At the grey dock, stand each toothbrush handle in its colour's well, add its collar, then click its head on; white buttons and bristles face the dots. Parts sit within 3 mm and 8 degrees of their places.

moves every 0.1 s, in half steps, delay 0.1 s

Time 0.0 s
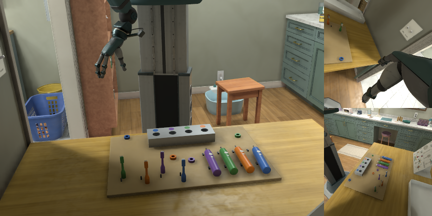C523 R445595570500600500430500429096t515488623i521606624m504606625e433464564

hold
Rm500498500
Ri498500500m500481499
Ri496500500m500456485
Ri495500500m501446462
Rm502460457
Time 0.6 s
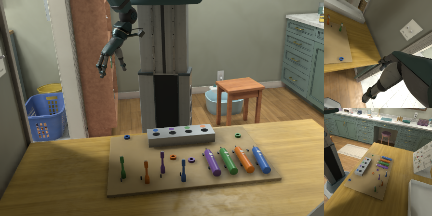C523 R445595570500600500430500429085t515488623i518605624m504571617e433464564

Ri498500500m502483470
hold
Rm500499494
Rt500501500i500499500m500500495
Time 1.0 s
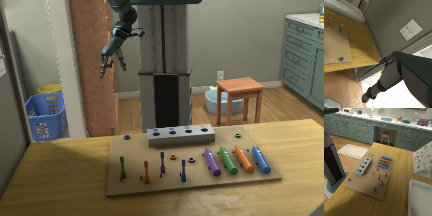C523 R445595570500600500430500429072t515488623i516605624m506543579e433464564

R487500487t500512501i500489501
R466500466t500513501i500487501
R443500441t500514501i500485501
R423500421t500513500i500486500
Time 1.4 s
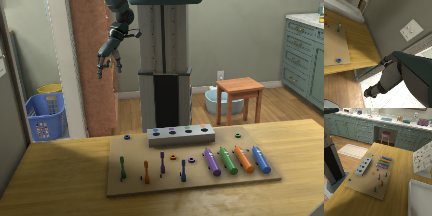C523 R441595566500600500430500429054t515499624i516593625m506544574e434462564

R413498408500498500500t500513500i500487500
R412496401501496501500t500513500i500488500
R439488403503488503500t500511500i500488500
R478480408506476506500t500510500i500495500
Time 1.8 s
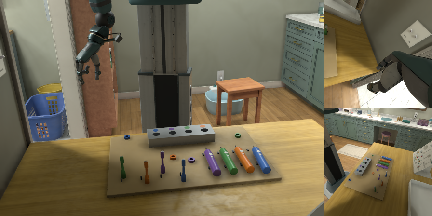C523 R423595547500600501431500427030t515515625i516576625m506544574e436455566

R529472419506464508500i500496500
R575466430507454510500t500507499i500490498m500500499
R607460443509450511500t500502500i499498500m500500501
R624460457507446510500t501511498i501490498m500500499
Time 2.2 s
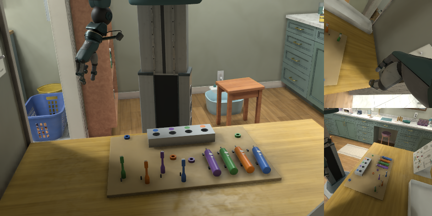C523 R431589531493600505453501411016t515524624i516567625m506543574e446449561

R633462471506446511500t500499500i500503501m500500501
R636464480506446511500
R637466487504446510500
R640468492504446510500
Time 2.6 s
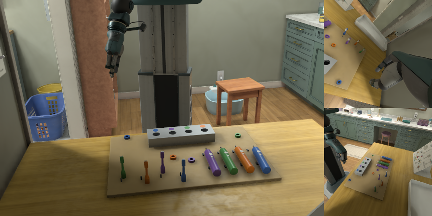C523 R457581525482598505490503401016t515525624i516569625m506543575e465440557

R641470497503446508500
R643470501503446508500
R641470505501444510500
R641470508501444510500
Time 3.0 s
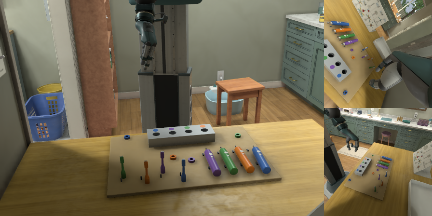C523 R484574524474596499529507404017t515524624i516569626m506543575e484433557

R641472514500444508500
R641474516500446508500
R640474521499448507500
R640476524499448507500
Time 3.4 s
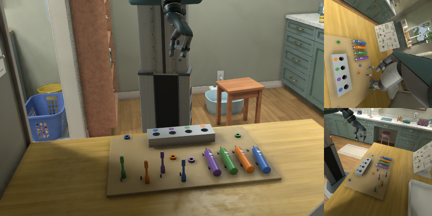C523 R512568526469594487563510423017t515524624i516569626m506543575e502428564

R640478529497450506500
R640478532499454504500
R636480536499460501500
R629484541500464500500
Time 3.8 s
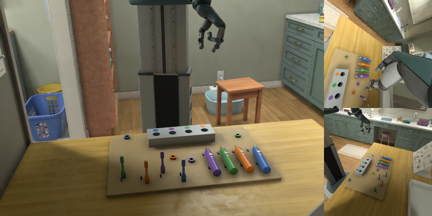C523 R539563531471593475585513449017t515524624i516569626m506543575e516424572

R606490541501472499500
R578494535501480499500
R547498524501488499500
R521500513
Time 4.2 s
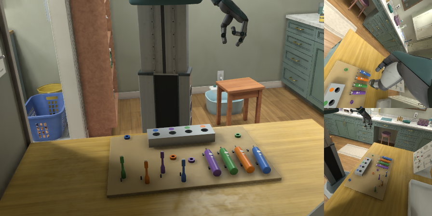C523 R559561537476592470593513465017t515524624i516569626m506543575e525423579

hold
hold
R501500501
R501502501
R500510500e500510500
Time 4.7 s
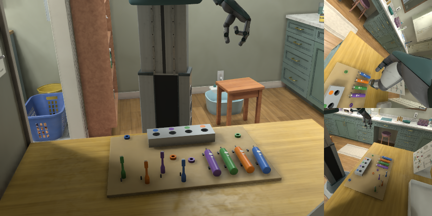C523 R560561538477593471593513466017t515524624i516569626m506543575e527424580

R500520500e500520500
R500530500e499530501
R500538500e499538501
R499546501e501546499
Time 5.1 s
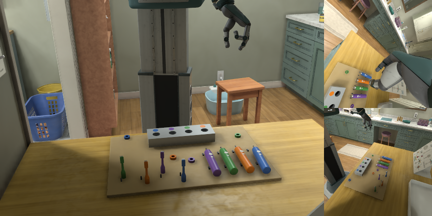C523 R560566538477593471593513466017t515524624i516569626m506543575e527428580

R499554501e507552493
R500550500e506548494
R500544500e501544499
R500540500e499542501
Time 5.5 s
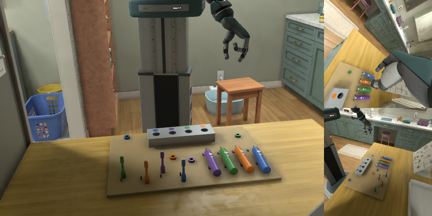C523 R560577538477593471593513466017t515524624i516569626m506543575e528438579

R499542501e500542500
R499540499e499542501
R499542499e499542501
R500544500e500544500
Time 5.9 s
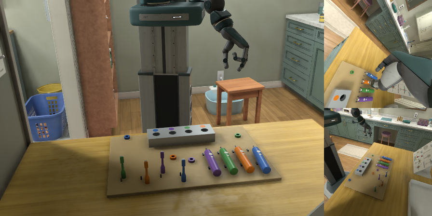C523 R560586538477593471593513466017t515524624i516569626m506543575e528446579

R499542501e500544500
R500542500e500544500
R500544500e501544499
R500542500e501544499
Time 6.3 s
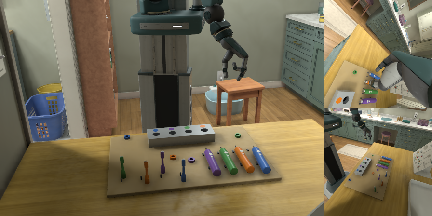C523 R560595538477593471593513466017t515524624i516569626m506543575e528456579

R500540500e499540501
R500540500e499542501
R499542501e499542501
R500544500e500544500
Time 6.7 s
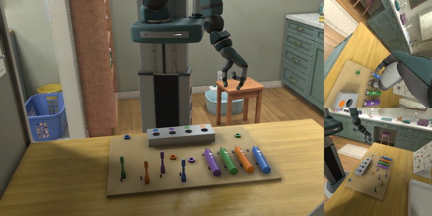C523 R560604538477593471593513466017t515524624i516569626m506543575e528464579

R500544500e500544500
R500542500e500542500
R499542501e500542500
R500540500e500542500
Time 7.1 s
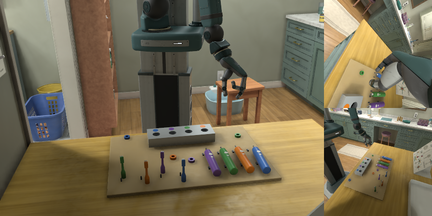C523 R560613538477593471593513466017t515524624i516569626m506543575e528473579

R500538500e499540501
R500532500e494536506
R500524500e493528507
R500512500e496516504
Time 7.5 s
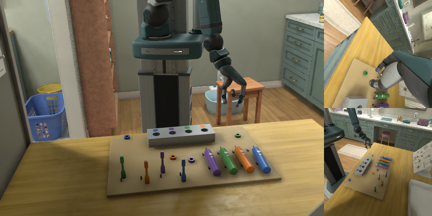C523 R560620538477593471593513466017t515524624i516569626m506543575e527482580

R500504500
hold
hold
hold
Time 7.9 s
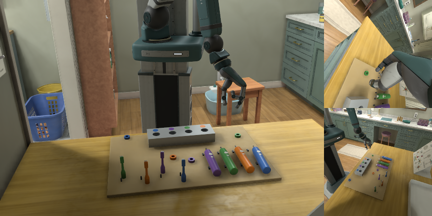C523 R560621538477593471593513466017t515524624i516569626m506543575e527483580

hold
B500500493
B500500479
R499500499 B500500461
R497500497 B500500447
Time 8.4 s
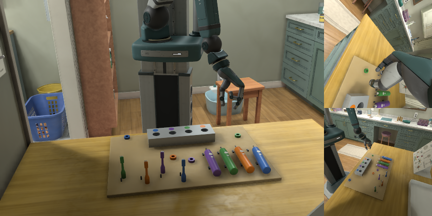C523 R557621536476593471592513463017t515524624i516569626m506543575e525484580

B500500436
R497500500 B500500429
B500500427
B500500430
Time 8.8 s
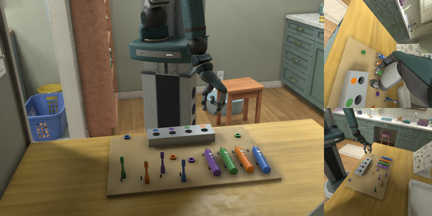C523 R536621526471593477583513446017t515524624i516569626m506543575e515483575

B500500435
B500500445
B500500458
R500500500 B500500475
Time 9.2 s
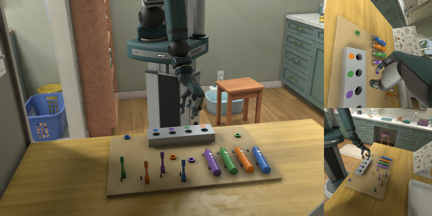C523 R516621520467593482573513432017t515524624i516569626m506543575e503483572

R503500500 B499500488
B491500487
B480500473
B467501455
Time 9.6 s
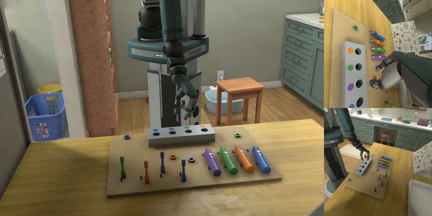C523 R511621520466593484569513429017t515524624i516569626m506543575e500484572

R499498504 B458502441
B452503433
B451503431
B454503437
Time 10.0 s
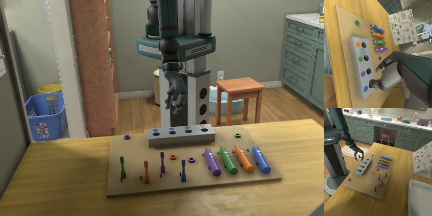C523 R502621533464593490556513418017t515524624i516569626m506543575e500483585

B461502446
B470501459
R499502499 B483501476
hold
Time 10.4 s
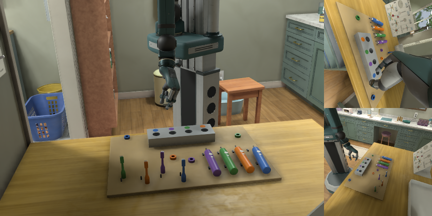C523 R497621545463593495543513411017t515524624i516569626m506543575e502484597

R500502497
hold
hold
hold
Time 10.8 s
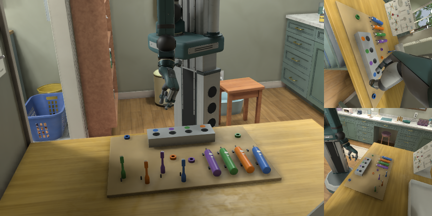C523 R497621545463593495543513411017t515524624i516569626m506543575e502484598

hold
R516504487500490503500
R535508473500480506500
R563514453500470508500
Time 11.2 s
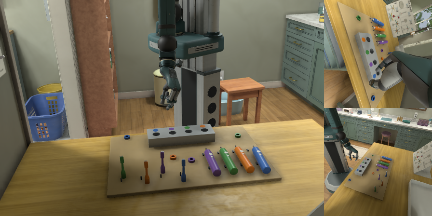C523 R499622543462592494547513413017t515524624i516569626m506543575e503484598

R583516436500462511500
R599516426500458511500
R606514422499460513500
R610512420497460511500
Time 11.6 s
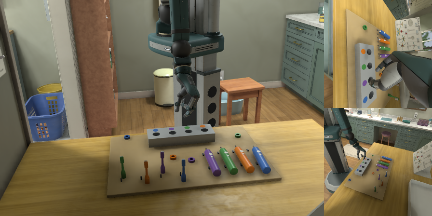C523 R515625529457589483567519428017t515524624i516569626m506543575e511489592

R609510419497462511500
R610510420497464511500
R609508422496466510500
R609506422496466510500
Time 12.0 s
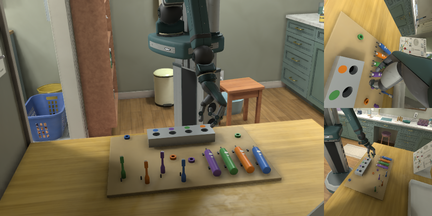C523 R537627511456585470582524448017t515524624i516569626m506543575e522498586

R607506420496468510500
R607508420494468511500
R606510422494468511500
R599516426494470511500
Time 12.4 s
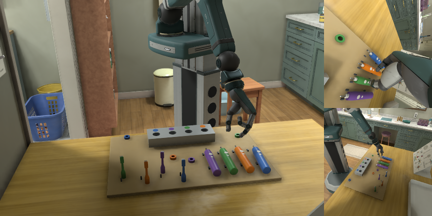C523 R559629494457580458589531467017t515524624i516569626m506543575e532511581

R587524435494474509500
R561532456496482507500
R532536479496490504500
R511524494
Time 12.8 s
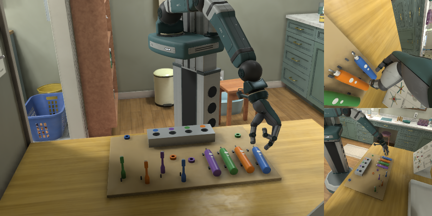C523 R574634482460576449591536481017t515524624i516569626m506543575e539529577

hold
hold
R500500500500500500500
R500500500
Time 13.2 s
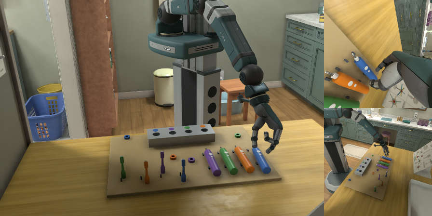C523 R575636481460576448592536482017t515524624i516569626m506543575e540533576

hold
R499502501
R499514501
R499526501
R500534500
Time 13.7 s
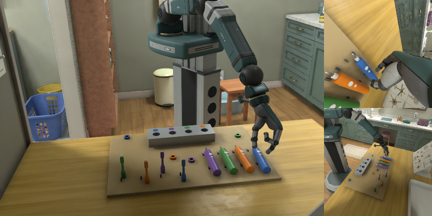C523 R575637481460576448592536482017t515524624i516569626m506543575e540534576

R500534500
R500528500
R499520501
R500510500
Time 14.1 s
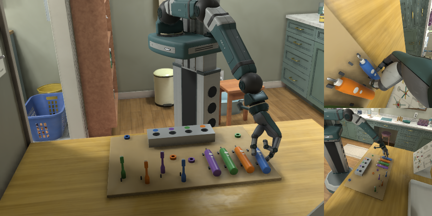C523 R575644481460576448592536482017t515524624i516569626m506543575e541539576

hold
Ri500502500
Ri499502500
Rt500504500i499497500
hold
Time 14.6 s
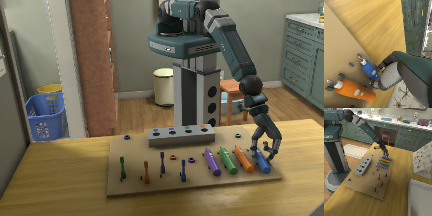C523 R575645481460576448592536482017t515524624i516568625m506543575e541540575

Rt500504500i500496500
Rt500499500i501495500
Ri501495500
Ri501494500
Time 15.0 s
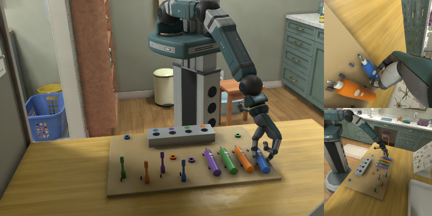C523 R575645481460576448592536482013t515526624i515566625m506543575e541540575

Ri501493500
Ri500495499
Rt500507499i501492497m500500499
Rt501514497i502485495m500500497
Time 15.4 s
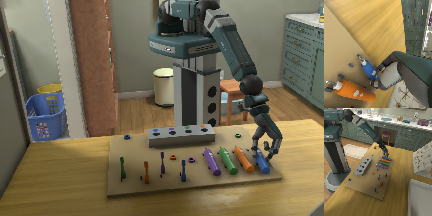C523 R575645481460576448592536482014t515525624i515564626m506543575e541540576

R494500500t502519495i504480493
R494484500t502517495m500500497
R494464500i503479493m500500497
R492444500501508496500t501515496i502479493m500500497
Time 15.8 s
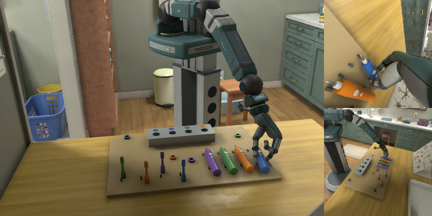C523 R575644481460576448592536482010t515529624i516564626m506544572e541540576

R484438504501518490500m500500497
R468438510503534477500t501515496i503483494m500500497
R449440517504550467500t501517495i503481493m500500497
R434448524504560462500m500500497
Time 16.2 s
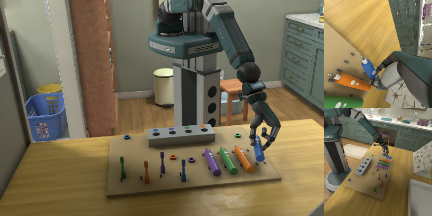C523 R572633483460579454591529470011t516527624i515562626m507544568e538528577

R424462529506562460500m500500497
R418472529506564458500m500500497
R415478531506564458500
R414482533504564456500t501518495m500501499
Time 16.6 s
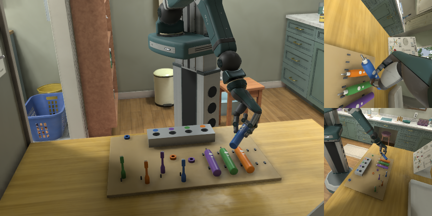C523 R558624489469591473574505433011t516527624i515562626m507544564e530512580

R412486534501562456500
R410488534500564455500
R408488536500562455500
R408490536498562453500
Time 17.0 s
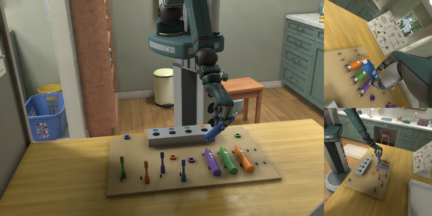C523 R541622497491598484536488407011t516527624i515562626m507545563e521503583

R408492536498562453500
R410492537497562452500
R410494540496562451500
R410494540493560451500
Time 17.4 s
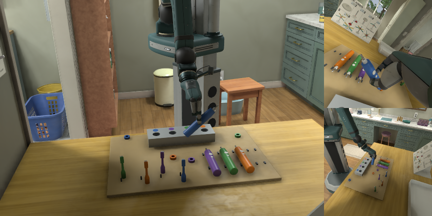C523 R524620504517596480487482402011t516527624i515562626m507545563e512497585

R410496540490560451500
R412496540489558449500
R414496541489558449500
R417498541486556449500
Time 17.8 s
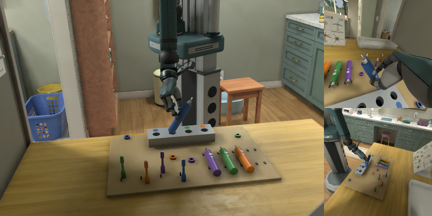C523 R507618512538584461441490420011t516527624i515562626m507545563e502496586

R421500540483554449500
R432504534483550452500
R448508527486540458500
R468514516490526470500
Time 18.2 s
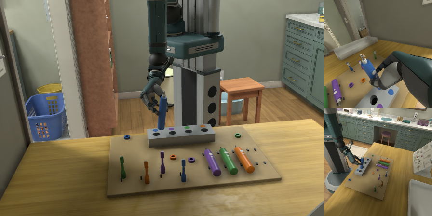C523 R491617519546562436415509448011t516527624i515562626m507545563e494498586

R483518509493514484500
R494512503497506494500
hold
hold
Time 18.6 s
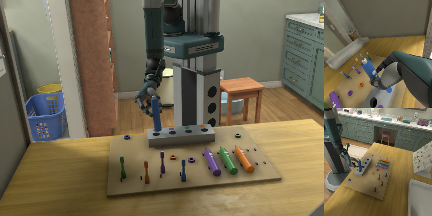C523 R487620521545552427411519459011t515527624i515562626m507545563e491502583

R496512499497496508500
R494526497494494514500
R497534497496494513500
R500534500
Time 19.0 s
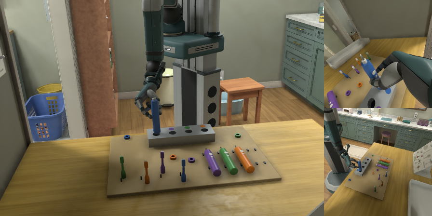C523 R487622521544553427411514457011t515527624i515562626m507545563e491505581

R500532503
R499528501
R500516500
hold
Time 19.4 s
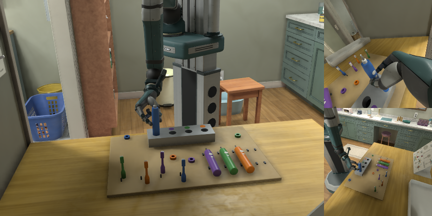C523 R487628521543553427411511455011t515527624i515562626m507545563e490512578

hold
hold
Rt500514496i502486495
Rt500505499i501495499
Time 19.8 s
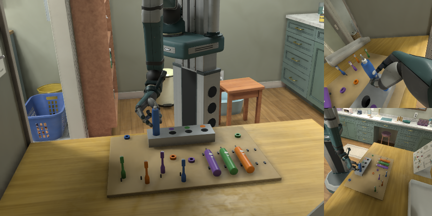C523 R487630521544553427411512455011t515527624i515562626m507545563e490513577

Rt500499500i500501500
Rt500497500i500503500
Rt500495500i500504500
Rt500495500i500507499m500498503
Rt500498500i500505499m500499507
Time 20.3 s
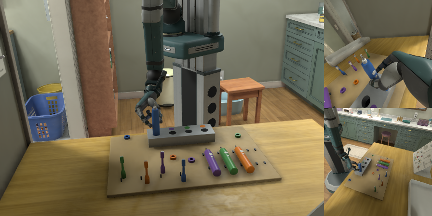C523 R487630521544553427411512455016t515524624i515566626m507545563e490513577

Rt500501500m500499509
R497498503
R490490516500504500500m499500504
R483478531500506500500i500499500
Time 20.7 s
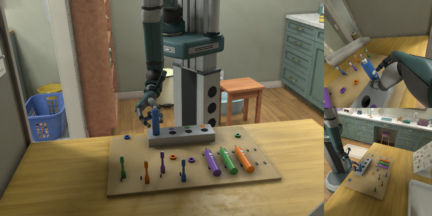C523 R486629521543553427411511455019t515523624i515571625m507543572e490513578

R479464547501504504500
R482456555504500513500m500501501
R506460548511486525500
R534466534516472535500
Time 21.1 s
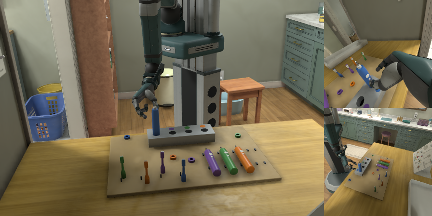C523 R483623530540556427410509457019t515523624i515570625m506543573e487506582

R567478512517456545500
R588490494519446549500
R599500480517442551500
R603502470514440551500
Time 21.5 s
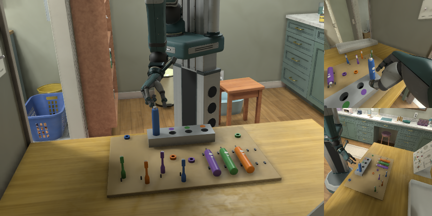C523 R494619534537576446426490434019t515523624i515570625m506544574e494496587

R605506463513438549500
R605510460510438549500
R606512456507440547500
R606512453506440545500
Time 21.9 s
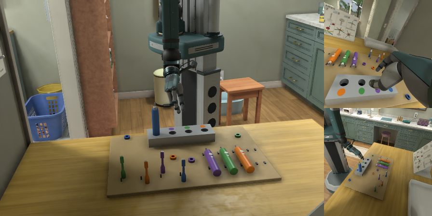C523 R511621529527590466461478410019t515523624i515570625m506544574e507494588

R602514449503444542500
R596514446502448538500
R583512447499462527500
R568508452499476516500
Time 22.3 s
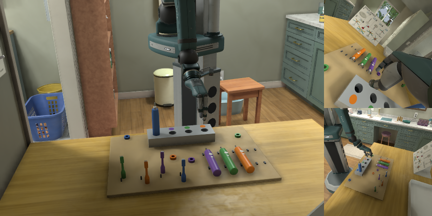C523 R531624519508597477509477403019t515523624i515570625m506544574e517497586

R548504455499488504500
R532502459
R517500474500498500500
hold
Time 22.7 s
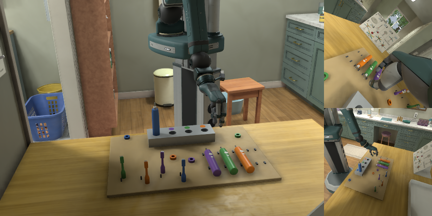C523 R543625508502597478526478406019t515523624i515570625m506544574e522501584

hold
hold
B501500500
B509500500
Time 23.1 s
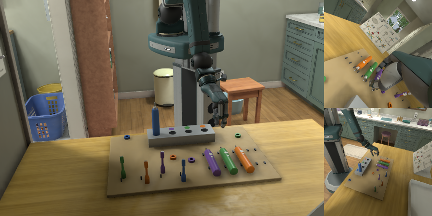C523 R544625507501598478527478406019t515523624i515570625m506544574e523502584

B524500500
B541500495
B551499489
B554498489
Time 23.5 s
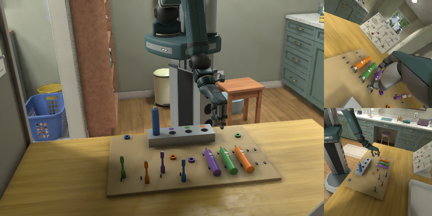C523 R540625502502597478529478407019t515523624i515570625m506544574e517502579

B549498491
B537498494
B520498496
hold
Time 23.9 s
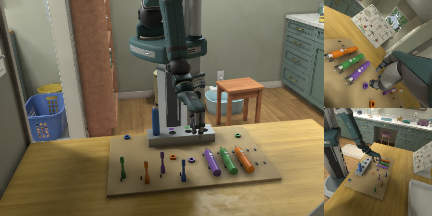C523 R521626490502598478528478406019t515523624i515570625m506544574e500502567

hold
hold
hold
hold
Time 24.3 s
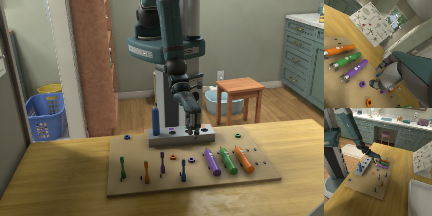C523 R519625489501597478527478406019t515523624i515570625m506544574e498502566

hold
hold
hold
R500500500500498500500 B500500500
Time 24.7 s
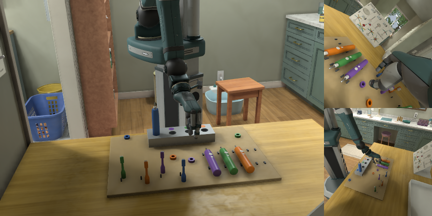C523 R520625489502597478527478406019t515523624i515570625m506544574e498502566

R510498499500490508500
R523498497500480517500
R542498494500466528500
R562498491500452540500
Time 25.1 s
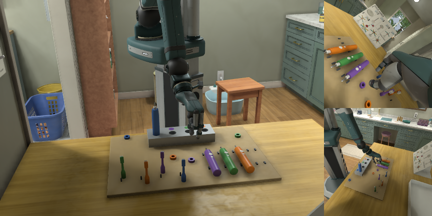C523 R522625489497597478535480408019t515523624i515570625m506544574e499502566

R579498491500442545500
R588500491497440545500
R589502493496438544500
R588506491496436544500
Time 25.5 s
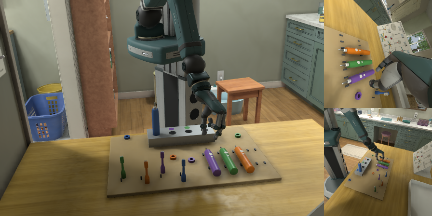C523 R536625486477593472570496429019t515523624i515570625m506544574e507504567

R586510493496436544500
R583518493496438541500
R574528494494442537500
R561540496494448531500
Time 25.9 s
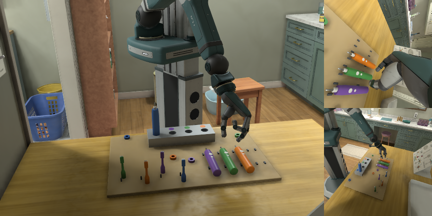C523 R552627484465583456592521467019t515523624i515570625m506544574e516511567

R537542500496466521500
R517538503499482510500
R506520503
hold
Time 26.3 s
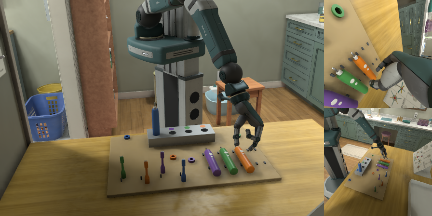C523 R561634482465576445593535490019t515523624i515570625m506544574e521521566

R500500500499500499500
R500500500
hold
R500502500
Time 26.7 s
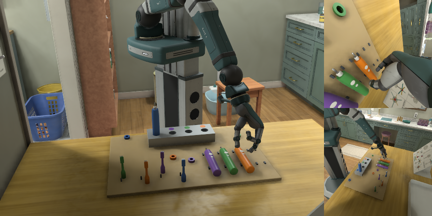C523 R561636482466576444593536491019t515523624i515570625m506544574e522521565

R499514501
R499526501
R499534501
R500536500
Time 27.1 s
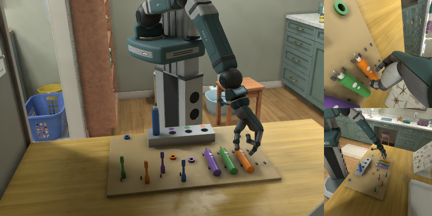C523 R561639483466576444593536491019t515523624i515570625m506544574e522523565

R500530500
R500520500
R499510501
hold
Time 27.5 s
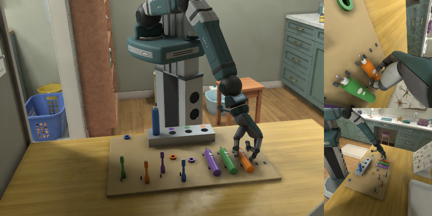C523 R561645482466575444593536491019t515523624i515570625m506544574e523528564

Ri500500501
hold
Rt500504500i500497500
Ri500495500
Rt500504500i500495500
Rt500504500i501495500
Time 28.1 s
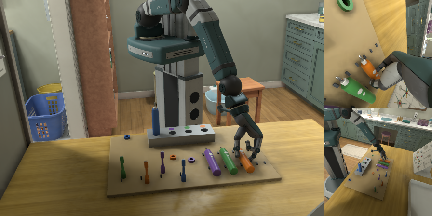C523 R561645483466575444593536491015t515526624i515568625m506544574e523528564

Rt499500500i501498500
Rt500506499i501492498m500500499
Rt501513496i502485495m500500497
Rt502518495i503482494
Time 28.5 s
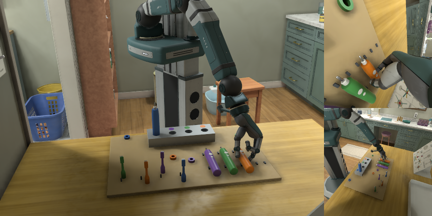C523 R561645483466575444593536491012t515527624i515565625m506544573e523528564

R500496500t502512497i502489497m500500497
R500482500t502506498i501494498m500500497
R500462500m500500497
R500436500t500506498m500500497
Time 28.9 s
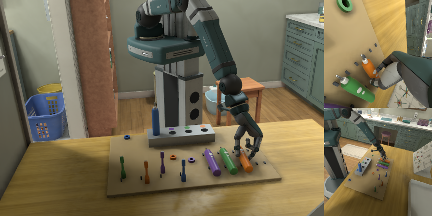C523 R561643483466576444593536491012t516528624i516565625m506544569e523527564

R500420500t500508498i501492498m500500497
R499426499t500509498i501491498m500500497
R499446499t500511497i501489497m500500497
R497472500t500512497i502487496m500500497
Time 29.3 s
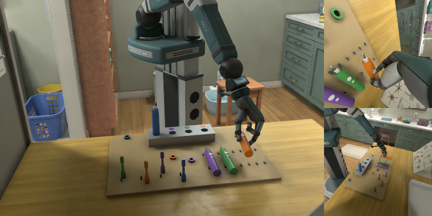C523 R561629483466575444593536491011t516528624i515564625m506544566e521517567

Rt500514496i502485495m500501498
Rt501516496i503484495
Rt500516496m500501499
hold
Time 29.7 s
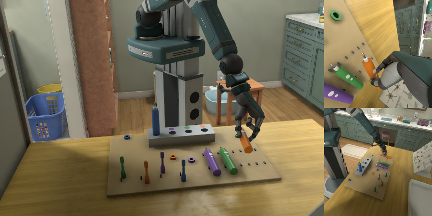C523 R561626483466576444593536491010t516529624i516564625m506545563e520514568

Ri502483495 B495500494
B486500484
B476501470
R501498501 B467501458
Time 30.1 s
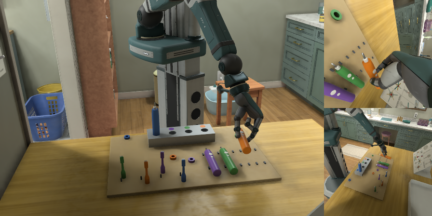C523 R559627483464576445593536489010t516529624i515564625m506545562e521514569

B458502448
B450503440
R500498500 B444504432
R497500500500500500500 B439504427
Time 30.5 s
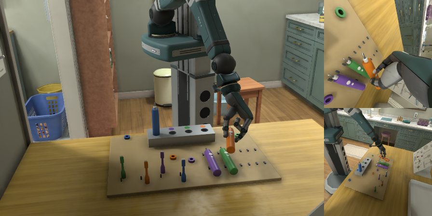C523 R549626484456576451590536474010t516529624i515564625m506545562e524514574

R497500500 B435505423
B434505420
B433505420
B434505422
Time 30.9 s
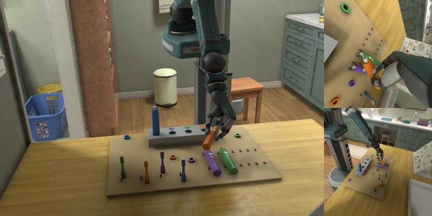C523 R534626488446575463581536454010t516529624i515564625m506545562e531515582

B437505425
B442504430
B447504438
B453503445
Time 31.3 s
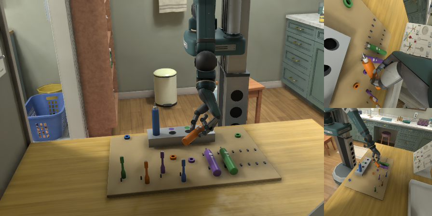C523 R523626496439575475570536438010t516529624i515564625m506545562e539515588

R500498500 B461502455
B471502467
R500500500 B480501476
B490501488
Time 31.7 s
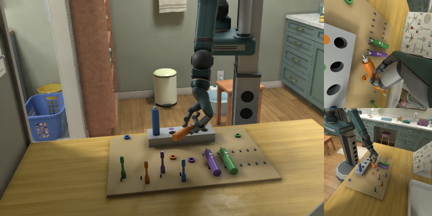C523 R517626501436575483561536430010t516529624i515564625m506545562e546514590

R503500500
hold
hold
hold
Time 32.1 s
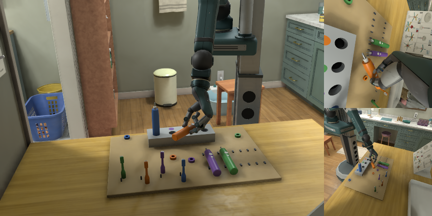C523 R517626501437576484561536429010t516529624i515564625m506545562e547514591

hold
hold
hold
hold
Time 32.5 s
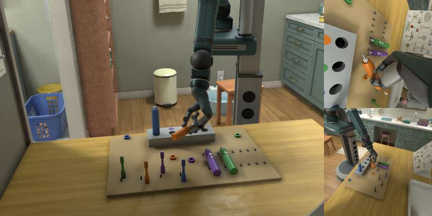C523 R517626501437576484561536429010t516529624i515564625m506545562e547515591

B500500500
B495500500
B487500500
B481500502
B485500504
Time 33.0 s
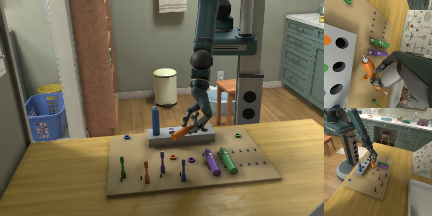C523 R517627502437576484560536428010t516529624i515564625m506545562e548515591

hold
hold
hold
hold
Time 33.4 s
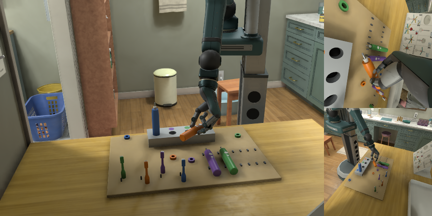C523 R523626500437576484561536429010t516529624i515564625m506545562e553515590

hold
hold
hold
hold
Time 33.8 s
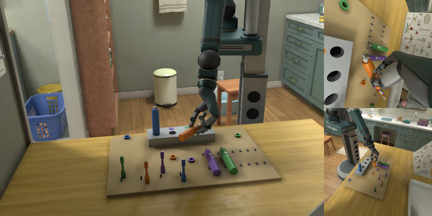C523 R523626500437576484561536429010t516529624i515564625m506545562e553515590

hold
R500496503496510493500
R500492506491522486500
R503486511487538476500
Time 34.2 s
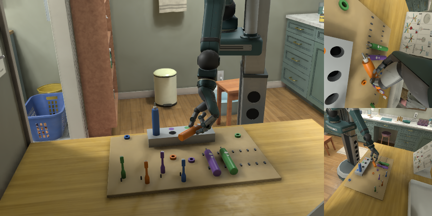C523 R523626501437576485559534427010t516529624i515564625m506545562e552514590

R506480517481550468500
R506476523477558460500
R504474527476560459500
R504474530476560456500
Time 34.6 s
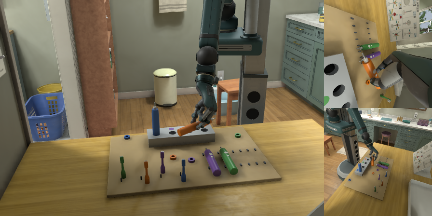C523 R524623504452587493536513408010t516529624i515564625m506545562e552509593

R504474530474560455500
R506476531474558455500
R506478531473556453500
R504478533473556453500
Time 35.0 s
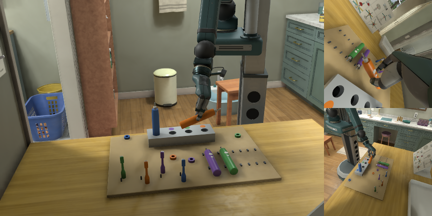C523 R526618510479597491495490401010t516529624i515564625m506545562e551501598

R504480535472554452500t502516495
R504482535470554451500
R506486534472552449500
R506490534472548449500
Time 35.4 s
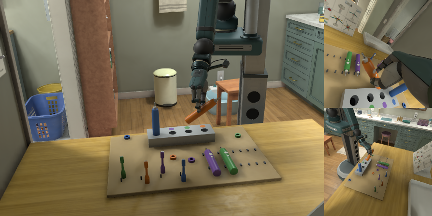C523 R528615516503597476457480412010t516529624i515564625m506545562e551496602

R507494535470548448500
R507500535469546446500
R507506533469544446500
R506518528470540451500
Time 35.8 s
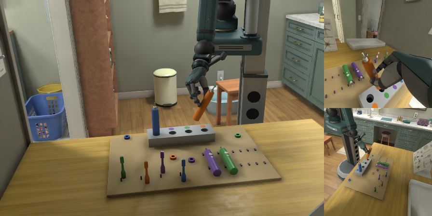C523 R531612523526581448420488441010t516529624i515564625m506545562e550495603

R506530523474534455500
R503536514481522468500
R501534507489512483500
R500520503
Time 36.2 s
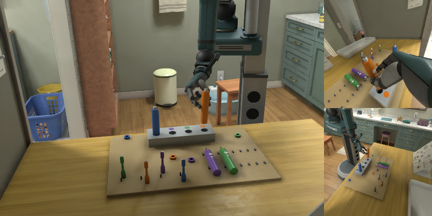C523 R532617526534560427408507463010t516529624i515564625m506545562e548501599

hold
R500500500500500500500
hold
R500502500
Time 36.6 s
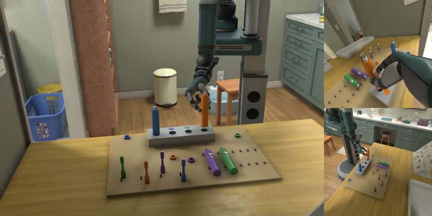C523 R532619527534557426407509464010t516529624i515564625m506545562e548504597

R500512500497500500500
R500526500494502500500
R500534500494502500500
R499536501
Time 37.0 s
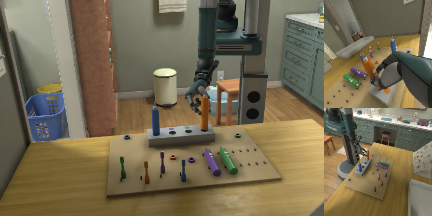C523 R532623526534556424407508465010t516529624i515564625m506545562e547507595

R500532503
R500528503
R500516500
R500506500
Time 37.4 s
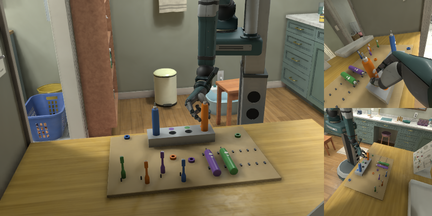C523 R532630527534555424407508465010t516529624i515564625m506545562e546514592

hold
hold
Rt500508498i501491498
Rt500501500i500499500
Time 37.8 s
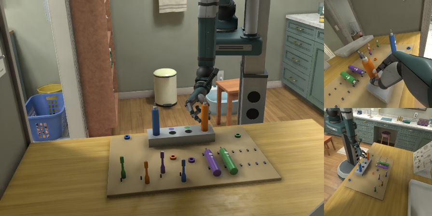C523 R532630526534555424407508465010t516529624i515564625m506545562e546514592

Rt500498500i500502500
Rt500496500i500504500
Rt500496500
Ri500503500m500500501
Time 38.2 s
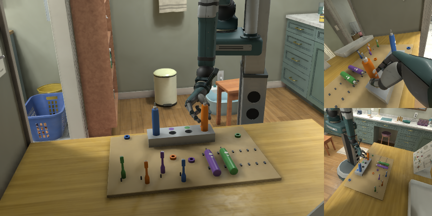C523 R532630526533555424407508465015t516526624i515568626m506545562e546514592

Rm500499505
Rm500499506
R497496508m500500506
R492486520500502500500m500501504
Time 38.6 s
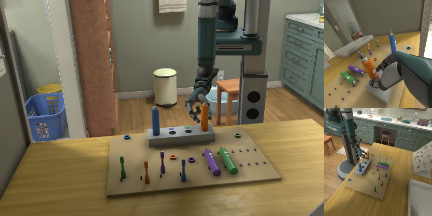C523 R532630527533555424407508465018t516524624i515570626m506544567e546514592

R489480528500504500500m500500502
R490480527500504500500m500500502
R493486518t499500500m500500502
Rm500500502
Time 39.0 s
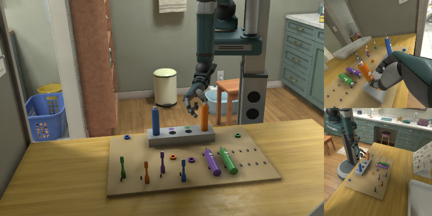C523 R530626532531555423406507467018t516524624i515570626m506544571e545511594

Rm500500502
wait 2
Rt500499500i500502500m500500501
Rt500491502i499510502
Rt500479502i500523501
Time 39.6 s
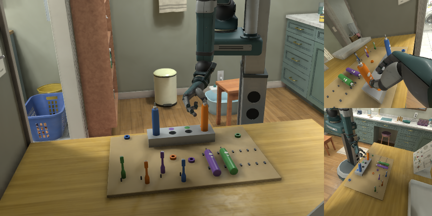C523 R530626532531555423406507467019t515523624i515572626m507544573e544510595

Rt500470499i500529498m500499501
Rt501473497i501524496
hold
hold
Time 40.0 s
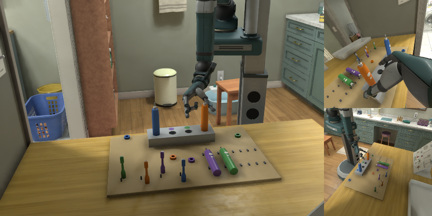C523 R530626532531555423406507467067t515492624i515603624m507543574e544510595

hold
hold
R504482496504498499500t500511502i500489502
R508460486511496497500
R511432469521492499500t500513500i500487500
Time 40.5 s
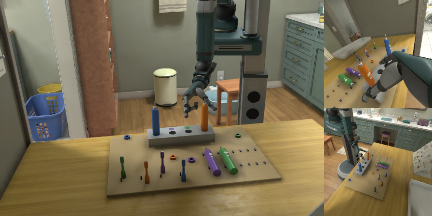C523 R530625532532556423406508467068t516490624i515603625m507543575e545508595

R510418453533486501500t500510496i500489493
R497420435541480507500t500509491i500489487
R479440425541478513500t500512484i501489484
R456476422534478514500t500509486i501490489
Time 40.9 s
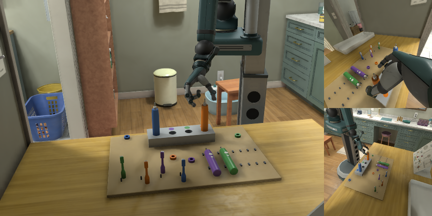C523 R531610523537571440409514461042t516507621i515584619m507543575e551493605

R436516425527482515500t500511491i501490495
R426550432517486514500t500504498i500502500
R422572439507488516500t500505498i500498499m500500498
R423588449501492516500t501504499i501496499m499500500
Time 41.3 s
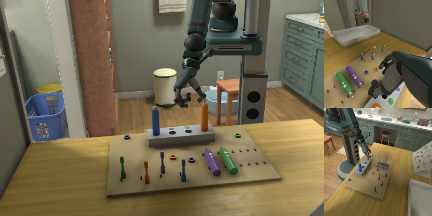C523 R520612508536585461413514452024t516519607i516573608m507543574e547500600

R426596458496496513500
R433598465492500511500m500500501
R443594469490502510500t500501500
R465578476490500507500i500499500
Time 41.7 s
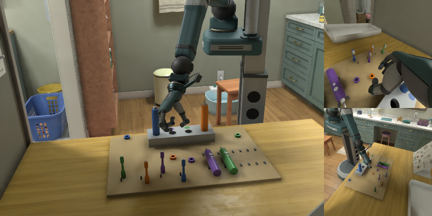C523 R505630498529588461415506448019t517523606i517570607m506543574e539521592

R484556485493500504500t500504499i500495499m500500498
R496530493t500501500i500498500m500500499
Ri499501500m500500501
R499502501m500500501
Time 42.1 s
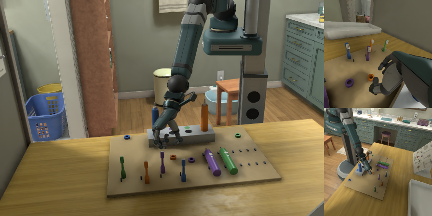C523 R501642493526587458415500448015t517525606i517567607m506543573e536535589

Ri500502501
hold
hold
R504512496
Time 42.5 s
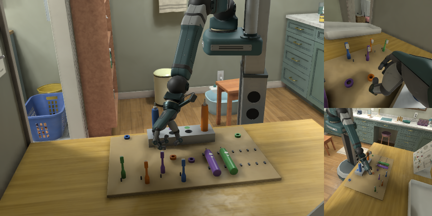C523 R501642493526587458415500448017t517524607i517569608m506543574e536535589

R508524489
R510532484500498500500
R510530484
R507526487499498501500
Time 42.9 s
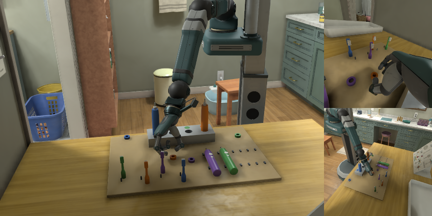C523 R502647491527587458415500447017t517524607i517569608m506543574e537540588

R506518491
R504510496
R501502499500500500500
hold
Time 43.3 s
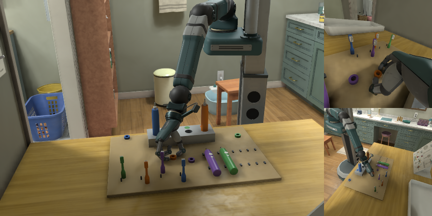C523 R503651490527587458416500446017t517524606i517569608m506543574e537545588

hold
Rt501505500i500495500
hold
Ri501495500
Ri501495500
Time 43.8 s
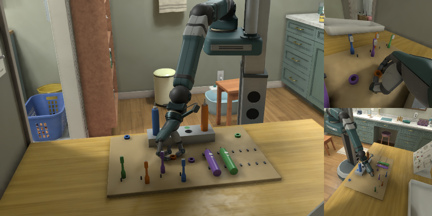C523 R503651489527587458416500446011t518528606i517565608m506543574e537546588

Rt500501500i501495500
Rt500498499i500499499
Rt500500499i500498498m500500499
Rt500503498i500497497m500500497
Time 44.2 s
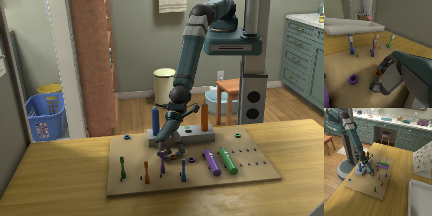C523 R503651489527587458416500446010t518528606i518563608m506543574e537546588

R500496500t500503499i500498499
R500478500t500502500i500498500m500500497
R503454503m500500497
R516420513500498500500m500500497
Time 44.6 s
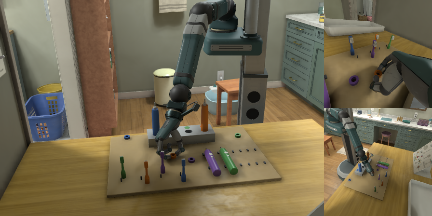C523 R503648489527587458416500446008t518530606i518563608m506543570e537544588

R531398525m500500497
R545388542500496500500m500501498
R560392556500494500500i501496499m500501498
R567398566501494499500t500502498i501496498m500501498
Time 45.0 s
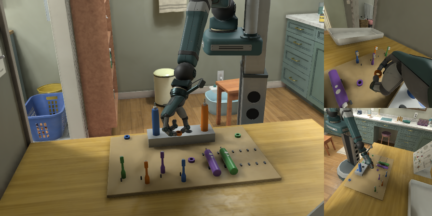C523 R510628496527586458417499445008t518530606i518563608m506544567e540523591

R571404573501494499500t500503498i501495498m500500497
R574410579501492499500m500500497
R575420583501492499500t500504498i501494497
R567446578501494499500
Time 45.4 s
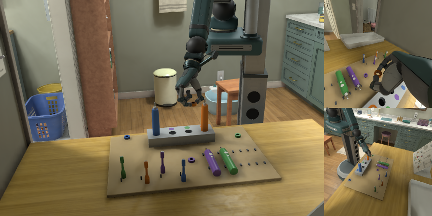C523 R524608511529586459419499441008t518530606i518563608m506544564e548498602

R555476563501494499500t499503498
R537510539
R518530518
R509526506t499502499i501496498
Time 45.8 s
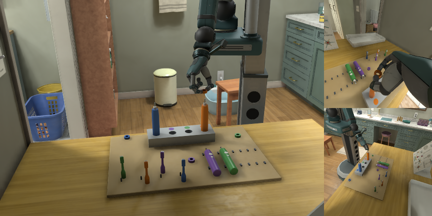C523 R533605523531586460421500439008t518530606i518563608m506544563e553487610

R504510501t499500499i500497499m500500501
Rm500500502
hold
R500502500m500500502
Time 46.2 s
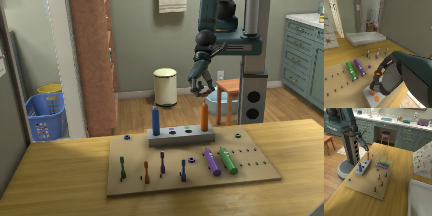C523 R534607523531586460421500439009t518530606i518562608m506544565e553489608

R500512500497500500500
R499520501494502500500
R499526501
R500526500
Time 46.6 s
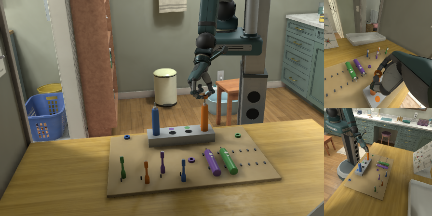C523 R534610523531585458420499439009t518529606i518562608m506544566e552490607

R500522500
R500518500
R499516501
R500514500
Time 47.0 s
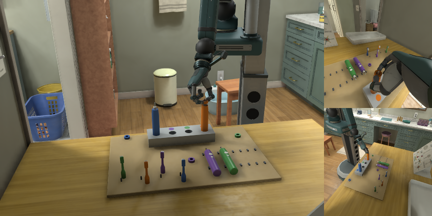C523 R534615523531585458420499439009t518529606i518562608m506544566e551493604

hold
R501504501
hold
hold
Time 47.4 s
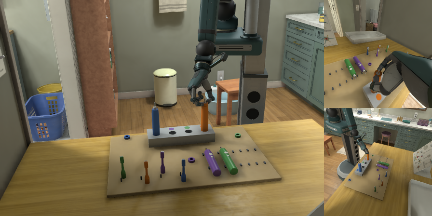C523 R534616523531585458420499439009t518529606i518562608m506544566e551495603

Ri501498499m500500501
Ri500499500m500500501
Rt500499500i500501500m500500499
Rt499496500i499503500m500500499
Rt499494500i499505499
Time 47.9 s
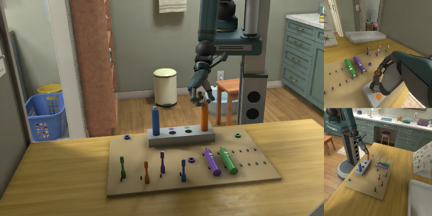C523 R534616523531585458420499439009t518529606i518563608m506544567e551495603

hold
Rt500499500i499504500m500499504
Ri500502500m500499505
R499498501m500500506
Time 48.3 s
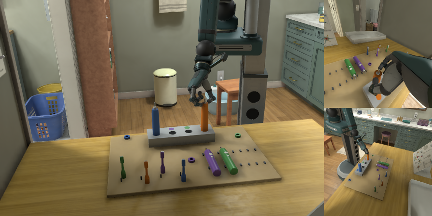C523 R534616523531585458420499439017t517524606i517568608m506544567e551495603

R496488504500502500500m500500504
R493480510m500500503
R493478513500502500500
R494482509500502500500m500500501
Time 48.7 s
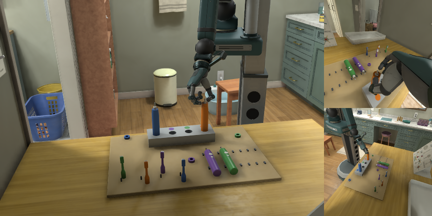C523 R533614524530585458420499440017t517525606i517569608m506543573e551493604

R496490504
hold
hold
hold
Rt500500501i499501502
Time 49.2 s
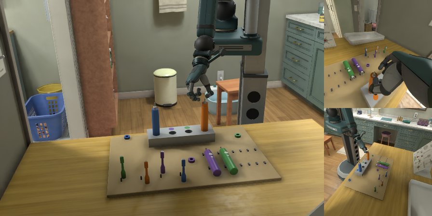C523 R532612525530585457419499441017t517525606i517569608m506543574e551491606

Rt501495509i498508511
Rt502481517i498522517
Rt499470516i499529513
Rt498470507i501522505
Rt497482500i501512499
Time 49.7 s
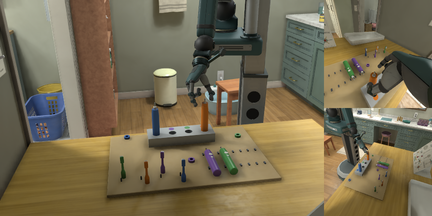C523 R532612525530585457419499441047t518506623i514593625m506543574e551491606

Rt498492498i500505498
Ri500503499
hold
R501494496500502497500t500511501i500487501
R503482486503506492500t500516501i500488501
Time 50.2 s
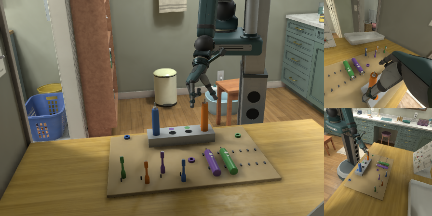C523 R532612525530585457419499441071t515488623i515604624m506543574e551491606

R503472469507508487500t500514501i500487500
R503470452510510484500t500512500i500490500
R504480439510510482500t500513500i500488500
R503494432510510482500t500513500i500488500
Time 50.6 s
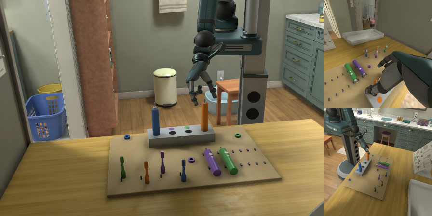C523 R533607519535584459417508445045t515505625i515587625m506543574e552490607

R501508431510510484500t500511500i500488500
R500518432508510486500t500509500i500495500
R500528435507508487500t500503500i500495500
R500534438507508490500t500502500
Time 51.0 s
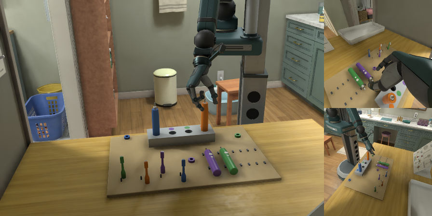C523 R534608505542582462415522453024t515519625i515574626m506543574e552497600

R498540439507508490500
R498544442506508491500t500506499i500494499m500500499
R497548446506508491500t500502500i500498500m500500501
R497552449506508491500i500501500m500500501
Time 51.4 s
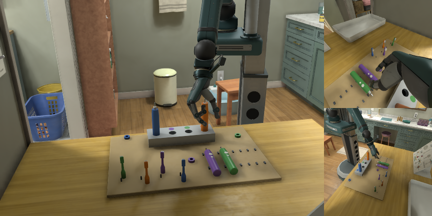C523 R534616492546581464414531459019t515522624i515570625m506543574e552511592

R497556452504508493500
R497560455504506493500
R497556466503506494500
R497548480501504496500
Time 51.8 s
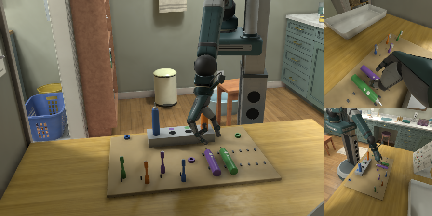C523 R533628482549580466414537465019t515523625i516571625m506543575e551529585

R499532490
hold
hold
R499498501
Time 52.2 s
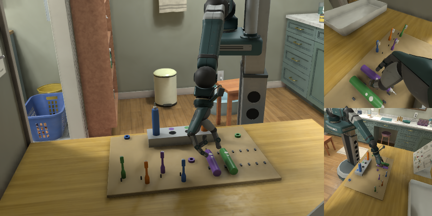C523 R533635479549580466414539467019t515523625i515571625m506543575e551539583

R499500501
R499508501
R500522500
R500532500
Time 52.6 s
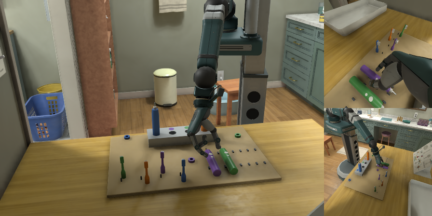C523 R533636479549580465414539467019t515523625i515571625m506543575e551539583

R500534500500500500500
R500532503
R500526500
R500516500
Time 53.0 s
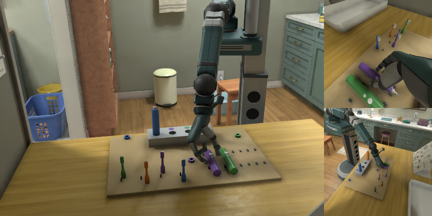C523 R533642479549580465414539467019t515523625i515571625m506543575e551545583

hold
hold
hold
Rt500506500i499496500
hold
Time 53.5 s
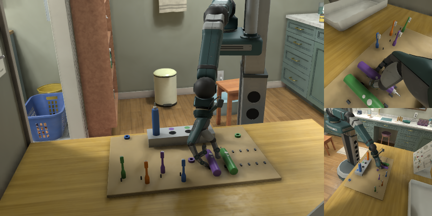C523 R533645479549580465414539467018t515523625i516570625m506543575e551547583

Rt500505500i499496500
Ri500495500
Rt500504499m500500499
Rt501511497i502490497m500500497
Rt502518494i503484494
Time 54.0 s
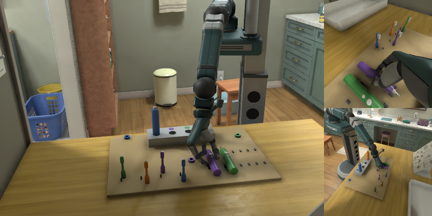C523 R533645479549580465414539467012t515528625i515566626m506543574e550547583

Rt501515495i502486495m500500497
R500486500t500509498i501492498m500500497
R500464500t500506499i501493499m500500497
R500444500t501507498i501492498m500500497
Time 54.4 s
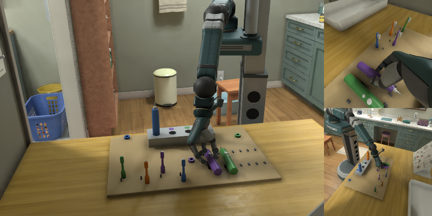C523 R533643479549580465414539467010t515529624i516566625m507544570e551546583

R500436500t501506498i501493498m500500497
R500450500t501509498i501491498m500500497
R500474500t502511497i501490497m500500497
Rt502513497i501488497m500500497
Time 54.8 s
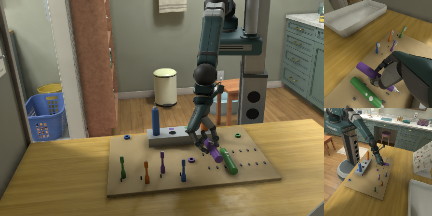C523 R533633479549580465414539467010t515529624i516566625m507544566e551537584

Rt502514496i502486495m500501498
Rt502516495i502484495m500501498
R501492501t502516495i502483495
R500482500i502484495
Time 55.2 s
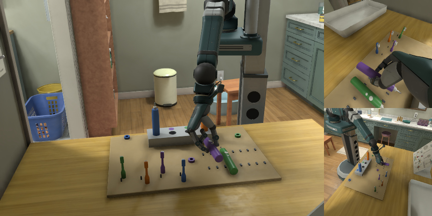C523 R533632479549580465414539467010t515530624i516565625m507545563e551536584

R500472500
R501470501
R501474501
hold
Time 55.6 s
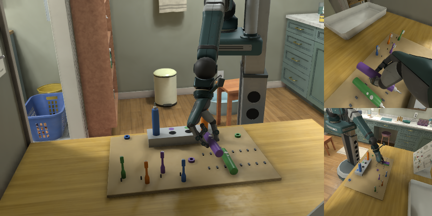C523 R533627479549580465414539467010t515530624i515565625m507545563e551532584

R500496500
hold
hold
B502500502
B510500507
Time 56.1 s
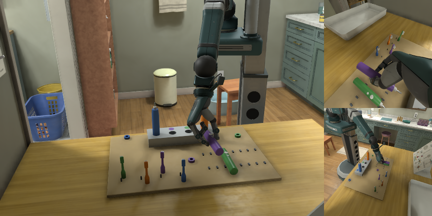C523 R533626479549580465414539467010t515530624i515565625m507545563e551531585

B521500514
B532501522
B542501529
B551502535
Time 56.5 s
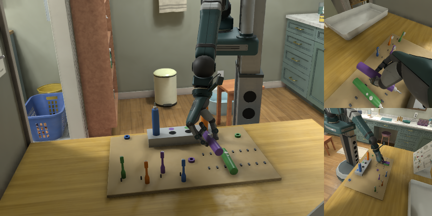C523 R532626478551580467415539464010t515530624i515565625m507545563e546531584

R500500500 B558502539
B564503543
B568503545
B570503546
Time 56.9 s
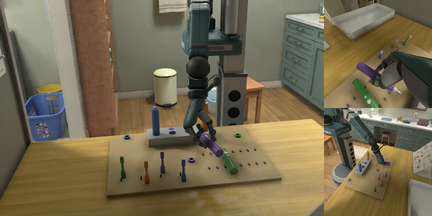C523 R530626476554580473420539455010t515530624i515565625m507545563e532531583

B570503546
R501498501 B569503546
B564503543
B559502539
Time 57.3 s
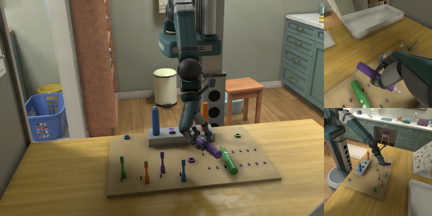C523 R527626473557580481427539444010t515530624i515565625m507545563e515531579

R500500500 B552502534
B544501529
B534501523
B523501516
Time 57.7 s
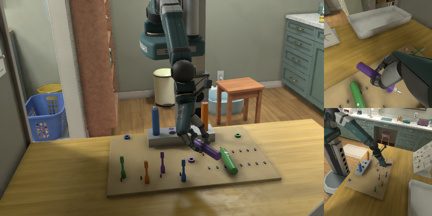C523 R525626470559580487433539437010t515530624i515565625m507545563e502531574

R500498500 B512501509
hold
hold
hold
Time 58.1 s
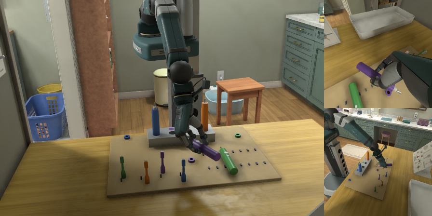C523 R524626469559580488435539435010t515530624i515565625m507545563e498531573

hold
hold
R499496504497490506500 B500500500
R497494511492478511500
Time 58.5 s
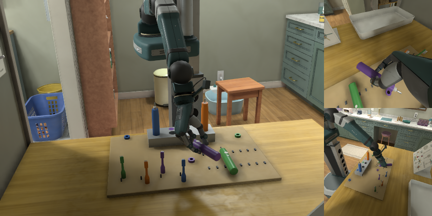C523 R524626469559580488435539435010t515530624i515565625m507545563e498531573

R493488521486464520500
R489482534483452528500
R487476544480446534500
R486476551478444537500
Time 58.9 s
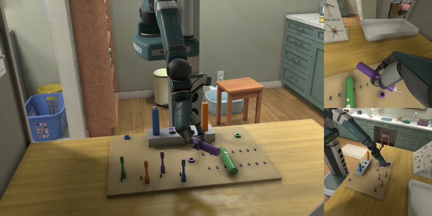C523 R523624473550586494448524418010t515530624i515565625m507545563e497524574

R486476554478444540500
R486478554479444541500
R487478555478444543500
R487478555479446544500
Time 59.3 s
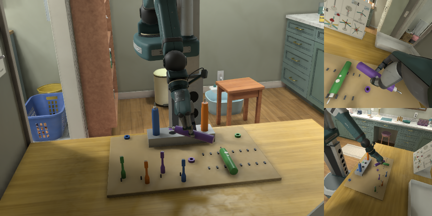C523 R518620484526596495482500402010t515530624i515565625m507545563e496511580

R487480558478448545500
R486482559476448547500t503516495
R486484559478450548500
R486484559478452548500
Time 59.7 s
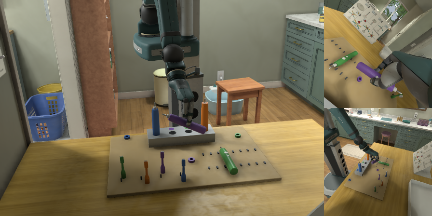C523 R514616495498598482523483404010t515530624i515565625m507545563e496500586

R483488559476452550500
R483490559476454552500
R483494559475456554500
R483498557475456554500
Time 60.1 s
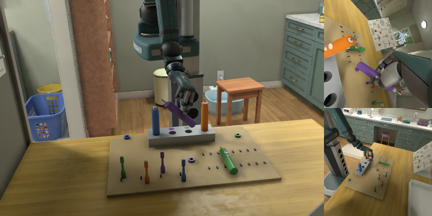C523 R511613505476590463556482419010t516530624i515565625m507545563e496493592

R482506558473458555500
R483510554473462555500
R485522547476466552500
R486534537478470548500
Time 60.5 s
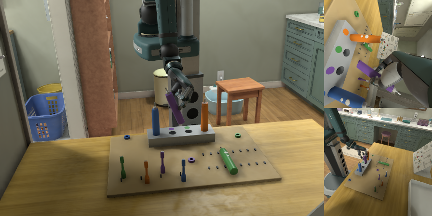C523 R506612518458563435584500446010t516530624i515565625m507545563e497492593

R489538523485480533500
R493534510492490517500t501510498i501488497
R497520503496496507500t501505499i501493498
hold
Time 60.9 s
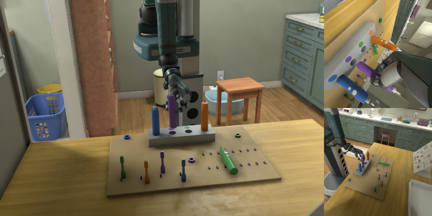C523 R504619523456544422589516458010t516530624i515565625m507545563e499500587

hold
Rt500507498
R500502500
R500510500499496507500
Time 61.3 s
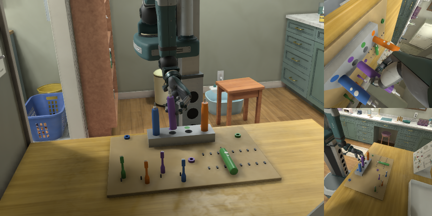C523 R504620523456543421590517459011t517528624i516565625m507545563e499501586

R501520501496492513500
R501526501494494511500
R499528501t500508498i501492498
R499528501t500510498i501491498
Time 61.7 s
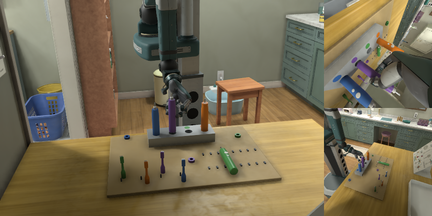C523 R504623523456539419590521461011t516529624i516565625m507545563e500505583

R500526500t500512497i501489497
R501524501t500513496i502487496
R500518500t500514496i502485495
R501512501t501516495i503483494
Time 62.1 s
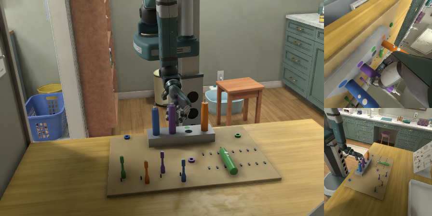C523 R504629523456538419590521461010t516529624i515565625m507545563e500511581

R500504500
Ri503484495
hold
Rt500512497i501488497
Rt500504499i500496499
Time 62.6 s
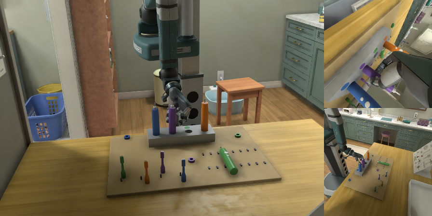C523 R504630523456538419590521461010t516529624i516565625m507545563e500512580

Rt500499500i500501500
Rt500497500i500503500
Rt500497500
hold
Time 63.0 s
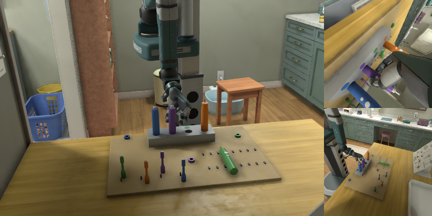C523 R504630523456538419590521461014t516527624i515568625m507545563e500512580

Ri500499500
Rt500498500i500499500m500500501
R501498504i500501500m500499505
R510492518500498500500i500502500m500500506
R520480537500494500500m500500506
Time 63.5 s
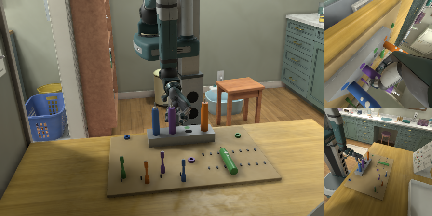C523 R504630523456538419590521462016t516525624i515568625m507544564e500512580

R534462559503490500500t500499500i500501500m500500506
R544442569507488499500m500500502
R551418551514488500500m500500502
R555402518520490500500m500500502
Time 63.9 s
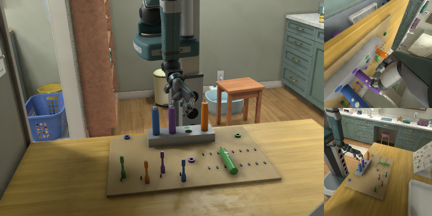C523 R511623533462540417592522468018t516524624i515570625m507544572e504503586

R556400474527496498500
R558410436530502498500
R558432405531504500500m500500501
R560456388531506500500
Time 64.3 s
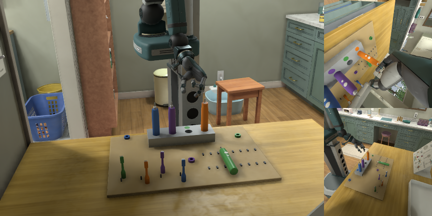C523 R522604530465554424593526476018t516524624i515570625m507544573e503483605

R560486382531508500500
R559512384530508501500
R556538389527508501500
R555558397524506501500
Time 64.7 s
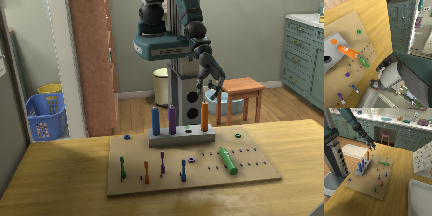C523 R534600507461569439592532477018t516524624i515570625m507544574e506488599

R553580406521506501500
R548594418518504501500
R539606438514504503500
R530610456510502501500
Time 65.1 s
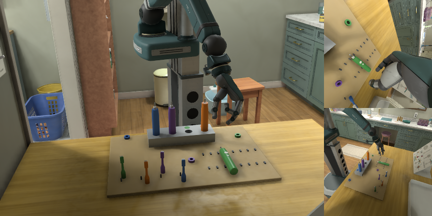C523 R544615487457577454590537478018t516524624i515570625m507544574e513513583

R517594477506502500500
R507568493503502500500
R503536500
hold
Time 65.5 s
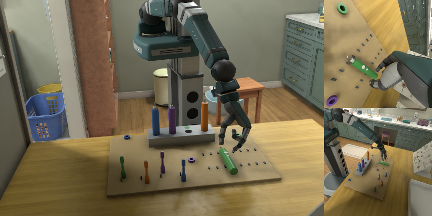C523 R548634481455580459590539479018t516524624i515570625m507544574e516536577

hold
hold
R500514500
R500530500
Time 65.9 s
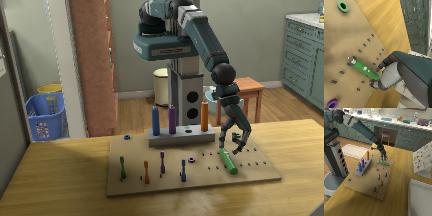C523 R548635481456580459590539479018t516524624i515570625m507544574e516538577

R500538500
R500534500
R499528501
R499522501
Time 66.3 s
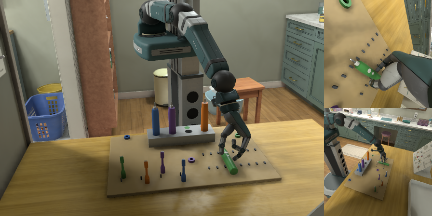C523 R548642481456580459590539479018t516524624i515570625m507544574e516544576

R500510500
Ri500501500
Rt499500500
hold
Rt500504500i500498501
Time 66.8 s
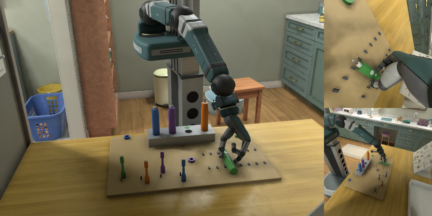C523 R548645481456580459590539479018t516524624i515569625m507544574e516546576

Rt500504500
Rt500504500i500497500
Rt500504500i500495500
Rt500499500i500494500
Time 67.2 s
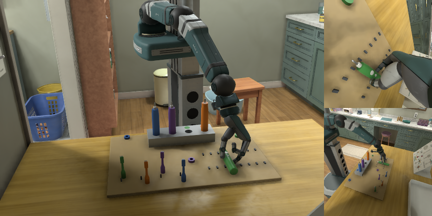C523 R548645481456580459590539479014t515527624i515568626m507544574e516546576

Rt500503499i500496499
Rt501511497i502489496m500500498
Rt502518495i503484494m500500497
R497498500t502517495i503482494m500500497
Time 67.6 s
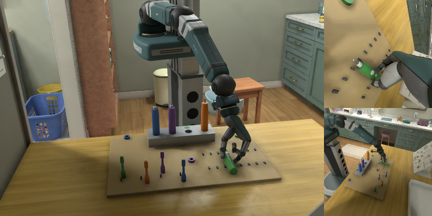C523 R548645481456580459590539479011t515528624i515565625m507544573e517546576

R499478501t502514496i502487496m500500497
R499454501t501508498i501492498m500500497
R499438499t500507499i501493499m500500497
R500440500t499506499i501494499m500500497
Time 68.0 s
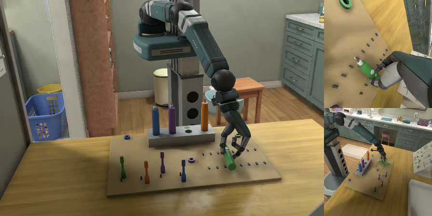C523 R548639481456580459590539479011t516528624i515565625m507544569e516542576

R500462500t499508498i501491498m500500497
Rt500510497i502489497m500500497
Rt501512497i502487496m500500497
Rt501513496i502485495
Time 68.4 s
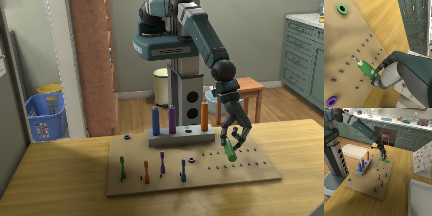C523 R548633481456580459590539479011t516529624i516566625m507544565e516536577

R500498500t501516495i502483494m500501498 B499500499
B493500494
Rt501517495i503483495 B481500484
B467501471
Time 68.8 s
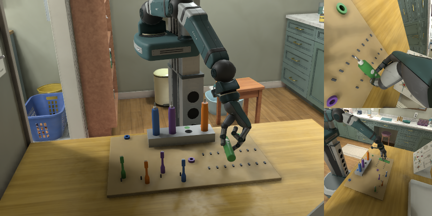C523 R548632481455580460589539478010t516529624i515565625m507545563e516536577

R501500501 B455502460
B446502453
R497500500 B439503449
B436503446
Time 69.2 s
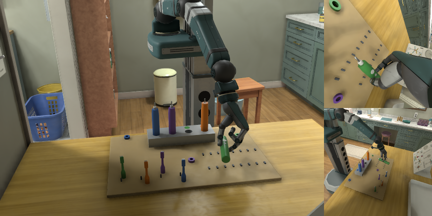C523 R545633480451580465586539467010t516530624i516565625m507545563e524536579

B436503445
B440503448
B447502453
R497498500 B456502463
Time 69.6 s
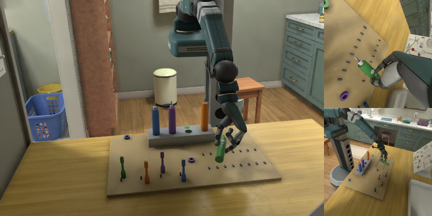C523 R542633479446580473580539454010t516530624i516565625m507545563e537536581

B468501473
R500498500 B482501484
R501500501
hold
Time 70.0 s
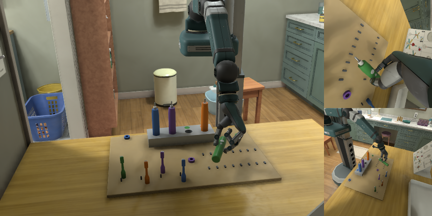C523 R541632479444580477577539449010t516530624i516565625m507545563e545536581

hold
R500498500
hold
hold
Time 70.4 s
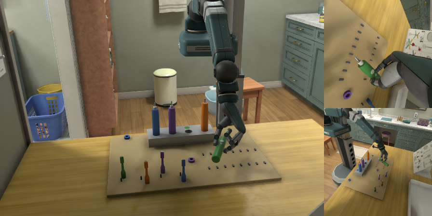C523 R541632479444580477577539449010t516530624i516565625m507545563e545536581

R499494507497510494500 B500500500
R497486514496522487500
R493472530493538479500
R487460544490548473500
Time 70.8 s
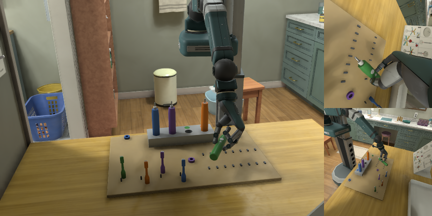C523 R541631481447582481573533440010t516530624i516565625m507545563e544532581

R483452554487556468500
R482448558487558465500
R479446558487560462500
R475448557487560462500
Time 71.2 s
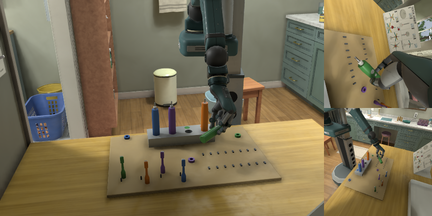C523 R538621493463592491549511413010t516530624i516565625m507545563e542514587

R473450555487560459500
R473450555486558458500
R472452554484558456500
R470456552484558456500
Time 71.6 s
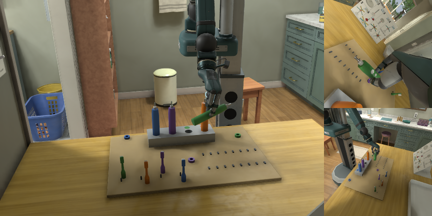C523 R534611504489599491508492401010t516530624i516565625m507545563e538498596

R469460548483556455500
R468462547481556453500
R469466545481556451500
R469472543480556449500
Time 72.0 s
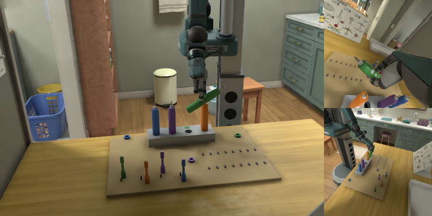C523 R529603514516596477464484408010t516530624i516565625m507545563e535488606

R469480540479554448500
R469488537477552449500
R470498533476550448500
R469510528474548446500
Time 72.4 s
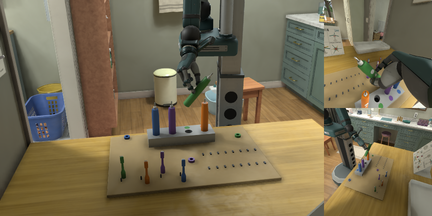C523 R524598521536580452428492431010t516530624i516565625m507545563e532484611

R470532524474544446500
R473552518476540448500
R479576510479534453500
R484590507483526463500
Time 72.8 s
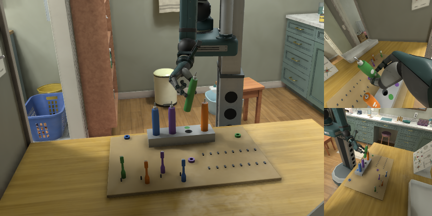C523 R519605525543554427411513457010t516530624i516565625m507545563e528490605

R492582506489514477500t502510497i501488496
R497558503494508489500t502506499i500492498
R499530501t501506499
Rt500507499
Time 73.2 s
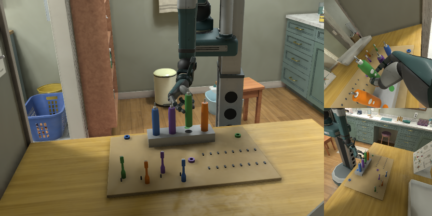C523 R517619525543542420410524464011t517529624i516565625m507545563e525506593

hold
Rt500509498i501490498
R500500500499500501500t501512496i502488496
R500510500492500503500t501514496i502486496
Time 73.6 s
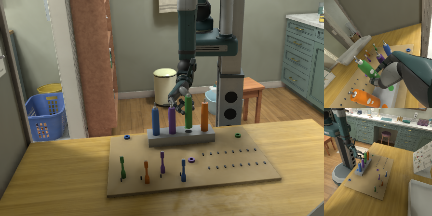C523 R517620525542542420410524464011t516529624i515565626m507545563e525507593

R500520500487500504500t501515496i503484495
R500526500490500501500t501516495i503483494
R500528503494500500500
R500528503t500517495i502482494
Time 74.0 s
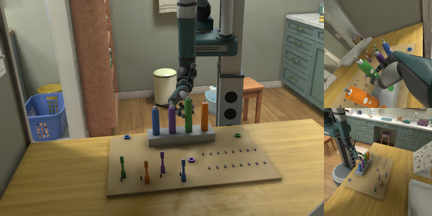C523 R517624525542537417409520463010t517529624i516565625m507545563e524513590

R500526500
R500522500
R500520500
hold
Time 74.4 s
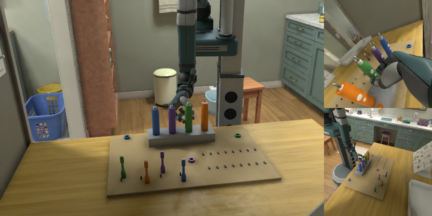C523 R517629525542537417409519463010t516530624i515564625m507545563e523519587

R499504501
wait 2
Rt501513496i502486496
Rt500504499i501495499
Rt500499500i500501500
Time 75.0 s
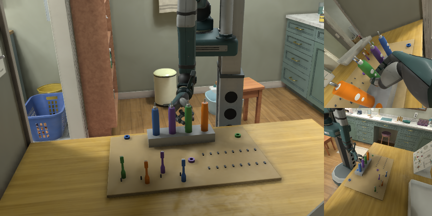C523 R517630525542537417409519463010t516529624i515565625m507545563e523520587

Rt500497500i500503500
Rt500496500i500504500
hold
Rm500499503
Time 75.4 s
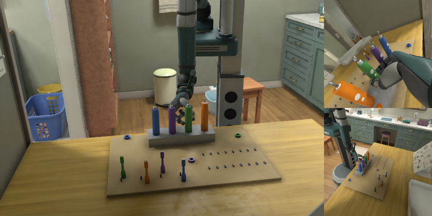C523 R517630525542537417409519463015t516526624i515568625m507545563e523520587

Rt500498500m500499507
R499498504500500500500m500498507
R492492520500502500500m499500506
R482484538500506500500m499500502
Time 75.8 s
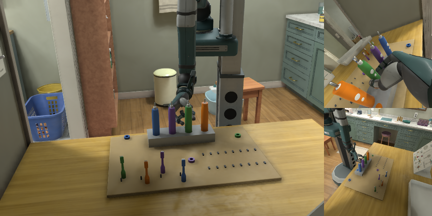C523 R517630525542537417409519463018t515524624i515570625m507543569e523520587

R478478548500506500500m500500502
R482478547500506500500m500500502
R490486530m500500502
Rm500500502
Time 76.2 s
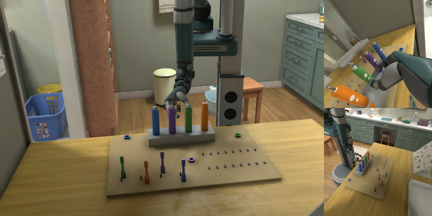C523 R513626534538537415408519467018t515523624i515570625m506543572e520516589

R499500501m500501502
R500500500500500500500
Ri500501500
Rt500496501i500506501
Rt499486502i499517502
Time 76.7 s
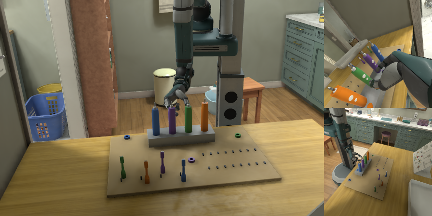C523 R513626535537537415407519468019t515523624i515571626m506544574e520515590

Rt500474501i500526500
Rt500471498i500525498
Rt500478497i501518497
hold
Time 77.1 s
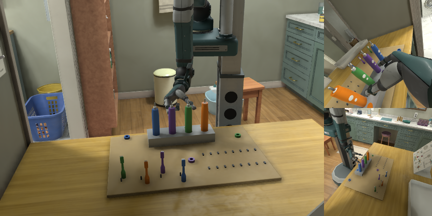C523 R513626535537537415407519468062t515495625i515600625m506544575e520515590

hold
hold
hold
hold
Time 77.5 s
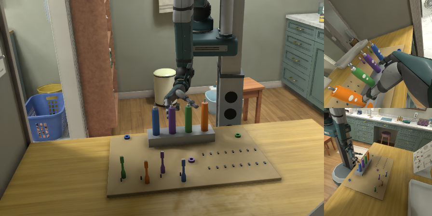C523 R513626535537537415407519468071t515488623i515604624m506544575e520515590

R511490503504496504500t500506501i499496501
R527478507509490511500t501516501i500487501
R548466514514482517500t500516498
R565458517517476520500t500513493i500492497
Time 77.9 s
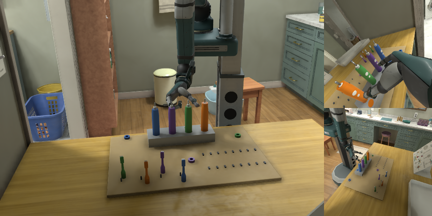C523 R516623536540542419408516464055t515499624i515594626m506544575e521512591

R576456514518470521500t500512486i500491488
R581460510518468524500t501510486i501488483
R583468507520464525500t501512490i501490486
R585478503521462527500t501511495i501491493
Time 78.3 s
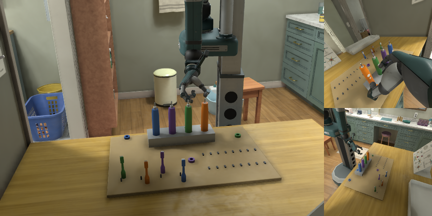C523 R532615540547560435416508446032t516515610i516579612m506544575e530498597

R585492494520460528500t500503500i499502501
R581506487518460527500t500503498i500496498m500500498
R573526477518462527500t500501499i501494499m500499500
R565546471517464525500
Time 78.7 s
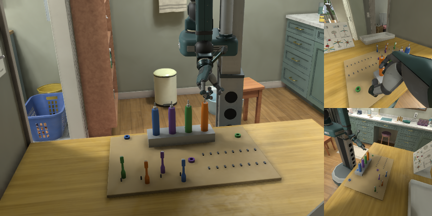C523 R548615539548577458433501426022t516522607i516574608m506544574e540491603

R552564464513470521500t500501500m500500501
R541576462509478514500
R531580463504486507500t501505499i501495498m500500497
R524580467t501500500i500498500m500500499
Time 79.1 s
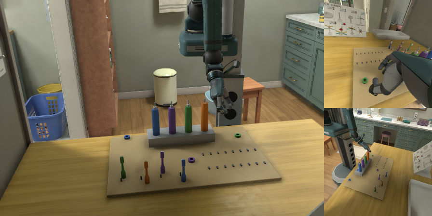C523 R557628533544586473448500415018t516523606i517569608m506543574e545499596

R518566476500496500500t500503499i500496499m500500498
R514548483t500499501i499503501m500500502
R507524493499498501500
hold
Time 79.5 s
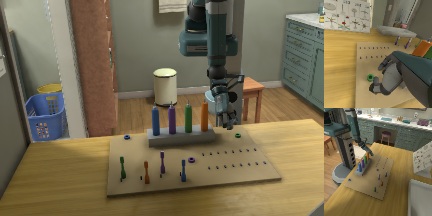C523 R562642527544587476451500413014t517526606i517567607m506543574e548512588

Ri500501500
hold
R500500500
hold
R504506499500500500500
R510516496
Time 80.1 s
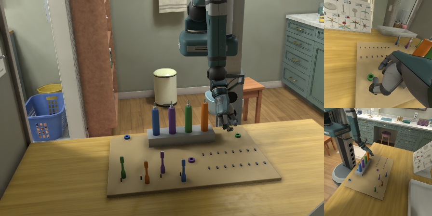C523 R562643527544587476452500412016t517525607i517569608m506543575e548513588

R514526491500498500500
R517532491500496500500
R516528493
R510522496
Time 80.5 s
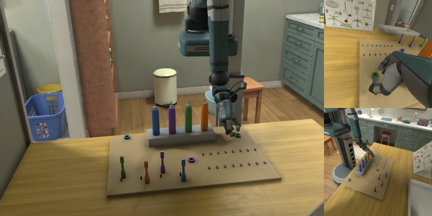C523 R565648526544587477454500411016t517525607i517569608m506543575e550518586

R506514497
hold
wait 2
Rt500505500i500495500
hold
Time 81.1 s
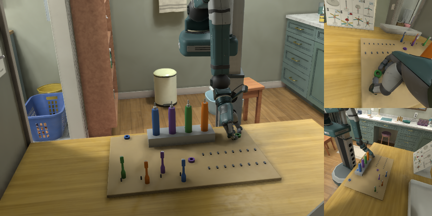C523 R566651525545586477454500411016t517525606i517569608m506543575e551521585

Ri500495500
Ri500495500
Rt500502500i500495500
Rt500499499i500499499m500500499
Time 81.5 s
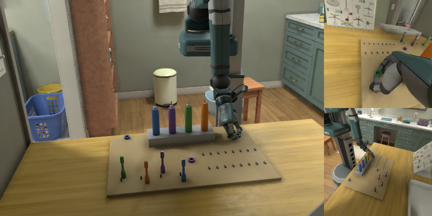C523 R566651525545586477454500411009t517529607i518563608m506543575e551521585

Rt500501498i501498498m500500498
Rt500503498i501497498m500500497
R500490500t500502499i500499499m500500497
R500474500i500498500m500500497
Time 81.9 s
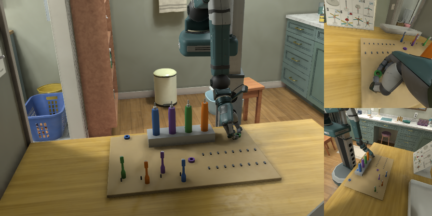C523 R566651525545586477454500411009t518529606i518562607m506543573e551521585

R497448497t500501500m500500497
R490422496m500500497
R479404490500504500500
R465396485500508500500
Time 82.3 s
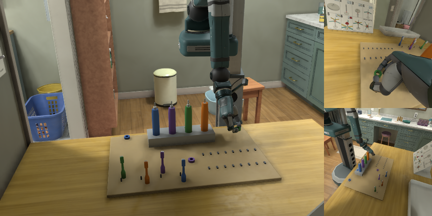C523 R565643524544587477454500411008t518530606i518562608m506543569e550513588

R449396480500510500500m500501499
R433400479500514500500i501497498
R421410480500516500500
R409422483500518500500i500497499
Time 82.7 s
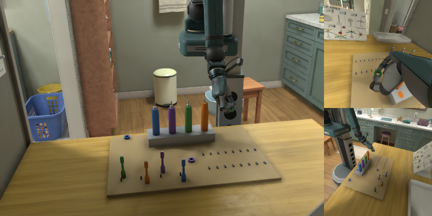C523 R555619520543586473447500415009t518530606i518562608m506544567e544496598

R400438490501520501500
R390450498500522500500
R393470509500522500500
R402492519500520500500
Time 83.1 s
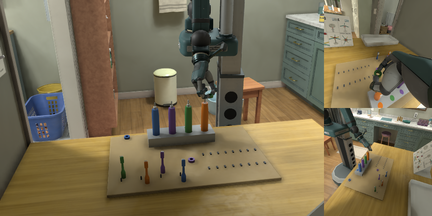C523 R538607518539586468437500422009t518530606i518562608m506544567e536487606

R427510520500514500500m500500499
R455520514500508500500
R480520509
hold
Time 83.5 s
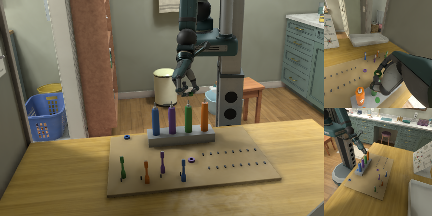C523 R520606521535586464428500431009t518530606i518562608m506544566e529487607

R496502501500500500500
hold
hold
R500510500497500500500
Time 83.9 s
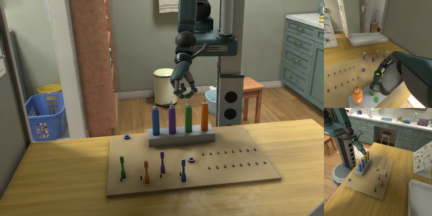C523 R519607522535586463427500431009t518530606i518562608m506544566e529488607

R500520500494500503500
R500528500496500501500
R500526500497500500500
R501522501
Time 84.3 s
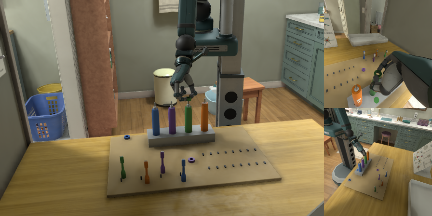C523 R518610521534586462428498431009t518530606i518562608m506544566e528491604

R500518500
R500518500
R500514500
R500508500
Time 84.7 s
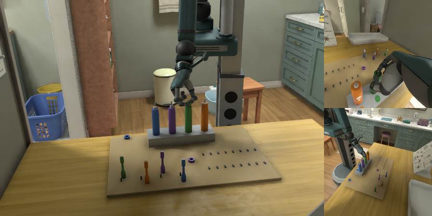C523 R519615521534585461428498431009t518530606i518562608m506544566e528494602

hold
R499500501
hold
hold
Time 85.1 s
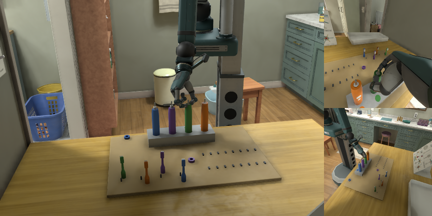C523 R518616521534585461428497431009t518530606i518562608m506544566e528494601

hold
Ri500498499
Rt500500499i500499500
Rt500498500i500502500
Rt500495502i500504500
Rt499494501i499507500m500500502
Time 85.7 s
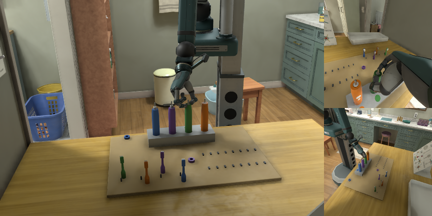C523 R518616521534585461427497431011t518528606i518564608m506544566e528494601

Rt499497500i499505500m500499505
Rm500500506
Rt500501499m500500505
R496490504
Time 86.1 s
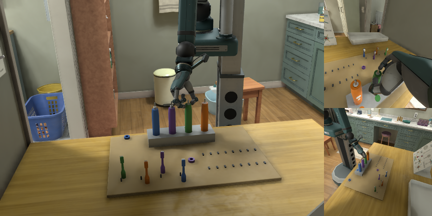C523 R518616521534585461427497431017t517524607i517569608m506544571e528494601

R490474513500502500500m500500502
R475454526500506500500
R456436538500510500500
R434444544500516500500
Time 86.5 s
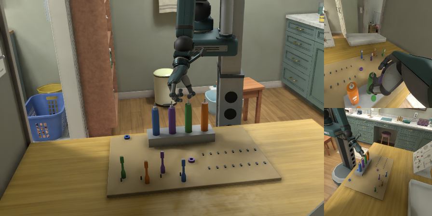C523 R515610525533585460425497433017t517525606i517569608m506544574e527490605

R411472547500520500500
R395512540500524500500
R387544532499526499500
R387566526497526497500
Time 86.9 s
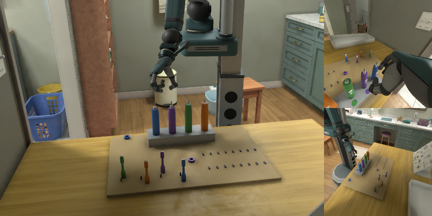C523 R496607533527585455416497445017t517525606i517569608m506544574e521485613

R390578520496526496500
R395588515493526496500
R398592509491526494500
R405594505491524494500
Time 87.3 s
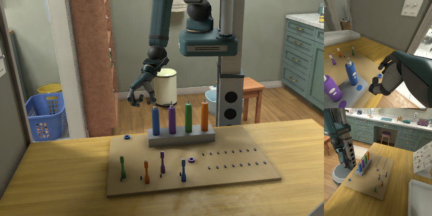C523 R475623536521583448408499462017t517525606i517569608m506544574e508498606

R414592499493520496500
R435578492496512499500
R460556486
R482534487
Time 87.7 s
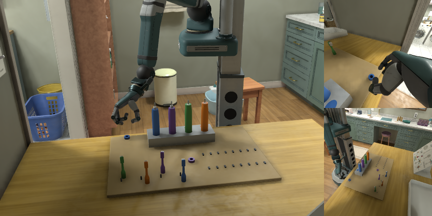C523 R459640535517580442404500473017t517525606i517569608m506544574e496516601

hold
R497504500
hold
hold
R501510493
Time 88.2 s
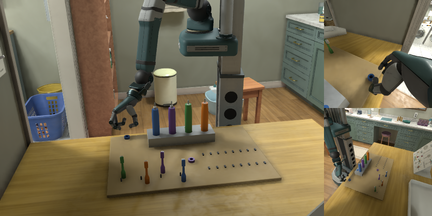C523 R458643533516580442404500473017t517525606i517569608m506544574e495521600

R504522484500498500500
R507528479
R507528479500496500500
R506524483
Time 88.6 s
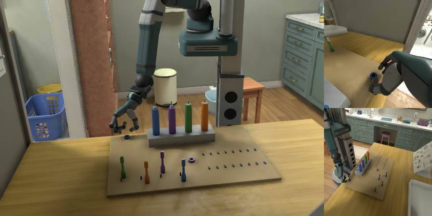C523 R459647531517580442404500472017t517525606i517569608m506544574e495525598

R503518489
R503510494
R501502499
hold
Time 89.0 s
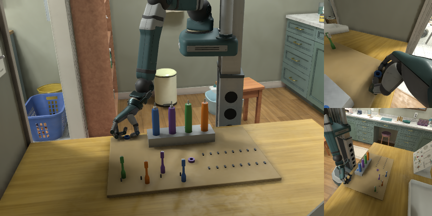C523 R459651528518580442404500471017t517525606i517569608m506544574e495529597

hold
Rt500505500i500495500
hold
hold
Ri501495500
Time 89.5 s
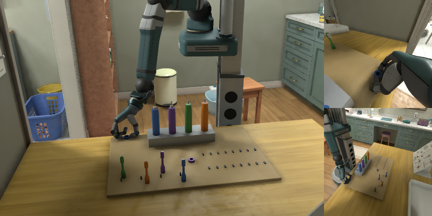C523 R459651528518580442404500471012t517528606i517566608m506544574e495529597

Ri501495500
Rt500498500i500499500
Rt500500499i500499499m500500499
Rt500503498i500497498m500500497
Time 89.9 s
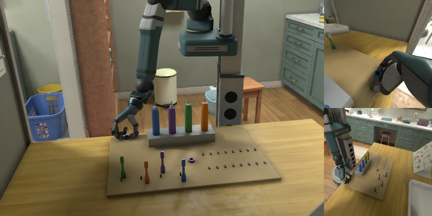C523 R459651528518580442404500471010t518529606i518563608m506544574e495529596

Rt500505498i500496498
Rm500500497
R500490500t500503500m500500497
R500474500t500501500i500497500m500500497
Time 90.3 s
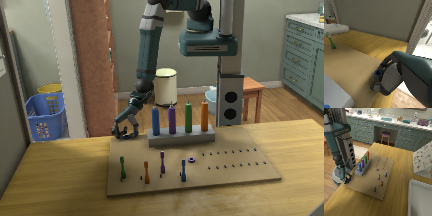C523 R459651528518580442404500471009t518530606i518563607m507544571e495529596

R506448497m500500497
R513422493500498500500m500500497
R527402487500494500500
R542396483500492500500t500502499
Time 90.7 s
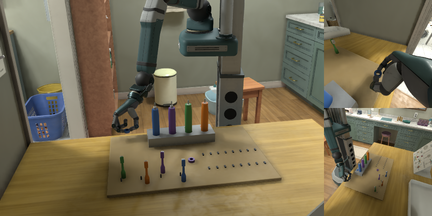C523 R460643528518580442405500470009t518530606i518563608m507544567e497520598

R556396477500490500500
R565398474500488500500i501496498
R571404474500486500500t500503499m500500499
R575410473500486500500t500503498m500501498
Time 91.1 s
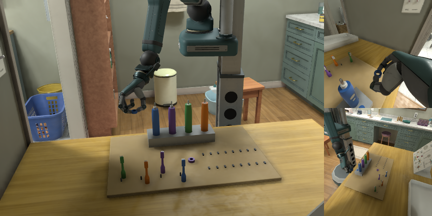C523 R469622524521580443406500465008t518530606i518563608m507544566e506502603

R572428476500486500500t500504498i501495498
R564456479500488500500t500503498m500501498
R547488484500492500500i501496498
R525516491t500501499i500497499m500499500
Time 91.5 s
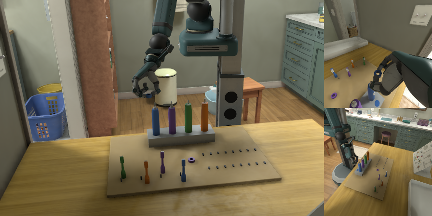C523 R485604519527580446411500455009t518530606i518563608m507545564e516492607

R513524496500498500500m500499502
R504514499m500499503
hold
hold
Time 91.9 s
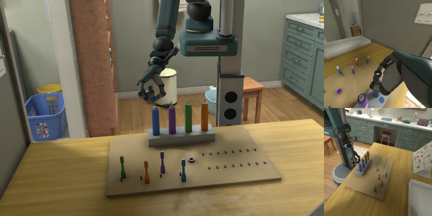C523 R488608518528580447412500453008t518530606i518563608m507544565e516494605

R500500500
R500506500
R501516501
R500522503
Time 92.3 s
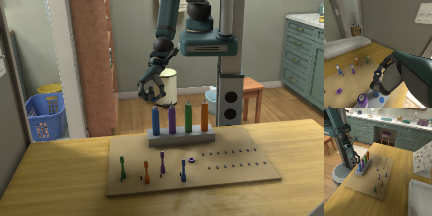C523 R488608518528580447412500453008t518530606i518563608m507544566e516494605

R500526503
R500524500
R500520500
R500516500
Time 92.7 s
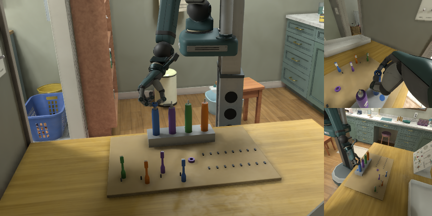C523 R489613518528580447412500453008t518530606i518563608m507544566e515497603

R499514501
R500512500
hold
R501502501
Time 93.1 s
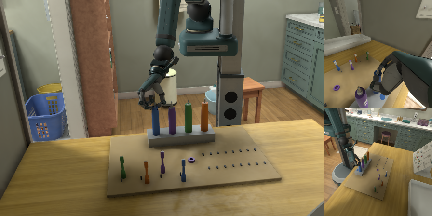C523 R489616518528580447412500453008t518530606i518563608m507544566e515499601

hold
hold
Ri500499499
Rt499500500i500499500
Rt500498500i500502500
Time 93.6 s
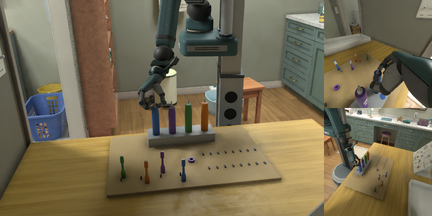C523 R489616518528580447412500453008t518530606i518563608m507544566e515499601

Rt500495500i500504500
Rt500494501i500505500
Rt499497500i499504500m500500501
Rm500500504
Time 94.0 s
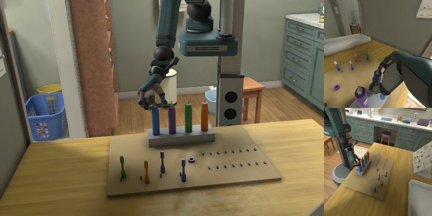C523 R489616518528580447412500453015t518526607i518567608m507544566e515499601

Rm500500506
R497492506m500500505
R492478514500502500500m500500504
R494464514501500501500
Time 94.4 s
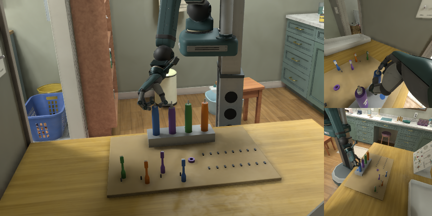C523 R488616518528580447412500453017t517525606i517569608m507544572e515499601

R503454503504496504500
R523452477509486508500
R548456449513474513500
R566478436516468515500
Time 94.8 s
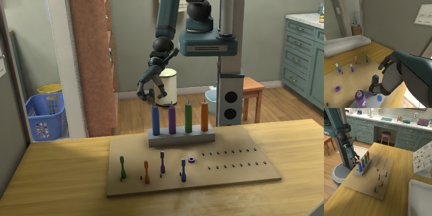C523 R488609519528581449413499451017t517525606i517569608m507544574e517493606

R576512437517466514500
R568536452514470511500
R551540469510478510500
R530528487504486507500
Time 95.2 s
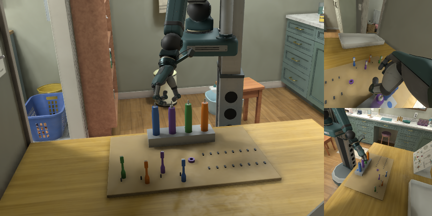C523 R503608507529590466428497431017t517525606i517569608m507544574e523496601

R514512497
hold
hold
hold
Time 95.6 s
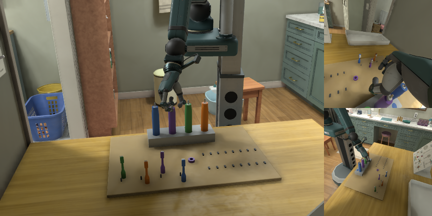C523 R507612505528591470432497427017t517525606i517569608m507544574e524499599

B502500502
B508500506
B518500513
B528500520
R497502500 B536501527
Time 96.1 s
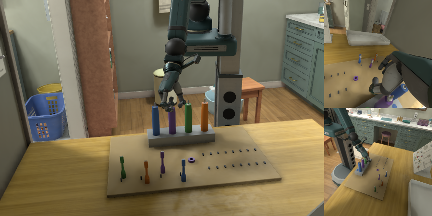C523 R507612505528591470433496426017t517525606i517569608m507544574e522499598

B544501533
R503500500 B552502538
B559502542
B564503545
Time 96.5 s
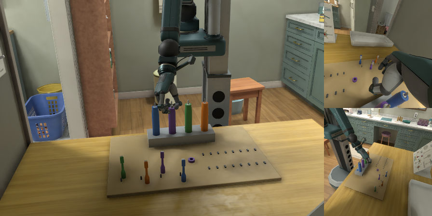C523 R503612502531591473440496420017t517525606i517569608m507544574e510499596

B568503548
B571503551
R500500500 B572503551
B572504552
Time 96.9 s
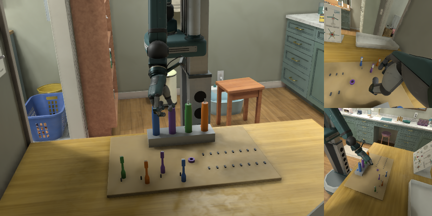C523 R498612497535591478452497412017t517525606i517569608m507544574e492499591

B571504552
B569503548
B565503544
B560503543
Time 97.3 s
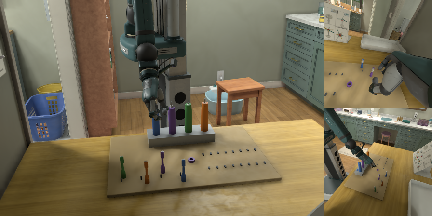C523 R495612491538591483466497406017t517525606i517569608m507544574e474499583

B554502539
B548502533
R497500500 B539502527
B531501522
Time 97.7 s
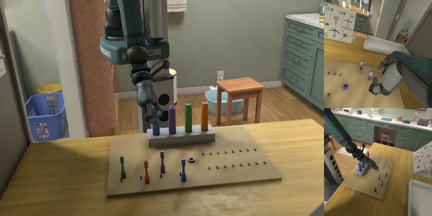C523 R492612485539591488477497403017t517525606i517569608m507544574e461499575

B521501513
R500500500 B512501508
hold
hold
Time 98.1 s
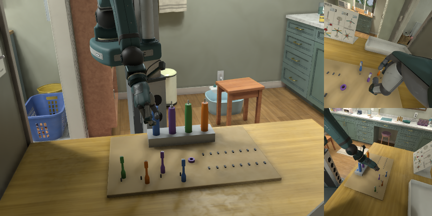C523 R490612483540591489482497402017t517525606i517569608m507544574e455499571

hold
hold
hold
R511510500501494504500 B500500500
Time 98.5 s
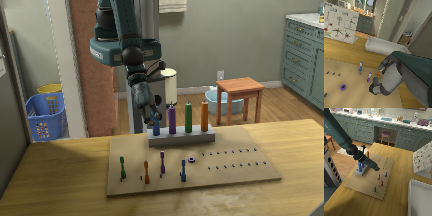C523 R490612483540591489482497402017t517525606i517569608m507544574e455499571

R527522501501488507500
R547540501503480511500
R562554503503476514500
R575566504503472517500
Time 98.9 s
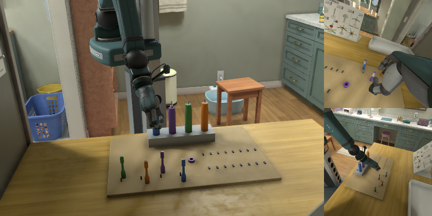C523 R495617483536593494490497401017t517525606i517569608m507544574e458503569

R581574504503470517500
R575578504501472516500
R562574505501476513500
R541560504500484508500
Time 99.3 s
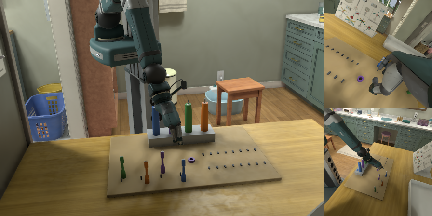C523 R511632484525597502511499401017t517525606i517569608m507544574e467516565

R523542503499492504500
R507522501
hold
hold
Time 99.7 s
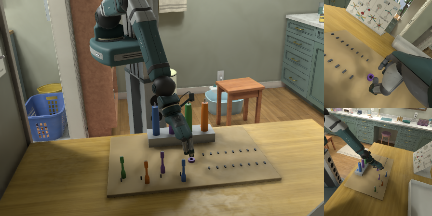C523 R516642485520598504518500402017t517525606i517569608m507544574e471526563

R501498501500500500500
hold
R500500500
R501512501
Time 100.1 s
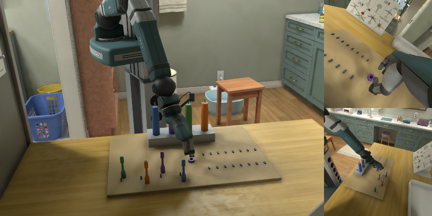C523 R516642485520598504519500402017t517525606i517569608m507544574e471526563

R504526501
R508536503500498500500
R508536503
R507528501
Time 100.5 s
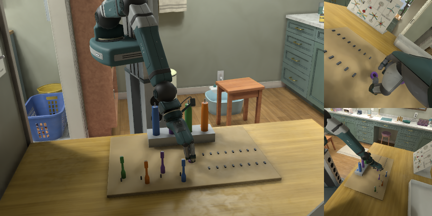C523 R517647485520598504519500402017t517525606i517569608m507544574e472529562

R503520500
R501510501
hold
hold
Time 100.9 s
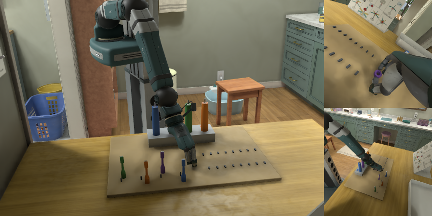C523 R518651485520598504519500402017t517525606i517569608m507544574e472534562

Rt501505500i501495500
hold
Rt500504500i500495500
Ri501495500
Rt499499500i500497500
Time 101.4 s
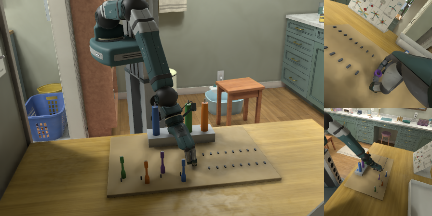C523 R518651485520598504519500402010t518529607i518565608m507544574e472534562

Rt500499499i501498499
Rt500502498i500497497m500500497
Rt501505498i501496497
R500490500m500500497
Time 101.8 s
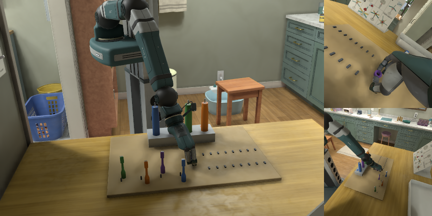C523 R518651485520598504519500402010t517528606i518562607m507544573e472533562

R500470500i501495499m500500497
R493440507t499501499i500496499m500500497
R483412517t499500500i500497499m500500497
R473392533500502500500t499501500i500496499m500500497
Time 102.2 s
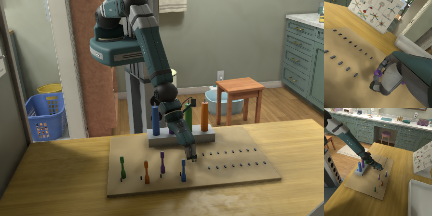C523 R518645486520598504519500402009t518530606i518563608m507544569e472528563

R469386548i501496498
R468386561t500503499i501495498m500501498
R466390571m500501498
R468398581t500504498i501494497m500501498
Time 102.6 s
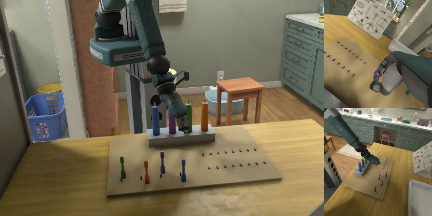C523 R512622494521598503518500402009t518530606i518563608m507544566e467504571

R469410591501498501500m500500498
R473434592501496501500
R481468582501496501500
R489502559
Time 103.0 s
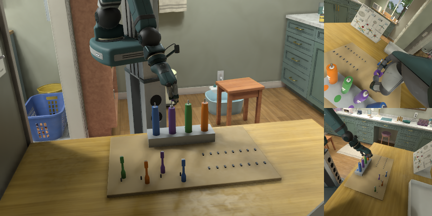C523 R505604512521598503520499402009t518530606i518563608m507545563e460485587

R496530533
R499534513t500502499i501495498
R501518504501500501500t500500499i501497498m500500501
R500504503m500500502
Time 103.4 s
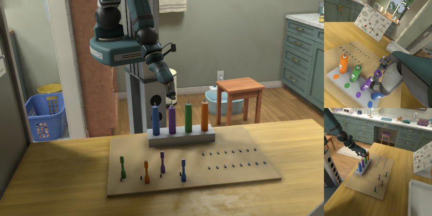C523 R503607520521598504521500402009t518530606i518563608m507545563e460483589

hold
R500500500500500500500i500497499m500499502
R500506500497496503500
R501514501493490504500
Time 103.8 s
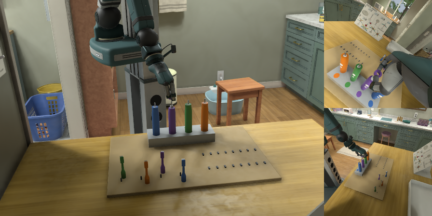C523 R503608520520598505521500402009t518529606i518563608m507544565e460483588

R500522503493490504500
R500526500496494504500
R500526500
R500520500500500500500
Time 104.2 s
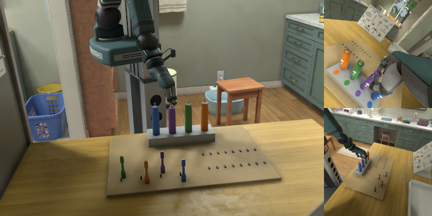C523 R503612520517598502527497404009t518529606i518563608m507544566e462486586

R499518501
R500516500
R500512500
hold
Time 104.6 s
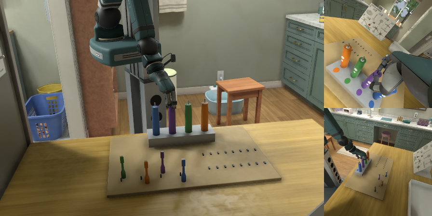C523 R503616520517599502527497404009t518529606i518563608m507544566e463488584

hold
hold
Ri500498499
Ri500499500
Rt500498500i500502500
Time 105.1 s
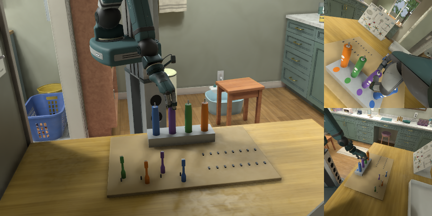C523 R503617520517598502527498404009t518529606i518563608m507544566e463489583

Rt499495500i499504500
Ri499504500
Rt500498500i500504500m500500502
Rm500500505
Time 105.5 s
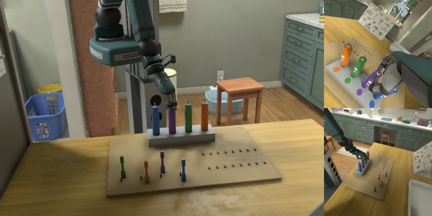C523 R503617520517598502527497404014t518526606i517566608m507544566e463489583

Rt500500501m500500506
R499494501m500500505
R497482500t499500500
R494476500m500500502
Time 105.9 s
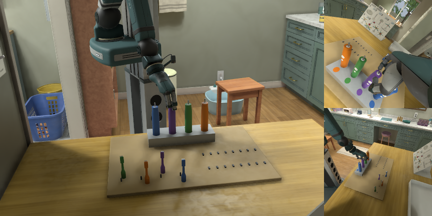C523 R503616520517598502527497404016t518525607i517569608m507543572e463489584

R494478500
R497484500
hold
hold
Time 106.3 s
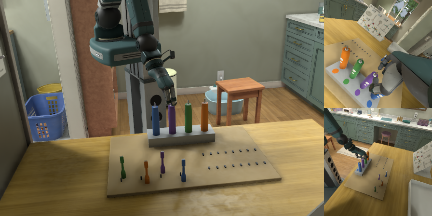C523 R502612520517599502527497404016t517525606i517569608m507543574e461486586

hold
Rt500499502i499501502
Rt501494509i498509510
Rt501482516i498522516
Rt501472515i499529512
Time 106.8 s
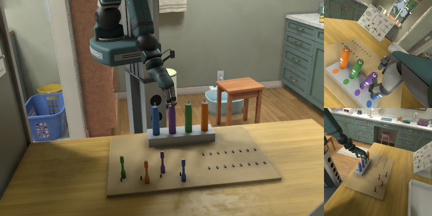C523 R502612520517599502527497404023t518521612i516575616m507543574e461486586

Rt498471507i500522505
Rt499482501
Rt498492499i501506499
Rt498496499i500503499
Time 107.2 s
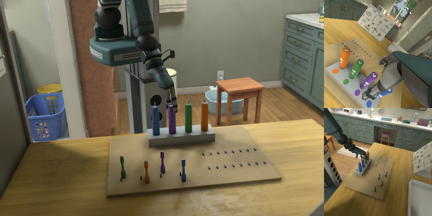C523 R502612520517599502527497404069t517490624i515603624m507543574e461486586

hold
hold
R491482494500506497500t500516501i500489501
R480466486501514493500i500489502
R467460465501524487500t500514501i500485501
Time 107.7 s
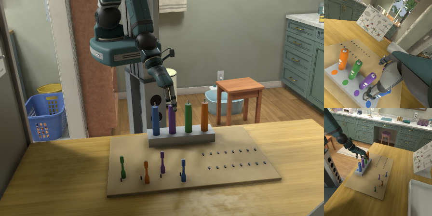C523 R501609519519598502524497403059t515497624i515598625m507543574e461485587

R456464442501532484500t500512500i500488500
R450482425500534483500t500513500i500489500
R450502417500534483500t500512500i500489500
R453520414500530486500t500511500i500488500
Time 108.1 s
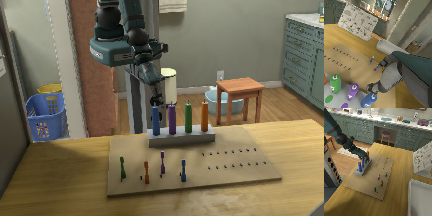C523 R493604507529596497502497400035t515513625i515583626m507543574e455483586

R456530414500528486500t500509500i500488500
R460538415499524487500t500509500i500489500
R462544417499522490500t500502500i500494500
R463548418499520490500t500503500i500496500
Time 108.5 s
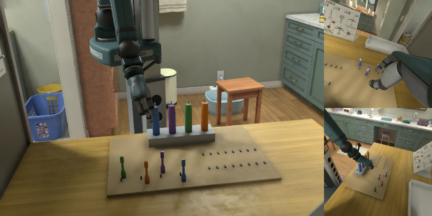C523 R486610489537592491482498402017t515524625i515569626m507543574e453492576

R464552420499520490500t500502499i500496499
R467556420499518490500t501506498i501492498m500500498
R471558424497516492500t500502500i500498500m499500500
R474562427497514492500t500504499i500497499m500500499
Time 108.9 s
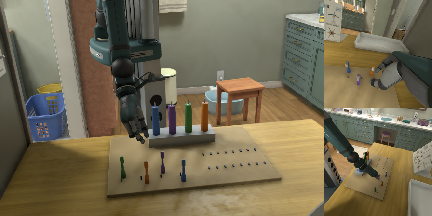C523 R479621472542589486469500405010t516528623i516562624m507543573e451506565

R480560435497512492500t500507499i500494499m500500497
R490552453497510494500t500499501i500503501m500500501
R498538473499504496500
R503520489497502497500
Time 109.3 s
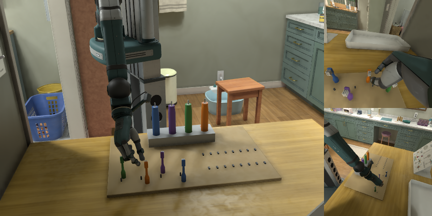C523 R477633460546587482461501408007t515530624i516562625m506543573e450522557

R500506497
hold
hold
R506512497500498500500
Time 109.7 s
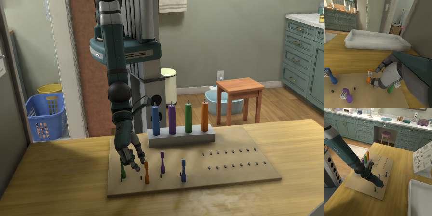C523 R477634459546586480461500408012t515528625i516565626m506543574e450526556

R514524494
R518532493500498500500
R517532494500498500500
R513526496500498500500
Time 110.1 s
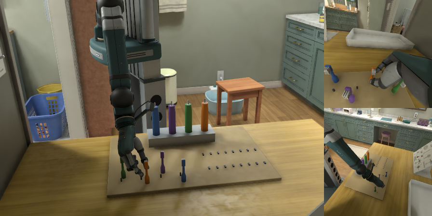C523 R480639458546587481462500407012t515528625i516565626m506543574e451530555

R508518497
R504510499
hold
hold
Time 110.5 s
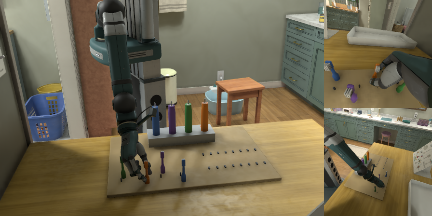C523 R481643458547587482463500407012t515528625i516565626m506543574e452535555

Rt500506500i500494500
hold
Rt500506500i500493500
Rt500505500i501493500
Rt500505500i501493500
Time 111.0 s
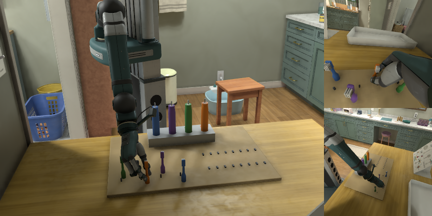C523 R481643458547587482463500407003t515533625i516560626m506543574e452535555

Rt500504498i501495498
Rt501510496i502490495m500500498
Rt501516494i502485493m500500497
R500496500t501517494i502485494m500500497
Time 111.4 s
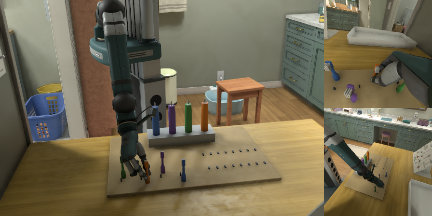C523 R481643458547587481463500407001t515534625i516557626m506543574e452535555

R500480500m500500497
R501460501m500500497
R507434513500498500500t502515495m500500497
R514418528500496500500m500500497
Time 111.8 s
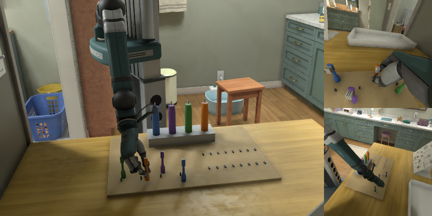C523 R481639458547586481463500407000t515535624i516557625m506544570e452532555

R527412552500494500500
R537418573500492500500m500500497
R546436590501488501500
R548458593501488501500m500500497
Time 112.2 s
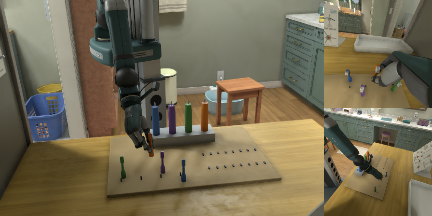C523 R486622467547586483466500406000t515535624i516556625m506544567e453513562

R540480576503490500500
R530496552503494500500
R518502527501496499500t503515495m500501498
R509500511500498500500
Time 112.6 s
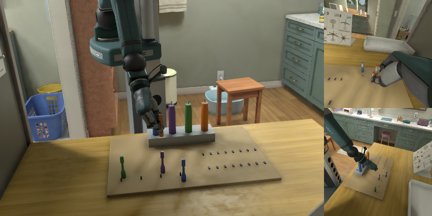C523 R493616483548587487473500404000t515535624i516556625m507544564e457502569

hold
R501500501
hold
hold
B497500498
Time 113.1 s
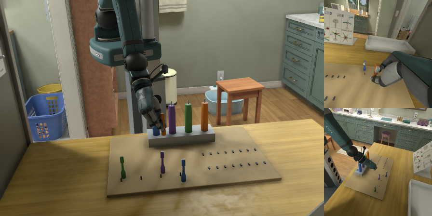C523 R495616484548587487474500404001t516535624i516556625m507545562e457502569

B488500492
B475500484
B462501476
R501498501 B451501469
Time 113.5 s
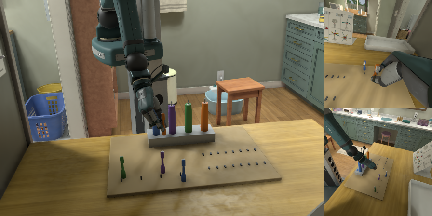C523 R495616485548587486472501404001t516535624i516556625m507545562e460502571

B442502464
B436502461
B435502459
B435502459
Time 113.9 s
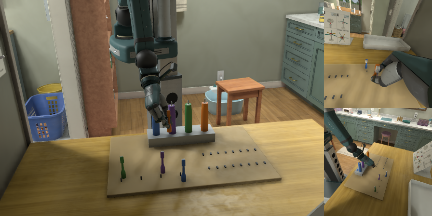C523 R500616491546587481462500407001t516535624i516556625m507545562e473502580

B438502461
B444502465
B453502471
B464501478
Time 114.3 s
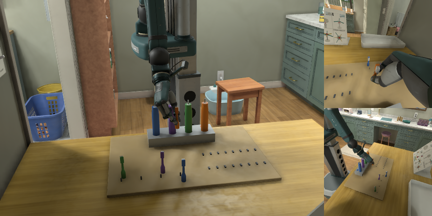C523 R507616496544587476452500412001t516535624i516556625m507545562e490502588

B477501487
R500500500 B490500494
hold
hold
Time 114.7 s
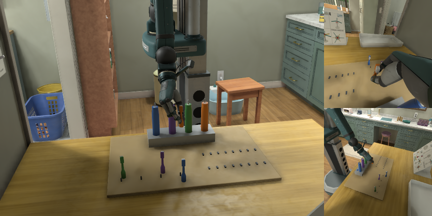C523 R510616498543587474448500415001t516535624i516556625m507545562e497502590

hold
hold
hold
hold
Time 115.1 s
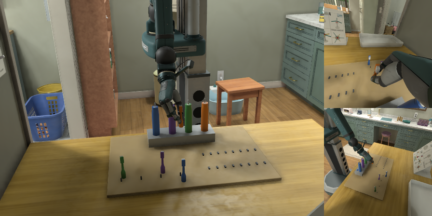C523 R509616498543587474448500415001t516535624i516556625m507545562e497502590

R511488508500498500500
R528474520500494500500
R547456541500490500500
R561444558500488500500
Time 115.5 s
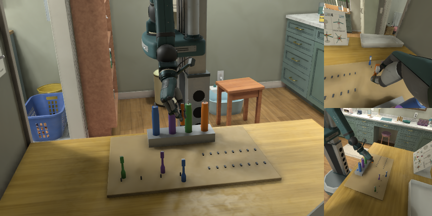C523 R512614500543587475449500414001t516535624i516556625m507545562e498499592

R568440573500486500500
R570444580501484501500
R564456578501484501500
R553470566501488501500
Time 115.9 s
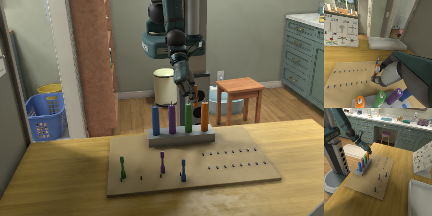C523 R524602514545587479458500409001t516535624i516556625m507545562e503487603

R534490545500492500500
R518504524
R509508508
R506504503503498500500
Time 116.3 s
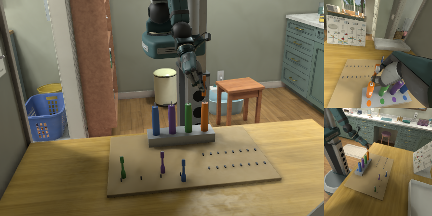C523 R531599524546587482464499407001t516535624i516556625m507545562e505482609

hold
hold
R500508500
R500518500
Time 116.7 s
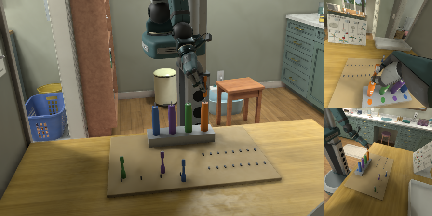C523 R532600524546587483464500407001t516535624i516556625m507545562e505482609

R500524500
R500524500
R500522500
R499522501
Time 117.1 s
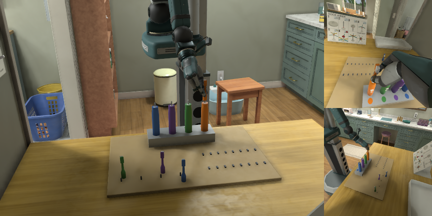C523 R532604524546587483464500407001t516535624i516556625m507545562e506485606

R499520501
R500518500
R499518501500500500500
R499516501
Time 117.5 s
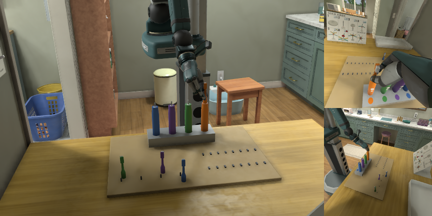C523 R532606524546587482464500407001t517535624i516556625m507545562e506486604

Rt499515495
hold
R500514503
R499506501
R499498501
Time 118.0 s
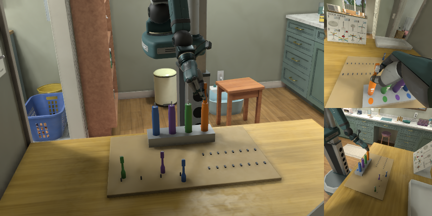C523 R532606524546587482464499407001t517535624i516556625m507545562e506487604

hold
hold
R500500500t501512497i502488496
R500500500t501504499i501496499
Rt500499500i500501500
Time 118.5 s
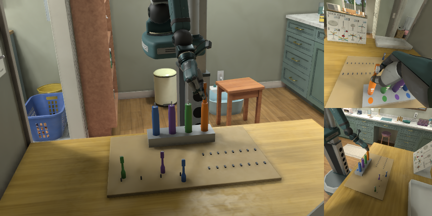C523 R532606524546587482464500407001t516535624i516556626m507545562e506486605

Rt500497500i500503500
Rt500495500i499505500
Rt500492499i499509499m500499505
Rt499495500m500499504
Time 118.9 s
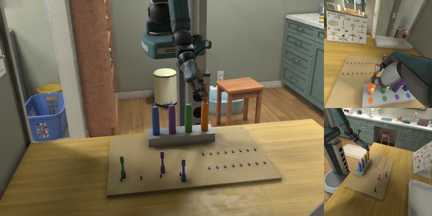C523 R532606524546587483464500407007t516531624i516561626m507545562e506486605

Rt499498500i499504500m500499507
R499496501m500500504
R487484504500502500500
R472468509500506500500i500499500m500500502
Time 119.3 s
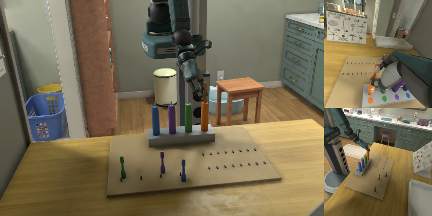C523 R532606524546587483464500407013t515527624i515567625m507544569e506486605

R449456509500510500500m500500502
R426454503500514500500m500500502
R404470486500520500500m500500502
R387492469500524500500m499500502
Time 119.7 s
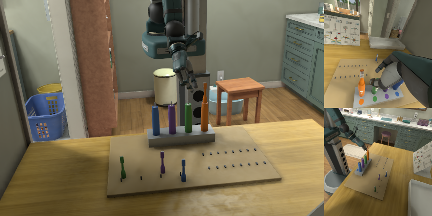C523 R520597525544587478456500410013t515527624i515566625m507543571e501480611

R382514454500524500500m499500502
R385528442500524500500m500500502
R391538437499524499500
R394546434497522497500
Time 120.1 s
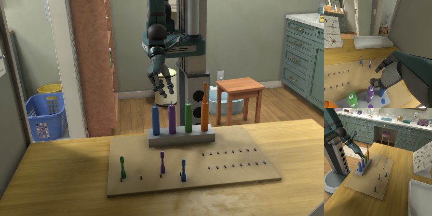C523 R497600515541587471442501419013t515527624i515566625m506543574e493483607

R399552431494522497500
R404556427493522496500
R411560423491520494500
R416562420491518494500
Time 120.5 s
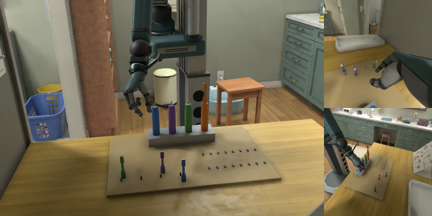C523 R477611500538584463430500429013t515527624i515566625m507543574e484496595

R422566417491516494500
R429570415491516494500
R443570415491512494500
R454568421493510496500
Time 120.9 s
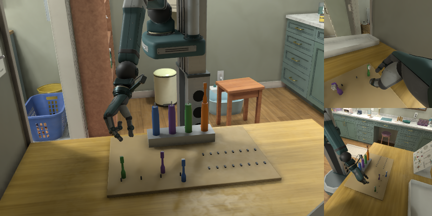C523 R463625482538581454422500437013t515527624i515566625m507543574e477515585

R474554441
R491538463
R500520483497500500500
hold
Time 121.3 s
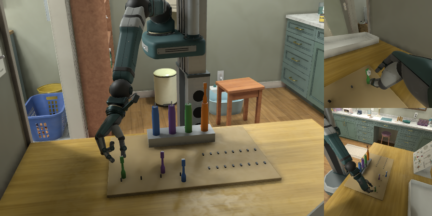C523 R459635471538579452421501439013t515527624i515566625m507543574e475535579

hold
R500500500
hold
R501502499
R506510494500498500500
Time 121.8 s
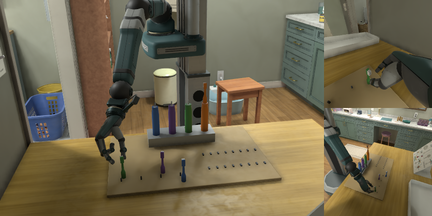C523 R459635470538579451421500439013t515527624i515566625m507543574e475536579

R511520489
R514528483500498500500
R514530483500498500500
R511524486500498500500
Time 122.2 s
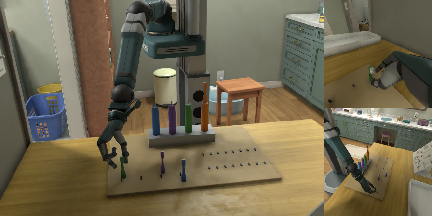C523 R461639468538579452421500438013t515527624i515566625m507543574e476541578

R507516490
R503506494
R501502499
hold
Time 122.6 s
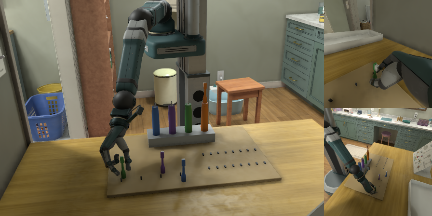C523 R462643466539579452422501437013t515527624i515566625m507543574e477547578

hold
Rt500505500i501494500
hold
Rt500505500i501494500
Rt500504500i500494500
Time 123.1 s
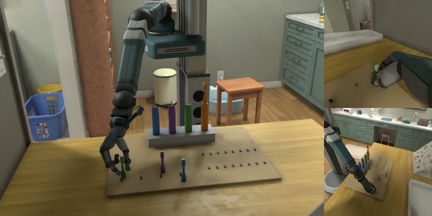C523 R462643466539579452422500437007t515530624i516562626m507543574e477547578

Rt500504500i500495500
Rt500504500i501494500
Rt500502499i501496499
Rt500507498i501492497m500500498
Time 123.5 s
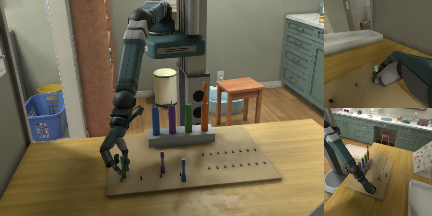C523 R462642466539579452422500437001t515534625i516557626m507543574e477547578

Rt501513496i502488495m500500497
Rt501514495i502487495m500500497
R500492500t501516495i502486495m500500497
R500476500m500500497
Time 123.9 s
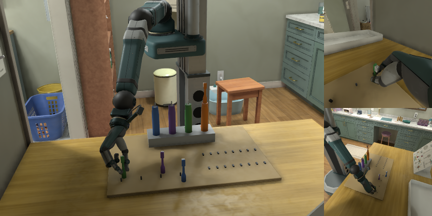C523 R462643466539579452422500437000t515535624i516555625m507543572e477547578

R503452503t502515495i503485494m500500497
R506428508500498500500m500500497
R514412514t502515495i503484494m500500497
R526410523500496500500m500500497
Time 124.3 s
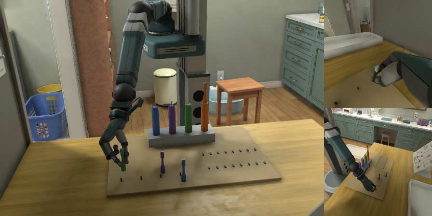C523 R463634466539579452422500437000t515535624i517555626m507544568e477538578

R530426527m500500497
R526446523501496501500
R514468514
Rt503516495m500501499
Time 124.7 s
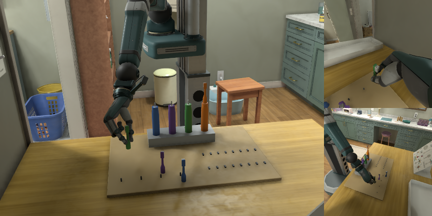C523 R468618471540579453424500435000t515535624i517555626m507544564e479521582

R503498500
R503500500
hold
B497500498
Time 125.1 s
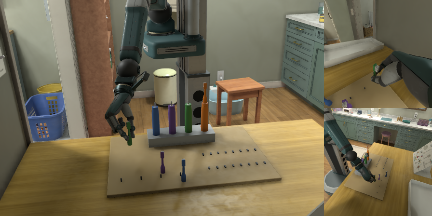C523 R468616472540579453424500435000t516535624i517555626m507545563e480519583

B489500493
B477500485
R504498501500500500500 B465501476
R501498501 B454501468
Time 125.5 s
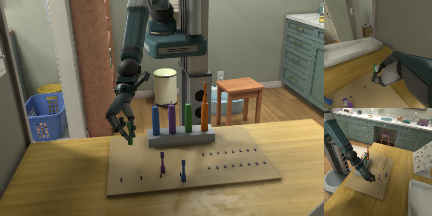C523 R469617473539579453423500436000t516535624i517555626m507545563e483519584

B445502463
R499500501 B438502459
B434503455
B433503455
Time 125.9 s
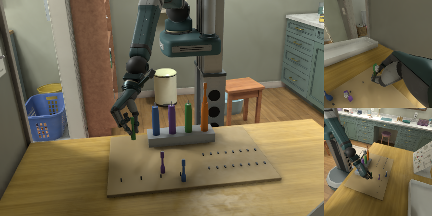C523 R471616481534579449417500445000t516535624i517555626m507545563e496519590

B432503455
B435503458
B440502461
B448502466
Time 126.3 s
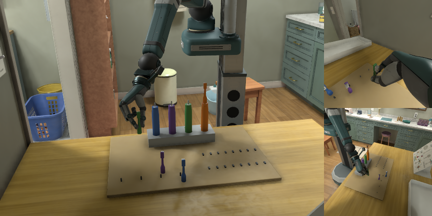C523 R476616491527579445410500456000t516535624i517555626m507545563e514519596

Rt504516494m500501499 B457501472
B468501479
B480501488
R500500500
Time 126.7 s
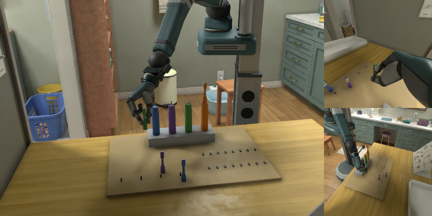C523 R480616497522579443407500464000t517536624i517556626m507545563e527519598

hold
R499500499
hold
hold
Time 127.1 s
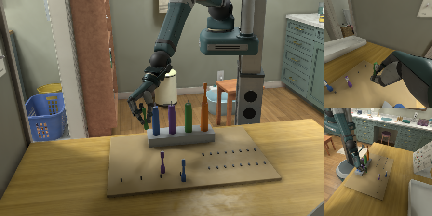C523 R480616498522579443406500465000t517536624i517556626m507546562e528519598

hold
R501498501 B500500500
R513492510
R528484520500498500500
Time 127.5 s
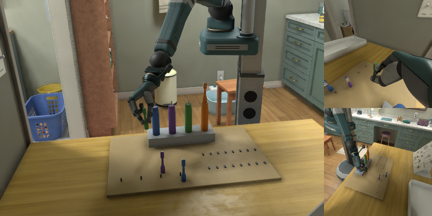C523 R480616498522579443406500465000t517536624i517556626m507546562e528519598

R550470535500496500500
R569462546500494500500
R584454555501492499500t501515495
R589452560504490499500
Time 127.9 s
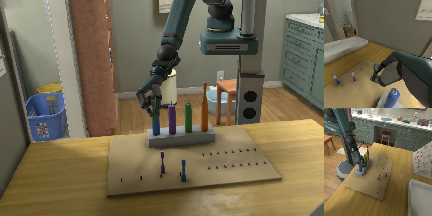C523 R489611504523579443407500462000t517536624i517556626m507546562e532508601

R592452560504490499500
R591456559504490499500
R581462552504492499500
R565474539504492499500
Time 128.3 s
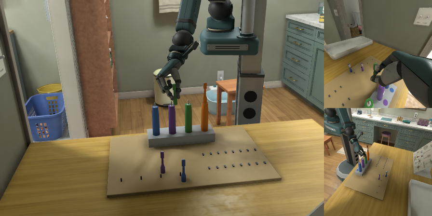C523 R507601517527580446410501456000t517536624i517556626m507546562e541492610

R543494522
R524508510503498497500
hold
hold
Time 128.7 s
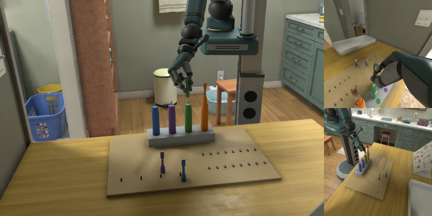C523 R517599523530580449412503453000t517536624i517556626m507546562e546487614

R501500501
hold
R500502500499498501500
R500510500496494507500
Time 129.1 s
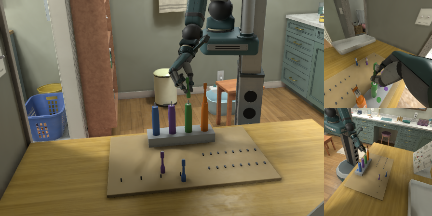C523 R517599523530581449412503453000t517536624i517556626m507546562e546487613

R501518501493492513500
R501524501494494511500
R501526501
R500524500
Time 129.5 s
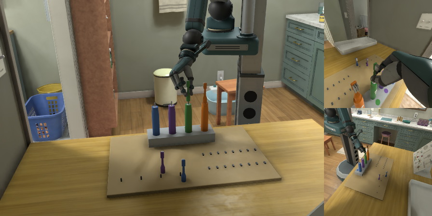C523 R517603523527581447414496449000t517536624i517556626m507546562e545489611

R500522500
R500522500
R500518500
R500510503
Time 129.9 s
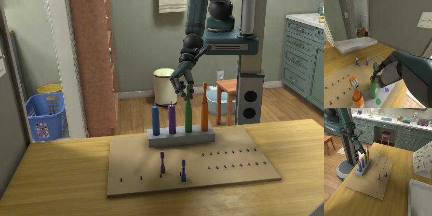C523 R517606523526580447414495450000t518535624i517556626m507546562e544492609

R500500503
R499498501
hold
R500500500
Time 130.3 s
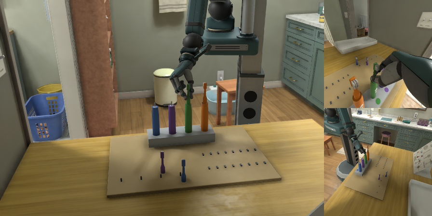C523 R517606523527581447414495450000t517535624i517556626m507546562e544491609

hold
Rt501511496i501488495
Rt500504499i500496499
Rt500499500i500501500
Rt500497500i500503500
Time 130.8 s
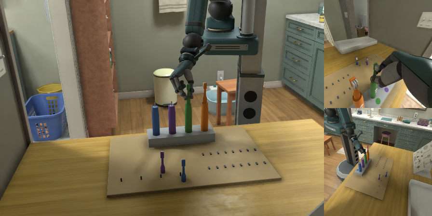C523 R517606523527581447414495450001t517535624i517556626m507546562e544491609

Rt500495500i500505500
Rt499491500i499511499m500499505
Rt499494500i499509499m500498507
Rt499498500i499505500m500499504
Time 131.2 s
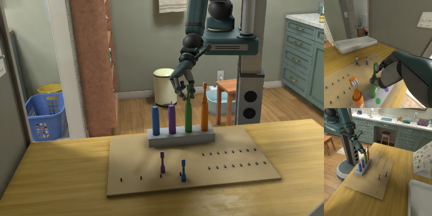C523 R517606523527581447414496450012t516528625i516564625m507545565e544491609

R499496501t499501500i499500500m500500506
R493482513500502500500m500500506
R489466525500504500500
R490466538500506497500
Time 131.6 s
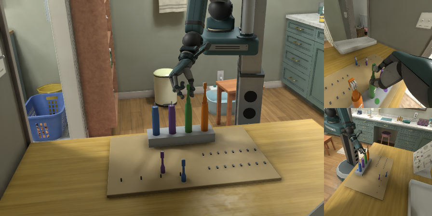C523 R516604525526581447413495450013t516527625i515566625m507544573e544490610

R499478547499508496500
R514496542499506493500
R524506535500504492500
R520508520500502494500
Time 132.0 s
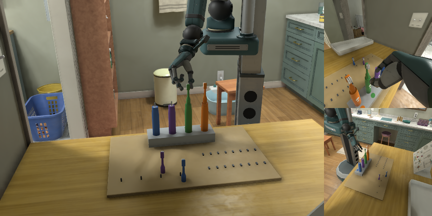C523 R517600533527579445411498454013t515527625i515566625m507544574e545484617

hold
hold
hold
hold
B503500502
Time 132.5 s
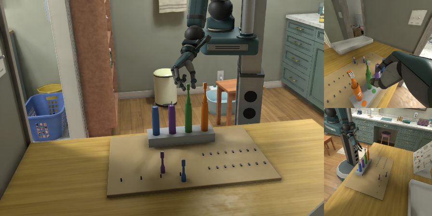C523 R519601535528579445411500455013t515527625i515566625m507544574e546484617

B509500507
B517500513
B524500517
B531501521
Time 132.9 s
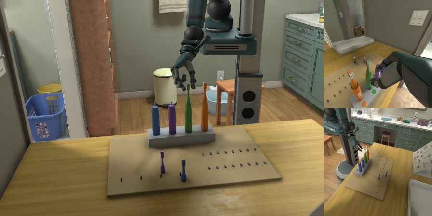C523 R518601534528579445412500453013t515527625i515566625m507544574e543484617

R500500500 B537501527
B543501531
B549501534
B554502539
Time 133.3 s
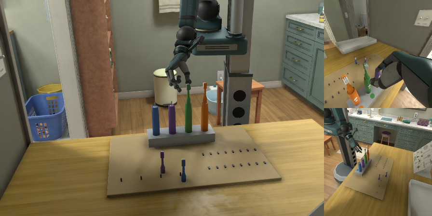C523 R514601532533579448415500447013t515527625i515566625m507544574e532484616

R500500500 B559502543
B563503545
B566503547
B569503550
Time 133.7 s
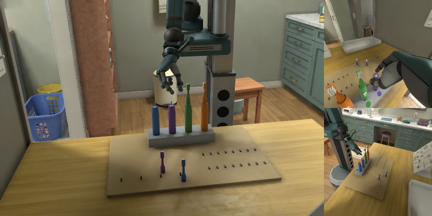C523 R506601527539579452422500437013t515527625i515566625m507544574e515484612

B572503551
B574504553
B576504555
B576504554
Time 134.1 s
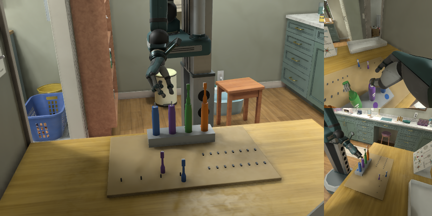C523 R498601519546579459433500426013t515527625i515566625m507544574e494484605

B575504553
B574504553
R503500500 B573504552
B571504550
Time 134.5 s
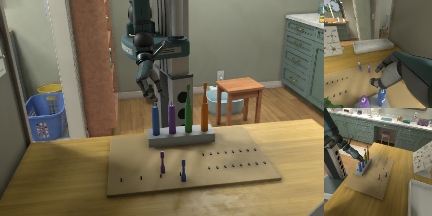C523 R491601510552579466446500416013t515527625i515566625m507544574e473484595

B568503548
R501500501 B565503545
B561503543
B556503540
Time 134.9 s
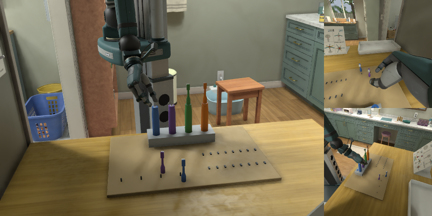C523 R486601502555579473457500410013t515527625i515566625m507544574e455484582

B551502536
B545502531
B539502527
R500500500 B532501523
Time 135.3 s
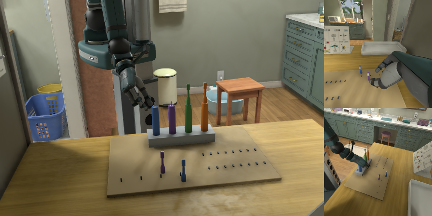C523 R482601494559579481469500405013t515527625i515566625m507544574e444484571

B526501517
B519501512
R499498501 B512501508
B505501503
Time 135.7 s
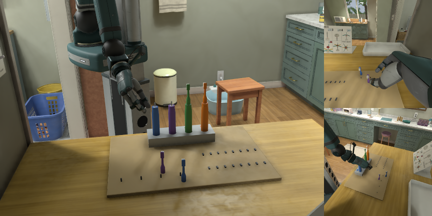C523 R481601490559579484474500403013t515527625i515566625m507544574e438484564

hold
hold
hold
hold
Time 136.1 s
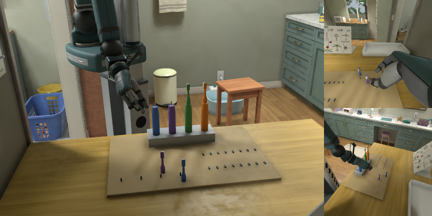C523 R480601489559579484474500403013t515527625i515566625m507544574e437484564

R500500500
hold
hold
hold
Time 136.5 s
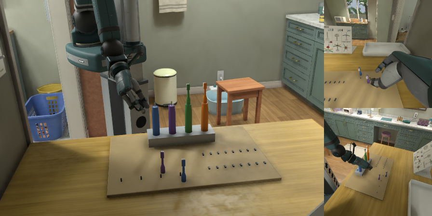C523 R481601489559579484474500403013t515527625i515566625m507544574e437484564

R503510492501496504500 B500500500
R507526479501492510500
R513546462501488516500
R518564450503486520500
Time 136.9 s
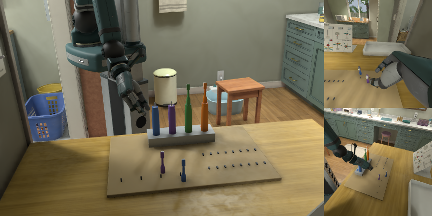C523 R481603487557581486477499403013t515527625i515566625m507544574e438486562

R521578442503484523500
R524584439503482523500
R525584446503482520500
R524578456503484517500
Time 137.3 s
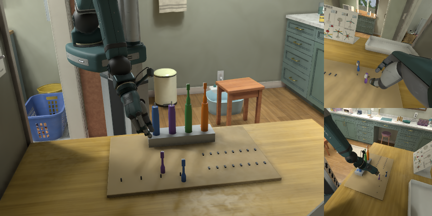C523 R485619476545589494488499401013t515527625i515566625m507544574e443499551

R520562474501490510500
R514544489500494506500
R506522497
hold
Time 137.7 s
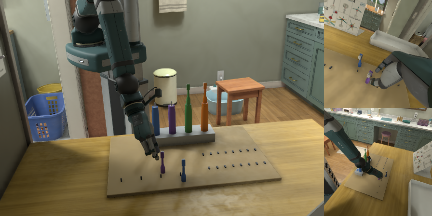C523 R490633470538593499497501400013t515527625i515566625m507544574e447512544

hold
hold
R504512501500500500500
R510526501500498500500
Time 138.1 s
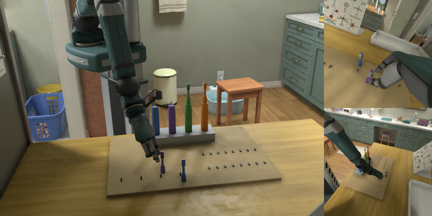C523 R490634470537593499497500400013t515527625i515566625m507544574e447513544

R516534501
R514532500500498500500
R511526500
R507518501
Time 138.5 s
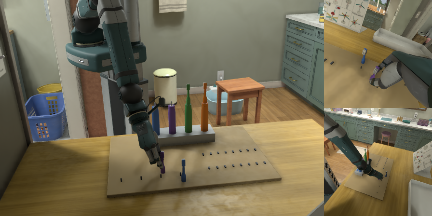C523 R493641470537593500499501400013t515527625i515566625m507544574e449518542

R504510501
hold
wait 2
Rt500505500i500496500
hold
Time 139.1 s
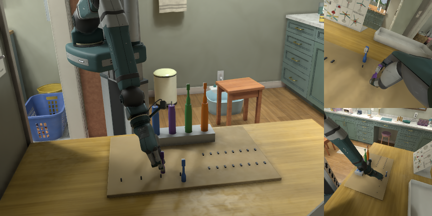C523 R493642470538593500499501400013t515527625i515566625m507544574e450520542

Rt500505500i500495500
Rt499505500i500495500
Rt499505500i500495500
Rt500505500i501495500
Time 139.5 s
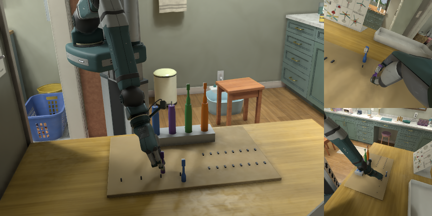C523 R493642470538593500499501400004t515533625i515561625m507544574e450520542

Rt500501499i500498499
Rt501507497i501493497m500500499
R500500500t501513495i502488495m500500497
Rt502516495i503486495
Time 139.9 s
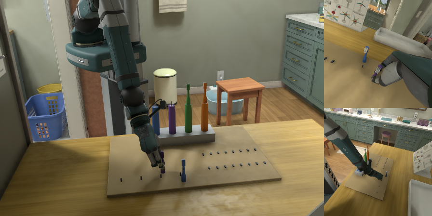C523 R493642470538593500499501400001t515535624i516558625m507544574e450520542

R500488500m500500497
R500468500i502486495m500500497
R501438510500498500500m500500497
R504410527500496500500m500500497
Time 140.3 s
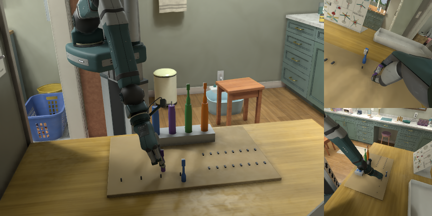C523 R493640470538593500499500400000t515537624i517558625m507544570e449518542

R509398551500494500500
R514400579500490500500m500500497
R519410598500488500500
R522420609501486501500m500500497
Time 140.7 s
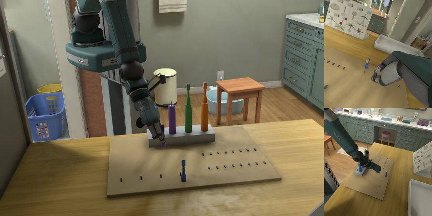C523 R495620480537593501503500400000t515537624i516558625m507544567e447500552

R523428616503486500500
R524434620503484500500
R526442616503484500500m500501498
R523454605503484500500
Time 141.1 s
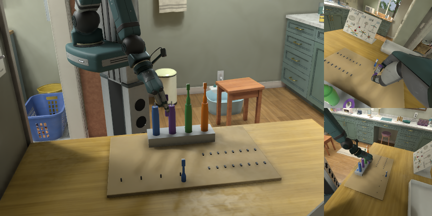C523 R499605503537593505513500401000t515537624i516558625m507544564e445483569

R520474582503486500500
R514496551
R510508524
R506508508501498501500
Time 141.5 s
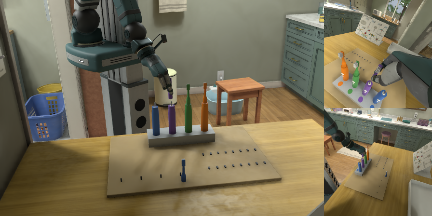C523 R502598520537593509522501402000t515537624i516558625m507545562e443477579

R501502504
hold
hold
R500510500500498500500
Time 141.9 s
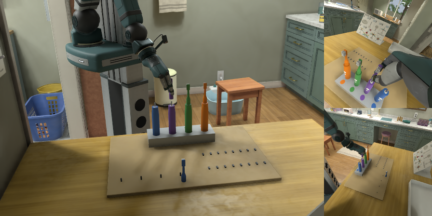C523 R502599521536593510523501403000t515537624i516558625m507545562e444477579

R501520499499496501500
R501526499
R500524500
R499522501500500500500
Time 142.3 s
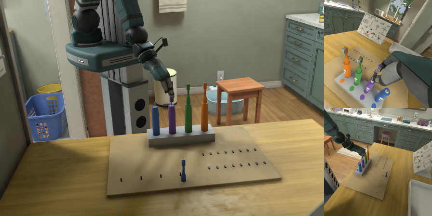C523 R503603521535593510524501403000t515537624i516558625m507545562e445479577

R499520501
R500520500
R500518500
R499508501
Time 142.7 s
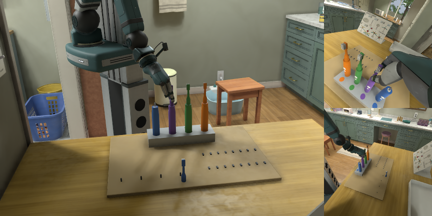C523 R503606521535593509524501403000t516537624i516558625m507545562e447481575

R499498501
R500498500
hold
hold
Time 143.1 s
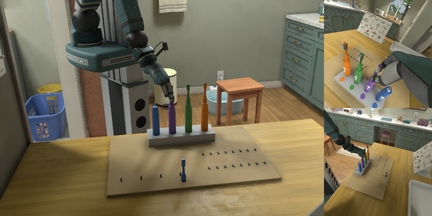C523 R503606521535593510524501403000t515537624i516558625m507545562e447480575

Rt501507498i501493498
Rt501500500i500499500
Rt500498500i500502500
Rt500496500i500504500
Rt500492500i500508500m500500502
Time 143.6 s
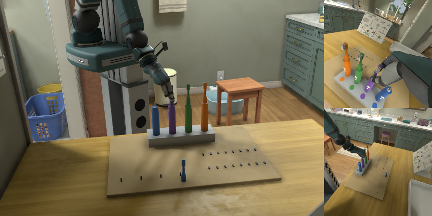C523 R503606521535593510524501403003t515535624i516559625m507545562e447480575

Ri499508500m500497504
Ri499504500m499500505
Rm499500506
R493490499i500499500m500500506
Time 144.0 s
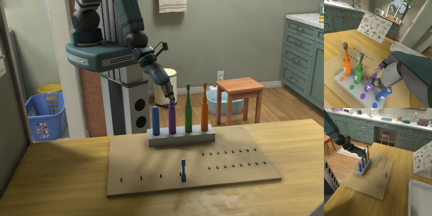C523 R503606521535593510524501403013t515528624i515567625m506544567e447480575

R484472496500504500500m500501504
R476466490500506500500m500500502
R472474477500510497500m500500502
R472496455500516494500m500500502
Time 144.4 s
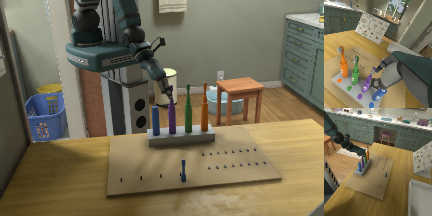C523 R499601519535593508521501402013t515527624i515566625m506544572e444478577

R469518427500524492500m500500502
R470540403499528487500
R477554390499530484500
R485562384499530482500
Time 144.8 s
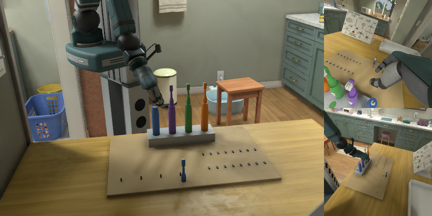C523 R494605503543590502504500400013t515527624i515566625m506544574e443482570

R494568384499528482500
R502572387497524483500
R512572388497520483500
R522572395496516484500
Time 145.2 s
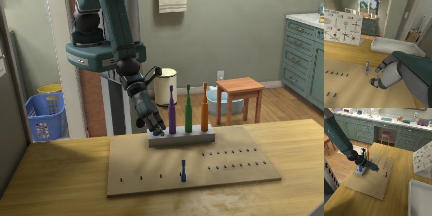C523 R494618482552585494488500401013t515527624i515566625m506544574e447498553

R529570405497512486500
R531560424497508489500
R528546452
R518528476
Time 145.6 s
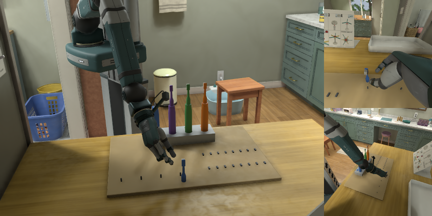C523 R501633461560579487478501402013t515527624i515566625m506544574e450519543

R508512491
hold
hold
R507510499500498500500
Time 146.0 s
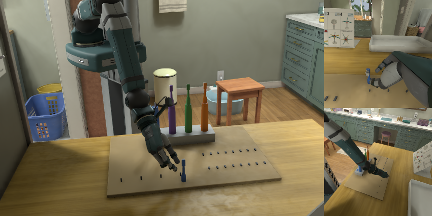C523 R503635459560579487479500402013t515527624i515566625m506544574e451524541

R517522497
R521530496500496500500
R521528496
R517522497
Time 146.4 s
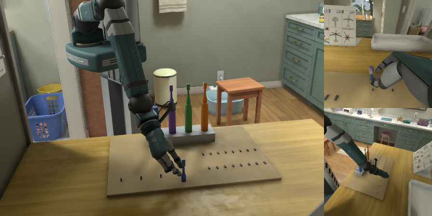C523 R506639459560579488480500402013t515527624i515566625m506544574e453529540

R513516499500498500500
R506508500
R501504501
hold
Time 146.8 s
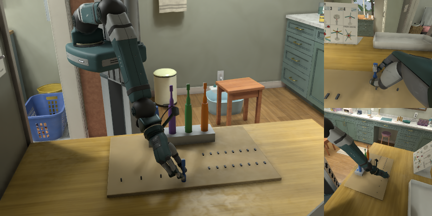C523 R509643458560579489481500402013t515527624i515566625m506544574e454533540

hold
Rt500505500i500495500
hold
Rt499505500i500495500
Rt500505500i501495500
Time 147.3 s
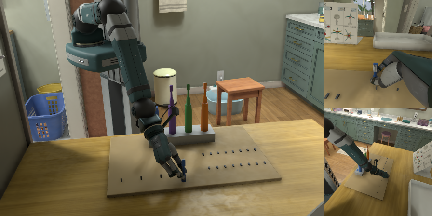C523 R509643458560579489481500402008t515530625i515563625m506544574e454533540

Rt500505500i501495500
Rt500505500i500495500
Rt500502499i500497499
Rt500508497i501492497m500500498
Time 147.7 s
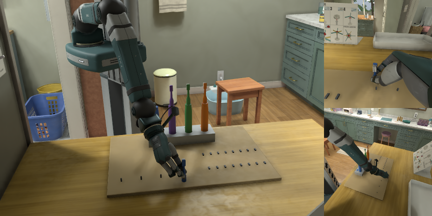C523 R509643458560579489481500402001t515535625i516559626m506544574e454533540

Rt501514495i502486495m500500497
Rt502516494i503485494m500500497
R500496500m500500497
R500478500t502516495m500500497
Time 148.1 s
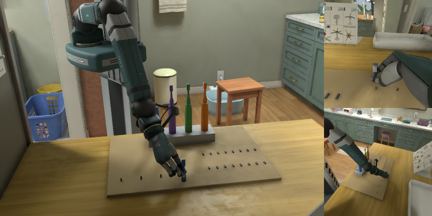C523 R509643458560579489481500402000t515536624i516557625m506544571e454533540

R500456503m500500497
R493428516m500500497
R487406533
R479402561500498500500m500500497
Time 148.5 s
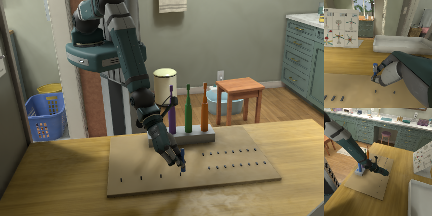C523 R508632460560579489481500402000t515536624i517557625m506544567e453525542

R472410585
R466420602500496500500m500500497
R464430610
R462440615501496501500
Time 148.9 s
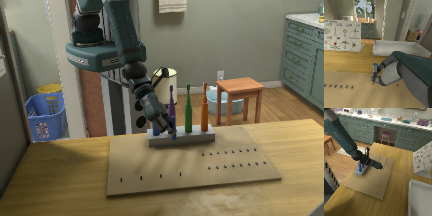C523 R501614478561579489483500401000t515536624i517557625m507544564e449502551

R462446618501494501500
R464450619501494501500
R462454620503494500500
R465462609503494500500
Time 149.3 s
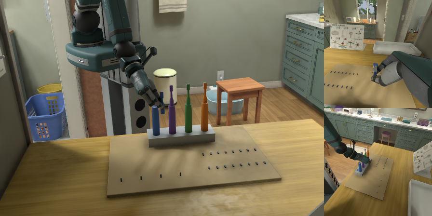C523 R493602502561579491486500401000t515536624i517557625m507544563e444485565

R471474592
R483494562501496501500
R493510535
R500512514
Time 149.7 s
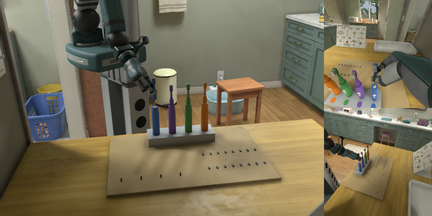C523 R487599518561579494489500401000t515536624i517557625m507544563e439476576

hold
R501500501500500500500
hold
R500502500
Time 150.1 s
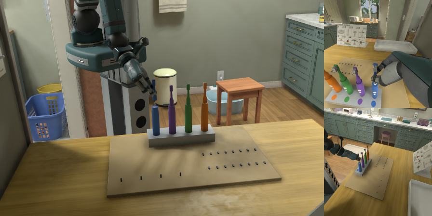C523 R487600519561579494489501401000t515536624i517557625m507544563e439477576

R500510500504500501500
R499518499507500504500
R500524497t503515494m500501499
R500524497
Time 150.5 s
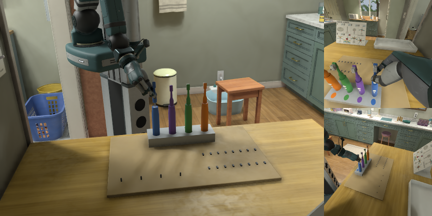C523 R487602519559580496489503401000t515536624i517557625m507544563e440478575

R500524500
R499522501
R499522501
R500518500
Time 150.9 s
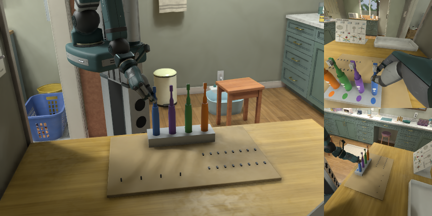C523 R487607519560580496489503401000t517536624i517557625m507545562e443481571

R499508501
R499498501t499516495
R500496500
hold
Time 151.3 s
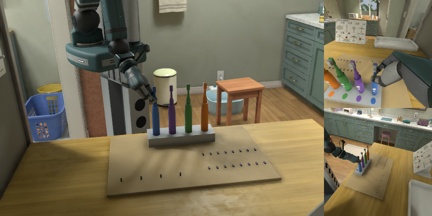C523 R487606519560580496489503401000t516536624i517557625m507545562e443481571

hold
hold
Rt501508498i500492498
Rt501500500i500499500
Rt500498500i500502500
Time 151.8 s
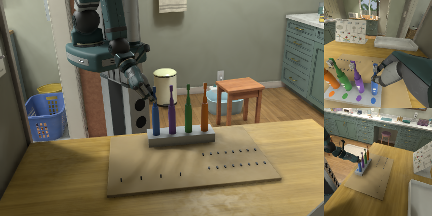C523 R487606519559580497489504401000t515536624i517557625m507545562e442481571

Rt500496500i500504500
Rt500493500i500507500m500500502
Rt500493500i499507500m500497504
Rt500496500i499504500m500500505
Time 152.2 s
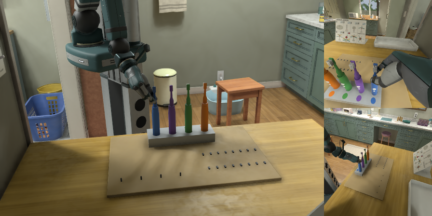C523 R487606519559580497489504401007t515531624i517562625m507545563e442481571

Rm500500506
R493492501500502500500m500500503
R483478503500504500500m500498504
R473458504500506500500m500499504
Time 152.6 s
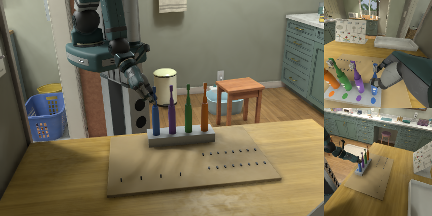C523 R487606519559580496489504401012t515527624i516566625m507544569e442480571

R465436507500506500500m500500504
R472420511
R493414516500500500500
R513426516500496500500
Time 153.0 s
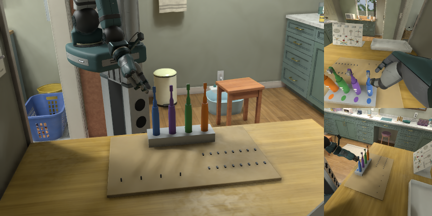C523 R481594520559580494485504401012t515527624i516566625m507543574e433472583

R523446511500494500500
R521468507501494501500
hold
hold
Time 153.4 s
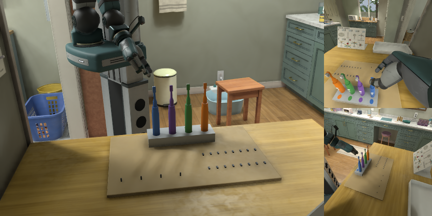C523 R484582523559580496489504401012t515527624i516566625m507543574e427467594

R501500501
hold
hold
hold
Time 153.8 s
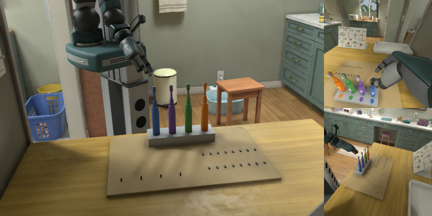C523 R484581523559581497489504401012t515527624i516566625m507543574e427467595

hold
hold
hold
hold
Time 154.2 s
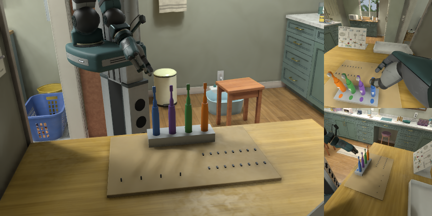C523 R485581523559581497489504401012t515527624i516566625m507543574e427467595

done
